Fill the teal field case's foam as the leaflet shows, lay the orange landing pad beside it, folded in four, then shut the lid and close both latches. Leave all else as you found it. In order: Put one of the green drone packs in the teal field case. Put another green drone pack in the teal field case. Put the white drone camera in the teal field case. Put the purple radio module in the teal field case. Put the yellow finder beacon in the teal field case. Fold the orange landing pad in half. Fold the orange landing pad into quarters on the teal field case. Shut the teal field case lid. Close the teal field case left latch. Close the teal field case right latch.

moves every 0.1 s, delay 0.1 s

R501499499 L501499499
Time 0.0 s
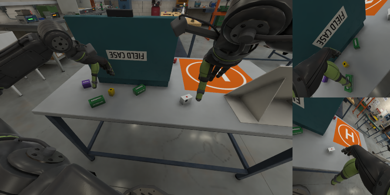C543 R544552319501600500543499590096t515488623i521606624m504606625r487607622l472604602e599516258 L451569355501600500456500410096t515512623i521394624m504394625r487393622l472396602e382549293 E526542

R501498499 L501497499
R501494499e499494501 L501493500e500494500
R500488499e499488501 L501487500e500490501
R500482499e499482501 L501482500e500485501
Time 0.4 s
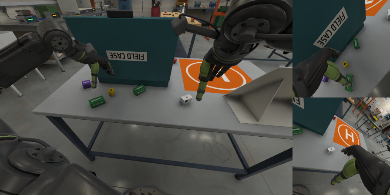C543 R544552319501600500543499590096t515488623i521606624m504606625r487607622l472604602e599515258 L451569355501600500456500410096t515512623i521394624m504394625r487393622l472396602e382549293 E526542

R501478499e499479500 L501478499e500476499
R501474499e499477500 L502473499e499467496
R501473499e499477500 L501472499e500466496
R501476498e499478500 L501475499e500475499
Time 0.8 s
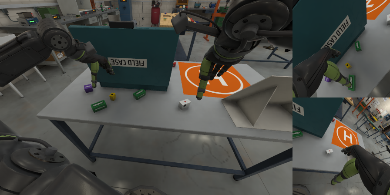C543 R544550319501600500543499590096t515488623i521606624m504606625r487607622l472604602e598515258 L451567355501600500456500410096t515512623i521394624m504394625r487393622l472396602e382545291 E526542

R500479499e499479500 L501478499e500481501
R500479499e499480501 L501479499e500481500
R501480499e500480501 L501479500e500482501
R501480499e500479501 L501478499e500482501
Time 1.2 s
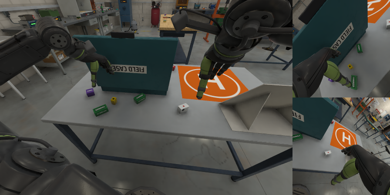C543 R544550319501600500543499590096t515488623i521606624m504606625r487607622l472604602e598516258 L451567355501600500456500410096t515512623i521394624m504394625r487393622l472396602e382546291 E526542

R501477499e499477500 L501476499e500478500
R501478498e499479500 L501477499e500480500
R500478498e499480501 L501478499e500480500
R500479499e499480501 L501479499e500481500
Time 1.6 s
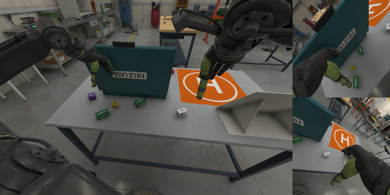C543 R544550319501600500543499590096t515488623i521606624m504606625r487607622l472604602e598516258 L451567355501600500456500410096t515512623i521394624m504394625r487393622l472396602e382546291 E526542

R501479499e499479501 L501479499e500481500
R501479498e500479500 L501479498e500481500
R501479498e500480501 L501478498e500482500
R500478498e499479501 L500478499e500481500
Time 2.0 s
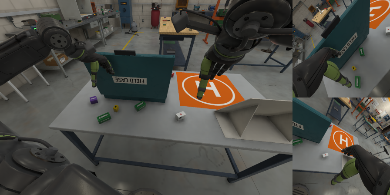C543 R544550319501600500543499590096t515488623i521606624m504606625r487607622l472604602e598515258 L451567355501600500456500410096t515512623i521394624m504394625r487393622l472396602e382545291 E526542

R500478498e499479501 L501478499e500480500
R500481498e500480501 L501480499e500485502
R501487499e501483501 L501485498e501497506
R501492499e500490501 L501491498e501502504
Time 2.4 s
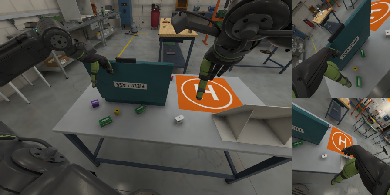C543 R544552319501600500543499590096t515488623i521606624m504606625r487607622l472604602e599515258 L451568355501600500456500410096t515512623i521394624m504394625r487393622l472396602e382548292 E526542

Le500501501
L500499498
hold
hold
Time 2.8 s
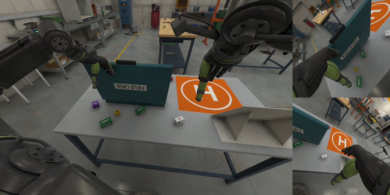C543 R544552319501600500543499590096t515488623i521606624m504606625r487607622l472604602e599515258 L451569355501600500456500410096t515512623i521394624m504394625r487393622l472396602e382549293 E526542

L500498499
hold
Li501500500r500507501l500501500
Li502500500m501500500r500533498l502518507
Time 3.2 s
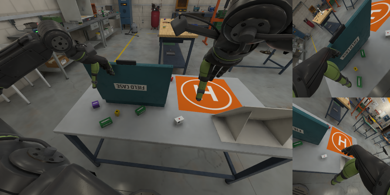C543 R544552319501600500543499590096t515488623i521606624m504606625r487607622l472604602e599515258 L451569355501600500456500410096t515512623i521394624m504394625r487395622l472396602e382549292 E526542

Lm502500500r502561474l505549500
Li502500500r502554453l507562474
Lr504529453l505542454
Lr502506473
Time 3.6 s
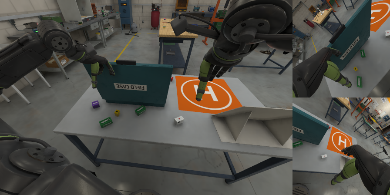C543 R544552319501600500543499590096t515488623i521606624m504606625r487607622l472604602e599515258 L451569355501600500456500410096t515512623i524395624m506394625r490460579l478461580e382549292 E526542

Lr500501491l501500481
Lr500500495l501499493
hold
Ri501500500r500494501l500499500
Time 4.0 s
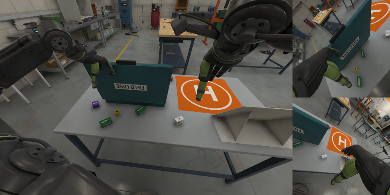C543 R544552319501600500543499590096t515488623i521606624m504606625r487606622l472604602e599515258 L451569355501600500456500410096t515512623i524395624m506394625r490460567l479461560e382549292 E526542

Ri502500500m501500500r500467498l502482507
Rm502500500r502439474l505451500
Rm502500500r502446453l507438474
Ri501500500r504471452l505458454
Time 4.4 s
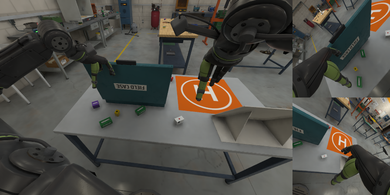C543 R544552319501600500543499590096t515488623i523606624m506606625r489546596l476553601e599515258 L451569355501600500456500410096t515512623i524395624m506394625r490460567l479461560e382549292 E526542

Rr502494474l503487462
Rr500499492l501500483
Rr500500495l501500494
Rl500500496
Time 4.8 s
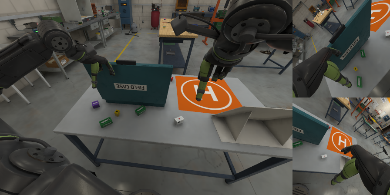C543 R544552319501600500543499590096t515488623i524605624m506606625r490540569l479539562e599515258 L451569355501600500456500410096t515512623i524395624m506394625r490460567l479461560e382549292 E526542

R500500499500501502500r500500498l500500498
R498502499499501506500r500500499l500500499
R495503500499502510500e504503499
R493503500498504514500e505503498
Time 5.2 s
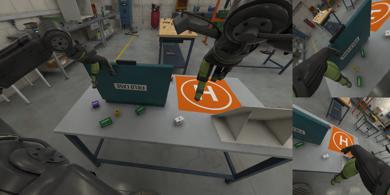C543 R542553320492600499545504589096t515488623i524605624m506606625r490540567l479539560e600517258 L451569355501600500456500410096t515512623i524395624m506394625r490460567l479461560e382549293 E526542

R490503501497506519500e506505498
R488502502496508524500e508508498
R487500503495510528500e510510497
R485496505494512532500e511512497
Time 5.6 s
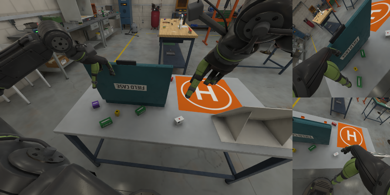C543 R535554321459591496550526583096t515488623i524605624m506606625r490540566l479539560e603520256 L451569355501600500456500410096t515512623i524395624m506394625r490460567l479461560e382550293 E526542

R486492507493515536500e512514496 Le500498499
R488485510491517540500e513514494
R492478514489520543500e514516493
R499471519488523547500e515518492
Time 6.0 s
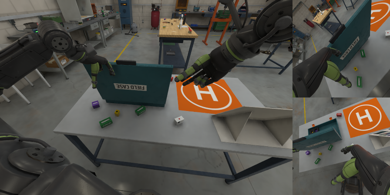C543 R528547326415553503542564565096t515488623i524605624m506606625r490540566l479539560e609526254 L451569355501600500456500410096t515512623i524395624m506394625r490460567l479461560e382549293 E526542

R509465524486526551500e516519490
R523460530483528554500e516520489
R540459535482529556500e515520488 Le500499499
R558461538481531559500e515521486
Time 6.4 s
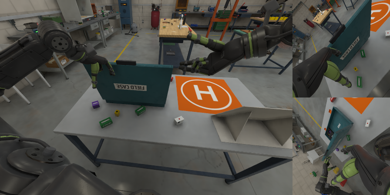C543 R540526344414474544488594533096t515488623i524605624m506606625r490540566l479539560e616534249 L451569355501600500456500410096t515512623i524395624m506394625r490460567l479461560e382549293 E526542

R577466539479532562500e515522484
R594475537480532564500e514521483
R603487533482531564500e511520487
R600497529485529563500
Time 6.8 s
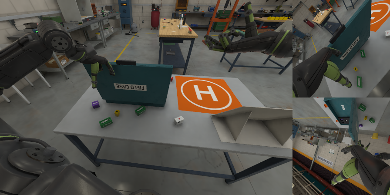C543 R584516361491444582424557531096t515488623i524605624m506606625r490540566l479539560e621543242 L451569355501600500456500410096t515512623i524395624m506394625r490460567l479461560e382550293 E526542

R585503527489527561500
R563507527492523556500
R541506527496520549500
R530504525498521544500
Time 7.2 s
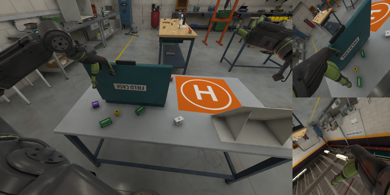C543 R611519372551469580415499553096t515488623i524605624m506606625r490540566l479539560e619549247 L451569355501600500456500410096t515512623i524395624m506394625r490460567l479461560e382550293 E526542

R528501520500522539500
R532498513502524536500e478495530
R534497505503525534500e478489525
R533495497505526532500e477487524
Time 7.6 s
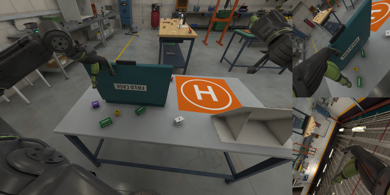C543 R627522377583507556452458577096t515488623i524605624m506606625r490540566l479539560e611547259 L451569355501600500456500410096t515512623i524395624m506394625r490460567l479461560e382549292 E526542

R529498491506526529500e477488523
R523502486506525527500e478490520
R517506483506525526500e478489517
R512512481506524525500e479490516
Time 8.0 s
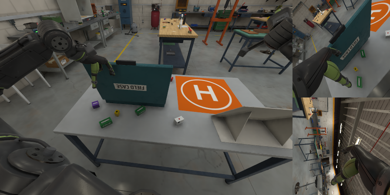C543 R639526371588542524506441581096t515488623i524605624m506606625r490540566l479539560e602542267 L451569355501600500456500410096t515512623i524395624m506394625r490460567l479461560e382549292 E526542

R509516479505523523500e481492514
R507523478504522523500e484496510
R505528477503521522500e487498508
R504530477502519520500e491500506
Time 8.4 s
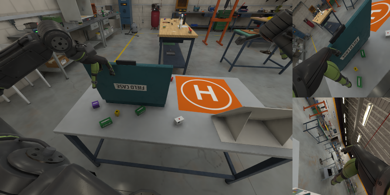C543 R642537361572569501551446567096t515488623i524605624m506606625r490540566l479539560e597541271 L451569355501600500456500410096t515512623i524395624m506394625r490460567l479461560e382550293 E526542

R502530478502517519500e493501507
R500527480501516517500e492502505
R499524482500514514500e493501505
R498519485500511511500e496501502
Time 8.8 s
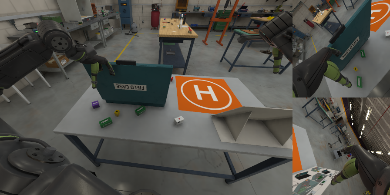C543 R641552352549586487579463549096t515488623i524605624m506606625r490540566l479539560e595541272 L451569355501600500456500410096t515512623i524395624m506394625r490460567l479461560e382549292 E526542

R498514488500508508500
R499509490500506506500
R500505494
R500501497500501501500
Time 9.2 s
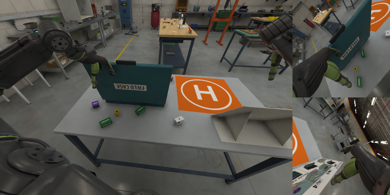C543 R640556349542590484585468543096t515488623i524605624m506606625r490540566l479539560e595542272 L451569355501600500456500410096t515512623i524395624m506394625r490460567l479461560e382549292 E526542

hold
hold
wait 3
R501498497
R501498496
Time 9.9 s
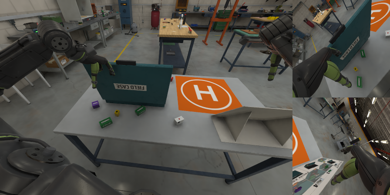C543 R640556349541590484585469543096t515488623i524605624m506606625r490540566l479539560e595542273 L451569355501600500456500410096t515512623i524395624m506394625r490460567l479461560e382549292 E526542

hold
R501499497
hold
hold
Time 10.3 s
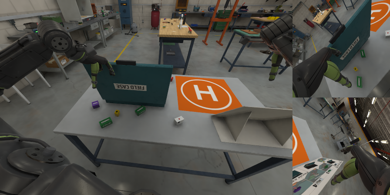C543 R640555349541590484585469543096t515488623i524605624m506606625r490540566l479539560e595542272 L451569355501600500456500410096t515512623i524395624m506394625r490460567l479461560e382549292 E526542

R487510499499493502500t500510501i500486501m500489500 L506511499500494499500t500490501i500514501m500511500e503521509
R473521500498486504500t500512501i500485501m500488500 L512523500501487497500t500488501i500515501m500512500e507533515
R463531500497480506500t500514501i500488500m500488500 L519535502501481495500t500486501i500512500m500512500e511535516
R456537500496476508500t500512500i500489500m500488500 L523542503501477495500t500488500i500511500m500512500e514538518
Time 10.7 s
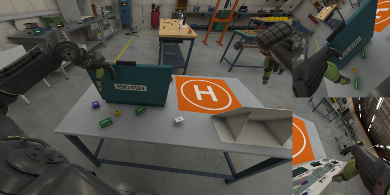C543 R630564350539591489577474559078t515500624i524591625m506594625r490540566l479539560e602550268 L456578356505600501473502404077t515500624i524410625m506406625r490460567l479461560e385560297 E526542

R452538500496474509500t500512500i500488500m500488500 L525544504501476494500t500488500i500511500m500512500e523543522
R450540501496473509500t500512500i500495500m500488500 L526545504502475494500t500490500i500505500m500511500
R449540502497473509500t500504500i500495500m500495500e507526491 L526547503502474494500t500496500i500503500m500505500
R449539502497473509500t500503500m500496500e503522495 L525545503502475494500t500501500m501500500
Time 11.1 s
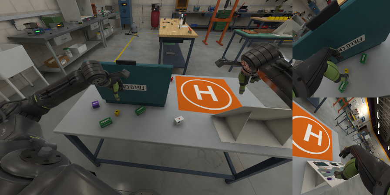C543 R608581351531595498550486585053t515513625i524581625m506581625r490540566l479539560e607561263 L467598359513599506510505401054t515488624i524418626m506419625r490460567l479461560e395579306 E526542

R449540502496473509500i500498500 L524545505502476495500t500496500i500504500m500502500r500499499l500500499
R449541502496473509500t500509499i500496499m500494499r500501498l500500498 L523543507502477495500t500498500i500501500m500502500l500501500
R450539503497473509500t500503500i500498500m500498500r500501499l500500499 L519538509502480496500t500494500i500503500m500504500l500500499
R450539503497473509500t500499500i500501500m500501500l500500501 L516535511502483498500t499500500i500499500m500501500l500500501
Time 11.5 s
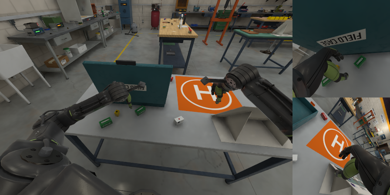C543 R585599353519598502513495599043t515518624i524576625m506576625r490540565l479539559e606572262 L477617363518597513543504410049t515486624i524421626m506421625r490460566l479461559e410596309 E526542

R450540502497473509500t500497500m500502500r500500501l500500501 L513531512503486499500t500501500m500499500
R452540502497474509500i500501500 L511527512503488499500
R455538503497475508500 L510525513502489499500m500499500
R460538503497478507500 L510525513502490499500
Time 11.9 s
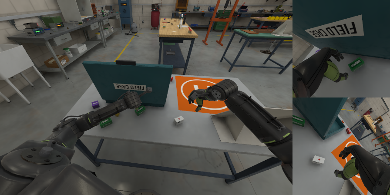C543 R563617355506600501474500596048t515515624i524578625m506578625r490540566l478539560e600582264 L482630369517597519560506420051t515486624i524420626m506420625r490459566l479461560e421605309 E526542

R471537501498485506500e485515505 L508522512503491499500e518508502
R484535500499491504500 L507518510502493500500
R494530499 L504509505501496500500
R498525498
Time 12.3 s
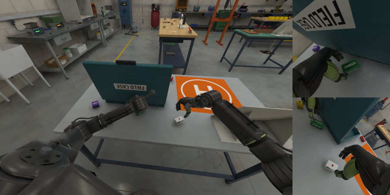C543 R554633356500600499458501591048t515515624i524578625m506578625r490540566l478539560e594588265 L485638374516596523568507427051t515486624i524420626m506420625r490459566l479461560e427608309 E526542

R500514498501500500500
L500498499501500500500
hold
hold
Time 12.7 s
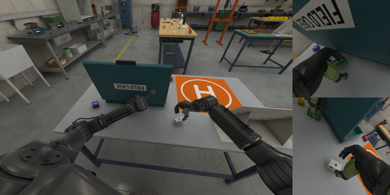C543 R554637356500600500458500591048t515515624i524578625m506578625r490540566l478539560e594590264 L485638374516596524568507427051t515486624i524420626m506420625r490459566l479461560e427608309 E526542

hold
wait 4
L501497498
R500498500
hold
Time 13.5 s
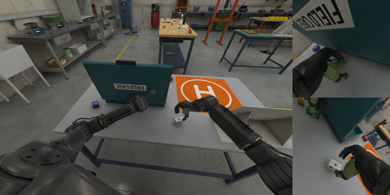C543 R554636356500600500458500591048t515515624i524578625m506578625r490540566l478539560e594590264 L485637374516596524568507427051t515486624i524420626m506420625r490459566l479461560e427608309 E526542

R500499499
hold
L498498499
L489498499
L478499500500501500500
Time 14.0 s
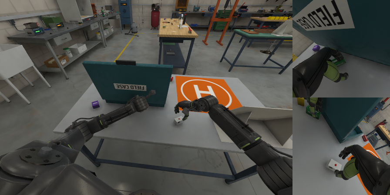C543 R554637356500600500458500591048t515515624i524578625m506578625r490540566l478539560e593590264 L484637374516596524568507427051t515486624i524420626m506420625r490459566l479461560e425607309 E526542

L470499501
L467499501500502500500
L472498501
L479498501500501500500
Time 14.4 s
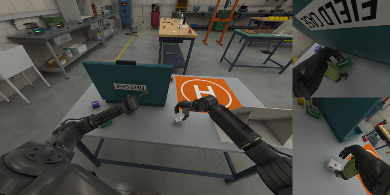C543 R554637356500600500458500591048t515515624i524578625m506578625r490540566l478539560e594590264 L472638375516596524566507426051t515486624i524420626m506420625r490459566l479461560e414604305 E526542

L489498500
hold
hold
hold
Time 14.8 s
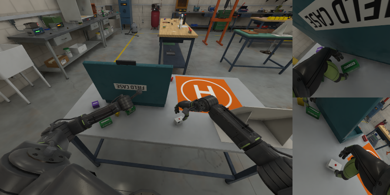C543 R554637356500600500458500591048t515515624i524578625m506578625r490540566l478539560e594590264 L468637375517596523566507425051t515486624i524420626m506420625r490459566l479461560e411602304 E526542

hold
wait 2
R500506498t500502500i500499500m500499500 L502506501500498500500t500497500i500502500m500502500
R500514497t500508500i500496500m500497500r500500499l501500499 L503513503500496500500t500491499i499504499m500504499r500500499l500500498
R500517497t500503500i500499500m500499500r499500500l501500500 L504515503t500497500i500502500m500502500r500501500l500500499e509505502
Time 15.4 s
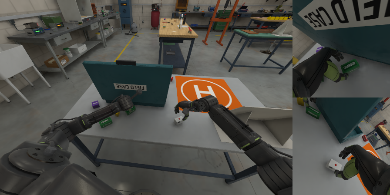C543 R554639356500600500458500591046t515516624i524578625m506578625r490540566l478539560e593591264 L468640376516596524567507426048t515485624i524421626m506421625r490459566l479461560e413604304 E526542

R500514498t500507499i500496499m500496499r500500498l500500499 L504512503t500492499i500504500m500504499r500500498l500500498
R500512498t500503500i500495500m500496500r500500501l500500501 L503510502501499500500t500498500i500504500m500504500r500500501l500500501
R500511498i500496500r500500501 L503509501t500501500i500501500m500501500
Rt500501501i500497501m500496501 L502505500t500495500i500503500m500503500r499500500l501500500
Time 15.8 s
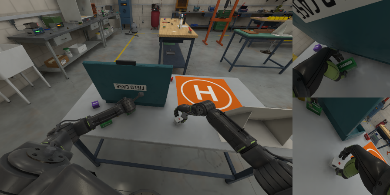C543 R554646355500600500458500591034t515523624i524572625m506573625r490540566l479539560e592594263 L469646378516596524569507428038t515479624i524426625m506426625r490460566l478461559e415606304 E526542

R500500499t500502500i500499500m500499500l500500499 Lt501488498i500506499m500506499r500500497l501500497
R500499499t500509498i500496499m500496499r500500498l500500498 Lt501484497i499508499m500507499
Rt500502500i500498500m500499500r500500499l500500499 Lt501487497i499507499m500506499r500500497
Rt500505499i500496499m500497499r500500499l501500499 Lm500506498r500500497l501500498
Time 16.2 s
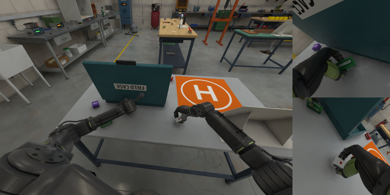C543 R554646355500600500458500591028t515527624i524570625m506570625r490540565l478539559e591594263 L470647378516596524569507428031t515474624i523428625m506428625r490460563l479461557e416606304 E526542

Rt501511498i499493499m500494499r500500497l501501498 Lt501485497i499509499m500508498l501500498
Rt501515496i499492498m500493498 Lt501485496i499509498r500500497l500500498
Rr500500497l501500497 Ll500500498
Rt501515496i499492498m500493498r500500497l500500498 Lr500499497l500500498
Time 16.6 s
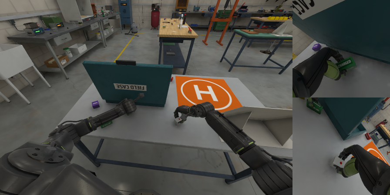C543 R554646355500600500458500591026t515528624i524568625m506569625r490540563l479540557e591594263 L470646378516596524569507428030t515474624i523429625m506429625r490460560l479461554e416606304 E526542

Rl500500498
Rr500500497l500500498 Ll500499498
Lr499499498
R500496499t502515496r500501497l500501498 L500497498
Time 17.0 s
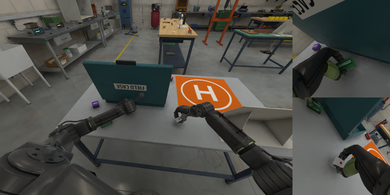C543 R554646355500600500458500591025t515528624i524568625m506568625r490540559l479540554e591594263 L470646378516596524569507428030t515474624i523429625m506429625r490459557l479460552e416606304 E526542

R500485499 L497487495
R501471498 L493476491r500498499l500499500
R504457494r500501499l500501499 L489468485
R508451487 L487464480
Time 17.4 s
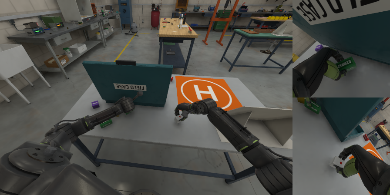C543 R555636354500600500458500591025t515528624i524568625m506568625r490541557l478541552e595590263 L467638374516596525569507428030t515474624i523429625m506429625r490457556l478459551e411603303 E526542

R519459474500501500500e529485484 L487462475500501500500e479482498
R531475460500502500500r500501499 L490464470500504500500e477480496
R538488452499503500500 L497471460500508500500e476481492
R538494450499503501500 L504480454499512500500
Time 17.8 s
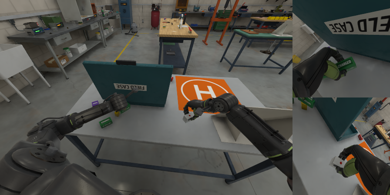C543 R566623340500600500461500592025t515528624i524568625m506568625r490542556l478542551e609586251 L463624361517596524564507424030t515474624i523429625m506429625r490457556l478459551e401595301 E526542

R538495450499503501500 L506488460499512500500
R537495450499503500500 L506493471500509500500
R536496452500502500500 L504497484500505500500
R534496456500502500500
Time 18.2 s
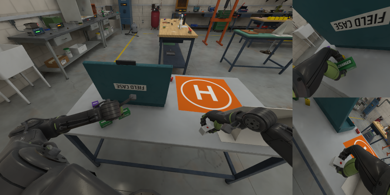C543 R582621320500600500465500594025t515528624i524568625m506568625r490542556l478542551e621585229 L465621349520596521554507416030t515474624i523429625m506429625r490457556l478459551e395591298 E526542

R528497464499502500500
R519497475
R510498487
hold
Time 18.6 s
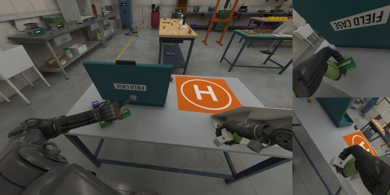C543 R590620308500600500466500594025t515528624i524568625m506568625r490542556l478542551e625581216 L465621349520596521553507416030t515474624i523429625m506429625r490457556l478459551e395591298 E526542

R499499499
hold
hold
B499502498
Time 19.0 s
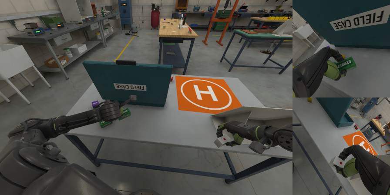C543 R590620308500600499466501594025t515528624i524568625m506568625r490542556l478542551e625581216 L465622349520596521553507416030t515474624i523429625m506429625r490457556l478459551e395591298 E526542

B496505496
B493509493
B490512490
B488516487
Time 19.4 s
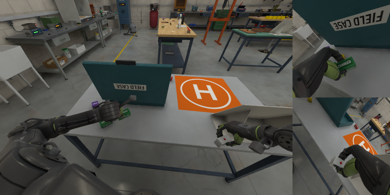C543 R590621308500600499466500594025t515528624i524568625m506568625r490542556l478542551e624581215 L464621348520596521554507416030t515474624i523429625m506429625r490457556l478459551e394591298 E526542

R499498499500501500500 B485519484
B482523481
B480526479
B478530476
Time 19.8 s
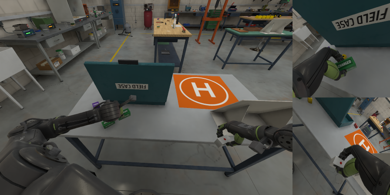C543 R590621308500600499467500594025t515528624i524568625m506568625r490542556l478542551e624581216 L464621348519596521554507416030t515474624i523429625m506429625r490457556l478459551e394591298 E526542

B475533474
B473536471
B471538469
B469541467
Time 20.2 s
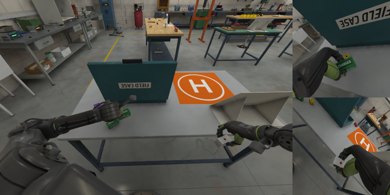C543 R590620308500600499467500594025t515528624i524568625m506568625r490542556l478542551e625581216 L465621348520596521554507416030t515474624i523429625m506429625r490457556l478459551e395591298 E526542

B467544465
B466546462
B464548461
R499499500 B462552459
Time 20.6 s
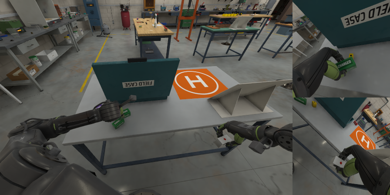C543 R590621308500600499467500594025t515528624i524568625m506568625r490542556l478542551e628581219 L464621349520596521554507416030t515474624i523429625m506429625r490457556l478459551e397591298 E526542

Lt503484496i500508499m499508498 B462553458
B460554456
B459556455
B458558454
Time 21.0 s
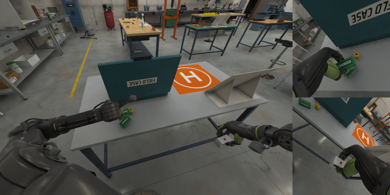C543 R590621308500600499467500594025t515528624i524568625m506568625r490542556l478542551e625581216 L465621349520596521554507416030t516474624i524429626m506430625r490457556l478459551e395591298 E526542

B458558453
B457559452
B456561451
B456561452
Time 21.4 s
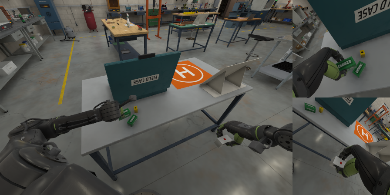C543 R590621308500600499467500594025t515528624i524568625m506568625r490542556l478542551e625581216 L465621349520596521554507416030t516474624i524429626m506430625r490457556l478459551e395591299 E526542

Lt500484496i499508498 B456560452
B456561451
B456561451
B456560452
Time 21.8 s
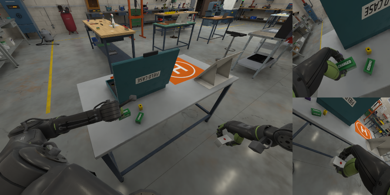C543 R590621309500600499467500594025t515528624i524568625m506568625r490542556l478542551e625581216 L465621349520596521553507416030t515475624i524429626m506430625r490457556l478459551e395592299 E526542

B457558453
B457559453
B459557454
B460555456
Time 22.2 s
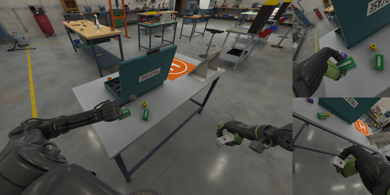C543 R590620309500600499467500594025t515528624i524568625m506568625r490542556l478542551e625581216 L465621349520596521554507416030t515475624i524429625m506430625r490457556l478459551e396592299 E526542

B461554457
B462552458
B463550459
B464548462
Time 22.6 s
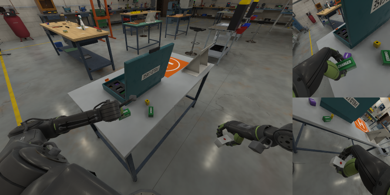C543 R591620308500600499467501594025t515528624i524568625m506568625r490542556l478542551e629581219 L465622349520596521554507416030t515475624i524429625m506430625r490457556l478459551e398592298 E526542

B466546464
B468543465
B470540467
B472538469
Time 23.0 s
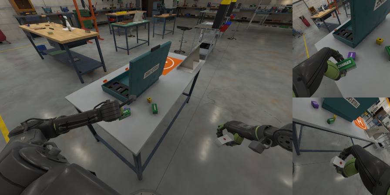C543 R591620308500600499467501594025t515528624i524568625m506568625r490542556l478542551e625581216 L465622349520596521553507416030t515475624i524429625m506430625r490457556l478459551e396592299 E526542

B474535472
B476531475
B478528477
B481525479
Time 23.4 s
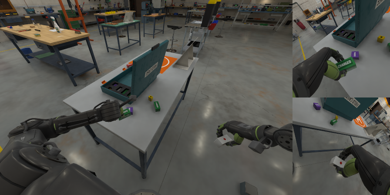C543 R591620308500600499467501594025t515528624i524568625m506568625r490542556l478542551e626581216 L465622349520596521554507416030t515475624i524429625m506430625r490457556l478459551e396591298 E526542

B483522482
B486518485
B489514488
B492511491
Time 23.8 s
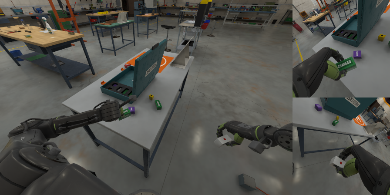C543 R591620308500600499467501594025t515528624i524568625m506568625r490542556l478542551e626581217 L465622349520596521554507416030t515475624i524429625m506430625r490457556l478459551e397591298 E526542

B494507494
B497504497
B499503498
B499507495
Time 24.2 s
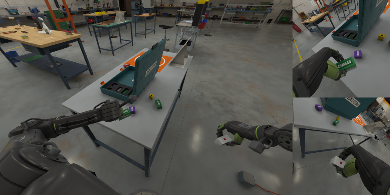C543 R591620308500600499467501594025t515528624i524568625m506568625r490542556l478542551e625581216 L465622349520596521553507416030t515475624i524429625m506430625r490457556l478459551e396592299 E526542

B498515489
B497524482
B496532477
B496539472
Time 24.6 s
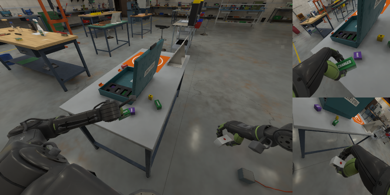C543 R590621308500600499467500594025t515528624i524568625m506568625r490542556l478542551e624581216 L464621349519596521554507416030t515475624i524429625m506430625r490457556l478459551e394591298 E526542

B495546467
B495551463
B495554460
B495559457
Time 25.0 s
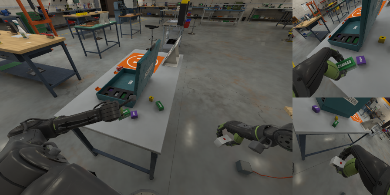C543 R590620308500600499467500594025t515528624i524568625m506568625r490542556l478542551e625581216 L465621349520596521554507416030t515475624i524429625m506430625r490457556l478459551e395591299 E526542

B494561455
B494562454
B494564454
B495563454
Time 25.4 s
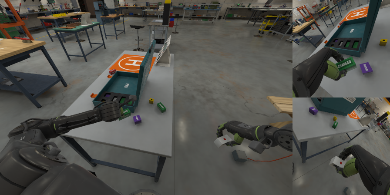C543 R590620308500600499467500594025t515528624i524568625m506568625r490542556l478542551e625581216 L465621349520596521554507416030t515475624i524429625m506430625r490457556l478459551e396592299 E526542

B495562455
B495559457
B495554461
B495549464
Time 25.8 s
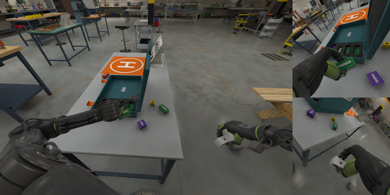C543 R591620308500600499467501594025t515528624i524568625m506568625r490542556l478542551e626581216 L465622349520596521554507416030t515475624i524429625m506430625r490457556l478459551e396591298 E526542

B495545467
B496538472
B497530477
B497523483
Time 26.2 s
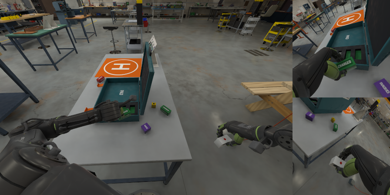C543 R591620308500600499467501594025t515528624i524568625m506568625r490542556l478542551e627581216 L465622348520596521554507416030t515475624i524429625m506430625r490457556l478459551e398592297 E526542

Rt501515496i500493499m499492498r499501500 B498516489
B499508494
hold
hold
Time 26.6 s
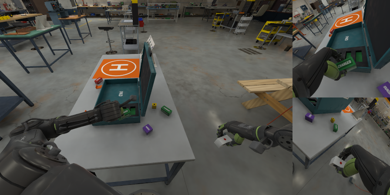C543 R591620308500600499467501594025t515528624i524568626m506568625r490543556l478542551e625581215 L465622348520596521553507416030t515475624i524429625m506430625r490457556l478459551e396592298 E526542

hold
hold
hold
hold
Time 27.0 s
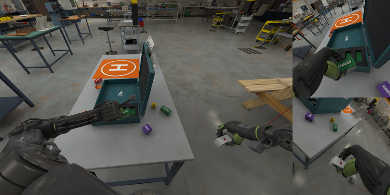C543 R590621308500600499467501594025t515528624i524568626m506568625r490543556l478542551e625581216 L465622349520596521553507416030t515475624i524429625m506430625r490457556l478459551e395591298 E526542

hold
hold
L500500510500507500500
L500501522500514500500
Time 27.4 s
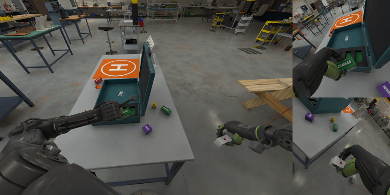C543 R590620308500600499467501594025t515528624i524568626m506568625r490543556l478542551e625581216 L465622350520596520550507414030t515475624i524430625m506430625r490457556l478459551e394590298 E526542

L500502533500521500500
L500503539500526500500
L499503538500528499500
L499501533500528499500
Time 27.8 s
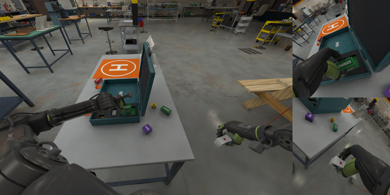C543 R590620308500600499467501594025t515528624i524568626m506568625r490543556l478542551e625581216 L465624367526596509512506401030t515475624i524429625m506430625r490457556l478459551e389580298 E526542

L498500525500528499500
L497500519501528499500t503484496
L495500514501528499500
L495499510501528500500
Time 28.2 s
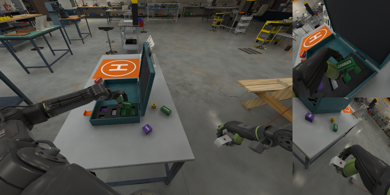C543 R590620308500600499467501594025t515528624i524568626m506568625r490543556l478542551e625581216 L465625374528596499475506403030t516475624i524429625m506430625r490457556l478459551e388575299 E526542

L495499507500528500500
L495500505500528499500
L495500502500528499500
L496499500500528499500
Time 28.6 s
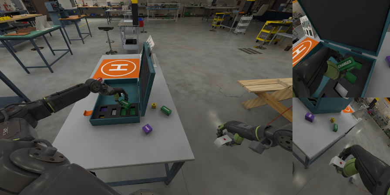C543 R590620308500600499467501594025t515528624i524568626m506568625r490543556l478542551e625581216 L462626376526596487438506422030t516475624i524429625m506430625r490457556l478459551e391577302 E526542

L497500499500528499500
L497501498500528500500t500484496
L496502498500528500500
L496504498500528500500
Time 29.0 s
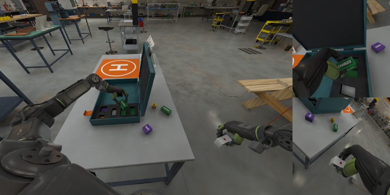C543 R590620308500600499467501594025t515528624i524568626m506568625r490543556l478542551e625581216 L460627376519596478412507454030t515475624i524429625m506430625r490457556l478459551e400584308 E526542

L497507498500526500500
L498511498500522500500
L499515498500517500500
L500517498500512501500
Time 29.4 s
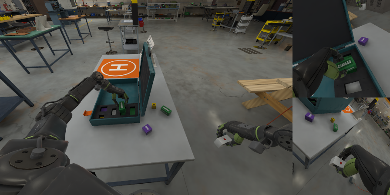C543 R590620308500600499467501594025t515528624i524568626m506568625r490543556l478542551e625581215 L459633376511596473401508487030t515475624i524430625m506430625r490457556l478459551e411587316 E526542

L501510498500506501500
L500502499
hold
hold
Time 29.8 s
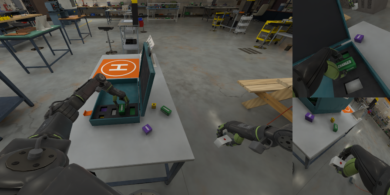C543 R590620308500600499467501594025t515528624i524568626m506568625r490543556l478542551e625581215 L459635376509596472401507491030t515475624i524430625m506430625r490457556l478459551e414588317 E526542

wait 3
L501498500
L502498501500501501500
L502500500
L501502499
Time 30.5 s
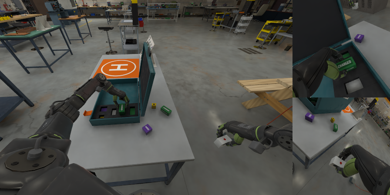C543 R590620308500600499467501594025t515528624i524568626m506568625r490543556l478542551e625581215 L459635377508596472401506491030t515475624i524430625m506430625r490457556l478459551e416587318 E526542

L500505499
L500507499
Ri498492498m500492497 L500508498
L500508498
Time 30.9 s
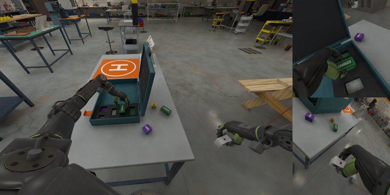C543 R590620308500600499467501594025t515528624i524568626m506568625r490543556l478542551e625581215 L459639377508596472401506491030t515475624i524430625m506430625r490457556l478459551e417589318 E526542

L500504499
hold
hold
L500499499t501488497i499506499m500506498
Lt500496499i500502499m500502499
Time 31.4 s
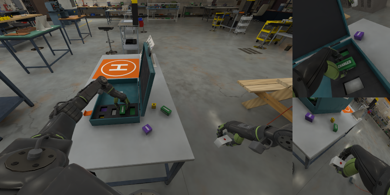C543 R590620308500600499467501594025t515528624i523568625m506568625r490543556l478542551e625581215 L459640377508596472401506491030t515475624i524430625m506430625r490457556l478459551e417589318 E526542

Lt500501500i500499500m500499500
Lt500503500i500497500m500497500
Lt500505500i500495500m500495500
Lt500506500i500495500m500495500r500502504l500501502
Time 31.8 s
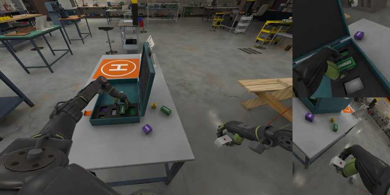C543 R590620308500600499467501594025t515528624i523568625m506568625r490543556l478542551e625581215 L459641377508596472401506491035t515478624i524427625m506427625r490457556l478459551e417589319 E526542

Lt500504500i500498500m500498500r500501504l501502505
Lr500502507l500501504
hold
Lr500500503l500500502
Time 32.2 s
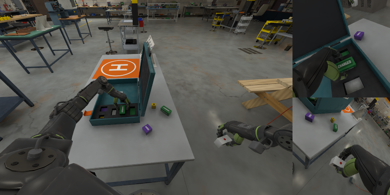C543 R590620308500600499467501594025t515528624i523568625m506568625r490543556l478542551e625581215 L459641377508596472401506491043t515482624i524424625m506424625r490459562l478460556e417589319 E526542

Lr500500502
Lr500500502
Ll501500502
L500496498t500502500i500498500m501498500r500500502
Rt500515496i500492498 L500484498
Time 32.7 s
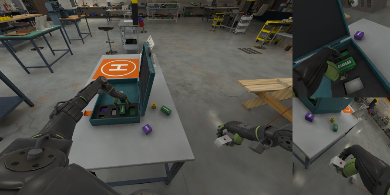C543 R590620308500600499467501594025t515528624i523568625m506568625r490543556l478542551e625581215 L459640377508596472401506491043t515482624i524424625m506424625r490459566l479460558e417589318 E526542

L501473497501499500500t500506500i500494500m500494500l500500501
L503472488503495501500t501517500i500483500m500483500
L505478476504491501500
L507482469504489501500e458489472
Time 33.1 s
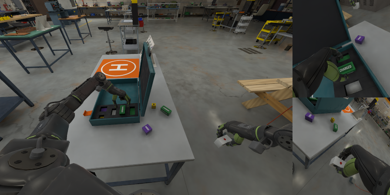C543 R590620308500600499467501594025t515528624i524568625m506568625r490543556l478542551e625581215 L460630371509597476401505484072t515497624i524409626m506409625r490459566l478460559e406587312 E526542

L512486461503488502500t500504500
L520493450502487502500
L526497443501486502500
L529497442500485501500t500502500i500498500m500498500
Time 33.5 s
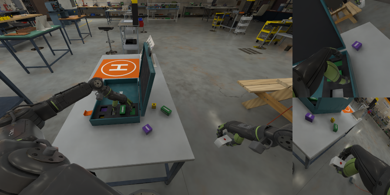C543 R590620308500600499467501594025t515528624i524568625m506568625r490543556l478542551e625581216 L468627352509598481406502465079t515501624i524406625m507406625r490459566l478460559e389576300 E526542

L533498449499483501500t500505500i500494500m500494500
L538499457499481500500t500505500
L543499465499478500500
L546499475499475499500e523552506
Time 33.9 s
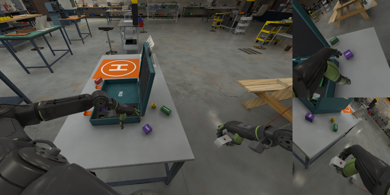C543 R590620308500600499467501594025t515528624i524568625m506568625r490543556l478542551e625581216 L483627333512598483420500441090t515506624i524400625m507400625r490459566l478460559e387575298 E526542

L549498485500473499500e540568510
L550498492500472499500
L549498498500472499500
L546499502500473499500
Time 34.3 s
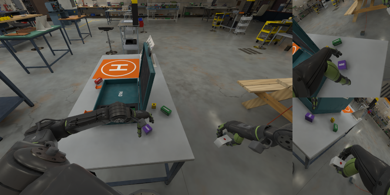C543 R590621308500600499467501594025t515528624i524568625m506568625r490543556l478542551e625581216 L507627329521597489454500411091t515506624i524400625m507400625r490459566l478460559e409603303 E526542

L541499507500473499500
L536500512500473500500
L533501517501473500500
L529501522501473500500
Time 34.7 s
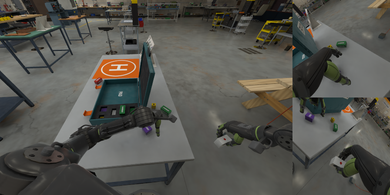C543 R590621308500600499467501594025t515528624i524568625m506568625r490543556l478542551e625581216 L522627335524597497488500401091t515506624i524400625m507400625r490459566l478460559e438615306 E526542

L524501527501474500500e549501506
L520501533501473500500e545496507
L517501537501473499500e542493506
L515501540501473499500e542490506
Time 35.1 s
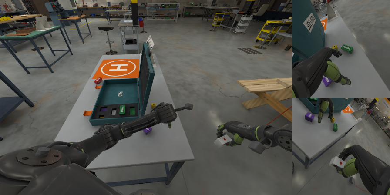C543 R590621308500600499467501594025t515528624i524568625m506568625r490543556l478542551e624581216 L531628349524597507529500404091t515506624i524400625m507400625r490459566l478460559e458614308 E526542

Rt502515496 L513502541500474500500e541486507
L512503542500475500500e541482507
L510506540501478499500e536480506
L504512535501484499500
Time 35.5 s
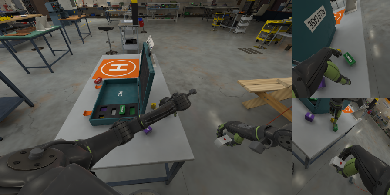C543 R590620308500600499467500594025t515528624i524568625m506568625r490543556l478542551e624581216 L537630368520597515562500421091t515506624i524400625m507400625r490459566l478460559e475607311 E526542

L498517529501491500500
L495519522
L495515514501499499500
hold
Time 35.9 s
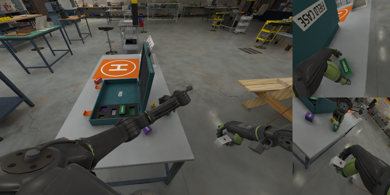C543 R590621308500600499467501594025t515528624i524568625m506568625r490543556l478542551e624581215 L537637378519597518569500427091t515506624i524400625m507400625r490459566l478460559e479604311 E526542

hold
hold
hold
L498500500
hold
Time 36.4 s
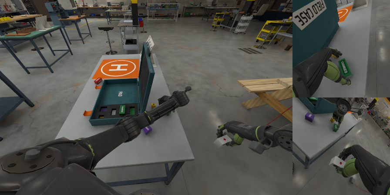C543 R590621308500600499467500594025t515528624i524568625m506568625r490543556l478542551e624581216 L537638378519597518569500427091t515506624i524400625m507400625r490459566l478460559e479604311 E526542

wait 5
L498499500
hold
hold
hold
L496508500500499500500t500497500i500501500m500502500
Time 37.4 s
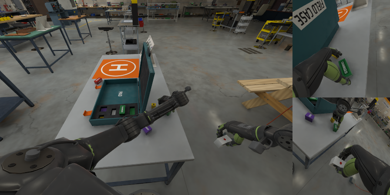C543 R590621308500600499467500594025t515528624i524568625m506568625r490543556l478542551e624581216 L537638378519597518569500427091t515506624i524400625m507400625r490459566l478460559e479604311 E526542

L493517501t500492502i500504501m500504501r500500498l500500499
L495519500500499500500t500495500i500505500m500506500r500500499l500501500
L497515500m500505500
L499508499i500503500r500500501
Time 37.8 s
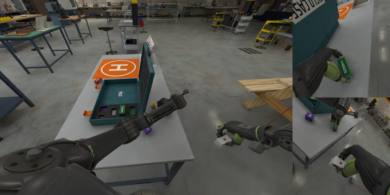C543 R590621308500600499467501594025t515528624i524568625m506568625r490543556l478542551e624581215 L535645379518597518570500428079t515500625i524405626m507406625r490459565l478461559e478606310 E526542

L499502499t500501500i501500500
Lt500494501i500504500m500505500r500500499l501499499
Lt500496500r500501500l501500500
Lt500498500i500504500m500505500
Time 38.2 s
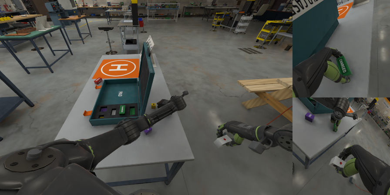C543 R590621308500600499467500594025t515528624i524568625m506568625r490543556l478542551e624581216 L535646379518597518570500428073t515498625i524410626m506410625r490460566l479461559e478606310 E526542

Lt500504499i500504500m499500500r500500501l500500501
Li500504500
Lt500501500i500499500m500501500
Lt500492501i500502500m500504500r500500499l500500499
Lt500484501i499505500m500508499r500500497l500500497
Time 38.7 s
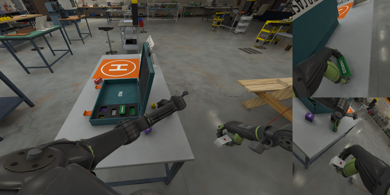C543 R590621308500600499467500594025t515528624i524568625m506568625r490543556l478542551e624581216 L535646379518597518570500428073t515500625i524411626m506411625r490460566l479461560e478606310 E526542

Lt501481500i499508500m500509499l501500497
Lr500500497
Li500509500m500509499r500500497l501499497
Lt500483500r500500497
Lr500500497l500500498
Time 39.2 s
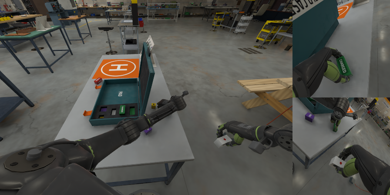C543 R590621308500600499467500594025t515528624i524568625m506568625r490543556l478542551e624581216 L535646379518597518570500428070t515497625i524412625m506412625r490460561l479460555e478606310 E526542

Lr500500497l500500498
L498497499
L499486497500501500500r500499497l500499498
L501473493500503500500
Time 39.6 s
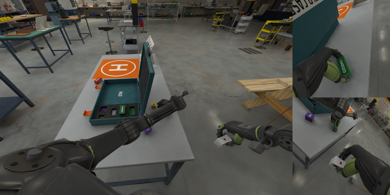C543 R590621308500600499467500594025t515528624i524568625m506568625r490543556l478542551e624581215 L535646378518597518570500428070t515497625i524412625m506412625r490460559l479460553e478606310 E526542

L502460483500508499500
L502455471499514499500r499499499l500499499e484503505
L496465457499519500500e474510501
L490480447500523500500e466517494
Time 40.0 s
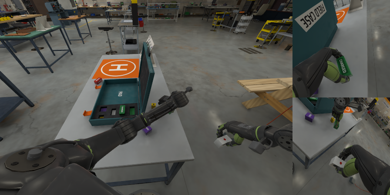C543 R590620308500600499467500594025t515528624i524568625m506568625r490543556l478542551e624581215 L536628366522597514554500416070t515497625i524412625m506412625r490459557l478459551e471608311 E526542

L484491442500525500500t501483500r500498499e461520490
L480495443499526500500e458517489
L471497448499526500500e449513489
L461497457499526500500e439507490
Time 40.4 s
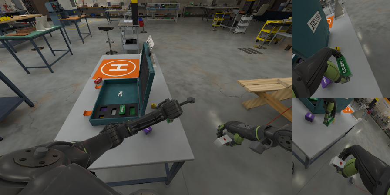C543 R590620308500600499467500594025t515528624i524568625m506568625r490543556l478542551e624581216 L529626344525596507524500403070t515497625i524412625m506412625r490457556l478458551e451616306 E526542

L450498471499524500500e428498490
L442498483499522500500e418487488
L437498493499520500500e411473485
L436497499499518500500
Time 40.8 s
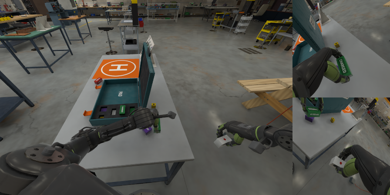C543 R590621308500600499467500594025t515528624i524568625m506568625r490543556l478542551e625581216 L507626333526597498489500401070t515497625i524412625m506412625r490457556l478458551e417611301 E526542

L438496505499515499500
L442496510500512499500
L451496524501505500500
L461496539501497500500
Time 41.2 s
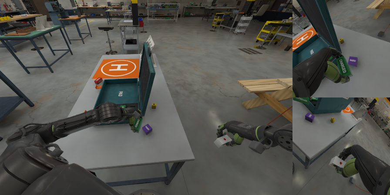C543 R590620308500600499467500594025t515528624i524568625m506568625r490543556l478542551e625581216 L482625336525597492469500405070t515497625i524412625m506412625r490457556l478458551e388584292 E526542

L474498552500489500500
L487499557500482501500
L496500557501479501500
L500502554501480500500
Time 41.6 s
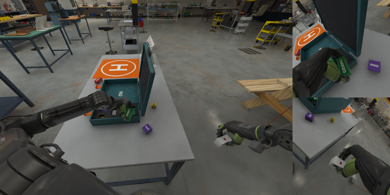C543 R590620308500600499467501594025t515528624i524568625m506568625r490543556l478542551e625581216 L472625359526597497488500401070t515497625i524412625m506412625r490457556l478458551e393589297 E526542

L503509540501485500500
L506517525501491501500
L507520511501496501500
L507518504
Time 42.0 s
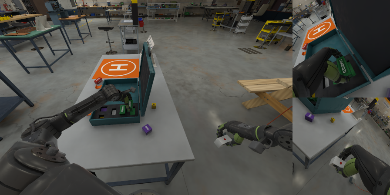C543 R590620308500600499467501594025t515528624i524568625m506568625r490543556l478542551e625581215 L474631376526597502506500400070t515497625i524412625m506412625r490457556l478458551e403598302 E526542

L504511500
hold
hold
L500498499
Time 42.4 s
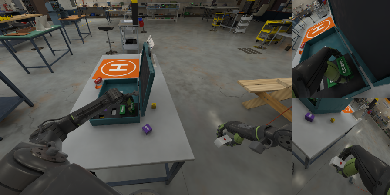C543 R590620308500600499467501594025t515528624i524568625m506568625r490543556l478542551e625581216 L475635376526597502507501400070t515497625i524412625m506412625r490457556l478458551e405600301 E526542

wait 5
L501498499
Lt502483500
hold
hold
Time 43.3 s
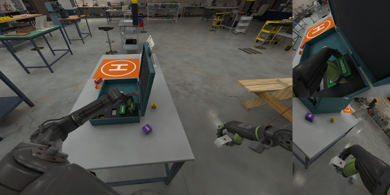C543 R590620308500600499467501594025t515528624i524568625m506568625r490543556l478542551e625581216 L475635376526597502507501400070t516497625i524412625m506412625r490457556l478458551e405600301 E526542

L500500497500499500500
Ri498492498m500492497 L501502495500498499500
L501503496
L500503498
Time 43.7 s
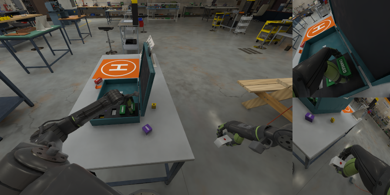C543 R590620308500600499467501594025t515528624i523568625m506568625r490543556l478542551e625581216 L476636375527596503508500400070t516497625i524412625m506412625r490457556l478458551e405601301 E526542

L499505499
L500507499
L500510498
L501511498
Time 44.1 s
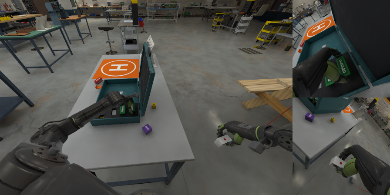C543 R590620308500600499467501594025t515528624i523568625m506568625r490543556l478542551e625581216 L475638376527596503509501400070t515497625i524412625m506412625r490457556l478458551e405602300 E526542

L501509498
L502505498
hold
hold
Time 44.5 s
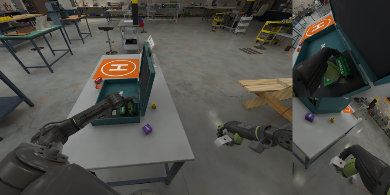C543 R590620308500600499467501594025t515528624i523568625m506568625r490543556l478542551e625581216 L475640376527596503509501400070t514497625i524412625m506412625r490457556l478458551e405602300 E526542

L500499498
Lt502487500i499506500m500507499
L500499499500499500500t501496500i500502500m500502500
Lt499501500i500499500m500499500
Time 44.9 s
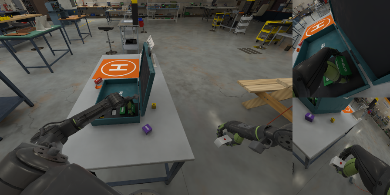C543 R590620308500600499467501594025t515528624i523568625m506568625r490543556l478542551e625581216 L475641375527596503509500400071t515498625i524412625m506412625r490457556l478458551e405602299 E526542

L499497499t499503500i500497500m500497500
Lt499504500i500495500m500495500
hold
Lt501500500i500495500m500495500r500502504l500500502
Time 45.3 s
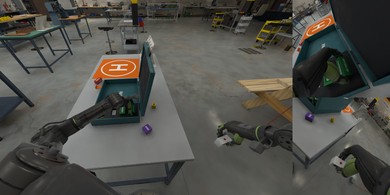C543 R590620308500600499467501594025t515528624i523568625m506568625r490543556l478542551e625581216 L475640376527596503509501400080t514502624i524407625m506407625r490457556l478458551e405602300 E526542

Lt501499500i500497500l500501503
Lr500502507l501502506
Lt500501500
Lt500501500r500500504l500500503
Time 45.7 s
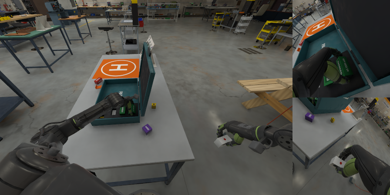C543 R590620308500600499467501594025t515528624i523568625m506568625r490543556l478542551e625581216 L475640375526596503509500400082t515501624i524404625m506404625r490460563l479460557e405602299 E526542

Lr500500502l500500502
Lr500500502l500500502
L500497499t500502500i500498500m501498500
L500489499e498494504
L500481500
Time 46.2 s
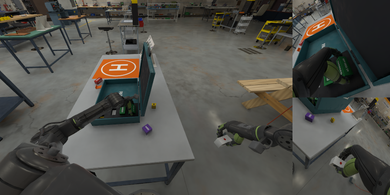C543 R590620308500600499467501594025t515528624i523568625m506568625r490543556l478542551e625581216 L475638375526596503509500400086t515504624i524403625m507403625r490459565l478460559e405601300 E526542

Rt500515496 L500479499
L500482499
L500488499
L500495499
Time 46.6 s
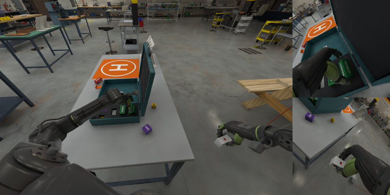C543 R590620308500600499467501594025t515528624i523568625m506568625r490543556l478542551e625581216 L475632376526596503509501400087t515504624i524402625m507402625r490459566l478460559e404599302 E526542

hold
hold
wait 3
L499504499500501494500
L498510498501501488500
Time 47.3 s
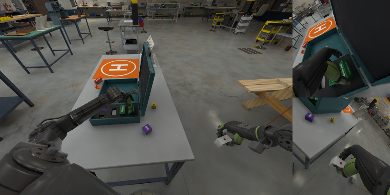C543 R590621308500600499467501594025t515528624i523568625m506568625r490543556l478542551e625581216 L475632375530595503509500400087t515504624i524402625m507402625r490459566l478460559e403599301 E526542

L498514498501501488500
L498515498501500492500t500495500i500505500m500505500
L499514499501500495500
L500513499t500499500i500501500m500501500
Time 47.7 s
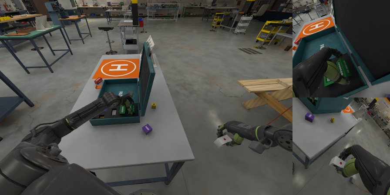C543 R590620308500600499467501594025t515528624i523568625m506568625r490543556l478542551e625581216 L475638375542591503508500400081t515501625i524405625m507405625r490459566l478460559e401601296 E526542

L500508499500500500500t500494500i500503500m500503500
Lt500501500i499500500m499500500
Lt500496500i500503500m499503500
Lt500496500i500505500m499505500
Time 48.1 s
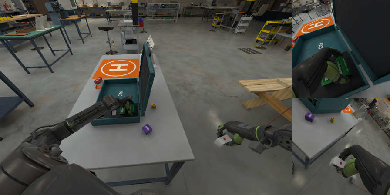C543 R590620308500600499467501594025t515528624i523568625m506568625r490543556l478542551e625581216 L475641376542590504508501400077t515499625i523408625m507406625r490459566l478460559e401601295 E526542

Lt500496500
Lt500501500i499500500m500505500
Li500499500m500505500
Lt500501500m500505500
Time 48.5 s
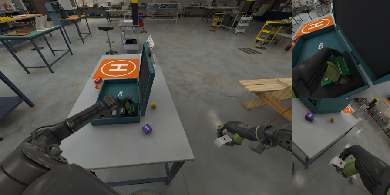C543 R590620308500600499467501594025t515528624i523568625m506568625r490543556l478542551e625581216 L475641376542591504508501400074t515499624i523409625m507410625r490459566l478460559e401601295 E526542

Lt500495500i500503500m499502500
Lt500486500i500507500m499504500r500500498l501500498
Lt501479500i499510501m499508500r500500497
Lt501479499i499510500m500510499l501500497
Lt501479499i499512500m500512499r500500497
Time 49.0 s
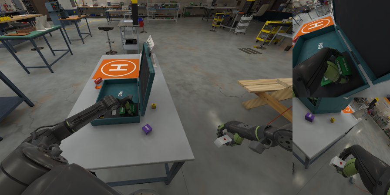C543 R590620308500600499467501594025t515528624i523568625m506568625r490543556l478542551e625581216 L475641376542591504508501400070t515496625i523410626m507410625r490459563l479460557e401602295 E526542

Lr500500497l500500498
Lm499512499l500500498
Lr500500497l500500498
L500498498
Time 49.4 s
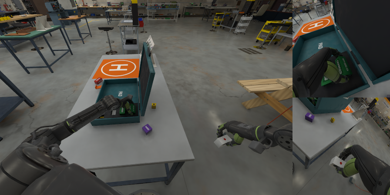C543 R590620308500600499467501594025t515528624i523568625m506568625r490543556l478542551e625581216 L475641375542591504508501400069t515496625i523411625m507411625r490460560l479460554e401601295 E526542

L499488498r500499497l500499498
L497476496
L490463486500500502500
L482459473499500506500r499499499l500499499
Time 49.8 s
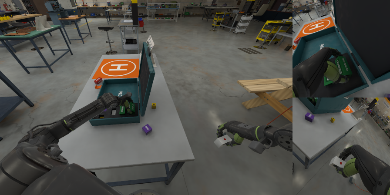C543 R590621308500600499467501594025t515528624i523568625m506568625r490543556l478542551e625581215 L473632372541591504508500400069t515496625i523411625m506411625r490459557l479459552e397597295 E526542

L479469458499500514500e474462497
L479483445498501522500
L480493439497501526500m500511499r500499499l500500499
L481498440497500527500
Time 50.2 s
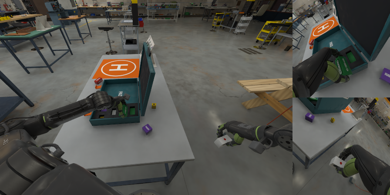C543 R590620308500600499467501594025t515528624i523568625m506568625r490543556l478542551e625581216 L463625351513599501508500400069t515496625i523411625m506411625r490458556l478458551e388583294 E526542

L484507446498500526500
L487518453498500524500
L493529466498500519500
L498536476498500515500
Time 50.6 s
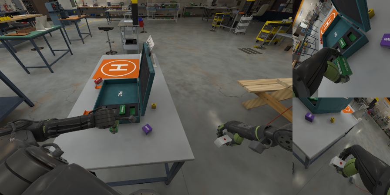C543 R590620308500600499467501594025t515528624i523568625m506568625r490543556l478542551e625581216 L456635331477597499508500400069t515496625i523411625m506411625r490457556l478459551e392591294 E526542

L500535483498500511500
L500528487499501508500
L500515493
L500504497500500501500
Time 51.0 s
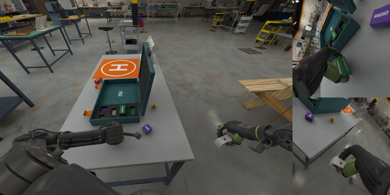C543 R590620308500600499467501594025t515528624i523568625m506568625r490543556l478542551e625581216 L455645327468595498507500400069t515496625i523411625m506411625r490457556l478459551e396600291 E526542

hold
hold
L500498500
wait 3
L510499502500500501500
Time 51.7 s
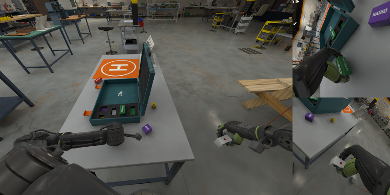C543 R590620308500600499467501594025t515528624i523568625m506568625r490543556l478542551e625581216 L456645327468595497508500400069t515496625i523411625m506411625r490457556l478459551e397600291 E526542

L521500505500501502500
L527501507
L529501506501501502500e530516515
L528502505e527497531
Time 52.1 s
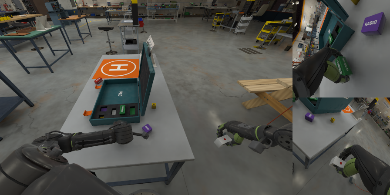C543 R590621308500600499467501594025t515528624i523568625m506568625r490543556l478542551e625581216 L466646330465594498506500400069t515496625i523411625m506411625r490457556l478459551e408608296 E526542

L524502506e521477544
L512504505500500501500e513478534
L503506501t499479499i500511500e505489515
L500505498e501497504
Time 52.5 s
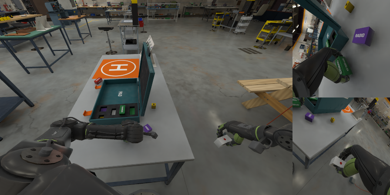C543 R590621308500600499467501594025t515528624i523568625m506568625r490543556l478542551e625581216 L472648331464593498506501400069t515496625i523411625m506411625r490457556l478459551e414601309 E526542

hold
hold
hold
hold
hold
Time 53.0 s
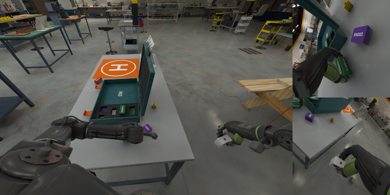C543 R590620308500600499467501594025t515528624i523568625m506568625r490543556l478542551e625581216 L473649331464593498506501400069t514496625i524411625m506411625r490457556l478459551e414601309 E526542

L499499499t500488500i500506500m500506500
Lt500499500i500501500m500501500
Lt500502500i500498500m500498500
L500499500t500504500i500496500m500496500
Lt500507500i500492500m500491500r500501502l500501501
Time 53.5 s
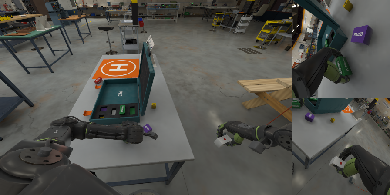C543 R590620308500600499467501594025t515528624i523568625m506568625r490543556l478542551e625581216 L473649331464593499506501400075t515499624i524409625m507409625r490457556l478459551e414601309 E526542

Lt500507500i500493500r500501504l500501504
Lt500504500m500496500l500501503
Lr500501506l501501505
Rt501515496i500493498 Ll501500503
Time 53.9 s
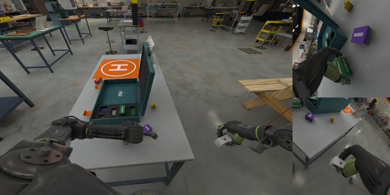C543 R590620308500600499467501594025t515528624i523568625m506568625r490543556l478542551e625581216 L473649331464593498506501400088t514505624i524402625m507402625r490459561l478460555e414601309 E526542

Lt501499500r500501505l500499503
Lr500500502l500500502
Lr500500502
hold
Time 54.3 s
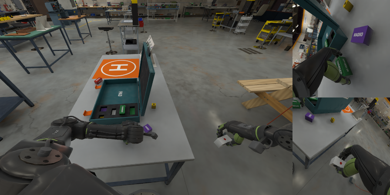C543 R590620308500600499467501594025t515528624i524568625m506568625r490543556l478542551e625581216 L473649331464593498506501400087t515504624i524402625m507402625r490460565l478460558e415601309 E526542

L499495499500500499500t500502500i500498500m500498500l501500501
L499487499501500497500
L498482499501500492500l501501501
L495483499501499485500
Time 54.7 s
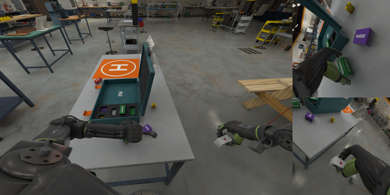C543 R590620308500600499467501594025t515528624i524568625m506568625r490543556l478542551e625581216 L472643331472596499506501400091t515506624i524400625m507400625r490460566l479461559e412599309 E526542

L493486499501499479500
L493488499502499477500
L493489499502499477500
L494490500501500477500
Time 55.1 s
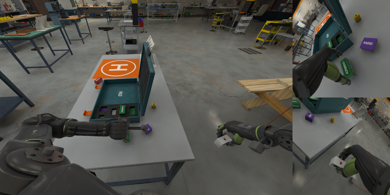C543 R590620308500600499467501594025t515528624i524568625m506568625r490543556l478542551e625581216 L471639331501600501508501400091t515506624i524400625m507400625r490460566l479461560e395587302 E526542

L495491499501500480500
L496493498501500485500
L498495498501500490500
hold
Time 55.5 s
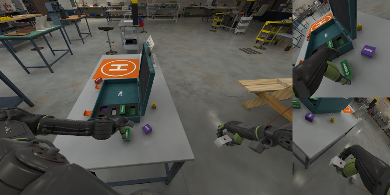C543 R590620308500600499467501594025t515528624i524568625m506568625r490543556l478542551e625581216 L471636331525597502508500400091t515506624i524400625m507400625r490460566l479461560e386573297 E526542

hold
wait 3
Rt502515496
hold
hold
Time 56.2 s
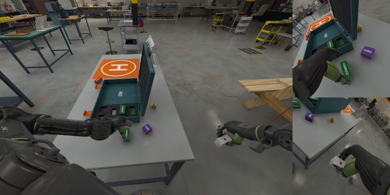C543 R590620308500600499467501594025t515528624i524568625m506568625r490543556l478542551e625581216 L471636331525597502508500400091t515506624i524400625m507400625r490460566l479461560e386572297 E526542

L499508499500501500500t500498500i499501500m499501500
L498516499t500492501i499504501m499504500r500500499l500500499
L499518498500501499500t500497500i500501500m500502500r500500499l500499500
L499516498t500492501i500504501m500504500r500500498l500499498
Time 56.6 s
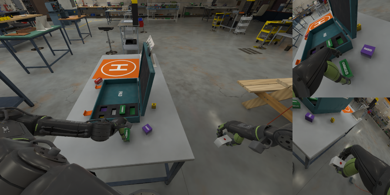C543 R590620308500600499467501594025t516528624i524568625m506568625r490543556l478542551e625581216 L470641331525597502507500400084t515502625i523402626m506402625r490460566l479461559e386574296 E526542

L500513498t500498499i500503499m500505500r500500501l500500501
L500511499r500500501
L500506499i500502499
Lt500497500i500501500m500502500
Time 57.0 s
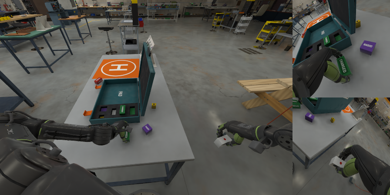C543 R590620308500600499467501594025t516528624i524568625m506568625r490543556l478542551e625581216 L470647331526597502507500400077t515499624i523406625m506407625r490460566l479461560e387577296 E526542

Lt499500500i500502500m500501500
Lt500494500i500506500m500505500
hold
Lt500499500i500501500m501500500
Lt500493501i500503501m500502500r500500499l500500499
Lt500486500i500506500m500506499r500500497l500500497
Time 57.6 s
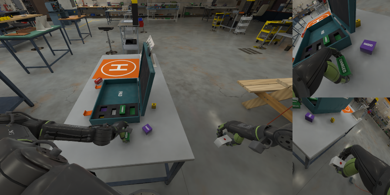C543 R590620308500600499467501594025t516528624i524568625m506568625r490543556l478542551e625581216 L470647331526597502507500400072t515497624i523409625m507409625r490460566l479461560e387577296 E526542

Lt501480499i500509500m500509499l501500497
Lt501482499i500509500r500500497
Lt501482499i499510500m500510499r500500497l501499498
Ll501499498
Lr500500497l500500498
Lr500500497l500500498
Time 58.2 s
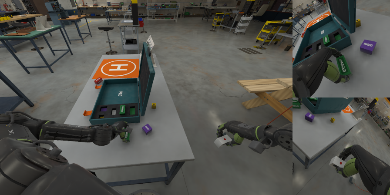C543 R590620308500600499467501594025t516528624i524568625m506568625r490543556l478542551e625581216 L470647331526597502507500400070t515495624i523410625m507410625r490460561l479460555e387577296 E526542

L499497499
L500487500r500499497l500499498
L501475502
L502463511
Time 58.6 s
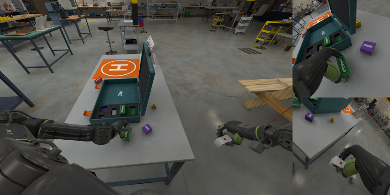C543 R590620308500600499467501594025t516528624i524568625m506568625r490543556l478542551e625581216 L471642331526597502507500400070t515495624i523410625m507410625r490459557l479459552e386574296 E526542

L503458521r499499499l500499499
L504465535
L504477547500499500500
L504488554m499509499r500498499l500500499e514511515
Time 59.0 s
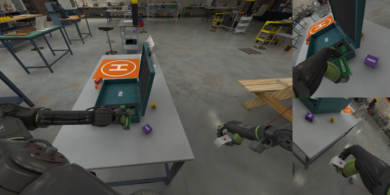C543 R590620308500600499467501594025t516528624i524568625m506568625r490543556l478542551e625581216 L472628346526597502507500400070t515495624i523410625m507410625r490458557l478458552e387571300 E526542

L503495555500499500500
L503500552
L503504546501499500500
L503510531
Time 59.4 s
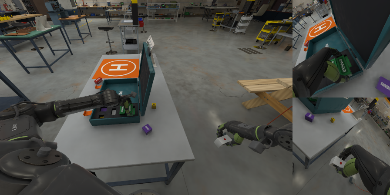C543 R590620308500600499467501594025t516528624i524568625m506568625r490543556l478542551e625581216 L474628368526597501508499400070t515495624i523410625m506410625r490457556l478458551e395578306 E526542

L504515517
L504517509
L502515505
L501508502
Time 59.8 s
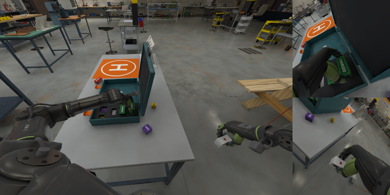C543 R590620308500600499467501594025t516528624i524568625m506568625r490543556l478542551e625581215 L475635375526597502508500400070t515495624i523410625m506410625r490457556l478458551e399584308 E526542

hold
hold
hold
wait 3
L498499498
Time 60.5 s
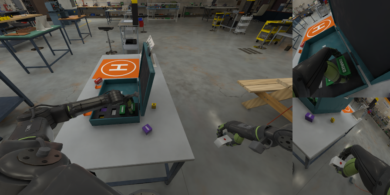C543 R590620308500600499467501594025t516528624i524568625m506568625r490543556l478542551e625581216 L476636375526597502508500400070t515495624i523410625m506410625r490457556l478458551e399584308 E526542

L496499498500499499500
hold
L499498499
hold
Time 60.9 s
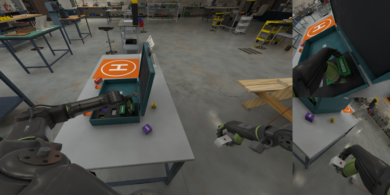C543 R590620308500600499467501594025t516528624i524568625m506568625r490543556l478542551e625581216 L475636375526596502509500400070t515495624i523410625m506410625r490457556l478458551e399584307 E526542

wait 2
L501498499
L501498500500501500500
L501499500
hold
L500500498
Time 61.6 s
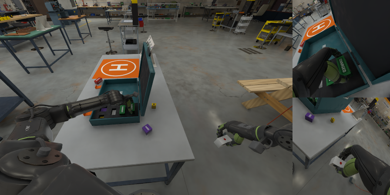C543 R590620308500600499467501594025t516528624i524568625m506568625r490543556l478542551e625581216 L475637375527596502508500400070t515495624i523410625m506410625r490457556l478458551e399584307 E526542

L499502498
L500502499
L500501499
L500500499
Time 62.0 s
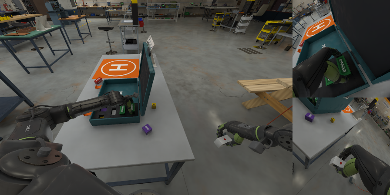C543 R590620308500600499467501594025t516528624i524568625m506568625r490543556l478542551e625581216 L475638375527596502508500400070t515495624i523410625m506410625r490457556l478458551e399584307 E526542

hold
hold
L500501499
L500505498
L500507498
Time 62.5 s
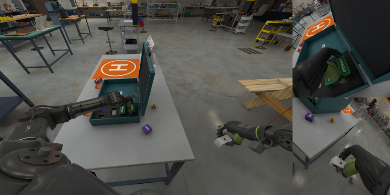C543 R590620308500600499467501594025t516528624i524568625m506568625r490543556l478542551e625581216 L475639375526596502508500400070t515495624i523410625m506410625r490457556l478458551e399585307 E526542

L499506499
hold
hold
hold
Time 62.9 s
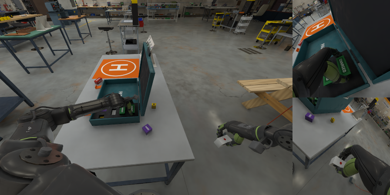C543 R590620308500600499467501594025t516528624i524568625m506568625r490543556l478542551e625581216 L475641375527596503508500400070t515495624i523410625m506410625r490457556l478458551e399586307 E526542

L500500499
Lt500486500i500507501m500506500
L500499499t500495500i500502500m500502500
Lt500501500i500499500m500499500
Lt500503500i500497500m500497500
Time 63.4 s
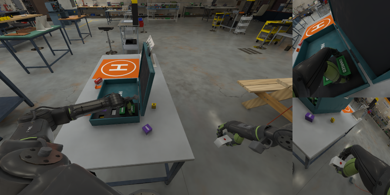C543 R590620308500600499467501594025t516528624i524568625m506568625r490543556l478542551e625581216 L475641375526596503508500400071t515496624i523410625m506410625r490457556l478458551e399586307 E526542

Lt500505500i500495500m500495500
Lt500506500i500495500m500493501r500502503l501501504
Lt500504500m500494501r500501503l500501503
Lt500501500i500499500m500495501r500502506l501502505
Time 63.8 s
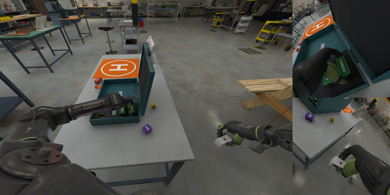C543 R590620308500600499467501594025t516528624i524568625m506568625r490543556l478542551e625581216 L475641375526596502508500400083t515502624i523404625m506404625r490458558l478459553e399586307 E526542

Rt500515496 L500500499r500501503l500501503
Ll500500503
Lr500500502l500500503
Lm500499500l501500502
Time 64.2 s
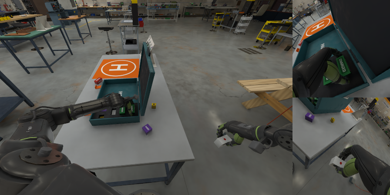C543 R590620308500600499467501594025t515528624i524568625m506568625r490543556l478542551e625581216 L475641375526596502508500400084t515502624i523404625m506402626r490459561l478460557e399586307 E526542

Lr500500502
R500498497500499500500 L500498499t500502500i500499500m500498500r500500502l501500501
R503498489500494500500 L500489499r500500502
R507497478500489500500 L500478499
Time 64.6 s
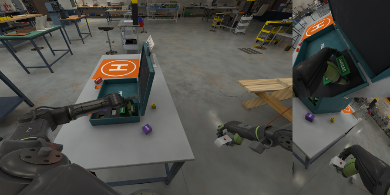C543 R591620307500600499465501594025t515528624i524568625m506568625r490543556l478542551e625580214 L475640375526596502508500400086t515503624i523403625m506400626r490459564l479461559e399585307 E526542

R510496466501483500500 L500468499m500502500r500501501
R513496457501478500500 L501464499
R514496456500477501500 L501470499
R513495460500479501500 L500478500
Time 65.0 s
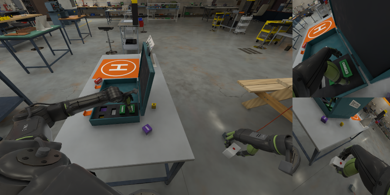C543 R595619292501600500441501581025t515528624i524568625m506568625r490543556l478542551e627574200 L475628375526596502508500400087t515504624i523403625m506401626r490460566l479461559e398581308 E526542

R510496468500483500500 L500488500
R507497478500488500500
R503499488499493500500
hold
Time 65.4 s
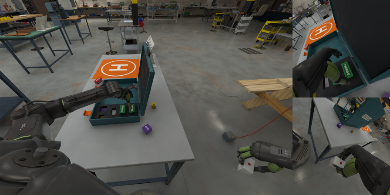C543 R599618280500600500425500566025t515528624i524568625m506568625r490543556l478542551e627569193 L475623375526596502508500400087t515504624i523403625m506402626r490460566l479461559e398580309 E526542

R500499499
L499499499
hold
hold
R499499499
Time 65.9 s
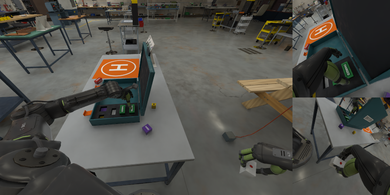C543 R599618280501600499424501565025t515528624i524568625m506568625r490543556l478542551e627569193 L475624375526596502508500400087t515504624i523403625m506402626r490460566l479461559e398580309 E526542

hold
Rt502515496
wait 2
B499503504
B497511516
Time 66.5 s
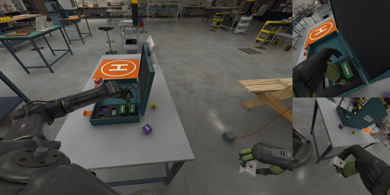C543 R599619280500600499424501565025t516527624i524568625m506568625r490543556l478542551e627569193 L475624375526596502508500400087t515504624i523403625m506402626r490460566l479461559e397580309 E526542

B493523532
B489534548
B485542559
B483546565
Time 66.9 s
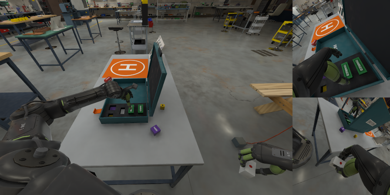C543 R598619280500600499424500565025t516527624i524568625m506568625r490543556l478542551e623570197 L474623375526597502508500400087t515504624i523403625m506402626r490460566l479461559e390579306 E526542

B483547567
B484545565
B486540557
B489532546
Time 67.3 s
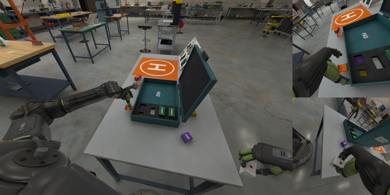C543 R600618280501600499424501565025t516527624i524568625m506568625r490543556l478542551e626569195 L475624375527596502508500400087t515504624i523403625m506402626r490460566l479461559e395580307 E526542

B493521532
B497510515
R504501498501500501500 B500507510
B501514519
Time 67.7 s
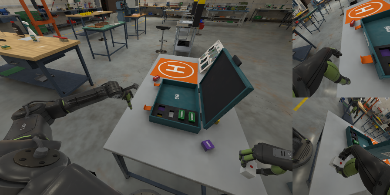C543 R600618280501600499424501565025t516527624i524568625m506568625r490543556l478542551e628569193 L476624375527596502508500400087t515504624i523403625m506402626r490460566l479461559e399580309 E526542

B502527536
L492502503500500499500 B503539551
B503548562
B502552568
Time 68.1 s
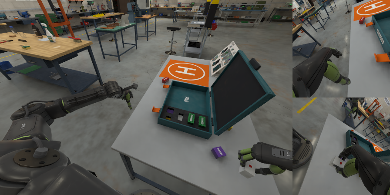C543 R598619281500600500424500565025t516527624i524568625m506568625r490543556l478542551e626570194 L474624376526596502508500400087t515504624i523403625m506402626r490460566l479461559e396580309 E526542

B502553569
B502549564
B502541555
L502497497 B501531542
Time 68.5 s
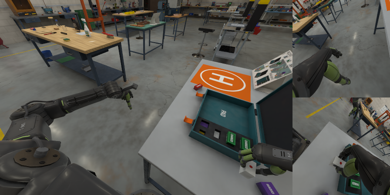C543 R599618279501600499424501565025t516527624i524568625m506568625r490543556l478542551e627569195 L475624374527596502508500400087t515504624i523403625m506402626r490460566l479461559e395580307 E526542

B501519526
B501508510
hold
hold
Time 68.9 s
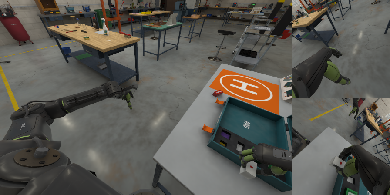C543 R600619280500600500424501565025t516527624i524568625m506568625r490543556l478542551e628569192 L476623375527596502508500400087t515504624i523403625m506402626r490460566l479461559e399580308 E526542

hold
hold
hold
hold
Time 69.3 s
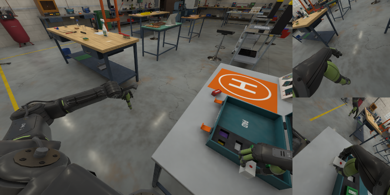C543 R599619280500600500424500565025t516527624i524568625m506568625r490543556l478542551e627569193 L475623375527596502508500400087t515504624i523403625m506402626r490460566l479461559e397580309 E526542

Rt500516496i500494499
hold
hold
R508500509
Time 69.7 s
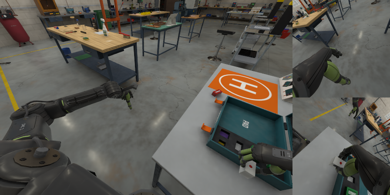C543 R599619280500600500424500565025t515528624i524568625m506568625r490543556l478542551e627569193 L475623375527596502508500400087t515504624i523403625m506402626r490460566l479461559e398580309 E526542

R517502521
R525503532500499500500
R531504538
R534505541
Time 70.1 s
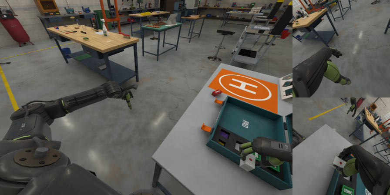C543 R608620291500600499424500565025t515528624i524568625m506568625r490543556l478542551e627577206 L475623375527596502508500400087t515504624i523403625m506402626r490460566l479461559e398580309 E526542

R534505540501499499500
R531507537
R526510532500499499500
R517516521
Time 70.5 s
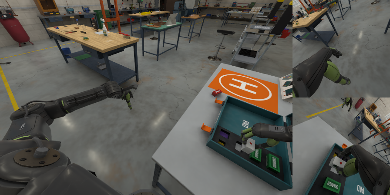C543 R622624307500600500423500564025t515528624i524568625m506568625r490543556l478542551e623581226 L475623375527596502508500400087t515504624i523403625m506402626r490460566l479461559e397580308 E526542

R509520510
R504520503501500499500e497503506
R501517500t502515495i499493498e498504503
R500509499
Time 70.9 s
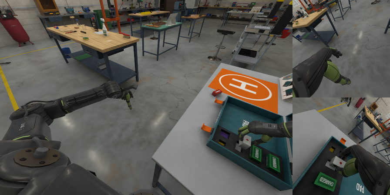C543 R626632312500600499422501563025t515528624i524568625m506568625r490543556l478542551e621582230 L475623375527596502508500400087t515504624i523403625m506402626r490460566l479461559e397580308 E526542

hold
hold
hold
hold
hold
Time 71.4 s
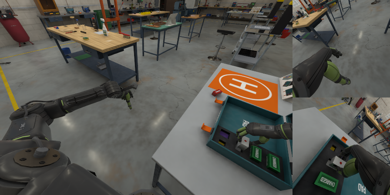C543 R626634312500600500423501563025t516528624i524568625m506568625r490543556l478542551e621583230 L475623375527596502508500400087t515504624i523403625m506402626r490460566l479461559e397580308 E526542

hold
E491503
E468512
E438524
E415532
E412534
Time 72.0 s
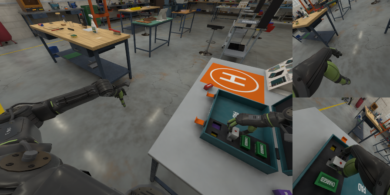C546 R611633332500600500414501550025t516528624i524568625m506568625r490543556l478542551e620582250 L452622370526596506524500403087t515504624i523403625m506402626r490460566l479461559e386578292 E517546

E432526
hold
hold
hold
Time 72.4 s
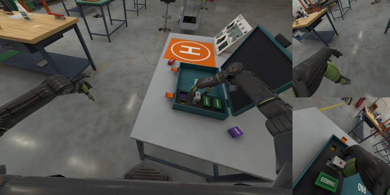C552 R578631360500600500403501524025t516528624i524568625m506568625r490543556l478542551e609579284 L415620353523596513550500413087t515504624i523403625m506402626r490460566l479461559e373576259 E501552

hold
hold
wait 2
R499501496
R498503493499501499500
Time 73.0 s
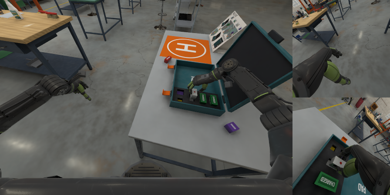C553 R577631361500600500403500523025t516528624i524568625m506568625r490543556l478542551e609579284 L414620352523596514550500414087t515504624i523403625m506402626r490460566l479461559e373576258 E500552

R498502494
hold
hold
hold
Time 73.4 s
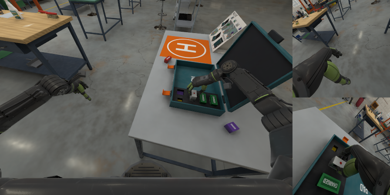C553 R576632359501600499403502524025t516528624i524568625m506568625r490543556l478542551e609580284 L414620352523596514550500414087t515504624i523403625m506402626r490460566l479461559e373576258 E500552

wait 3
R501499499499499500500
R501500500
R500500500
R500500499
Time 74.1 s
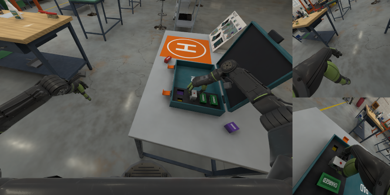C553 R576632359501600498403502523025t516528624i524568625m506568625r490543556l478542551e608580285 L414620352523596514550500414087t515504624i523403625m506402626r490460566l479461559e373576258 E500552

R500501499
R500502499
R500503499
R500503499
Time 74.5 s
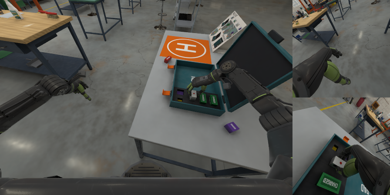C553 R576633359501600498403502523025t516528624i524568625m506568625r490543556l478542551e608580285 L414620352523596514550500414087t515504624i523403625m506402626r490460566l479461559e373576258 E500552

R500502499
hold
hold
hold
R500501499
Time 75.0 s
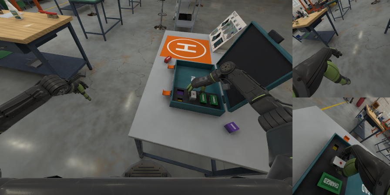C553 R576634359501600498403502523025t516528624i524568625m506568625r490543556l478542551e608581285 L414620352523596514550500414087t515504624i523403625m506402626r490460566l479461559e373576258 E500552

R500505499
R500507499
R500506499
R500503499
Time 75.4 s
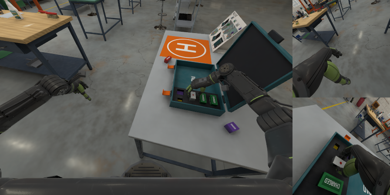C553 R576637359501600498403502523025t516528624i524568625m506568625r490543556l478542551e607582285 L414620352523596514550500414087t515504624i523403625m506402626r490460566l479461559e373576258 E500552

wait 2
Rt501512497i499495499m500494498
Rt500504499i500498499m500498499
Rt500499500i500501500m500501500
Rt500497500i500503500m500503500
Rt500496500i500504500m500504500
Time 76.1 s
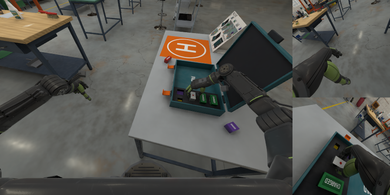C553 R576637359501600498403502523029t516525624i524569625m506569625r490543556l478542551e607582285 L414620352523596514550500414087t515504624i523403625m506402626r490460566l479461559e373576258 E500552

hold
Ri500502500r500499502l500500501
Rt499498500r500500504l500499504
Ri499501500m500501500r500498506l500499503
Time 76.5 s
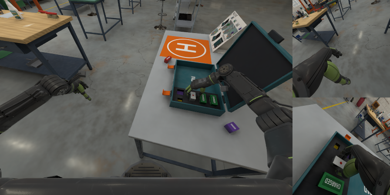C553 R576638359501600498403502523035t516522624i524572625m506572625r490542558l478541553e607582285 L414620352523596514550500414087t515504624i523403625m506402626r490460566l479461559e373576258 E500552

Rr500499503l501498505
Rm500501501r500500502
Rr500500502l501500502
Rt500499500l501500502
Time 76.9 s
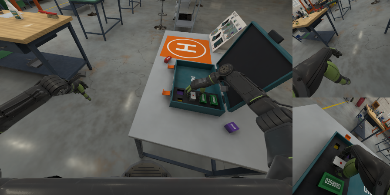C553 R576638359501600498403502523037t515521624i523573625m506573625r490541563l479540558e607582285 L414620352523596514550500414087t515504624i523403625m506402626r490460566l479461559e373576258 E500552

R500497499t500497500i500502500m500502500r500500502
R500484498500501500500r500500502
R500472497500504500500t500493501i500506501m500506500l500500501
R500475495500513500500t500489501i500511501m500510500r500499501
R499484493500522500500t500491500i500509500m500509500r500499501
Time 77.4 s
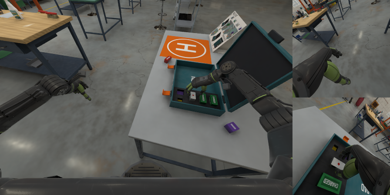C553 R576630359501600498404502528047t515516624i524578626m507578625r490541565l479539559e611579282 L414620352523596514550500414087t515504624i523403625m506402626r490460566l479461559e373576258 E500552

R499491491500526500500
R498494491500528500500e519492476
R498496491500529500500
R498496491500529500500
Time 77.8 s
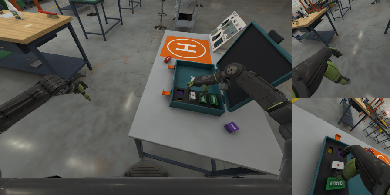C553 R575627356501600498423502563061t515509624i524585625m507585625r490540566l479539560e619577272 L414620352523596514550500414087t515504624i523403625m506402626r490460566l479461559e373576258 E500552

R498496490500528500500
R499496489501528500500
R501497488501529501500
R503496487500529501500
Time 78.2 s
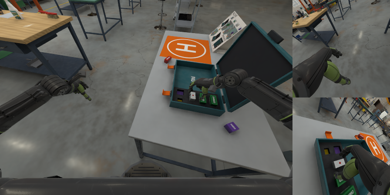C553 R575625352501600499456501590061t515509624i524585625m507585625r490540566l479539560e624574264 L414620352523596514550500414087t515504624i523403625m506402626r490460566l479461559e373576258 E500552

R505497485500529500500
R506497483500529500500
R508498481500529500500
R510498479499529500500
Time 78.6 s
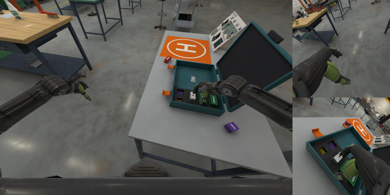C553 R577624345500600500497500600061t515509624i524585625m507585625r490540566l479539560e626574260 L414620352523596514550500414087t515504624i523403625m506402626r490460566l479461559e373576258 E500552

R513498476499529500500
R515499473500528499500
R517500471500528499500
R518499471499528500500
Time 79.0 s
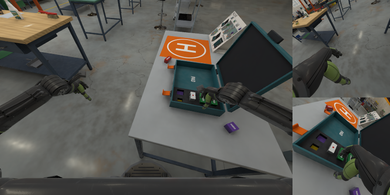C553 R583624335500600501539499592061t515509624i524585625m507585625r490540566l479539560e627573256 L414620352523596514550500414087t515504624i523403625m506402626r490460566l479461559e373576259 E500552

R518499471499529500500
R519500470499529500500
R521501470499529500500
R525501470499528500500
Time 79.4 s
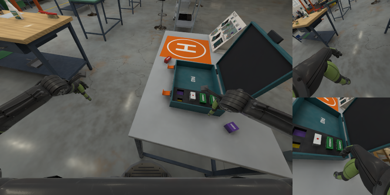C553 R592624321500600501577500563061t515509624i524585625m507585625r490540566l479539560e629571252 L414620352523596514550500414087t515504624i523403625m506402626r490460566l479461559e373576259 E500552

R534503471499527500500
R544506474499524500500
R551511481499516500500
R550514490500507500500
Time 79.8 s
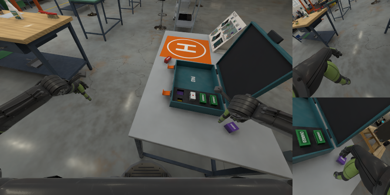C553 R607626311500600500593500536061t515509624i524585625m507585625r490540566l479539560e632561243 L414620352523596514550500414087t515504624i523403625m506402626r490460566l479461559e373576259 E500552

R538517496
R521518499
R509512500
hold
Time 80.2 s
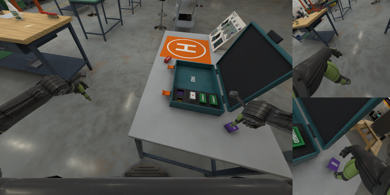C553 R621634310500600500595500533061t515509624i524585625m507585625r490540566l479539560e633556240 L414620352523596514550500414087t515504624i523403625m506402626r490460566l479461559e373576259 E500552

hold
hold
hold
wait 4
R499499499
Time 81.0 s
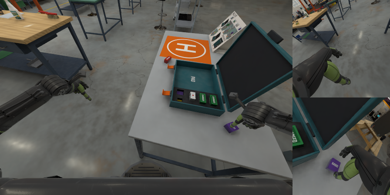C553 R621634310500600500594500533061t515509624i524585625m507585625r490540566l479539560e633556240 L414620352523596514550500414087t515504624i523403625m506402626r490460566l479461559e373576259 E500552

hold
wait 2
R498508501500501500500t500505500i500499500m500499500
R496517502500502500500t500509500i500496500m500496500r500500499l500500499
R497519501t500506500i500495500m500495500r500500501l501500500
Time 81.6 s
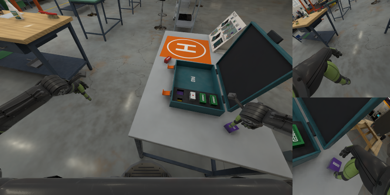C552 R620638311500600500595500531056t515513624i524584625m507584625r490540566l478539559e632560242 L414620352523596514550500414087t515504624i523403625m506402626r490460566l479461559e373576259 E500552

R499515500i500495500m500495500r500500501
R500509499t500502500i500499500m500498500
R500502499t500509499i500496500m500496499r500500498l500500498
Rt500502500i500498500m500498500r500500499l499500500
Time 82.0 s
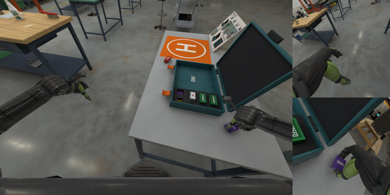C553 R620643311500600500595500531046t515518624i524579625m506579625r490540566l479539559e632563243 L414620352523596514550500414087t515504624i523403625m506402626r490460566l479461559e373576259 E500552

Rt500506499i500495499m500495499r500500498l500500499
Rt501511498i500493499m500492498r500500497l500500497
Rt501515497i499492499m500492498l501501497
Rr500500497
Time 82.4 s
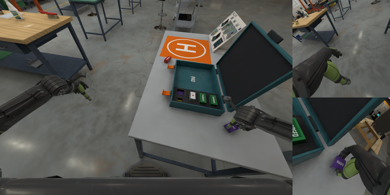C553 R620643311500600500595500531042t515520624i524576625m507577625r490540563l479540556e632563243 L414620352523596514550500414087t515504624i523403625m506402626r490460566l479461559e373576259 E500552

Rt501516497i499492499m499491498r500500497l501501498
Rl500500498
Rr500501497l500500498
R499497499
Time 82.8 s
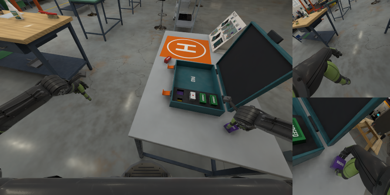C553 R620643311500600500595500531041t515520624i523576625m506576625r490540559l479540554e632563243 L414620352523596514550500414087t515504624i523403625m506402626r490460566l479461559e373576259 E500552

R496486498r500501497l500501498
R490472498
R477461499500497499500
R463457501500493499500m500492499r500501499l500501499
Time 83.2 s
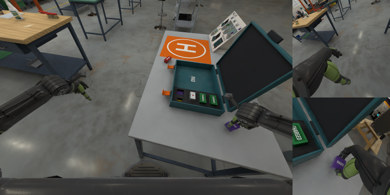C553 R613630311501600500594499534041t515520624i523576625m506576625r490541557l478541552e632560242 L414620352523596514550500414087t515504624i523403625m506402626r490460566l479461559e373576259 E500552

R452467508500486500500e496513516
R447480517500479500500
R451491525500474500500
R459496527500473501500
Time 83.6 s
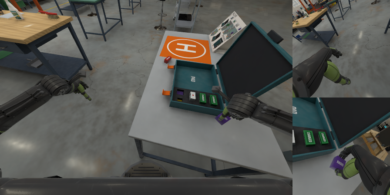C553 R594623317501600500582499558041t515520624i523576625m506576625r490542556l478542551e630569251 L414620352523596514550500414087t515504624i523403625m506402626r490460566l479461559e373576259 E500552

R467498528500472501500
R472498529500472501500
R475498529501472500500
R477498528501472500500
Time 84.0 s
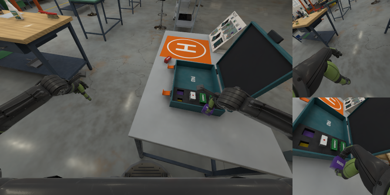C553 R581622330501600500551500586041t515520624i523576625m506576625r490542556l478542551e626575258 L414620352523596514550500414087t515504624i523403625m506402626r490460566l479461559e373576259 E500552

R478499528500472501500
R480499528500472501500
R481499527501472501500
R483499525501472501500
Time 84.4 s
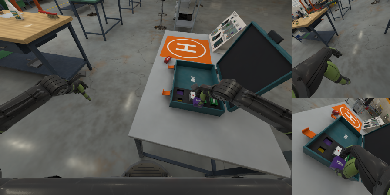C553 R570622344501600499505501600041t515520624i523576625m506576625r490542556l478542551e623577264 L414620352523596514550500414087t515504624i523403625m506402626r490460566l479461559e373576258 E500552

R486500524501473501500
R488500523501473501500
R489499522501472501500
R491500522501472500500e491499517
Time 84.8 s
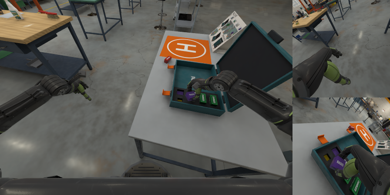C553 R566623353500600499470501595041t515520624i523576625m506576625r490542556l478542551e620578270 L414620352523596514550500414087t515504624i523403625m506402626r490460566l479461559e373576258 E500552

R492500521501472500500e489498520
R494500519501472500500
R495501518501472501500
R496501518501472501500
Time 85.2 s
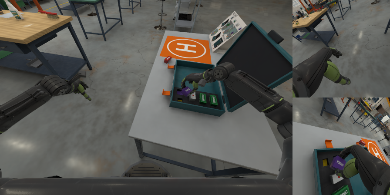C553 R562624363500600500430500571041t515520624i523576625m506576625r490542556l478542551e614578279 L414620352523596514550500414087t515504624i523403625m506402626r490460566l479461559e373576258 E500552

R496500519501472500500
R495502518501472500500
R496506515501474500500
R498510512501478499500
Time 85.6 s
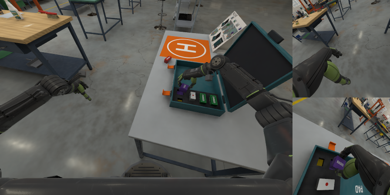C553 R561626371500600500408500538041t515520624i523576625m506576625r490542556l478542551e603579291 L414620352523596514551500414087t515504624i523403625m506402626r490460566l479461559e373576258 E500552

R499514507502483499500
R500517501501489500500
R501512498500494500500t500516497m500492498r499501499
hold
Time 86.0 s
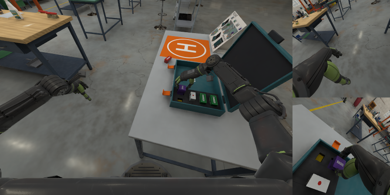C553 R560632372500600500403500524041t515520624i523576625m506576625r490543556l478542551e595580296 L414620352523596514550500414087t515504624i523403625m506402626r490460566l479461559e373576258 E500552

R501499499
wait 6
R501498499
hold
R501499499
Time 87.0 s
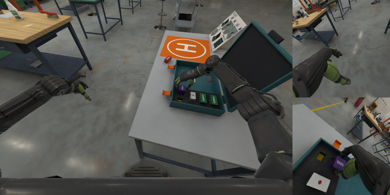C553 R561632372500600500403500524041t515520624i523576625m506576625r489543556l478542551e595580296 L414620352523596514550500414087t515504624i523403625m506402626r490460566l479461559e373576258 E500552

hold
hold
R498500496500501499500
R497501495
R498501496501500499500
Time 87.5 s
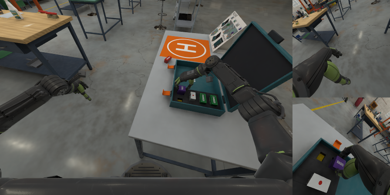C553 R560633371501600500403501525041t515520624i523576625m506576625r489543556l478542551e596580295 L414620352523596514550500414087t515504624i523403625m506402626r490460566l479461559e373576258 E500552

R500500498
R500501499
R501502499
R500503499
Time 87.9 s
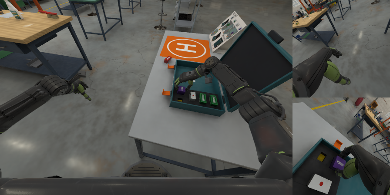C553 R560634371502600501403502525041t515520624i523576625m506576625r489543556l478542551e596581295 L414620352523596514550500414087t515504624i523403625m506402626r490460566l479461559e373576258 E500552

R500503499
R500502499
hold
hold
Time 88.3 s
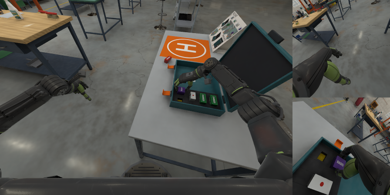C553 R560635371502600501403502525041t515520624i523576625m506576625r489543556l478542551e596581295 L414620352523596514550500414087t515504624i523403625m506402626r490460566l479461559e373576258 E500552

hold
R501502498
R501506498
R500507499
R500506499
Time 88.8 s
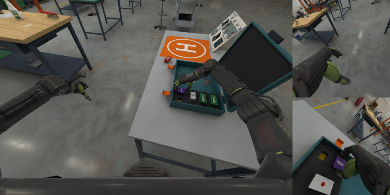C553 R560637371502600501403502525041t514520624i523576625m506576625r489543556l478542551e595582295 L414620352523596514550500414087t515504624i523403625m506402626r490460566l479461559e373576258 E500552

R500503499
hold
R501501499
Rt502516497m500491497
hold
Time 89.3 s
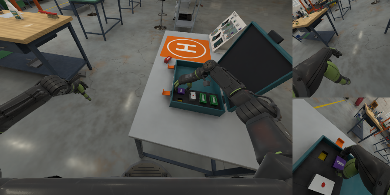C553 R560638371502600501403502525041t514520624i523576625m506576625r489543556l478542551e595583295 L414620352523596514550500414087t515504624i523403625m506402626r490460566l479461559e373576258 E500552

R502500499
R502499499t501513498i500495500m500493499
R502499499t500504500i500498500m500498500
Rt500499500i500501500m500501500
Rt500497500i500503500m500503500
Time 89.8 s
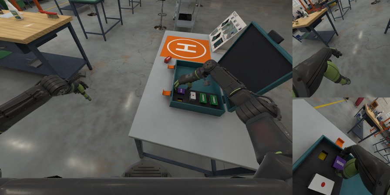C553 R560638371502600501403502525043t515519624i524577625m507577625r489543556l478542551e595583295 L414620352523596514550500414087t515504624i523403625m506402626r490460566l479461559e373576258 E500552

Rt500495500i500505500m500505500
hold
Rt500496500i500501500m500502500r500499502l500499501
hold
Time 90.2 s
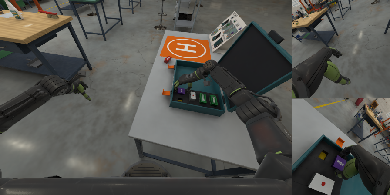C553 R560638371502600501403502525052t515515624i524581625m507581625r489543556l478542551e595583295 L414620352523596514550500414087t515504624i523403625m506402626r490460566l479461559e373576258 E500552

Rl500500501
Rr500500502l501500501
Rm499500500l501500501
Rl500500501
Rl500499501
hold
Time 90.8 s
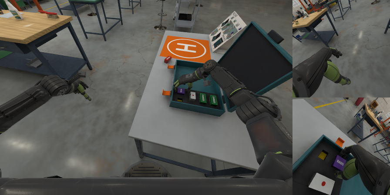C553 R560638371502600501403502525053t515513624i524581625m506581625r490542559l478541554e595583295 L414620352523596514550500414087t515504624i523403625m506402626r490460566l479461559e373576258 E500552

R500497499t500498500i500502500m500502500r500500502l501500501
R500485499r500498503l501500502
R501471498t500501500i500499500m500499500r500499507l501498506
R503461491500502500500t501507500i500496500m500496500r500499504l501498504e518485494
R506460481500503500500t501513499i500493500m500493499r500501500l501500500
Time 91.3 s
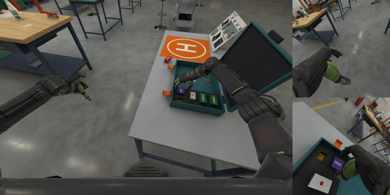C553 R560630371502600501403502525054t515512624i524581625m506581625r490540564l479539558e599579293 L414620352523596514550500414087t515504624i523403625m506402626r490460566l479461559e373576258 E500552

R511473463500506500500t500503500i500498500m500498500r500500501l500500501
R515489448499509500500t499496500i500501500m500501500
R517498442499510501500
R517500441499510502500t500496500
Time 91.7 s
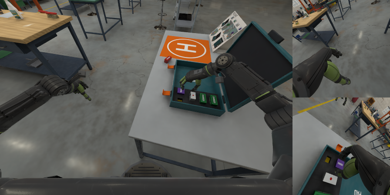C553 R565620354503600501406502535047t515517624i524578625m506579625r490540566l478539559e617577276 L414620352523596514550500414087t515504624i523403625m506402626r490460566l479461559e373576258 E500552

R516500440499510501500
R515500442499509501500
R515500445499509501500
R514499449499509501500
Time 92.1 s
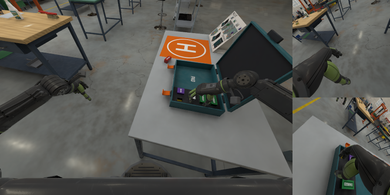C553 R572621329501600501413501548050t515514624i524579625m506579625r490540566l478539560e630565251 L414620352523596514550500414087t515504624i523403625m506402626r490460566l479461559e373576259 E500552

R511499459500507501500
R508500471500505501500
R504500485
hold
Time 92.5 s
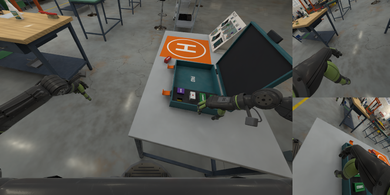C552 R576621314500600501418500557050t515514624i524579625m506579625r490540566l478539560e633552239 L414620352523596514550500414087t515504624i523403625m506402626r490460566l479461559e373576259 E500552

hold
hold
hold
B498494500
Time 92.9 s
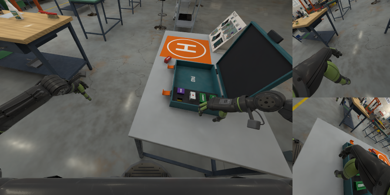C553 R576621313500600500418500557050t515514624i524579625m506579625r490540566l478539560e633552239 L414620352523596514550500414087t515504624i523403625m506402626r490460566l479461559e373576259 E500552

B495484500
R502499498500500500500 B492472500
B488462499
B485454499
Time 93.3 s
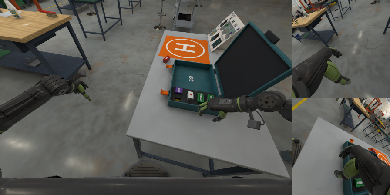C553 R577620313501600500418501557050t515514624i524579625m506579625r490540566l478539560e638552237 L415620352524596514550500414087t515504624i523403625m506402626r490460566l479461559e377576258 E500552

R503500498 B483447499
B483443500
B482442500
B482442500
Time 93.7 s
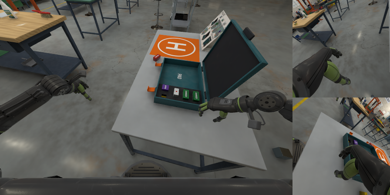C552 R576621313500600500418500557050t515514624i524579625m506579625r490540566l478539560e637552238 L414620352523596514550500414087t515504624i523403625m506402626r490460566l479461559e376576258 E500552

B483445499
B485450499
B487457499
B489466500
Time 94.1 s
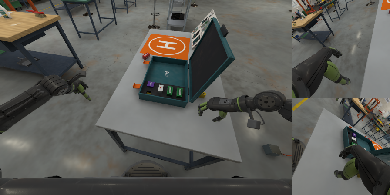C552 R576621313500600500418500557050t515514624i524579625m506579625r490540566l478539560e634552239 L413619352523596514551500414087t515504624i523403625m506402626r490460566l479461559e374576259 E500552

B492476500
B496487500
hold
hold
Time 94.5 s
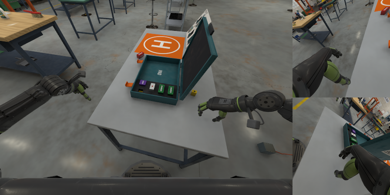C552 R575621313500600500418500557050t515514624i524579625m506579625r490540566l478539560e632552240 L413619352523596514551500414087t515504624i523403625m506402626r490460566l479461559e371576259 E500552

hold
hold
hold
hold
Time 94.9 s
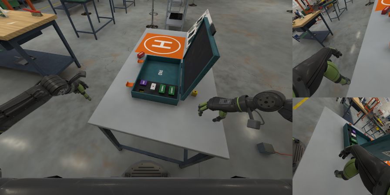C553 R576620313500600500418500557050t515514624i524579625m506579625r490540566l478539560e634552239 L414620352523596514550500414087t515504624i523403625m506402626r490460566l479461559e373576259 E500552

hold
hold
hold
R505500513500497500500
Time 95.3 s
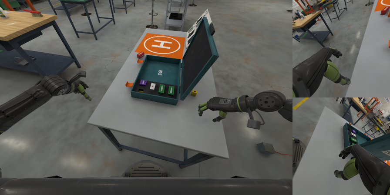C553 R576621313500600500418500557050t515514624i524579625m506579625r490540566l478539560e633552239 L414620352523596514550500414087t515504624i523403625m506402626r490460566l479461559e373576259 E500552

R511502529500494500500
R516504543500491500500
R520506553501489500500
R519506555501490500500
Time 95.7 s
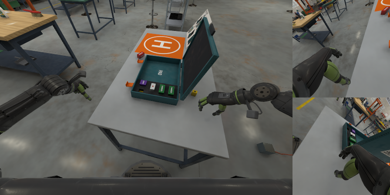C552 R582622327500600500412500548050t515514624i524579625m506579625r490540566l478539560e630567252 L414620352523596514550500414087t515504624i523403625m506402626r490460566l479461559e373576259 E500552

R515506552500491500500t500502500i500499500
R510506548501492499500t500501500m500499500
R505507543501494499500
R501508537501497499500
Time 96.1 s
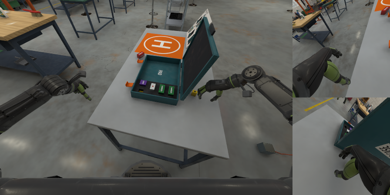C553 R588626352499600500406500535048t515515624i524578625m506579625r490540566l478539560e618578272 L414620352523596514550500414087t515504624i523403625m506402626r490460566l479461559e373576258 E500552

R498508533
R496509531e475499532
R494509530
R494508527501500499500
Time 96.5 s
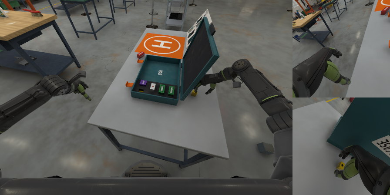C553 R586630364500600500406500534048t515515624i524578625m506578625r490540566l478539560e607578287 L414620352523596514550500414087t515504624i523403625m506402626r490460566l479461559e373576258 E500552

R495507521
R497503511
R499500503
hold
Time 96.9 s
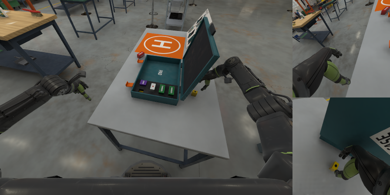C553 R585633372500600500406500534048t515515624i524578625m506578625r490540566l478539560e600577293 L414620352523596514551500414087t515504624i523403625m506402626r490460566l479461559e373576258 E500552

hold
hold
hold
hold
R501508500500502500500t500503500i500498500m500499500
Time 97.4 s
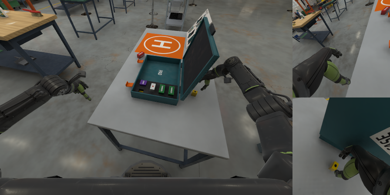C553 R585633372500600500406500535048t515515624i524578625m506578625r490540566l478539560e600577294 L414620352523596514550500414087t515504624i523403625m506402626r490460566l479461559e373576258 E500552

R503517501500504501500t500508499i500496499m500496499r500500498l501500499
R502519501500504501500t500503500i500498500m500499500r501500500l501500500
R501516500t500507499i500496499m500496499r500500498l500501498
R501514499t500502501i500496501m500496501r500500501l500500501
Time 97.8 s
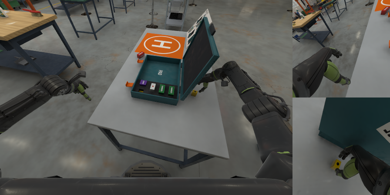C553 R585641373499600500408500539039t515521624i524575625m506576625r490540565l479539559e597580295 L414620352523596514550500414087t515504624i523403625m506402626r490460566l479461559e373576258 E500552

R500511499l500500501
R500506498i500501500m501500500
Rt500508499i500496499m500496499r500500499l500500499
Rt500501500i500499500m500498500r500500501l501500500
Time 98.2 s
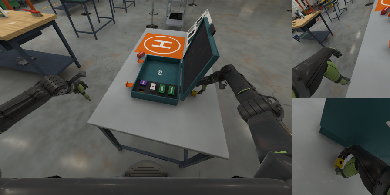C553 R585644373500600500408500538033t515524624i524572625m506572625r490540566l479539560e595581295 L414620352523596514550500414087t515504624i523403625m506402626r490460566l479461559e373576258 E500552

Rt500504500i500496500m500496500r500500501
Rt500502500i500499500m500499500
Rt501509498i499497499m500497499r500500498l500500498
Rt501516496i499494499m500495498r500500497
Rt501517495i499493498m500494497r500500497l500500497
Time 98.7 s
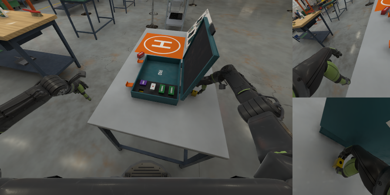C553 R585644373500600500408500538029t515526624i523570625m506570625r490540565l479539559e595581295 L414620352523596514550500414087t515504624i523403625m506402626r490460566l479461559e373576258 E500552

Ri499491498m500492497r500500497l501500497
Rr500500497
Rr500500497l501501498
Rr500500497l500500498
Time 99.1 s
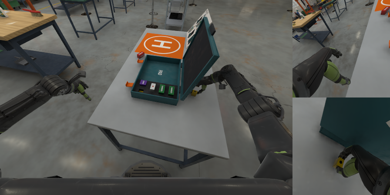C553 R585644373500600500408500538027t515528624i523570625m507570624r490540562l479539555e595581295 L414620352523596514550500414087t515504624i523403625m506402626r490460566l479461559e373576258 E500552

R500497498
R501487494m499492498r500501497l500500498
R503477487500501500500
R502477475500502500500
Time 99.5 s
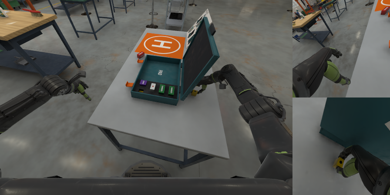C553 R586639370500600500408500539027t515528624i523570625m506570625r490541558l479540553e601581291 L414620352523596514550500414087t515504624i523403625m506402626r490460566l479461559e373576258 E500552

R499482465500503500500r499501499l500501499e539500461
R496486459500503500500
R491488453499504501500
R487489447499506501500t501516496r500501499l500501499
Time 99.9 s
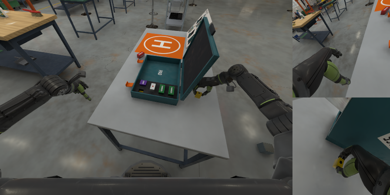C553 R585633357501600501410500543027t515527624i523570625m506569625r490541557l479540552e617580272 L414620352523596514550500414087t515504624i523403625m506402626r490460566l479461559e373576258 E500552

R486489441500507500500
R483489438500507500500
R474488443499506501500
R462488451499505501500
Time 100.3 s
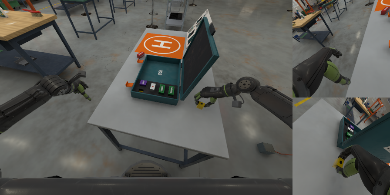C553 R578629332501600500415501552027t515527624i523570625m506569625r490542556l478541551e629569251 L414620352523596514550500414087t515504624i523403625m506402626r490460566l479461559e373576259 E500552

R449490472499504501500
R439492493
R435493508e479533541
R436494514e471535547
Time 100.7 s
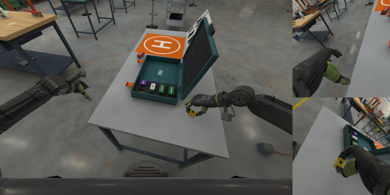C552 R555625323500600500417500556027t515527624i523569625m506569625r490542556l478541551e626576259 L414620352523596514551500414087t515504624i523403625m506402626r490460566l479461559e373576259 E500552

R437494515e463534549
R436494515500500500500e457529550
R438494519500498500500
R442494525500496500500
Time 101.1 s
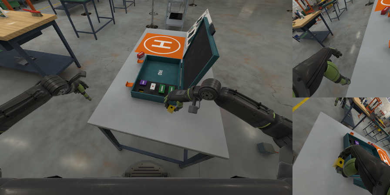C553 R524623331500600499417500555027t515527624i523569625m506569625r490542556l478541551e608588280 L414620352523596514550500414087t515504624i523403625m506402626r490460566l479461559e373576258 E500552

R447495534501494500500
R452496542501492500500
R461497549501490501500
R469498554501488501500
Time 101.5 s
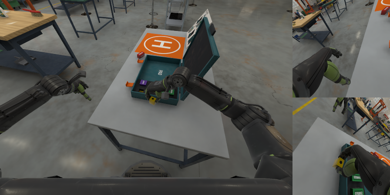C553 R505622346501600499412501547027t515527624i523569625m506569625r490542556l478541551e585589297 L414620352523596514551500414087t515504624i523403625m506402626r490460566l479461559e373576258 E500552

R477499552501488501500
R483499547501489501500
R487502542502490502500
R490511532502492502500
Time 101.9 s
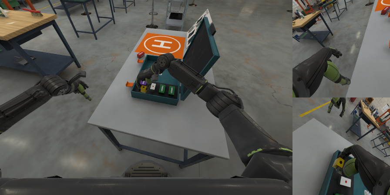C553 R494622370500600499404500529027t515527624i523569625m506569625r490542556l478541551e564581307 L414620352523596514551500414087t515504624i523403625m506402626r490460566l479461559e373576258 E500552

R494519522501495501500
R499522510
R501520502
R503511500
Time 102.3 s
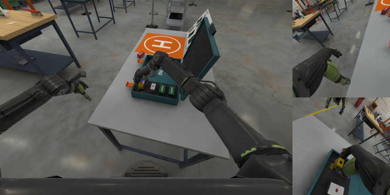C553 R492630376500600499403500525027t515527624i523569625m506569625r490542556l478541551e553580308 L414620351523596514551500414087t515504624i523403625m506402626r490460566l479461559e374576258 E500552

R502502499501500500500
hold
hold
hold
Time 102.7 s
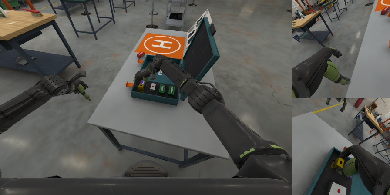C553 R492632376500600500403500525027t515527624i523569625m506569625r490542556l478541551e553580308 L414620352523596514550500414087t515504624i523403625m506402626r490460566l479461559e373576258 E500552

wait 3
R501501498500498500500
R501503497500496500500
hold
R501500498
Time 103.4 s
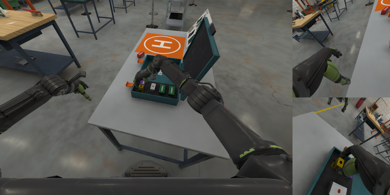C553 R492634376500600500402500521027t515527624i523569625m506569625r490542556l478541551e552580308 L414620352523596514550500414087t515504624i523403625m506402626r490460566l479461559e373576258 E500552

R501501499
R501502499
R501503498
R501503498
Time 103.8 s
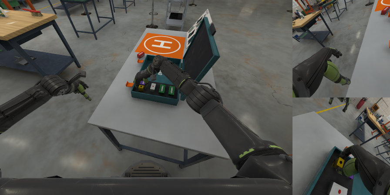C553 R492635376500600499402500521027t515527624i523569625m506569625r490542556l478541551e551581308 L414620352523596514550500414087t515504624i523403625m506402626r490460566l479461559e373576258 E500552

R501502499
hold
hold
hold
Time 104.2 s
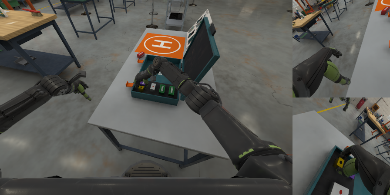C553 R492636376500600499402500521027t515527624i523570625m506569625r490542556l478541551e551581308 L414620352523596514550500414087t515504624i523403625m506402626r490460566l479461559e373576258 E500552

hold
R501498498
R502498498
hold
Rt500516495i500492498r500501499
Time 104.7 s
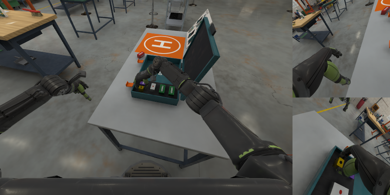C553 R492636376500600500402500521027t515527624i523570625m506569625r490542556l478541551e551581308 L414620352523596514550500414087t515504624i523403625m506402626r490460566l479461559e373576258 E500552

hold
hold
R502503498
R502508498
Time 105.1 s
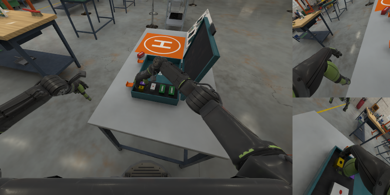C553 R492637376500600500402500521027t515528624i524570625m506570625r490543556l478541551e551581308 L414620352523596514550500414087t515504624i523403625m506402626r490460566l479461559e373576258 E500552

R501506498
R501502498
hold
hold
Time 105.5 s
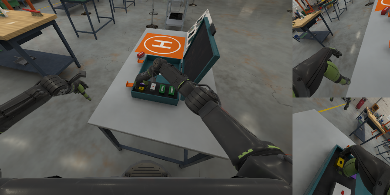C553 R492638376500600500402500521027t515528624i524570625m506570625r490543556l478541551e550582307 L414620352523596514550500414087t515504624i523403625m506402626r490460566l479461559e373576258 E500552

R501498499
R500498500t500512497i499494499m500493498
Rt500504499i500498499m500498499
Rt500499500i500501500m500501500
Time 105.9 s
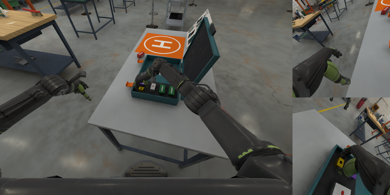C553 R492638376500600499402500521029t515527624i524570625m506570625r490543556l478541551e549581308 L414620352523596514550500414087t515504624i523403625m506402626r490460566l479461559e373576258 E500552

R501498499500501500500t500497500i500503500m500503500
Rt500496500i500505500m500505500
hold
Rt500496500i500501500m500501500r500499501l500499501
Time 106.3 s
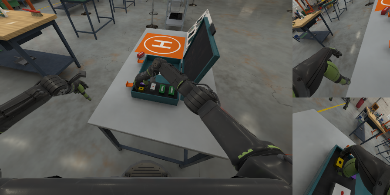C553 R492638376500600499402500522037t515523624i524575625m506575625r490543556l478541551e549581307 L414620352523596514550500414087t515504624i523403625m506402626r490460566l479461559e373576258 E500552

Rr500499502l501498503
Rt500497500r500498506l501498505
Rr500499504
hold
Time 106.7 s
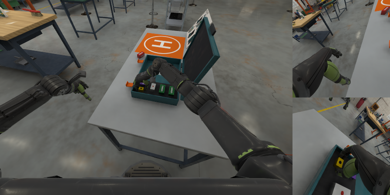C553 R492638376500600499402500522039t515520624i524574625m506574625r490541561l479539555e549581308 L414620352523596514550500414087t515504624i523403625m506402626r490460566l479461559e373576258 E500552

Rr500500502l500500502
hold
R501496499t500498500i500502500m500502500r500500502l500500502 L502498499500501501500t500493500i500507500m500505500
R502484499r500500502 L509498500500506503500t500487500i500513500m500511500
R503469497t500495500i500505500m500505500r500500502l500500502 L518498501499511506500t500488500i500512500m500512500
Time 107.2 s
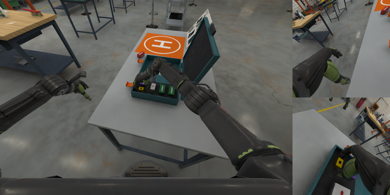C553 R492636376500600499402500522042t514518624i524575625m506575625r490541563l478539558e550581308 L415620352522597513547501412074t515498624i523410625m506407626r490460566l479461559e374576259 E500552

R508459492500504500500r500500502e528493503 L526497502499516509500t500488500i500511500m500512500
R515457486500508500500 L531496502499519510500t500496500i500505500m500505500
R524468479500513500500r500499501 L531497502498520510500t500496500i500504500m500505500
R530485472499518500500 L528497501498518509500t500499500i500501500m500501500
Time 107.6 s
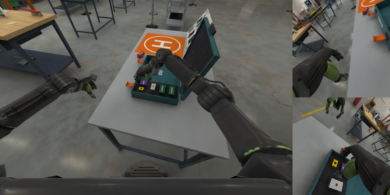C553 R498620371500600500406500533050t514514624i524579625m506579625r490541565l478539559e567580307 L426619353510599506522504403054t515488624i523420625m506417626r490460566l479461559e378579266 E500552

R535494466499522500500 L525498501499516508500t500501500m500502500
R540494462499525500500 L521498501499513507500t500497500i500502500m500502499
R543494460499527500500 L515498501499510505500t500499500i500501500m500502500
R544494459499527500500 L508498500500505503500t500496500i500502500m500502500
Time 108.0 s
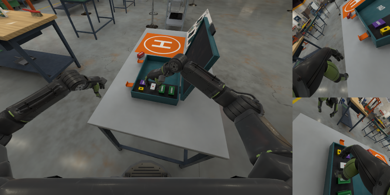C553 R517617354500600500428500569050t514514624i524579625m506579625r490540566l478539559e591585296 L435619353500600503500503400050t515486624i523421625m506420625r490460566l479461559e381581272 E500552

R543494459499527500500 Lt500499500i500499500m500501500
R542495461499527500500
R539495465500525499500 Lt500501500
R530496472500519499500
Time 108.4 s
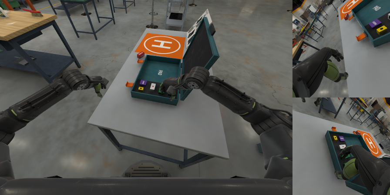C553 R532615340500600501455499589050t514514624i524579625m506579625r490540566l478539559e608585281 L435619354500600504500504400049t515485624i523421625m506421625r490460566l479461559e381581272 E500552

R520497481499512500500
R510499491499506500500
hold
hold
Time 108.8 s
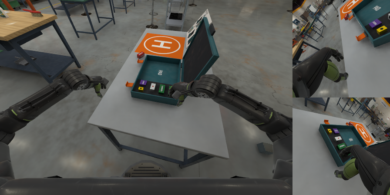C553 R538615335500600501466499594050t514514624i524579625m506579625r490540566l478539559e612585277 L435619354500600504500504400050t515486624i523420625m506421625r490460566l479461559e381581273 E500552

hold
hold
hold
R499499499
hold
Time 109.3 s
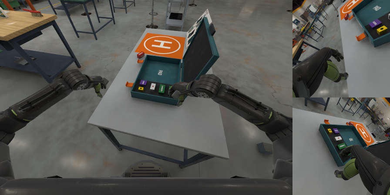C553 R538615335500600500466500594050t514514624i524579625m506579625r490540566l478539559e612585277 L435619354500600504500504400050t515486624i523420625m506421625r490460566l479461559e381581272 E500552

hold
hold
B500501498
B499505495
B497510490
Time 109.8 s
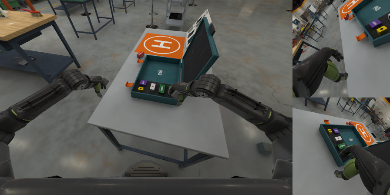C553 R537615335500600500466500594050t514514624i524579625m506579625r490540566l478539559e611585277 L435619354499600504500504400050t515486624i523420625m506421625r490460566l479461559e381581272 E500552

B496514485
B495519481
B495523476
B494527472
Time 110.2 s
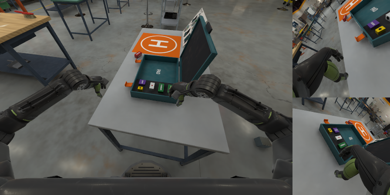C553 R537615335500600500466500594050t514514624i524579625m506579625r490540566l478539559e612585279 L435619354499600504501504400050t515486624i523420625m506421625r490460566l479461559e382581271 E500552

B493531467
B492536463
B491540459
B490543455
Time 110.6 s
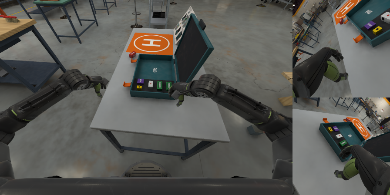C553 R537615335500600500466500594050t514514624i524579625m506579625r490540566l478539559e611585277 L435619354499600504500504400050t515486624i523420625m506421625r490460566l479461559e381581272 E500552

B490546451
B490549448
R500500500 B489553445
B488555443
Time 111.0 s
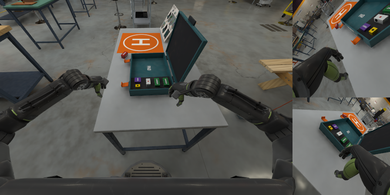C553 R537615335500600500466500594050t514514624i524579625m506579625r490540566l478539559e613585280 L435619354499600504500504400050t515486624i523420625m506421625r490460566l479461559e383581271 E500552

B488558440
B488561437
B487563435
B487564433
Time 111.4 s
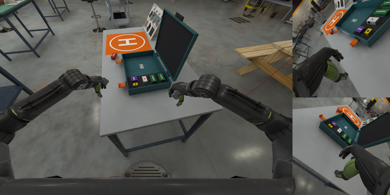C553 R537615335500600500466500594050t514514624i524579625m506579625r490540566l478539559e612585277 L435619354499600504500504400050t515486624i523420625m506421625r490460566l479461559e381581273 E500552

B487566431
B487567430
B487568429
B487568429
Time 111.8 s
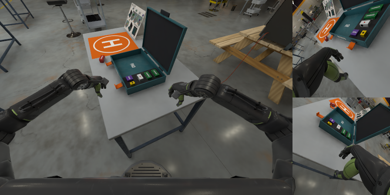C552 R537615335500600500466500594050t514514624i524579625m506579625r490540566l478539559e612585278 L435619354499600504500504400050t515486624i523420625m506421625r490460566l479461559e381581273 E500552

B487568429
B486569428
B486569428
B487568429
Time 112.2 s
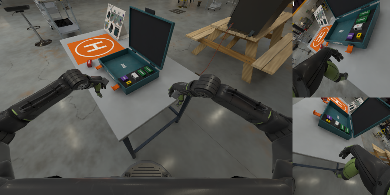C553 R537615335500600500466500594050t514514624i524579625m506579625r490540566l478539559e612585277 L435619354499600504500504400050t515486624i523420625m506421625r490460566l479461559e381581273 E500552

B487567431
B487566432
B487564434
B488562435
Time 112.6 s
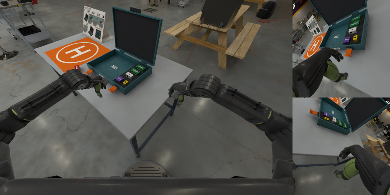C553 R538615335500600500466500594050t514514624i524579625m506579625r490540566l478539559e614585281 L435619354500600504500504400050t515486624i523420625m506421625r490460566l479461559e384581271 E500552

B488560437
B488558439
B488555442
B489552446
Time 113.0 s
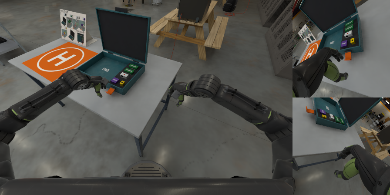C553 R538615335500600500466500594050t514514624i524579625m506579625r490540566l478539559e612585277 L435619354500600504500504400050t515486624i523420625m506421625r490460566l479461559e382581273 E500552

B490548450
B490545453
B491542456
B492539459
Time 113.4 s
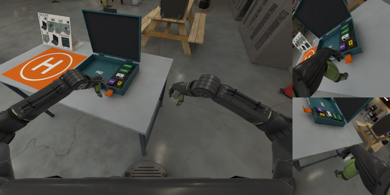C553 R538615335500600500466500594050t514514624i524579625m506579625r490540566l478539559e612585277 L435619354500600504500504400050t515486624i523420625m506421625r490460566l479461559e382581273 E500552

B492534464
B493530469
B494526473
B495522476
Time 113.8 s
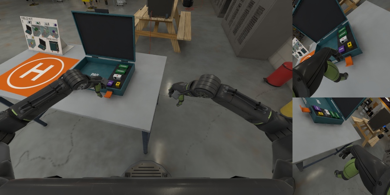C553 R538615335500600500466500594050t514514624i524579625m506579625r490540566l478539559e613585277 L435619354500600504500504400050t515486624i523420625m506421625r490460566l479461559e382581273 E500552

B495517481
B496513486
B498509491
hold
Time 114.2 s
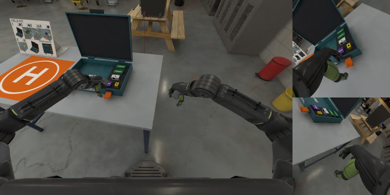C553 R538615335500600500466500594050t514514624i524579625m506579625r490540566l478539559e613585277 L435619354500600504500504400050t515486624i523420625m506421625r490460566l479461559e382581273 E500552

B500502499
B500504500
B500508499
B501511499
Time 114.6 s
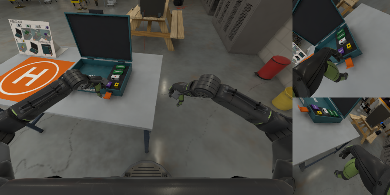C553 R537615335500600500466500594050t514514624i524579625m506579625r490540566l478539559e611585277 L435619354499600504500504400050t515486624i523420625m506421625r490460566l479461559e380581272 E500552

B501515498
B501519498
B501522498
B502525497
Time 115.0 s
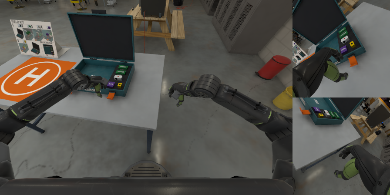C553 R537615335500600500466500594050t514514624i524579625m506579625r490540566l478539559e613585277 L435619354499600504500504400050t515486624i523420625m506421625r490460566l479461559e383581272 E500552

B502529497
B502532496
B502535496
B503538496
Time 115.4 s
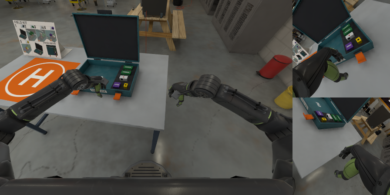C553 R537615335500600500466500594050t514514624i524579625m506579625r490540566l478539559e612585277 L435619354499600504500504400050t515486624i523420625m506421625r490460566l479461559e381581272 E500552

B503541496
B503544495
B503547495
B504549495
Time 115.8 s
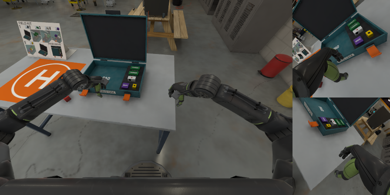C553 R537615335500600500466500594050t514514624i524579625m506579625r490540566l478539559e614585277 L435619354499600504500504400050t515486624i523420625m506421625r490460566l479461559e384581272 E500552

B504551495
B504554494
B504556494
B504558494
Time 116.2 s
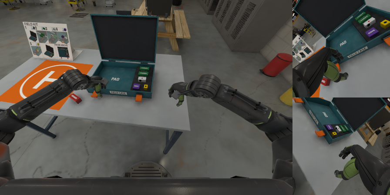C553 R537615335500600500466500594050t514514624i524579625m506579625r490540566l478539559e612585277 L435619354499600504500504400050t515486624i523420625m506421625r490460566l479461559e381581272 E500552

B504560493
B504562493
B505563493
B505565493
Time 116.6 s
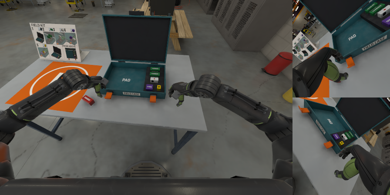C553 R537615335500600500466500594050t514514624i524579625m506579625r490540566l478539559e615585277 L435619354500600504500504400050t515486624i523420625m506421625r490460566l479461559e385581272 E500552

B505565493
B505567493
B505568493
B505568493
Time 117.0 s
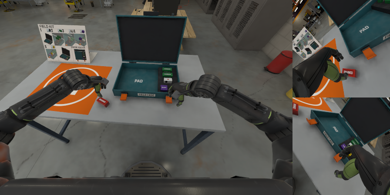C553 R538615335500600500466500594050t514514624i524579625m506579625r490540566l478539559e612585277 L435619354500600504500504400050t515486624i523420625m506421625r490460566l479461559e381581272 E500552

B505568493
B505569492
B505568492
B505569492
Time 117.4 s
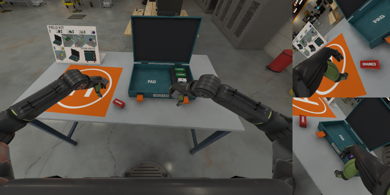C553 R537615335500600500466500594050t514514624i524579625m506579625r490540566l478539559e612585277 L435619354500600504500504400050t515486624i523420625m506421625r490460566l479461559e381581272 E500552

B505568493
B505567493
B505566493
B504566493
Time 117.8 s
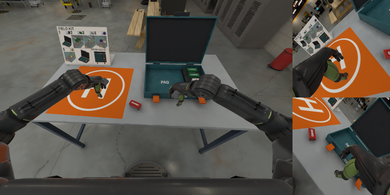C553 R537615335500600500466500594050t514514624i524579625m506579625r490540566l478539559e615585277 L435619354500600504500504400050t515486624i523420625m506421625r490460566l479461559e385581272 E500552

B504564493
B505563493
B505562493
B504560494
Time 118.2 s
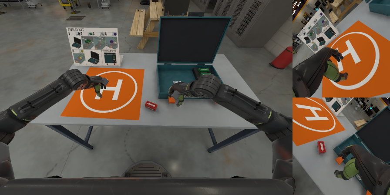C553 R538615335500600500466500594050t514514624i524579625m506579625r490540566l478539559e615585277 L435619354500600504500504400050t515486624i523420625m506421625r490460566l479461559e385581272 E500552

B504558494
B504556494
B504554494
B504552494
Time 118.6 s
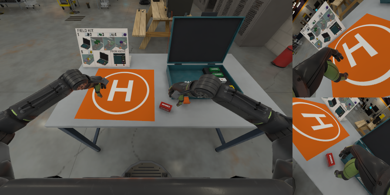C553 R538615335500600500466500594050t514514624i524579625m506579625r490540566l478539559e612585277 L435619354500600504500504400050t515486624i523420625m506421625r490460566l479461559e382581272 E500552

B503549495
B503547495
B503544495
B503542495
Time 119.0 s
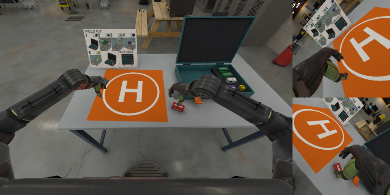C553 R538615335500600500466500594050t514514624i524579625m506579625r490540566l478539559e612585277 L435619354500600504500504400050t515486624i523420625m506421625r490460566l479461559e382581272 E500552

B503538496
B503535497
B502532497
B502529497
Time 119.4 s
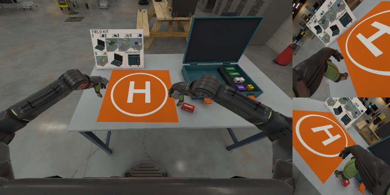C553 R538615335500600500466500594050t514514624i524579625m506579625r490540566l478539559e614585277 L435619354500600504500504400050t515486624i523420625m506421625r490460566l479461559e383581272 E500552

B502525497
B501522497
B501519498
B501515499
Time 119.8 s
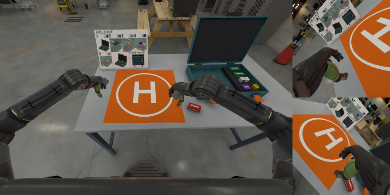C553 R538615335500600500466500594050t514514624i524579625m506579625r490540566l478539559e612585277 L435619354500600504500504400050t515486624i523420625m506421625r490460566l479461559e382581272 E500552

B501511499
B501508499
hold
hold
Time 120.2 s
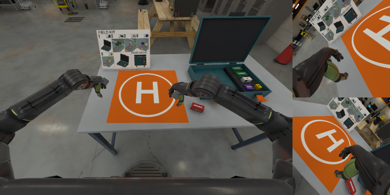C553 R538615335500600500466500594050t514514624i524579625m506579625r490540566l478539559e613585277 L435619354500600504500504400050t515486624i523420625m506421625r490460566l479461559e382581272 E500552

hold
hold
hold
hold
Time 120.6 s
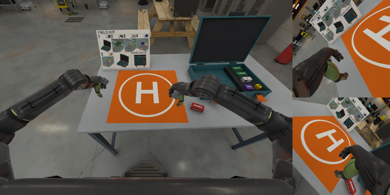C553 R538615335500600500466500594050t514514624i524579625m506579625r490540566l478539559e612585277 L435619354500600504500504400050t515486624i523420625m506421625r490460566l479461559e381581272 E500552

R507512501500504500500 L506509492
R516525503501508500500 L513519485500499500500
R523536505502511500500 L518528479
R527541506502513500500 L520532476500498500500
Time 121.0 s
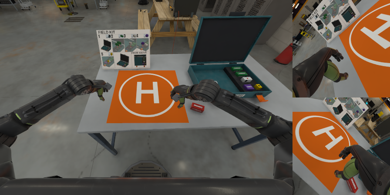C553 R545627337500600502478498598050t514514624i524579625m506579625r490540566l478539559e614587272 L440628347500600504502504400050t515486624i523420625m506421625r490460566l479461559e382585271 E500552

R527544506501514500500 L522534474500498500500
R525542506502514500500 L520533476
R518536504502510500500 L514530483500499500500
R510529502501505500500 L508526490
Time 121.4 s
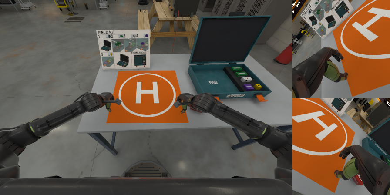C553 R554644340500600503495497600050t514514624i524579625m506579625r490540566l478539559e615593264 L448642339500600504504504400050t515486624i523420625m506421625r490460566l479461559e385593267 E500552

R503522500 L503521495
R501517498 L501517496
R500509493 L500509491
R501505486 L500502484e494497493
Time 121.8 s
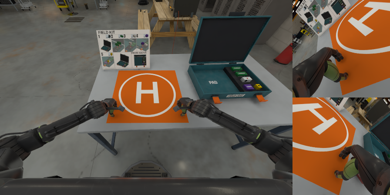C552 R555649339500600504495496600048t514516624i524579625m506579625r490540566l478539559e614595263 L448648338500600504504504400048t515484624i523420625m506421625r490460566l479461559e387596266 E500552

R501505482t501498501 L501502478
R501505481t501495501 L501502477
R501505480500501500500t501493501e507496491 L500502477t500504500
R501505480t501491501e507496491 L500502477
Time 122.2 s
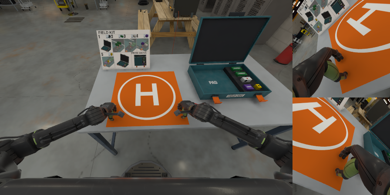C552 R555649333500600504496496600044t515521623i524579625m506579625r490540566l478539559e617594260 L449648329500600504504504400047t515483624i523420625m506421625r490460566l479461559e384595262 E500552

R501505481t501489501 L501501477t500505500
R501503483t500489501 L501499480t500506501
R501493488t500488501 L500490487501500500500
R502483491502500500500t500490501 L500479492503500500500
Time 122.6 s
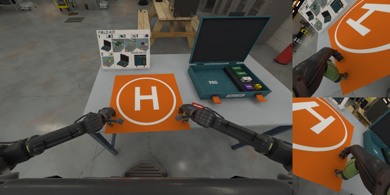C552 R555648327500600503496497600053t515511624i524579625m506579625r490540566l478539559e619592257 L449646321500600504504504400052t515488625i523420625m506421625r490460566l479461559e382594258 E500552

R503481487511500500500t500499500 L498480487510500501500t500499500
R505488477519500500500t500505500 L498487477518500501500t500497500
R505493470522500501500 L498493470522500501500
R506496469523500501500t499504500 L498496468523501501500e493498468
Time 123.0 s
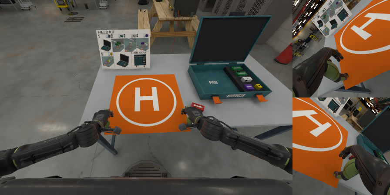C553 R557642319499597526496474596052t516512624i524579625m506579625r490540566l478539559e624587245 L448640314499596526505527404050t515487625i523420625m506421625r490460566l479461559e378593248 E500552

R505499472524500501500 L498500470523501501500e496500470
R505503474524500501500 L498503473524500501500e500504472
R504508477524501501500t500501500 L498508476524500501500
R504514480525501501500 L499514478524501501500
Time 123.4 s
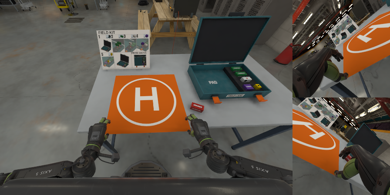C552 R559643309498581558497442581050t515514624i524579625m506579625r490540566l478539559e624588232 L447641304497581558504558419050t515486625i523420625m506421625r490460566l479461559e378594237 E500552

R502521484524500501500e485525483 L500521483524501501500
R501526489522500500500e481530490 L501525488523501501500
R500523494518500500500 L502523493518500501500
R499517497513500501500 L501517496512500501500
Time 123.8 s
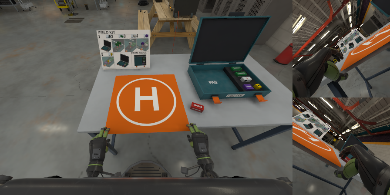C552 R559653305497556582498417556050t515514624i524579625m506579625r490540566l478539559e617599226 L447651299496556583503583444050t515486625i523420625m506421625r490460566l479461559e385604232 E500552

R499509499507500500500 L500509499507500501500
R499503500503500500500 L500503500
L500500500500500500500
hold
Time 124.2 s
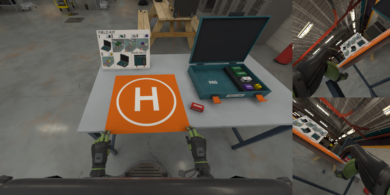C552 R559654304496552585498415552050t515514624i524579625m506579625r490540566l478539559e614602226 L447652299496553585502585448050t515486625i523420625m506421625r490460566l479461559e387606231 E500552

hold
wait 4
R500500502 L499501502
L499501503
L500500502
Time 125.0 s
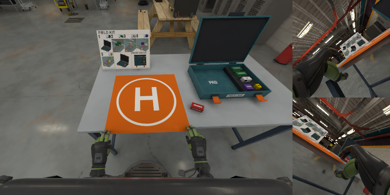C552 R559654305496553585498415552050t515514624i524579625m506579625r490540566l478539559e614602226 L447652299496553585502585447050t515486625i523420625m506421625r490460566l479461559e387606231 E500552

hold
hold
R498499509 L499500509
R496499518 L498500519
R496499522 L497500522
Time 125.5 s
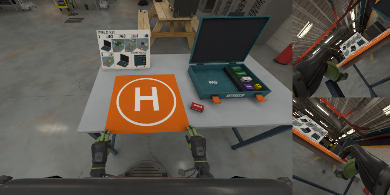C552 R558654308496552585498415552050t515514624i524579625m506579625r490540566l478539559e613603228 L446652303496553585502585447050t515486625i523420625m506421625r490460566l479461559e387606233 E500552

R496499520t500505500i500495500m500495500 L497499520t500495500i500505500m500505500
R498495511 L499495511
R500490502t500505500i500495500m500495500 L500489503t500495500i500505500m500505500
R501488497t500500499i500496500m500495500 L500488498t500495500i500505500m500505500
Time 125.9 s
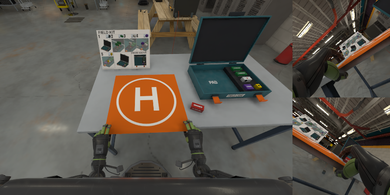C552 R557653313497553585498415553044t515516625i524575625m506575625r490540566l478539559e613604229 L446651308496553585502585447042t515482625i523425625m506426625r490460566l479461559e386606234 E500552

R500488497500500500500t500501499i500496500m500495500 L500490497t500495500i500505500m500505500
R500492498i500496500m500495500 L500493498t500495500i500505500m500505500
R500495498t500499500i500496500m500495500 L500495499t500495499i500505500m500505500
R500498498i500496500m500495500 L500498498t500494499i500505500m500505500
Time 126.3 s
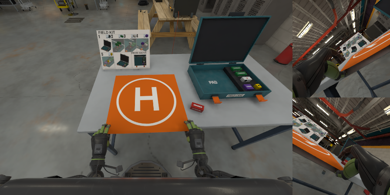C552 R557649312496553585498415553038t515517624i524570625m506569625r490540566l478539559e615602229 L446647307496553585502585447030t515476625i523431625m506432625r490460566l479461559e385604234 E500552

R500500498i500496500m500495500 L500500498t500495500i500505500m500505500
R500501498i500496500m500495500 L500501498i500505500m500505500
R500502498i500496500m500495500 L500501498t500497500i500505500m500505500
R500502498i500496500m500495500 L500501498t500496500i500505500m500505500
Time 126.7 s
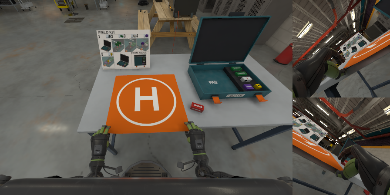C552 R558649311497553585498415553032t515516624i524564625m506562625r490540566l478539559e615602228 L446647306496553585502585447017t515471624i523438625m506439625r490460566l479461559e385604234 E500552

R500501498i500496500m500495500 L500501498t500495500i500505500m500505500
R500501499i500496500m500495500 L500501499t500496500i500505500m500505500
R500501499i500496500m500495500 L500501499t500495500i500505500m500505500
R500501499i500496500m500495500 L500501499t500495500i500505500m500505500
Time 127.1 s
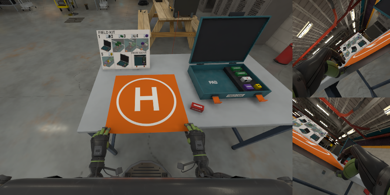C552 R558650310496553585498415553026t515516624i524559625m506555625r490540566l478539559e615602228 L446648305496553585502585447005t515465624i523444626m506445625r490460566l479461559e385604233 E500552

R500501498i500496500m500495500 L500501498t500495500i500506500m500505500
Ri500495500 Lt500495500m500503500
Ri500495500 Lt500495500i500506499m500505500
Ri500495500 Lt500494500
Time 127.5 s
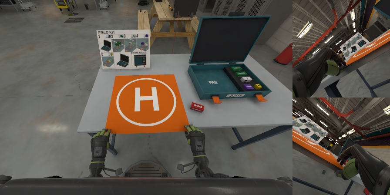C552 R558650310496553585498415553022t515516624i524554625m506551625r490540566l478539559e615602228 L446648305496553585502585447000t515461625i524448626m506449626r490460566l479461559e385604233 E500552

Rt500507500i499499499m500498499 Lt500492499
Rt501513499i499498498m500496498r500501498l501500499 Lt500492498i499504499m500503498
R500497501t500509500i500499500m501500500r500500501l501500500 L500497501499500500500t501486495i498506497m499507496r500499498l500500499
R501489507496500500500t500506500m500502501r500500501 L498489507496500500500t502481493i497509497m499509495r500500497l500500497
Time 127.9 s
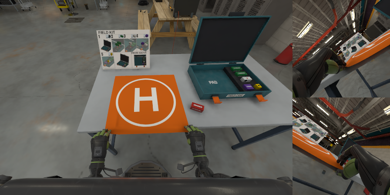C552 R558650310496553585498415553010t515525624i523551624m506548624r490540565l479539559e615602228 L446648305496553585502585447000t514461626i524451625m507450627r490460566l479461559e385604233 E500552

R502480513492500500500t500504501i500498501m500498501l500500501 L496481513493500500500m499510495r500500497
R501475517490500499500t500505501i500496500 L496475517490500499500m499509495r500500497l501499497e486481511
R501473519488500499500t500503500i500497499m500499500 L497473519488500499500r500500497e485479513
R501471523485500500500t500509498i499496499m500497499r500500499l500500499 L497472523486499500500r500500497l501499498
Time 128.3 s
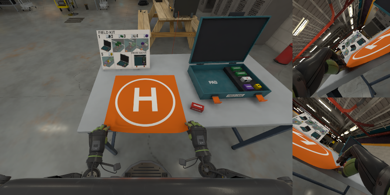C552 R558642315497563578497422563003t515529625i524548625m506547625r490540566l479539560e620594231 L445640310497563578503578437000t514459625i524452625m507451626r490460562l479460556e379597237 E500552

R500470525483500500500t501512497i498496499m499495498r500500497l500500497 L497471526483499499500r500500497l500500498
R499471525481499499500t501511497i498496498l501500497 L497471527481500499500l500500498
R499473525481499499500t501509498m500498498r500500497 L498473526481500499500r500499498l500500498
R498475525481500500500t500501500i501503501m500504500r500500497l501501497 L498474525481499499500r500499498l500499498
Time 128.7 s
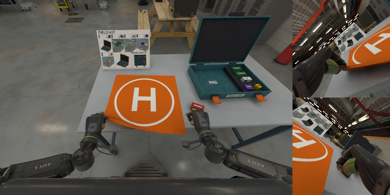C552 R558630325498581559496441580000t515536623i522545624m506544624r490540563l479539557e625586240 L444629320497580559503559420000t514458625i524452625m506450626r490460558l479460553e375589245 E500552

R498475525480500500500r500500497 L498475526480499499500
R498476523480499499500m500503500r500501498l500501498 L499476524480500499500r499499499l500499499e501486532
R498480519483499499500 L500480520483500498500e502488529
R498484513487500500500t501507498i500500499m500498499 L500485514487500499500r500499499
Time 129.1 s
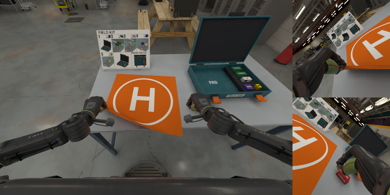C553 R558619336499595532496468595000t515536624i523546624m506548624r491541560l479540554e624583254 L443618330498595532504532405000t514458625i524452625m506450626r490458557l478458551e375583257 E500552

R499491506493500500500t501512496i499497498m500496498r499501499 L500492506493500499500r500498499
Rt501508498i500499499m500497499r499501497l500500498
Rt501500500i501503501m500501501 L499499498
Rr500501499l500501499
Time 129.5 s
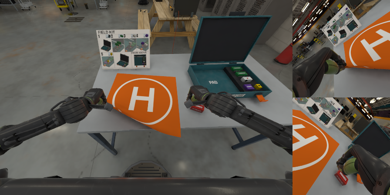C553 R558617337499597526496474596000t515537623i523545624m506547624r490542558l479540553e623583258 L443615332499597526504526404000t514458625i524452625m506450626r490457556l478458551e376582260 E500552

Rr500500501l500500501
Rr500500502l500500502
hold
Rr500500501
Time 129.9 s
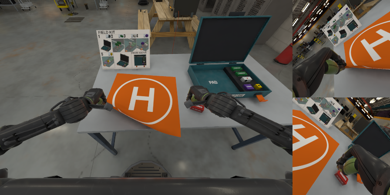C553 R558617337499597526496474596000t515536623i523546624m506548624r490542559l478541554e623583258 L443616332499597526504526404000t514458625i524452625m506450626r490457556l478458551e376582260 E500552

Rr500500501
hold
R500499498 L500499498
R500498497 L500499497
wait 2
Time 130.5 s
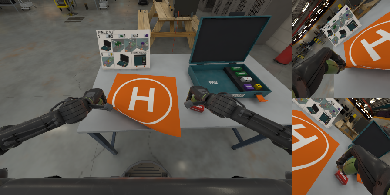C553 R558617337499597526496474596000t515536623i523546624m506548624r490542560l478541554e623583257 L443616331499597526504526404000t514458625i524452625m506450626r490457556l478458551e376582260 E500552

hold
hold
R501509487506501500500i501505502m500501500e505498486
R502519473512503500500t500496500i502509502m501508501r500499502l501500501e508499472
R503525463515504500500t500485501i503521502m500517501r500498503l500500502
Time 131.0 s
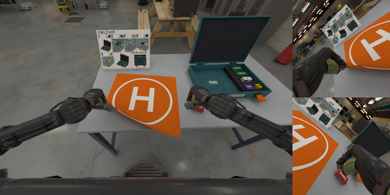C553 R558620333500595532497468595000t515537623i523548625m506549624r490542560l478541554e625583251 L443616331499597526504526404000t514458625i524452625m506450626r490457556l478458551e376582260 E500552

R503527461516504500500t500479501i501524501m500527501r500498504l501498505
R503527463517503500500t500483500i500522499m500520500l501498503
R502526467517503499500t500490500i499515498m500514500r500500502l501499503 L500499500
R501526472517503499500t500496500i499508499l500500501
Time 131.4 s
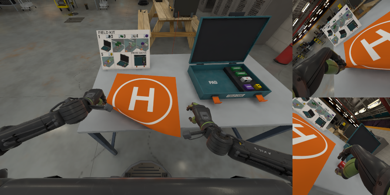C552 R559631319501585553502447585043t515517624i525574626m506575625r490539565l479539559e625587237 L443616331499597526504526404000t514458625i524452625m506450626r490457556l478458551e376582260 E500552

R500527477517502500500r500501501e489520479
R500526482516501499500
R499524486515500499500
R499523488514500499500
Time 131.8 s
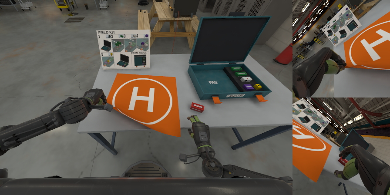C552 R559642310503570572503428569050t515514624i524579625m506579625r490540566l479539559e620596229 L443615331499597526504526404000t514458625i524452625m506450626r490457556l478458551e376582260 E500552

R497523490514500499500
R492520492512500499500
R487515494508500500500
R482507497504500500500
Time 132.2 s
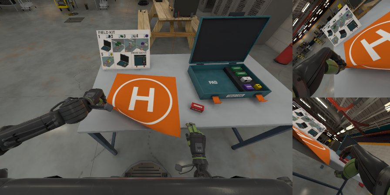C552 R557651306504555584502416555050t515514624i524579625m506579625r490540566l479539559e612605226 L443615331499597526504526404000t514458625i524452625m506450626r490457556l478458551e376582260 E500552

R478501500
R477499501
R478499501
R478499501
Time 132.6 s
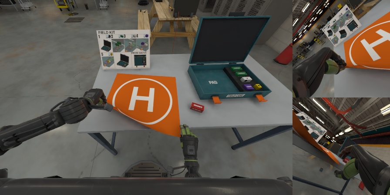C552 R548653306504553585502415553050t515514624i524579625m506579625r490540566l479539559e605611225 L443615331499597526504526404000t514458625i524452625m506450626r490457556l478458551e376582260 E500552

R481500501
R489500500
hold
hold
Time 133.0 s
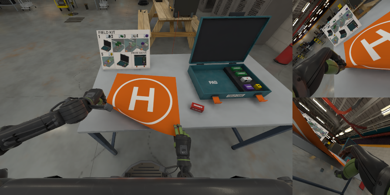C552 R541653306504553585502415553050t515514624i524579625m506579625r490540566l479539559e602614225 L443616331499597526504526404000t514458625i524452625m506450626r490457556l478458551e376582260 E500552

hold
R500499500
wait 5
R501500500
hold
hold
hold
R501497498t500506500i500495500m500495500
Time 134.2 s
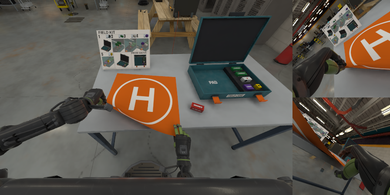C552 R541653306504553585502415553050t515514624i524579625m506579625r490540566l479539559e602614225 L443615331499597526504526404000t514458625i524452625m506450626r490457556l478458551e376582260 E500552

R501494497
R500493496t500505500i500495500m500495500
R500494496t500504500i500495500m500495500
R500495496t500504500i500494500m500495500
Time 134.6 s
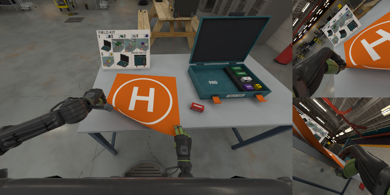C552 R541650305504553585502415553038t515520624i524573626m506573626r490540566l479539559e603613224 L443615331499597526504526404000t514458625i524452625m506450626r490457556l478458551e376582260 E500552

Rt500504500i500494500m500495500
R500499498t500504500i500494500m500495500
R500500498t500504500i500494500m500495500
R500500498t500504500i500494500m500494500
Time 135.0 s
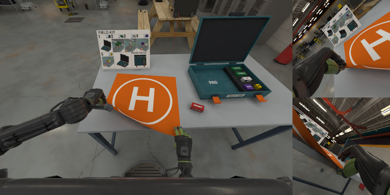C552 R541650304504553585502415553024t515525624i524564626m506565626r490540566l479539559e603613224 L443615331499597526504526404000t514458625i524452625m506450626r490457556l478458551e376582260 E500552

R500501498t500504500i500494500m500494500
R500501498t500505500i500494500m500494500
R501501498t500505500i500494500m500494500
R501501498t500505500i500494500m500494500
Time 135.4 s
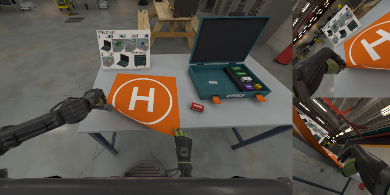C552 R541650303504553585502415553011t515531624i524557626m506557626r490540566l479539559e603613224 L443615331499597526504526404000t514458625i524452625m506450626r490457556l478458551e376582260 E500552

R500501498t500505500i500494500m500494500
R500500498t500505500i500494500m500494500
R500500498t500505500
Rt500505500i500496499m500495499
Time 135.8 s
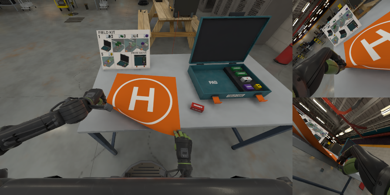C552 R541651302504553585502415553000t515537625i524551626m506551626r490540566l479539559e603613223 L443615331499597526504526404000t514458625i524452625m506450626r490457556l478458551e376582260 E500552

Rt500505500i500495499m500495500
Rt500506500
Rt500507499m500497499
Rt500507498i498497499m499495498
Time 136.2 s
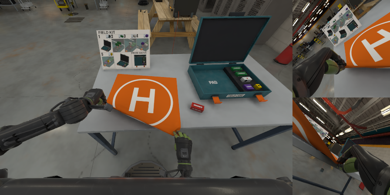C552 R541651302504553585502415553000t515537626i525548625m507550627r490540566l479539559e603613223 L443615331499597526504526404000t514458625i524452625m506450626r490457556l478458551e376582260 E500552

R501498501t501513496i497495498m499493496r500500498l500500499
R502490508497501500500t502518494i497492497m499490495r500500497l501500497e505497506 L497500501500501500500
R503481515493502501500t502519493m499490494r500500497 L495501502500503500500
R503476520491502501500r500500497l501501497 L494501502500503500500
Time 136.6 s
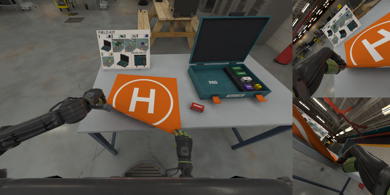C552 R542647306505557582504418557000t515538625i525548625m509549627r490540563l479539557e605612225 L442616332500597526502526404000t514458625i524452625m506450626r490457556l478458551e375581259 E500552

R503474521490502500500r500500497 L493501502500503500500
R504472523487501501500r500500497l500500498 L493500504500503500500
R504471524484501502500r500500497l500500498 L493500505500503500500
R504470525481501502500l500500498 L494499506500504500500
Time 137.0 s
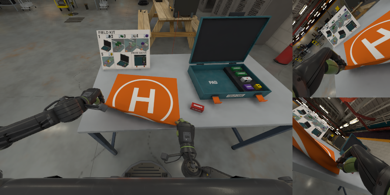C552 R544636315506572569507431572000t515538625i525547625m509549627r490540560l479539554e608610230 L439616334501597526498526403000t514458625i524452625m506450626r490457556l478458551e373578256 E500552

R504469526478500502500r500501498l500501498e503497538 L493498507500503500500
R503470526476499502500r500501498l500501498e501496548 L493497508500503500500
R502472525476499502500e495496552 L493498507500503500500
R501475520479499502500r499501499l500501499e492495547 L494498506
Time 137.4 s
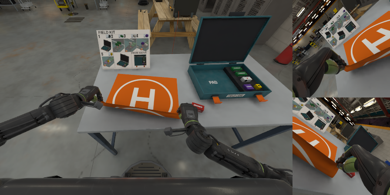C552 R545624326504591541509458590000t515539625i525548625m509549627r490541557l479541552e608608249 L436616337502597526493526404000t514458625i524452625m506450626r490457556l478458551e371574255 E500552

R501480515484499501500l500501499 L495498505500502500500t503484494
R501488508490499501500r500501499
R501495502r500502499 L499498500
R501499499499500500500
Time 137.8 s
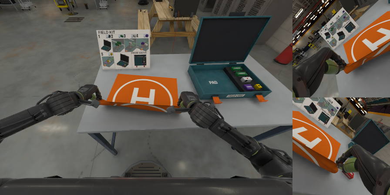C553 R545618330502596526508474596000t515539625i525548625m509549627r490542556l478542551e606607259 L435616338503597526491526404000t514458625i524452625m506450626r490457556l478458551e371573254 E500552

hold
hold
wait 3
R501499498
hold
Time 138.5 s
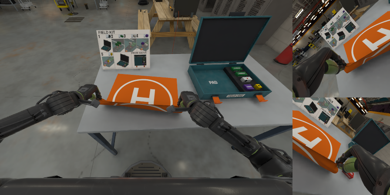C553 R545619330502597526508474596000t515539625i525548625m509549627r490543556l478542551e605607259 L435616338503597526492526404000t514458625i524452625m506450626r490457556l478458551e371573254 E500552

hold
hold
B504500500
B513499500
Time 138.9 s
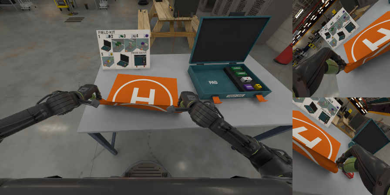C552 R545618330502596526508474596000t515539625i525548625m509549627r490543556l478542551e605607260 L435615338503597526492526404000t514458625i524452625m506450626r490457556l478458551e371573255 E500552

B525497500
B536496500
B545495500
B551494500
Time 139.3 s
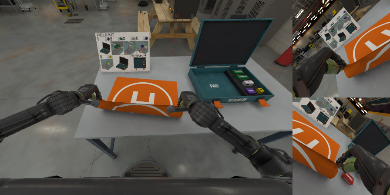C552 R545618330502596526508474596000t515539625i525548625m508549627r490543556l478542551e605607261 L435616339503597526492526404000t514458625i524452625m506450626r490457556l478458551e371574256 E500552

B553494500
B551495500
L500498497 B547495500
B539496501
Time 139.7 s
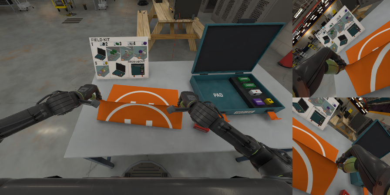C553 R545619329502597526508474596000t515539625i525548625m508549627r490543556l478542551e605607256 L435616338503597525492526404000t514458625i524452625m506450626r490457556l478458551e370573251 E500552

B528497501
B517498500
hold
hold
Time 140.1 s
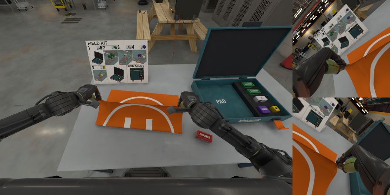C553 R545619328502597526508474596000t515539625i525548625m508549627r490543556l478542551e605607257 L435616337502597525492526404000t514458625i524452625m506450626r490457556l478458551e370573252 E500552

hold
hold
hold
hold
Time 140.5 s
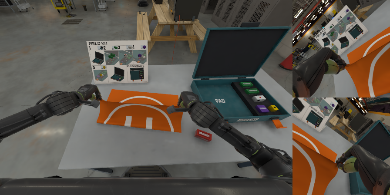C552 R545619330502597526508474596000t515539625i525548625m508549627r490543556l478542551e605607260 L435616338503597526492526404000t514458625i524452625m506450626r490457556l478458551e371573255 E500552

hold
hold
hold
hold
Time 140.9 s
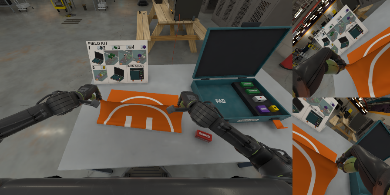C553 R545619330502597526508474596000t515539625i525548625m508549627r490543556l478542551e605607259 L435616338503597526492526404000t514458625i524452625m506450626r490457556l478458551e371573254 E500552

hold
hold
hold
hold
hold
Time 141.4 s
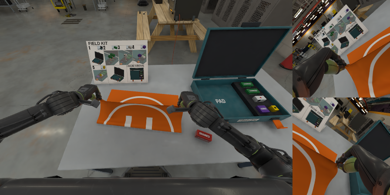C553 R545619330502597526508474596000t515539625i525548625m508549627r490543556l478542551e605607259 L435616338503597526492526404000t514458625i524452625m506450626r490457556l478458551e371573254 E500552

R502503511494500501500 L501503513494500501500
R504507524488501501500 L502508527488500501500
R505509533484501501500 L504512537483501501500
R505511537482500502500 L504514541481501502500
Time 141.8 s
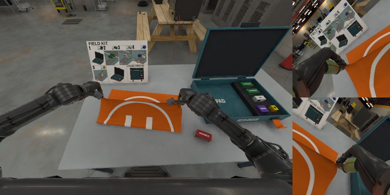C552 R547622338502599511510489599000t515539625i525548625m508549627r490543556l478542551e602606268 L436619348501599510491510401000t514458625i524452625m506450627r490457556l478458551e377579266 E500552

R505512536482500502500 L504513540482501502500
R505512533484501502500 L503514536485501502500
R504514529487501502500 L503516532488500502500
R504518527491501501500 L503519528491500502500
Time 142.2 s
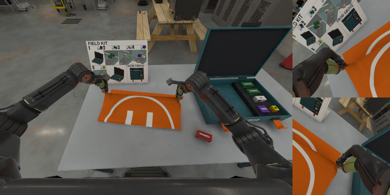C553 R548629353498599484511516598000t515539625i525548625m508549627r490543556l478542551e594603280 L437627364499599484489484402000t514458625i524452625m507450627r490457556l478458551e390582283 E500552

R503521524494500501500 L502522525494500501500
R503522522497500501500 L501523522497500501500
R503524520499500500500 L501523519499500501500
R503524518 L501523517
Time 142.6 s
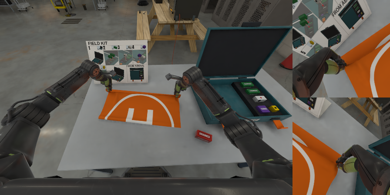C553 R549638362497598479510522597000t515539625i525548625m508549627r490543556l478542551e588602284 L438636373498598479489479403000t514457625i524452625m507450627r490457556l478458551e401585291 E500552

R503522515 L501522515
R502519512 L501518512
R502511507 L501510507
hold
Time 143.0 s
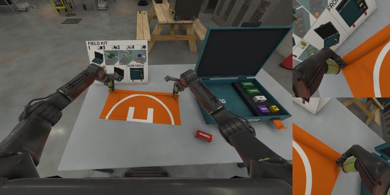C553 R550646367498598479510521597000t515539625i525548625m508549627r490543556l478542551e584603286 L439644379498598479489479403000t514457625i524452625m507450627r490457556l478458551e407587294 E500552

R501499499
hold
hold
hold
R501499500501500500500t501517494m497491495 L500499501501500500500
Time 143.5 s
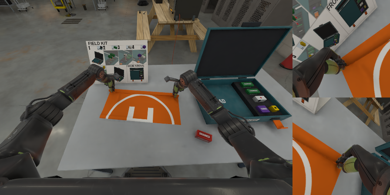C553 R550646367498598479510521597000t515539625i525548625m508549627r490543556l478542551e584603286 L439644379498598480489479403000t514457625i524452625m507450627r490457556l478458551e407587294 E500552

R501499502502500500500t501510496i498499499m498497496r500499502l500499501 L500499502502500500500t502492497i499501499m500503497r500501502l500501501
R501499504504500500500t500496499i500510501m500510498r500499504l501499503 L500499504504500499500t502507499i501489501m500490499r500501504l501503503
R501499506507500499500t500486499i499515500m499518499r500497507l501498507 L501499506506500499500t501517500i499486500m500483499r500503507l501502507
R501500509509500499500t500484500i500518500m499518500r500498507l500499505 L501500509509500499500t500519500i499482500m499483499r500502507
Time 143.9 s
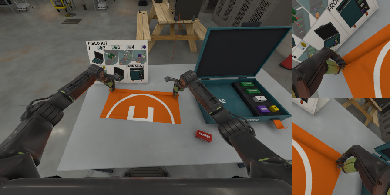C553 R550646369498599484510516598001t515538624i524553626m507555625r490542559l478540553e585604285 L439644381499599484489484402000t515460624i525446626m507444625r490458559l479460553e407587294 E500552

R501501512511500499500t500488500i499514499r500499505 L502500511511500499500r500501505l500500504
R501500514512500499500t500496500i500508500l500500502 L502500513512500499500t500505500m500496500e499502498
R501496513511500499500t500498500i500504500m500503500r500500502 L502496513511500499500t500503500i500496500m500497500r500500502l500500501e500501499
R501485507t500490500i500511500m500510500 L501484508507500499500t500510500i500490500m500490500e498497501
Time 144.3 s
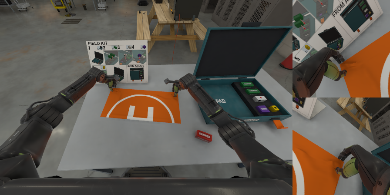C553 R551646375500600500511500599031t515524624i524569625m506570625r490540565l478540558e585605284 L439645387500600500489499401030t515476624i524430626m506430625r490460565l479461559e406589293 E500552

R499472502503499500500l501500501e505491506 L502472500502501500500
R493466498501494500500i500507500e506488508 L507466491500507500500
R485468496501488499500e504489509 L515468481500513500500
R476480495501481498500 L522480472500519500500
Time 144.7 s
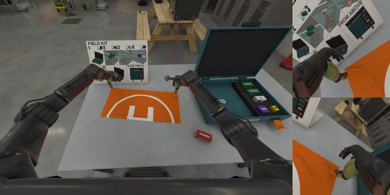C553 R549635377500600504504496600050t515515624i524579625m506579625r490540566l479539559e587601286 L442634386500600503482503402049t515485624i524421626m506421625r490460566l478461559e401585291 E500552

R470493494501476498500 L527493466499524500500
R467500494501474498500 L530500463499526500500
R467501495502473498500 L531502462499527500500
R468501495502473498500 L531502461499527500500
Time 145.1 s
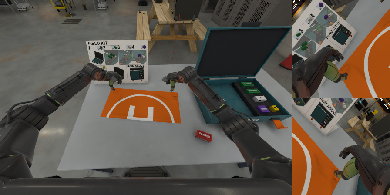C553 R536632375502600506469495595050t515514624i524580625m506580625r490540566l479539559e586599289 L453630372501600503450503414050t515486624i524421626m506421625r490460566l478461559e396585287 E500552

R468501494501474498500 L530501462499526500500
R468501494501474498500 L530502462499526500500
R469502494501474498500 L530502462499526500500
R469501495502474498500 L530502462499527500500
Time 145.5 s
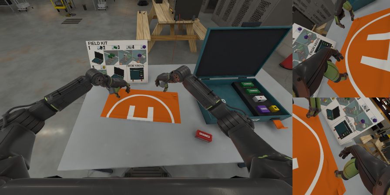C553 R522634373503600509434496575050t515514624i524580625m506580625r490540566l479539559e581597293 L466632355501600502420502440050t515486624i524421626m506421625r490460566l478461559e395587285 E500552

R469501495502474498500 L530501463499526500500
R468501494502474498500 L531501463499526500500
R469501494501474498500 L530501463499526501500
R471501495501476498500 L528501465499524500500
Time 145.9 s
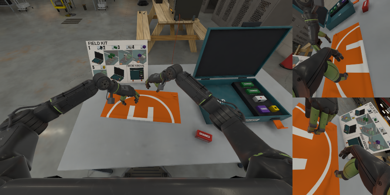C553 R508635371503599512410497544050t515514624i524580625m506580625r490540566l479539559e572594298 L479633339501600501403501476050t515486624i524421626m506421625r490460566l478461559e398589287 E500552

R474500495502478498500 L526501468499522500500
R478500495501482499500 L521501473499518500500
R484499496501487499500 L515500480499513500500e510499508
R492499498501492499500 L509499489500508500500e506498505
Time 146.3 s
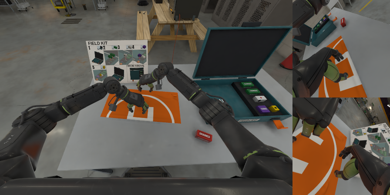C553 R496636370502599514401500513050t515514624i524580625m506580625r490540566l479539559e563591302 L490634326500600500400500509050t515486624i524421626m506421625r490460566l478461559e403590290 E500552

hold
L501499499
hold
hold
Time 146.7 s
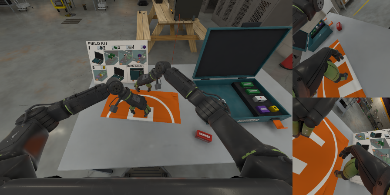C553 R495636370502599514401500511050t515514624i524580625m506580625r490540566l479539559e562591302 L490634325500600500401500511050t515486624i524421626m506421625r490460566l478461559e404590290 E500552

R500499499
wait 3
R500508503 L500509503500499500500
R499517508500499500500 L500518508
R498519508 L500520508500499500500
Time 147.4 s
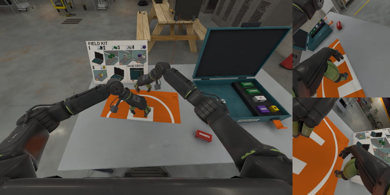C553 R495640372502599514401500510050t515514624i524580625m506580625r490540566l479539559e559591303 L490638327500600500401500510050t515486624i524421626m506421625r490460566l478461559e405591290 E500552

R498517506 L500518506
R500515503 L500516502
R501512500 L501513499
R501511498 L501511498
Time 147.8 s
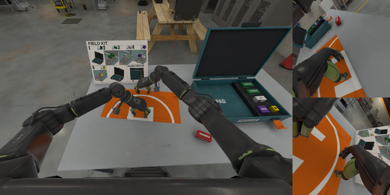C553 R495648373502599514400500510050t515514624i524580625m506580625r490540566l479539559e554591303 L491646329501600500400501510050t515486624i524421626m506421625r490460566l478461559e407594289 E500552

R501510499 L500510499
R501505499 L500506500
hold
R501501499 L500500499500500501500
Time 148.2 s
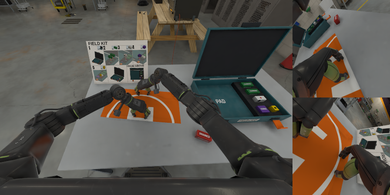C553 R494650374501599514400500510050t515514624i524579625m506580625r490540566l479539559e553591303 L490648329501600500400501510050t515486624i524421625m506421625r490460566l478461559e407595289 E500552

R501501499500500500500
hold
hold
Lt500494500i500505500m500504500
L500499499
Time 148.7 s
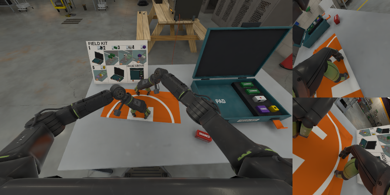C553 R494650374501599514400499509050t515514624i524579625m506580625r490540566l479539559e553591303 L490648329500600500400500510048t515485624i524421625m506421625r490460566l478461559e407595289 E500552

Ri499501500 Li500505500m500504500
Rt500506500i500495500m500495500 Lt500496500i500505500m500504500
R501500499 Li500505500m500504500
R501499499m500495500 Lt500497500i500505500m500504500
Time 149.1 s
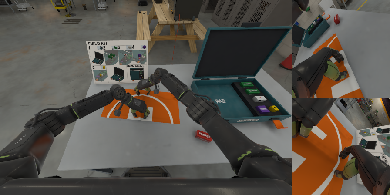C553 R494650374501599514400500510042t515519624i524576625m506575625r490540566l479539559e553591303 L490648329500600500400500510035t515478624i524429625m506428625r490460566l478461559e407595289 E500552

Rt500504500i500495500m500495500 Lt500496500i500505500m500504500
Rt500503500i500495500m500495500 Li500505500m500504500
Rt500503500i500495500m500495500 Lt500496500i500506500m500504500
Rt500504500i500495500m500495500 Lt500496500i500506500m500504500
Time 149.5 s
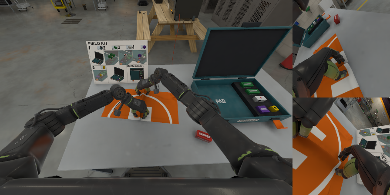C553 R494650374501599514400500510034t515522624i524572625m506570625r490540566l479539559e553591303 L490648329500600500400500510026t515475624i524434626m506432625r490460566l478461559e407595289 E500552

Ri500495500m500495500 Lt500496500i500506500m500504500
Rt500504500i500495500m500495500 Lt500496500i500506500m500504501
Rt500504500i500495500m500495500 Lt500496500i500506500m500504501
Rt500504500i500495500m500495500 Lt500496500i500506500m500505500
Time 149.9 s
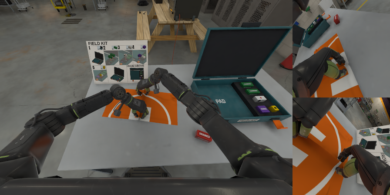C553 R494650374501599514400500510022t515527624i524566626m506563625r490540566l479539559e553591303 L490648329500600500400500510014t515470624i524442626m506438626r490460566l478461559e407595289 E500552

Rt500504500i500494500m500495500 Lt500496500i500506500m500506500
Rt500504500i500494500m500495500 Lt500495500i500506500m500506500
Rt500504500i500494500m500495500 Lt500495500i500507499m500505500
Rt500504500i500494500m500495500 Lt500495500i500507499m500506500
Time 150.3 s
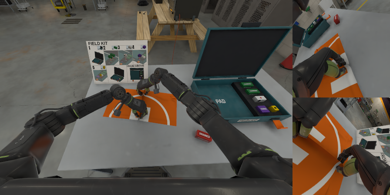C553 R494649374501599514400500510013t515531624i524560626m506557626r490540566l479539559e553591303 L490648329500600500400500510003t515465624i524449626m506444626r490460566l478461559e407595289 E500552

Rt500504500i500493500m500494500 Lt500495500m500506500
Rt500505500i499493500m500494500 Lt500494500i499503499m500506500
Rt499505500i499493499m500494500 Lt500497499m500506499
Rt499505500i500493498m500494499 Lt501483495i497507497m500507496r500500499
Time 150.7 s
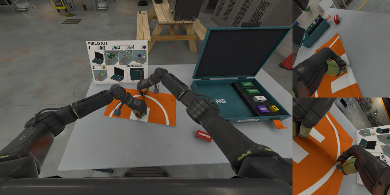C553 R494649374501599514400500510000t515536625i524552626m506550626r490540566l479539559e553591303 L490648329500600500400500510000t515465626i525451625m506449627r490460566l478461559e407595289 E500552

Rt500505500i500494499 Lt503470488i495513494m499513492r500500497l500500497
R501498499t500507499m500497499 L500498499t505461481i493517491m498517489l501500497
R501491498t501515495i498494498m499492496r500500499l500500499 L501491499r500500497
R501482498t502527488i495488495m498486492r500500497l500500497 L501482500r500500497l501499498
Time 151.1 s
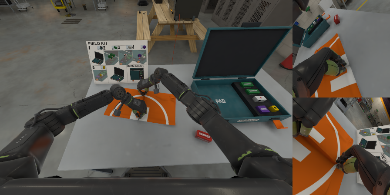C553 R495648373502599514400500509000t515537625i525550626m507550627r490540566l479539559e554591303 L490646329500600500400500510000t515464625i525451625m505449626r490460563l479461556e407595289 E500552

R501478499t504537481i494483492m497481488 L501478500l501499498
R500480499t504536482r500500497l501500497 L501481498r500500497l500500498
R500487499i496482492r500500497 L501488498r500500497l500500498
Rr500500497l500501498 Ll500500498
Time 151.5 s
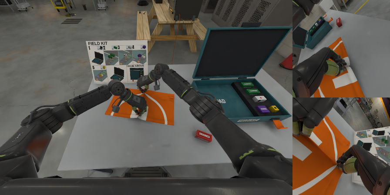C553 R494641373501599514400500510000t515537625i523550625m506549626r490540562l479540555e556590303 L490639329500600500400500510000t515463625i525451625m506449626r490460559l479460553e406592290 E500552

Rr500500497l500500498 Lr500499498l500499498
Rr500500497l500500498 Lr500499498
Rl500501498 Ll500499499
Rr500501498l500501498 Lr499499499l500499499
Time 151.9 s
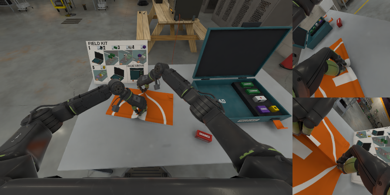C553 R494641374501599514400500510000t515537625i523549625m506549626r490540558l479541552e556590303 L490639329500600500400500510000t515463625i525451625m506449626r490459557l478459551e406592290 E500552

hold
Rr500501498l500501499 Lr500499499
R501496499r499501499l500501499 L500497499r500498499
R500485500501499500500 L500485500501499500500
R499471501503499500500r500502499e507489506 L499471501503499500500
R498460501504500500500 L498460502504500499500
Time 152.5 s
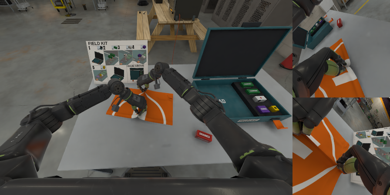C553 R494637374501599515400500509000t515537625i523549625m506549626r490541557l478542551e558588304 L490635329500600501400500509000t515463625i525451625m506449626r490457556l478458551e405590291 E500552

R498456501504500500500 L498455503504500499500e493480508
R498454502504499499500 L498453503504499500500
R497453503504499499500 L498453503504499500500
R497454504504500500500 L497454504504500500500
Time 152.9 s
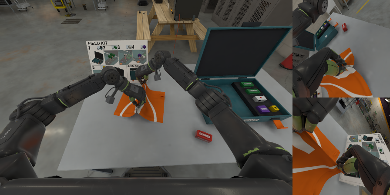C553 R493618375502598521400500508000t515537625i523549625m506549626r490543556l478542551e561580308 L489616331501600508400500508000t515463625i525451625m506449626r490457556l478458551e402581294 E500552

R497454504504500500500 L497454504504500500500
R496454505505499500500 L497454505504499500500
R494455506505499500500 L496454506504499499500
R493456509504500499500 L494455508505500499500
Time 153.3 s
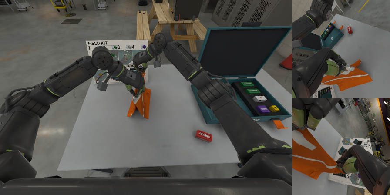C553 R491596379502596529400499508000t515537625i523549625m506549626r490543556l478542551e559571311 L487594334501599515400500508000t515463625i525451625m506449626r490457556l478458551e401572297 E500552

R492456511504500499500 L493456510505500500500
R491456512505499500500 L492456512504499500500
R491459513505499500500 L491459512504499500500e502476506
R492466511505500500500 L492466511504500500500
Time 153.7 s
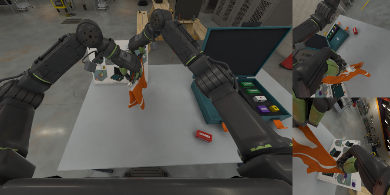C553 R487579384502594534400500507000t515537625i523549625m506549626r490543556l478542551e551557313 L484577338502598521400500507000t515463625i525451625m506449626r490457556l478458551e402562300 E500552

R494474508504500500500e486473500 L494474508503500500500e501491502
R498486504 L498486503e502494502
hold
hold
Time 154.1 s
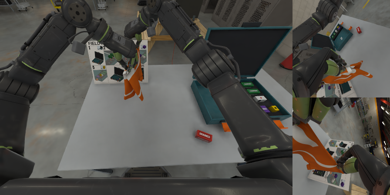C553 R485570388503593537400500507000t515537625i523549625m506549626r490543556l478542551e548550313 L481569342502597524400500507000t515463625i525451625m506449626r490457556l478458551e403559301 E500552

hold
L501499498
hold
hold
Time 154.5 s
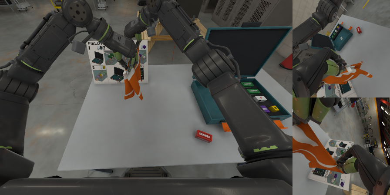C553 R485571387502593538400500507000t515537625i523549625m506549626r490543556l478542551e548550313 L481569342502597524400500507000t515463625i525451625m506449626r490457556l478458551e402559301 E500552

hold
hold
hold
hold
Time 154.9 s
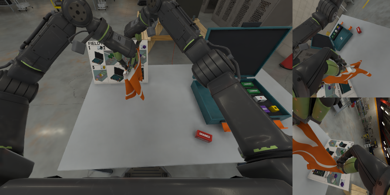C553 R485571387502593538400500507000t515537625i523549625m506549626r490543556l478542551e548551313 L481569342502597524400500507000t515463625i525451625m506449626r490457556l478458551e402559301 E500552

hold
hold
hold
hold
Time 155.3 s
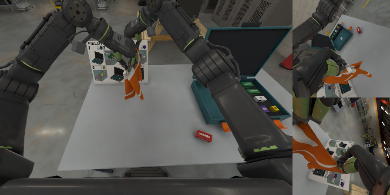C553 R485571387502593538400500507000t515537625i523549625m506549626r490543556l478542551e548551313 L481569342502597524400500507000t515463625i525451625m506449626r490457556l478458551e402559301 E500552

hold
B500499500
B499494501
B499487502
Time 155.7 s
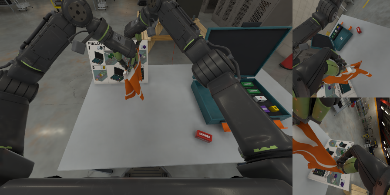C553 R485571387503593538400500507000t515537625i523549625m506549626r490543556l478542551e549551313 L482569342502597524400500507000t515463625i525451625m506449626r490457556l478458551e403559300 E500552

B498480502
B498473503
B497466504
B496460505
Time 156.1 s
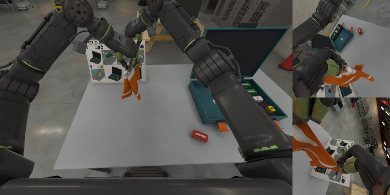C553 R486571387503593538400500507000t515537625i523549625m506549626r490543556l478542551e551551313 L482569342502597524400500507000t515463625i525451625m506449626r490457556l478458551e406559301 E500552

B495455505
B496450506
B495445506
B495441507
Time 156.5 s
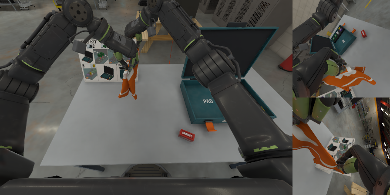C553 R485570387502593538400500507000t515537625i523549625m506549626r490543556l478542551e552551313 L482569342502597524400500507000t515463625i525451625m506449626r490457556l478458551e406559300 E500552

B494437507
B495436508
B494433508
B494432508
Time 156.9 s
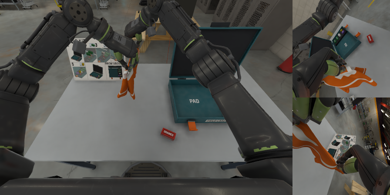C553 R485571388502593538400500507000t515537625i523549625m506549626r490543556l478542551e548551313 L482569342502597524400500507000t515463625i525451625m506449626r490457556l478458551e403559301 E500552

B494432508
B494433508
B494434508
B494435508
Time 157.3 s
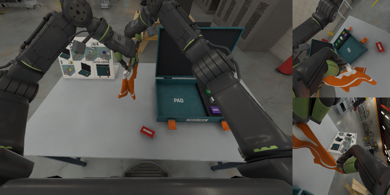C553 R485571388502593538400500507000t515537625i523549625m506549626r490543556l478542551e551551313 L481569342502597524400500507000t515463625i525451625m506449626r490457556l478458551e406559300 E500552

B495438507
B495441507
B495445507
B495450506
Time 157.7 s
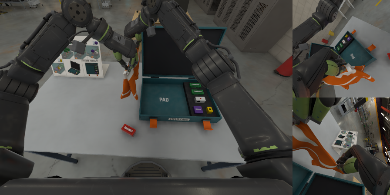C553 R485571388502593538400500507000t515537625i523549625m506549626r490543556l478542551e550550313 L481569342501597524400500507000t515463625i525451625m506449626r490457556l478458551e404559300 E500552

B496454505
B497460505
B497467504
B497473503
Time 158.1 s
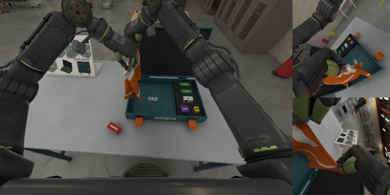C553 R485571388502593538400499507000t515537625i523549625m506549626r490543556l478542551e548551313 L481569342501597524400500507000t515463625i525451625m506449626r490457556l478458551e403559301 E500552

B498480502
B499487502
B499494501
hold
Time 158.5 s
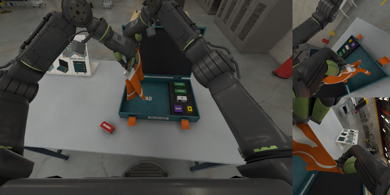C553 R484571388502593538400499507000t515537625i523549625m506549626r490543556l478542551e547551313 L481569342501597524400500507000t515463625i525451625m506449626r490457556l478458551e401559301 E500552

hold
hold
hold
hold
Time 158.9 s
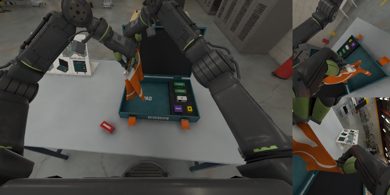C553 R485571387502593538400500507000t515537625i523549625m506549626r490543556l478542551e548551313 L482569342502597524400500507000t515463625i525451625m506449626r490457556l478458551e403559301 E500552

hold
hold
hold
hold
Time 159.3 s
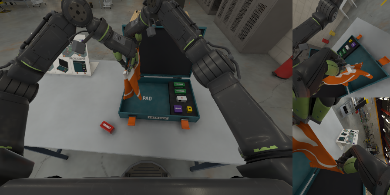C553 R485571387502593538400500507000t515537625i523549625m506549626r490543556l478542551e548551313 L481569342502597524400500507000t515463625i525451625m506449626r490457556l478458551e402559301 E500552

R501499498
hold
hold
hold
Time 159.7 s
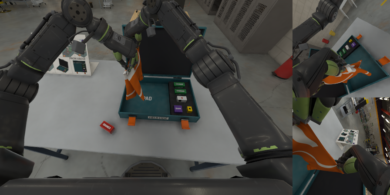C553 R485571387502593538400500507000t515537625i523549625m506549626r490543556l478542551e548551313 L481569342502597524400500507000t515463625i525451625m506449626r490457556l478458551e402559301 E500552

hold
hold
hold
hold
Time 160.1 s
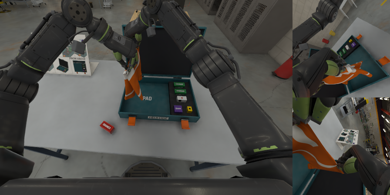C553 R485571387502593538400500507000t515537625i523549625m506549626r490543556l478542551e548551313 L481569342502597524400500507000t515463625i525451625m506449626r490457556l478458551e402559301 E500552

hold
hold
hold
hold
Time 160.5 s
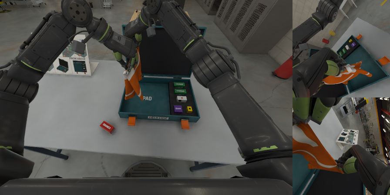C553 R485571387502593538400500507000t515537625i523549625m506549626r490543556l478542551e548551313 L481569342502597524400500507000t515463625i525451625m506449626r490457556l478458551e402559301 E500552

hold
R498514497e502505501 L497514497
R493528495499500500500e503512499 L493528495
R487534495e496515499 L486533495499500500500
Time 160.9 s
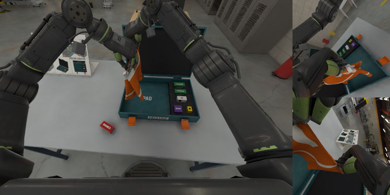C553 R484575387503593537400500507000t515537625i523549625m506549626r490543556l478542551e549553313 L480573341501597524400500507000t515463625i525451625m506449626r490457556l478458551e400562299 E500552

R480530496499500500500e487508499 L479530496
R475524498e479498498 L473524497
R471514499e470491497 L470514499
R469510500e460487493 L469510500e490503489
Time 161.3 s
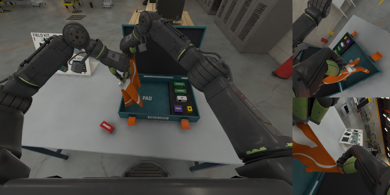C553 R474587386503593536400500507000t515537625i523549625m506549626r490543556l478542551e541553312 L471585340502597523400500507000t515463625i525451625m506449626r490457556l478458551e392568290 E500552

R473510501e455487489 L472510500499500501500e487503486
R491507501500501501500e479494495 L490509499
R512507498 L511509498
R529507497500500501500 L527506498
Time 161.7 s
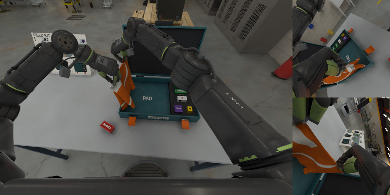C553 R466591387503594535400500508000t515537625i523549625m506549626r490543556l478542551e536551311 L463590341502598522400500507000t515463625i525451625m506449626r490457556l478458551e390569288 E500552

R536507497 L534505497499500501500
R536506496 L535505496
R536506495499499501500 L535506495500500501500
R538509494499499502500 L537509495500500502500
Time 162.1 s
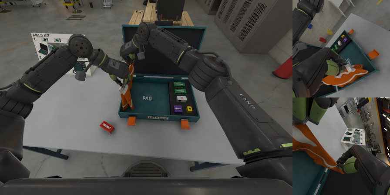C553 R479595386502594535400499507000t515537625i523549625m506549626r490543556l478542551e552556313 L475593340501598521400499507000t515463625i525451625m506449626r490457556l478458551e396571293 E500552

R541512495e540512497 L541512495500499502500
R544516496499499502500e538511495 L544515495500499502500
R545518496499499503500e536515493 L546517495500500502500
R544521496499499503500 L544521495499500502500
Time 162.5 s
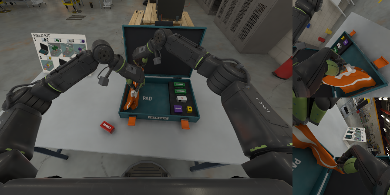C553 R496601385499594534400496506000t515537625i523549625m506549626r490543556l478542551e570562311 L492599339497598520400496507000t515463625i525451625m506449626r490457556l478458551e409574301 E500552

R540523496499499502500 L540523495499499502500
R533523496499499502500 L533522495500499502500
R524518497 L524519496500500502500
R513510498 L513510497500500501500i492517492
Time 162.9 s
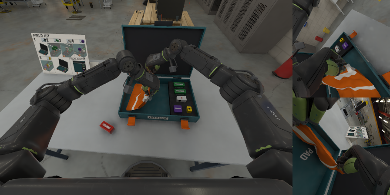C553 R510611383495594533400493505000t515537625i523549625m506549626r490543556l478542551e579569307 L507609338494598519400492506000t515463625i525451625m506449626r490457556l478458551e420578304 E500552

R504503498500500500500 L505503498
L501499498
hold
hold
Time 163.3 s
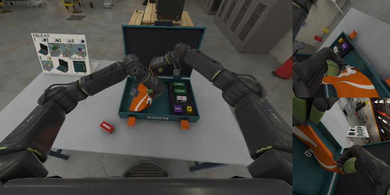C553 R513613383495594532400493505000t515537625i523549625m506549626r490543556l478542551e580570306 L509611338493598519401492506000t514464625i526452625m506449626r490457556l478458551e421579305 E500552

hold
hold
R490488500 L489488499501500499500
R478476500501500498500 L478476500501500498500
R468468500502500497500 L469468501501500497500
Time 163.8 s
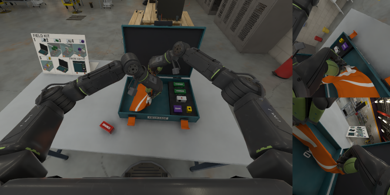C553 R508608383495594533400493505000t515537625i523549625m506549626r490543556l478542551e577567308 L504606338495598520400493506000t514464625i526452625m506449626r490457556l478458551e416577304 E500552

R464467500502500497500 L465467501501500497500
R463468501502501497500e468477511 L462468501501500498500e470484491
R462471502501501497500e464475509 L461471501501500498500
R460476502501501498500 L460475502501500498500
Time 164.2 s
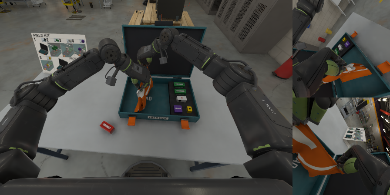C553 R490594385500594535400498506000t515537625i523549625m506549626r490543556l478542551e565557312 L487592339499598522400498506000t514464625i526452625m506449626r490457556l478458551e404571300 E500552

R459481501501501498500 L459481502501501498500
R461488501 L461488501500501498500
R463494501501500499500e455489498 L462494501e488499490
R465498501e454489495 L464498501e480498483
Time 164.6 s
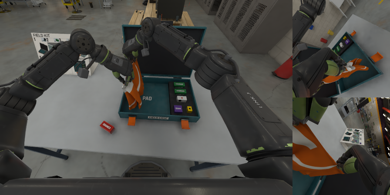C553 R473590386503594535400500507000t515537625i523549625m506549626r490543556l478542551e547551313 L470587340502598522400500508000t514464625i526452625m506449626r490457556l478458551e394570292 E500552

R470500502e453492492 L468501501
R482503500 L482504500
R498508498 L498508499
R516512498500500501500 L515511498
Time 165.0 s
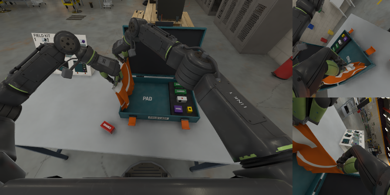C553 R467592387503593535400500507000t515537625i523549625m506549626r490543556l478542551e536551311 L464590341502597522400500507000t514464625i526452625m506449626r490457556l478458551e390570287 E500552

R528511498 L526510498499499501500
R533511497 L531510497
R533512496499500501500 L532511496500500502500
R532513496499499502500 L532514495500500502500
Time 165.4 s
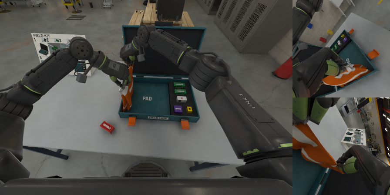C553 R478598386502594535400499507000t515537625i523549625m506549626r490543556l478542551e550556313 L475595340500598521400498507000t514464625i526452625m506449626r490457556l478458551e395572292 E500552

R534516496 L534517496
R536520496499499502500 L535520496499499501500
R537524496499499502500 L537524496499499502500
R537526496499499503500 L537527496499500503500
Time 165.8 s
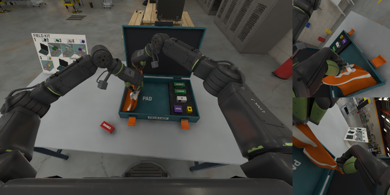C553 R492607385499594534400497506000t515537625i523549625m506549626r490543556l478542551e565563312 L489604339498598520400496506000t514464625i526452625m506449626r490457556l478458551e405577298 E500552

R536527497499499503500 L535528496499500503500
R534529497498499503500 L533529496499499503500
R532530497498499503500 L532530496499499503500
R530531497499499503500e514517493 L531531496
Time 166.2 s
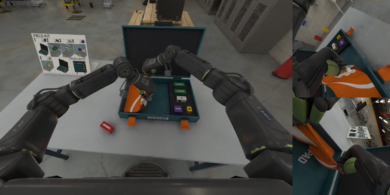C553 R506619384494595531400492504000t515537625i523549625m506549626r490543556l478542551e574573308 L503617338493598517401492506000t514464625i526452625m506449626r490457556l478458551e416582301 E500552

R528530497499499503500 L529531496500500502500
R526528497 L525529496499500503500
R523525498499500502500 L523526496499499502500
R521525498499500502500 L522526496500499502500
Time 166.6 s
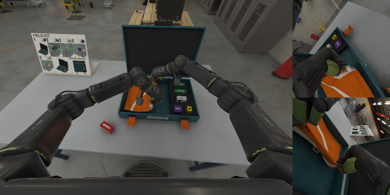C553 R519633383490595529401488504000t515537625i523549625m506549626r490543556l478542551e579579304 L515631337489598516401488505000t514464625i526452625m506449626r490457556l478458551e427587303 E500552

R520524498 L521526496500500502500
R518522498500499501500 L519523497e521506500
R515518498500499501500 L515519497499500501500
R508510498 L508511497
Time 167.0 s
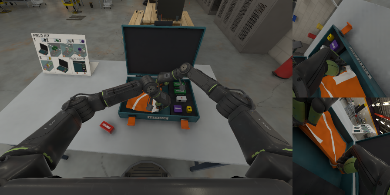C553 R525642382488595529401487503000t515537625i523549625m506549626r490543556l478542551e579584302 L522640337487598515401486505000t514464625i526452625m506449626r490457556l478458551e436590303 E500552

R501502499500500500500
L500499498
R498497499
hold
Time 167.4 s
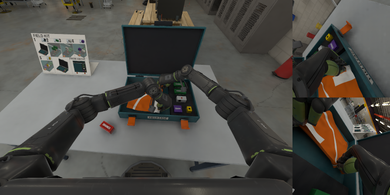C553 R526643382488595529401486503000t515537625i523549625m506549626r490543556l478542551e579585301 L523641337487598515401486505000t514464625i526452625m506449626r490457556l478458551e437591302 E500552

hold
hold
R503497500500500499500m498483489 L501499498500500499500t505463482i492516492
R507496499499501498500t503526489i498491496m499490493r499499502l500499501 L504499498500500497500t504473488i495509496m499510493r500501502l500501501
R509496499500501496500t501506496i501506500m500506498r500499504l501499503 L506499498500500495500t502493496i498494500m500496497r500501504l501502505
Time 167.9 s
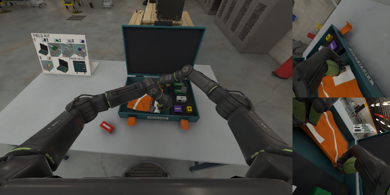C553 R528643382489595528401488504000t515537625i523550626m506549626r490542556l478542551e580584301 L524641337488598514401488505000t514463625i525451625m505449626r490457556l478458551e437591302 E500552

R509497499500501494500t500492499i501514500m500516500r500499506l501498507 L506500498500500494500t501508499i499485500m501486499r500503507
R508498498500502492500t500488500i500515500m501517500r500499504l500499504 L506500498500501493500t501511500i500484501m502485500r500502507l501501506
R506498498499503491500t500487501i500513499m500513500 L506500499500501491500t501513501i499486500m501488501l500501504
R503495498499502492500t500494501i500505500m500505500r500500502l500500502 L504497499500501492500t500505501i499494500m500496501
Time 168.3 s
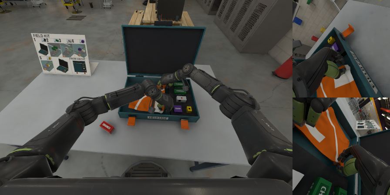C553 R532643382500596528400498507022t515528624i524565625m506566625r490541562l478540556e582582302 L527641337499599514400498507022t515472624i524435626m506434625r490460564l479461558e436594300 E500552

R501491498500502493500t500499500m500501500r500500502 L501493499500501493500t500501500i500499499r500500502l500500502
R500486498m500499500r500500502 L501486499
R500482499r500500502l500500501e504489503 L500481499
R499487499 L500486499
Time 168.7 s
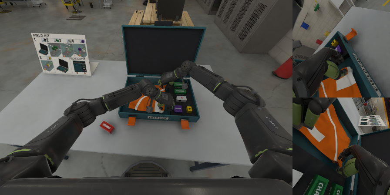C553 R533637382507596528400505509024t515527624i524566625m506567625r490541565l478540559e584577302 L528635336506599514400504508024t515473624i524434625m506433626r490460566l479461560e434594300 E500552

L499494499
R499499498r500499501l501499501
hold
hold
hold
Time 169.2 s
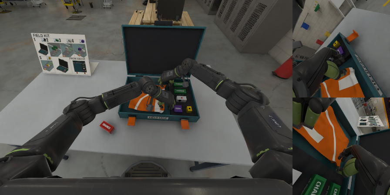C553 R533637382507596527400504509024t515527624i524566625m506567625r490540566l479539560e585577302 L528635336505599514400504508024t515473624i524434625m506433626r490460566l479461560e434593301 E500552

R498498498
hold
R498498499
L499499499
hold
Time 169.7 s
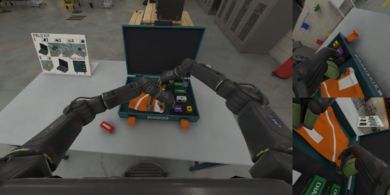C553 R533637382507596527400504509024t515527624i524566625m506567625r490540566l479539560e585576303 L528635336505599514400504508024t515473624i524434625m506433626r490460566l479461560e434593301 E500552

hold
R499483498t500489500i500511500m500511500 L499486499500500499500t500511500i500489500m500490499
R499467497500502501500 L496473500500499499500t500506500i500494500m500494499
R499454492499508505500 L483466501499494498500t500516500i500484500m500485500
R498450486497515510500 L468466502497489495500t500523500i500478500m500477500
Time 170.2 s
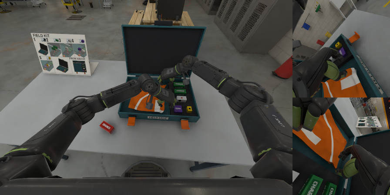C553 R533628381506596527401503511043t515518624i524576626m506576625r490540566l479539560e590572301 L527628336506599514400506506038t515480624i524426625m506426625r490460566l479461560e430590302 E500552

R497447483496519514500e530484486 L455469504496485493500t500526500i499474500m500472500
R497448481496521516500e530482485 L447473504495483493500
R496448484497523516500e527483484 L444477502496481492500t500510499
R495450489498524515500 L443480501497480492500i500496500m500497500
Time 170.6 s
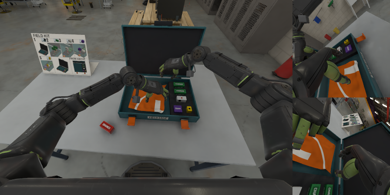C553 R531603374491597523412481544046t515517624i524577626m506578625r490540566l479539560e603565294 L504614338515598511404517478095t515508624i523398625m506397625r490460566l479461560e409589294 E500552

R494449496500524514500 L441485499499479492500
R494451503502525513500 L441489496501478492500e449493458
R492453511505525511500 L441494494503477493500t500501500
R491455517507526509500 L442497493505477493500
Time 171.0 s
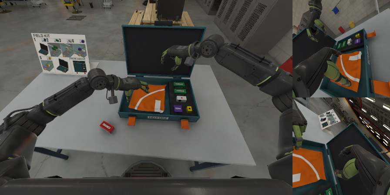C553 R529584375483594530435466568046t515517624i524577626m506578625r490540566l479539560e607558293 L482610338522596516416527452096t515510624i523397625m506395625r490460566l479461560e387587276 E500552

R490457524509526508500 L442501491506476493500
R489457529511526507500 L443502490506476494500
R489459532512526506500 L446502490505477494500
R489459534512526505500 L452502491505480495500
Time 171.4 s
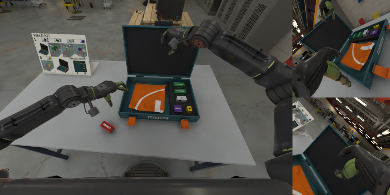C553 R525565387487586549469449580046t515517624i524577626m506578625r490540566l479539560e597556301 L458610335523592532442540429096t515511623i523397625m506395625r490460566l479461560e372579252 E500552

R490461535512526504500 L462502493504484496500
R490464534511524503500 L475501495503489497500
R492471527509519502500 L488501497502494499500
R495480518506514502500 L497500498
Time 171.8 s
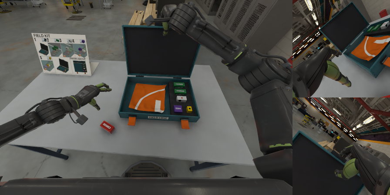C553 R521548402503576565501435576046t515517624i524577626m506578625r490540566l479539560e578551310 L443611333521588542460547421096t515511624i523397625m506395625r490460566l479461560e368572241 E500552

R500490509504508501500
R502496502
hold
hold
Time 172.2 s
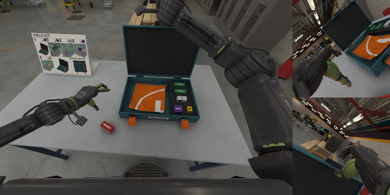C553 R520544406508573568509432572046t515517624i524577626m506578625r490540566l479539560e573550311 L443611333520588542461547421096t515511624i523397625m506395625r490460566l479461560e369572241 E500552

hold
hold
hold
hold
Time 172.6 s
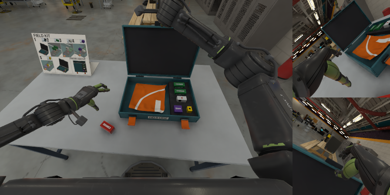C553 R520544406508573568509432572046t515517624i524577626m506578625r490540566l479539560e573550311 L443611333520588542461547421096t515511624i523397625m506395625r490460566l479461560e368572241 E500552

hold
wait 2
R503499499
hold
hold
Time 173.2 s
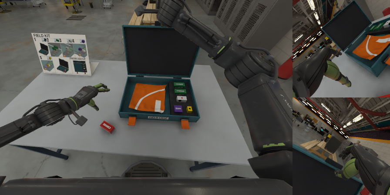C553 R520544406508573568509432572046t515517624i524577626m506578625r490540566l479539560e573550311 L443611333520588542461547421096t515511624i523397625m506395625r490460566l479461560e368572241 E500552

hold
R503503513
R504508529e484497503
R504513539 L501499499
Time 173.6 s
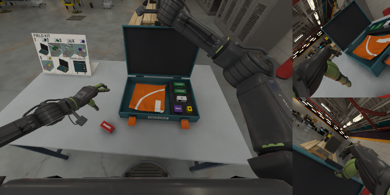C553 R521546412508573568509432573046t515517624i524577626m506578625r490540566l479539560e570550312 L443611333520588542461547421096t515511624i523397625m506395625r490460566l479461560e368572241 E500552

R503515539
R502522524
R502527507t500501500i500495500m500495500
R503529495t501498501
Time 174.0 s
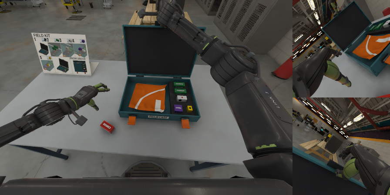C552 R522556423508573567508432573043t514516624i524575626m506575625r490540566l479539560e563552314 L443610334520588542461547421096t515511624i523397625m506395625r490460566l479461560e369572242 E500552

R503518488i500495500m500495500
R500504479t501505500m500499500
R499496472t501515498i499494499m500495499r500501498l500501498e520501496
R498492465t500505500i500499500m500499500r500501500l500501500
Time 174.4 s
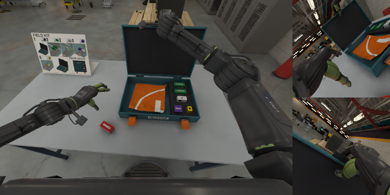C553 R521558413508573568509431572030t515525623i524571625m506570625r490541565l479539559e570556311 L443610333520588542461547421096t515511624i523397625m506395625r490460566l479461560e368572240 E500552

R498493460t500504499i499495499m500497499r500500499l500500499
R498496456t500496501i501500500m500502501r500500501l500500501
R497499453i500499500
R497502450499500500500i500501500r500500501l500500501e517503494
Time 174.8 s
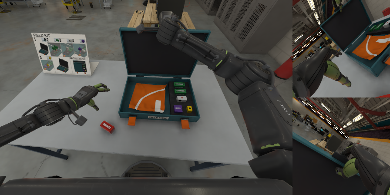C553 R520557394508573568509431572034t515523624i524572626m506572626r490541566l479539559e579558309 L443610333520588542461547421096t515511624i523397625m506395625r490460566l479461560e368572241 E500552

R497504447i500499500
R497508445i500499500
R497512446m500499499
R497516448i500499500e506509496
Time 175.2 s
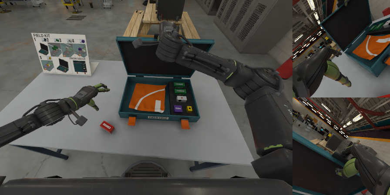C553 R518560374508573568509431572035t515522624i524572626m506573626r490540566l479539560e585562307 L443611333520588542461547421096t515511624i523397625m506395625r490460566l479461560e368572241 E500552

R498519450m500498499e503508497
R498522452
R498525454499500499500
R499528459
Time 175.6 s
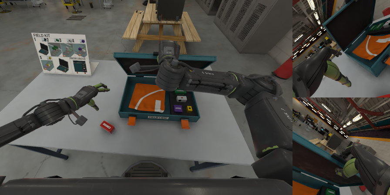C553 R517570353508573568509432572034t515522624i524571626m506571625r490540566l479539560e586567305 L443610333520588542461547421096t515511624i523397625m506395625r490460566l479461560e368572241 E500552

R499533462e495521496
R498538465e494524495
R498541469m500501500e493542487
R498546471e494557477
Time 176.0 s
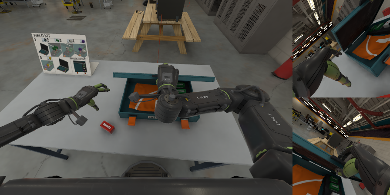C553 R516586338508573568509432573034t515522624i524571626m506571625r490540566l479539560e584581302 L443611333520588542461547421096t515511624i523397625m506395625r490460566l479461560e368572241 E500552

R499547473e497557469
R499546478e500552463
R500544482499500500500t500501500e502546459
R500540486e503537461
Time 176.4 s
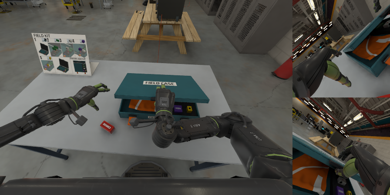C553 R516607328508574567509433573035t515521624i524571626m506572625r490540566l479539560e584604287 L443611333520588542461547421096t515511624i523397625m506395625r490460566l479461560e368572241 E500552

R500537490498500501500e503530463
R500533493t500502500e503522469
R501528495499500501500
R501523496499500500500
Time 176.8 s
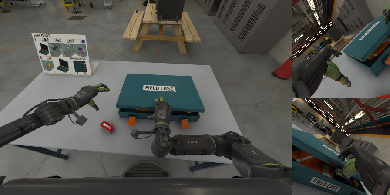C552 R515623325508575565509434575035t515521625i524571626m506572625r490540566l479539560e585613274 L443611334520588542461547421096t515511624i523397625m506395625r490460566l479461560e368572241 E500552

R501520497499500500500
R501517499499500500500
R501515498499500501500t500499500i500503500m500503501
R501512494499500501500
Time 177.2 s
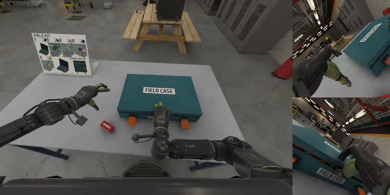C553 R515630324508576564509435576036t515521625i524572626m506572625r490540566l479539560e586615270 L443611334520588542461547421096t515511624i523397625m506395625r490460566l479461560e368572241 E500552

R501509489t501499499m500502500
R500505483
R499503479t500499500
R500502485m500496499
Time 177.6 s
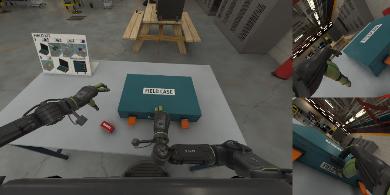C552 R515632319507576565510435575042t515520624i524576626m506578626r490540566l479539560e586617267 L443611334520588542461547421096t515511624i523397625m506395625r490460566l479461560e368572241 E500552

Rm500494499
R501501498i499497499
Rm500493499
Rm500493499
Ri500497500m499492499
R501499498t500493500i500505500m499499499e499502496 L504500498501499500500
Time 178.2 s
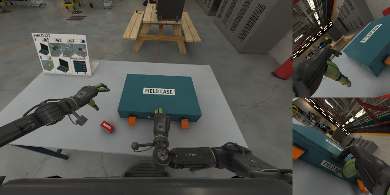C552 R515632317507576565510435575042t515519624i523575625m507577626r490540566l479539560e586617266 L443611334520588542461547421096t515511624i523397625m506395625r490460566l479461560e368573241 E500552

R500488497t500481500i500519500m499513499e497506490 L514504491504496499500
R500475498498498500500t500472499i500533498m500528499e496507487 L527507483507493498500
R501470505497492499500i500524499m500526500e507499495 L537510476511490497500
R503472514495485498500t500488499i500510499m500514500e521486509 L543512472513488497500
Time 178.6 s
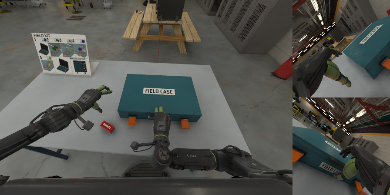C553 R515625317506578563507437577087t515497625i524601625m506597626r490540566l479539560e586618263 L450613329519584550468554422096t515511624i523397625m506395625r490460566l479461560e377592235 E500552

R503480519494481498500e530476517 L544512471514488497500e567575453
R503488520494480498500t500499500e533471517 L544512473514488497500e576559445
R502494520494481498500e532468515 L541512475513488497500e580539442
R501495520494481499500 L536514478511490498500e577521443
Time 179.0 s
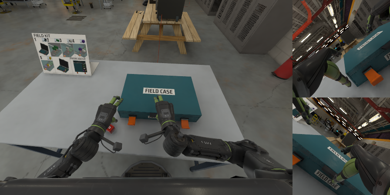C552 R515618325493583556483444581096t515490624i524604625m506604626r490540566l479539560e599607270 L468618318512572569486570430096t515511624i523397625m506395625r490460566l479461560e408618213 E500552

R501495521493481499500 L532517481510491499500e565508453
R501495522493479498500 L524522487508494499500e541502473
R501494525492477498500 L514526496e517502493
R501495527492477498500 L504525508502499500500e505505507
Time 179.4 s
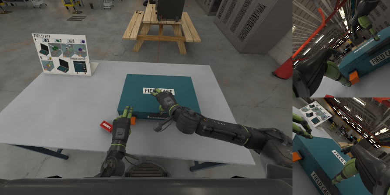C552 R514617334481588543456453577096t515490624i524604625m506604626r490540566l479539560e609590277 L479627312505562578495578438096t515511624i523397625m506395625r490460566l479461560e427621200 E500552

R500497526492478498500 L500518518
R500502520494483499500 L500507521
R501510512497491500500 L500497518e502507517
R501516504499496500500 L500487511e498505514
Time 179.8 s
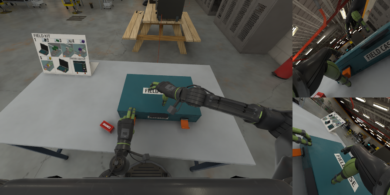C553 R514617343473592527435462566096t515490624i524604625m506604626r490540566l479539560e612578281 L480633319504561579496579439096t515511623i523397625m506395625r490460566l479461560e429624206 E500552

R499516500 L499477506500500500500e499503509
R499512500 L499472506t500492503e501503509
L499472511t501489504
L499475516t501488504
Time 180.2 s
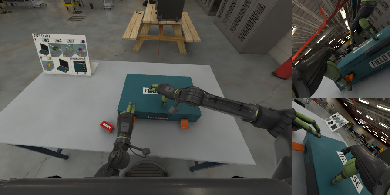C552 R514622344472592526434462564096t515489624i524604625m506604626r490540566l479539560e611580282 L480624322505562578496578438096t515516622i523397625m506395625r490460566l479461560e429626212 E500552

L499479517t500491503
R500504500 L500485515
L500493512
L500497510t500499500
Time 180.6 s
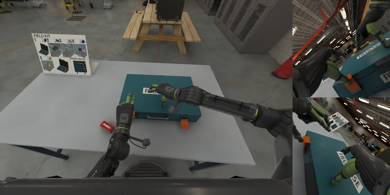C552 R514622344473593526434463565096t516489623i524604625m506604626r490540566l479539560e611580282 L481616328505562579496579439096t515507625i523397625m506395625r490460566l479461560e430628219 E500552

L500498510
L500499511t500496501
L500500513
L499501512t501491503
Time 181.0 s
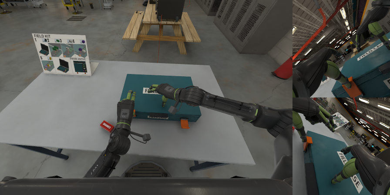C552 R514622344473593526433462564096t515490624i524604625m506604626r490540566l479539560e611580283 L481616333505562578496578438096t514516621i523397625m506395625r490460566l479461560e430629224 E500552

Lt501489504
Lt502485505
hold
Lt501486505
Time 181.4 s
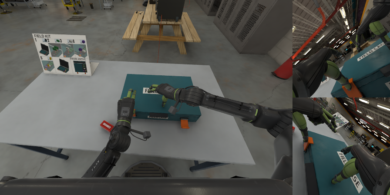C552 R514622344473593526433462564096t514490624i524604625m506604626r490540566l479539560e611580283 L481616333505563577495578437096t514517620i523397625m506395625r490460566l479461560e430629225 E500552

Rt501499500 Lt501489504
Lt501491504
R500497501 L498501500t501493503
R501485500500501500500 L497499489t501494503
R509480491504505502500 L503497486500503501500t500497502
R524489475509511504500 L514496490496509502500
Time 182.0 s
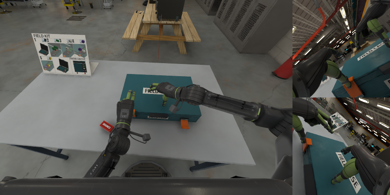C553 R517617340473591531438459566096t515489623i524604625m506604626r490540566l479539560e613579279 L483615328507564576492577436096t515512622i523397625m506395625r490460566l479461560e430628220 E500552

R534499465511515506500 L522495497494513503500t500499501e482500531
R535503464512515507500 L525496504492515504500
R532506467511514506500 L525497510491516505500
R530507469511514505500e513503447 L526498512491516505500
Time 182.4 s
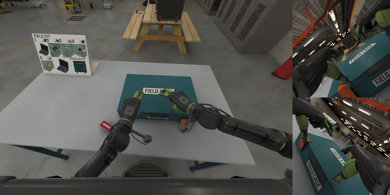C552 R530618328473583549455444570096t515489623i524604625m506604626r490540566l479539560e623585255 L493614331517572567475569432096t515511623i523397625m506395625r490460566l479461560e422628239 E500552

R530507470511514505500e511496452 L525499512491516504500
R530507469511514505500 L526498513491516504500
R531509468511515505500 L529497514490517505500
R534512465512516506500 L534497516488520505500
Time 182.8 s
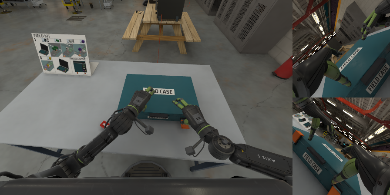C552 R546621314480570569477429566096t515489623i524604625m506604626r490540566l479539560e627582236 L507614336526583548450555433096t515510624i523397625m506395625r490460566l479461560e421623261 E500552

R531517468511515506500 L537498517487522506500
R518525481508510504500 L537498517487522506500
R507529497504505502500 L531502515489519504500
R501524511 L519509509493512502500
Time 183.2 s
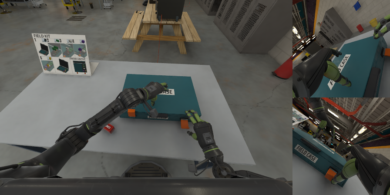C553 R553632309485562577489421561096t515489623i524604625m506604626r490540566l479539560e624586227 L522615342529592525427539443096t515511623i523397625m506395625r490460566l479461560e426611284 E500552

R498513518e493515507 L509516503496506501500
R497502519500500500500 L503518500
R497492514 L500514499
R499480508t500503501
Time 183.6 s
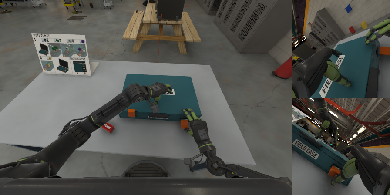C552 R552632316485562577489422561096t516481620i524604625m506604626r490540566l479539560e623590230 L524621343529593522425537445096t514511623i523397625m506395625r490460566l479461560e427610286 E500552

R500472506t499509503 L499506499
R501471510t499512504
R501473515t499514505
R500478516t499509503 Lt502500500
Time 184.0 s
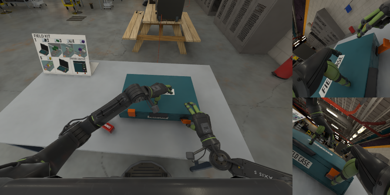C552 R553621320485562577489421561096t515491624i524604625m506604626r490540566l479539560e625585232 L524621343529593522425536445096t514511623i523397625m506395625r490460566l479461560e427610286 E500552

R500483514 Lt502500500
R500490512
R500496510t500501500
R500498511 Lt502500500
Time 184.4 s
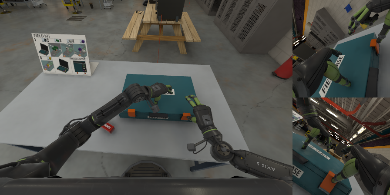C552 R553617325485562577489422561096t516489623i524604625m506604626r490540566l479539560e626584235 L524621343529593522425536445096t514510623i523397625m506395625r490460566l479461560e428610287 E500552

R500499512t499504501
R501499513
R501500512t498509502
R501501510t498511503 Lt503500500
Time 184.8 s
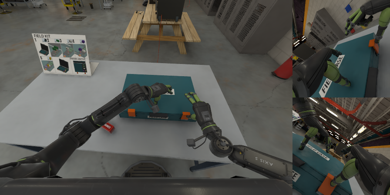C552 R553617328485563576489422562096t517482621i524604625m506604626r490540566l479539560e625585237 L524621343529593522425536445096t514510623i523397625m506395625r490460566l479461560e428610287 E500552

R500501508t497514504 Lt504501500
Rt496517505 Lt504501499
Rt496518505 Lt505500499
Rt496520505 Lt505499500
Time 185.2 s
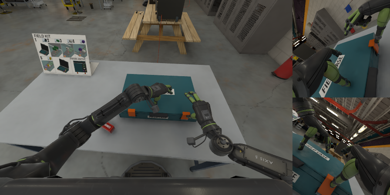C552 R553616328485564576489423563096t517482621i524604625m506604626r490540566l479539560e625585237 L524621343529593522425536445096t514510623i523397625m506395625r490460566l479461560e428610287 E500552

Rt496522506 Lt507497501
Rt496523506 Lt506496502
Lt507496502
Rt496523506 Lt505497501
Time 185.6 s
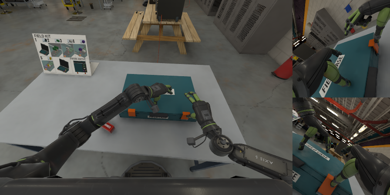C552 R553617328485564575489423563096t516484621i524604625m506604626r490540566l479539560e626585237 L524621343529593522425536445096t516508624i523397625m506395625r490460566l479461560e428610287 E500552

Rt496524506
R501500503t496525506 L499498501
R500499494t495526506 L499485501
R502492491503499499500t495524505 L488473501501495498500t499501500
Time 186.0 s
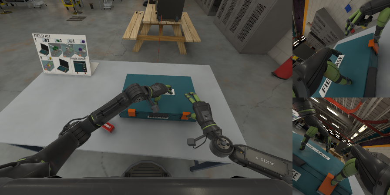C552 R553617326485564576489423563096t515491624i524604625m506604626r490540566l479539560e626584236 L523618343529593522425536445095t519507624i523397625m506395625r490460566l479461560e427609287 E500552

R506482495501496499500t496520504 L468470499501489499500t496503500
R510473505497493498500t499506501 L452472496500484500500t496504500
R515465517495490498500t503487498 L445473495500482500500
R516465522494490499500t503482497 L450478495500483500500
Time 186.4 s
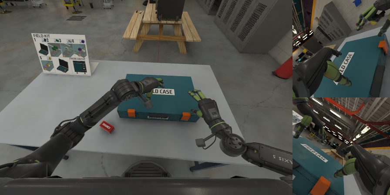C553 R559605329478568570479426564089t513501626i524604625m506604626r490540566l479539560e632566238 L503605341524593529440537429096t516510624i523397625m506395625r490460566l479461560e418609283 E500552

R513472519495492499500 L462484496500487500500
R508482511497495499500t501492498 L476490498500492500500e487496496
R503492503 L490496499
R500497500 L497498499
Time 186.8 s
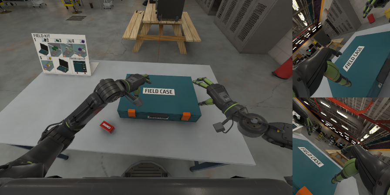C553 R562599333474571566475430566096t515490624i524604625m506604626r490540566l479539560e633553239 L495602341521593531448537423096t515511623i523397625m506395625r490460566l479461560e412608281 E500552

hold
hold
hold
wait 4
R497499499 L498500499
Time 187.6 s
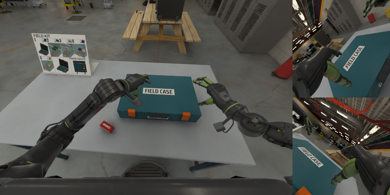C553 R562599333475571566475429566096t515489623i524604625m506604626r490540566l479539560e633553239 L495602341521593531448537423096t515511623i523397625m506395625r490460566l479461560e412608281 E500552

L497500499
hold
hold
hold
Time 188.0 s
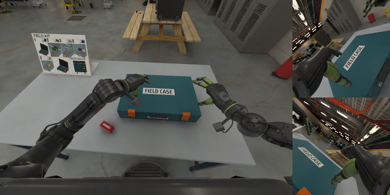C553 R561599333475571566475429566096t515489623i524604625m506604626r490540566l479539560e633554239 L494602341521593531448537423096t515511623i523397625m506395625r490460566l479461560e412608281 E500552

hold
hold
hold
hold
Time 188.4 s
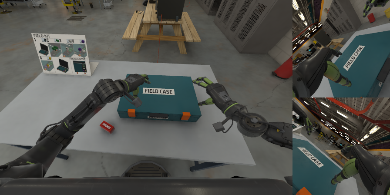C553 R561599333475571566475429566096t515489623i524604625m506604626r490540566l479539560e633554239 L494602341521593531448537423096t515511623i523397625m506395625r490460566l479461560e412608281 E500552

hold
hold
hold
hold
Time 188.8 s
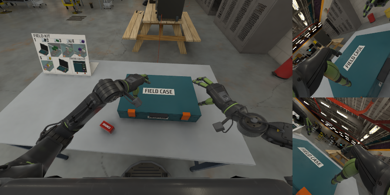C553 R561599333475571566475429566096t515489623i524604625m506604626r490540566l479539560e633554239 L494602341521593531448537423096t515511623i523397625m506395625r490460566l479461560e412608281 E500552

done
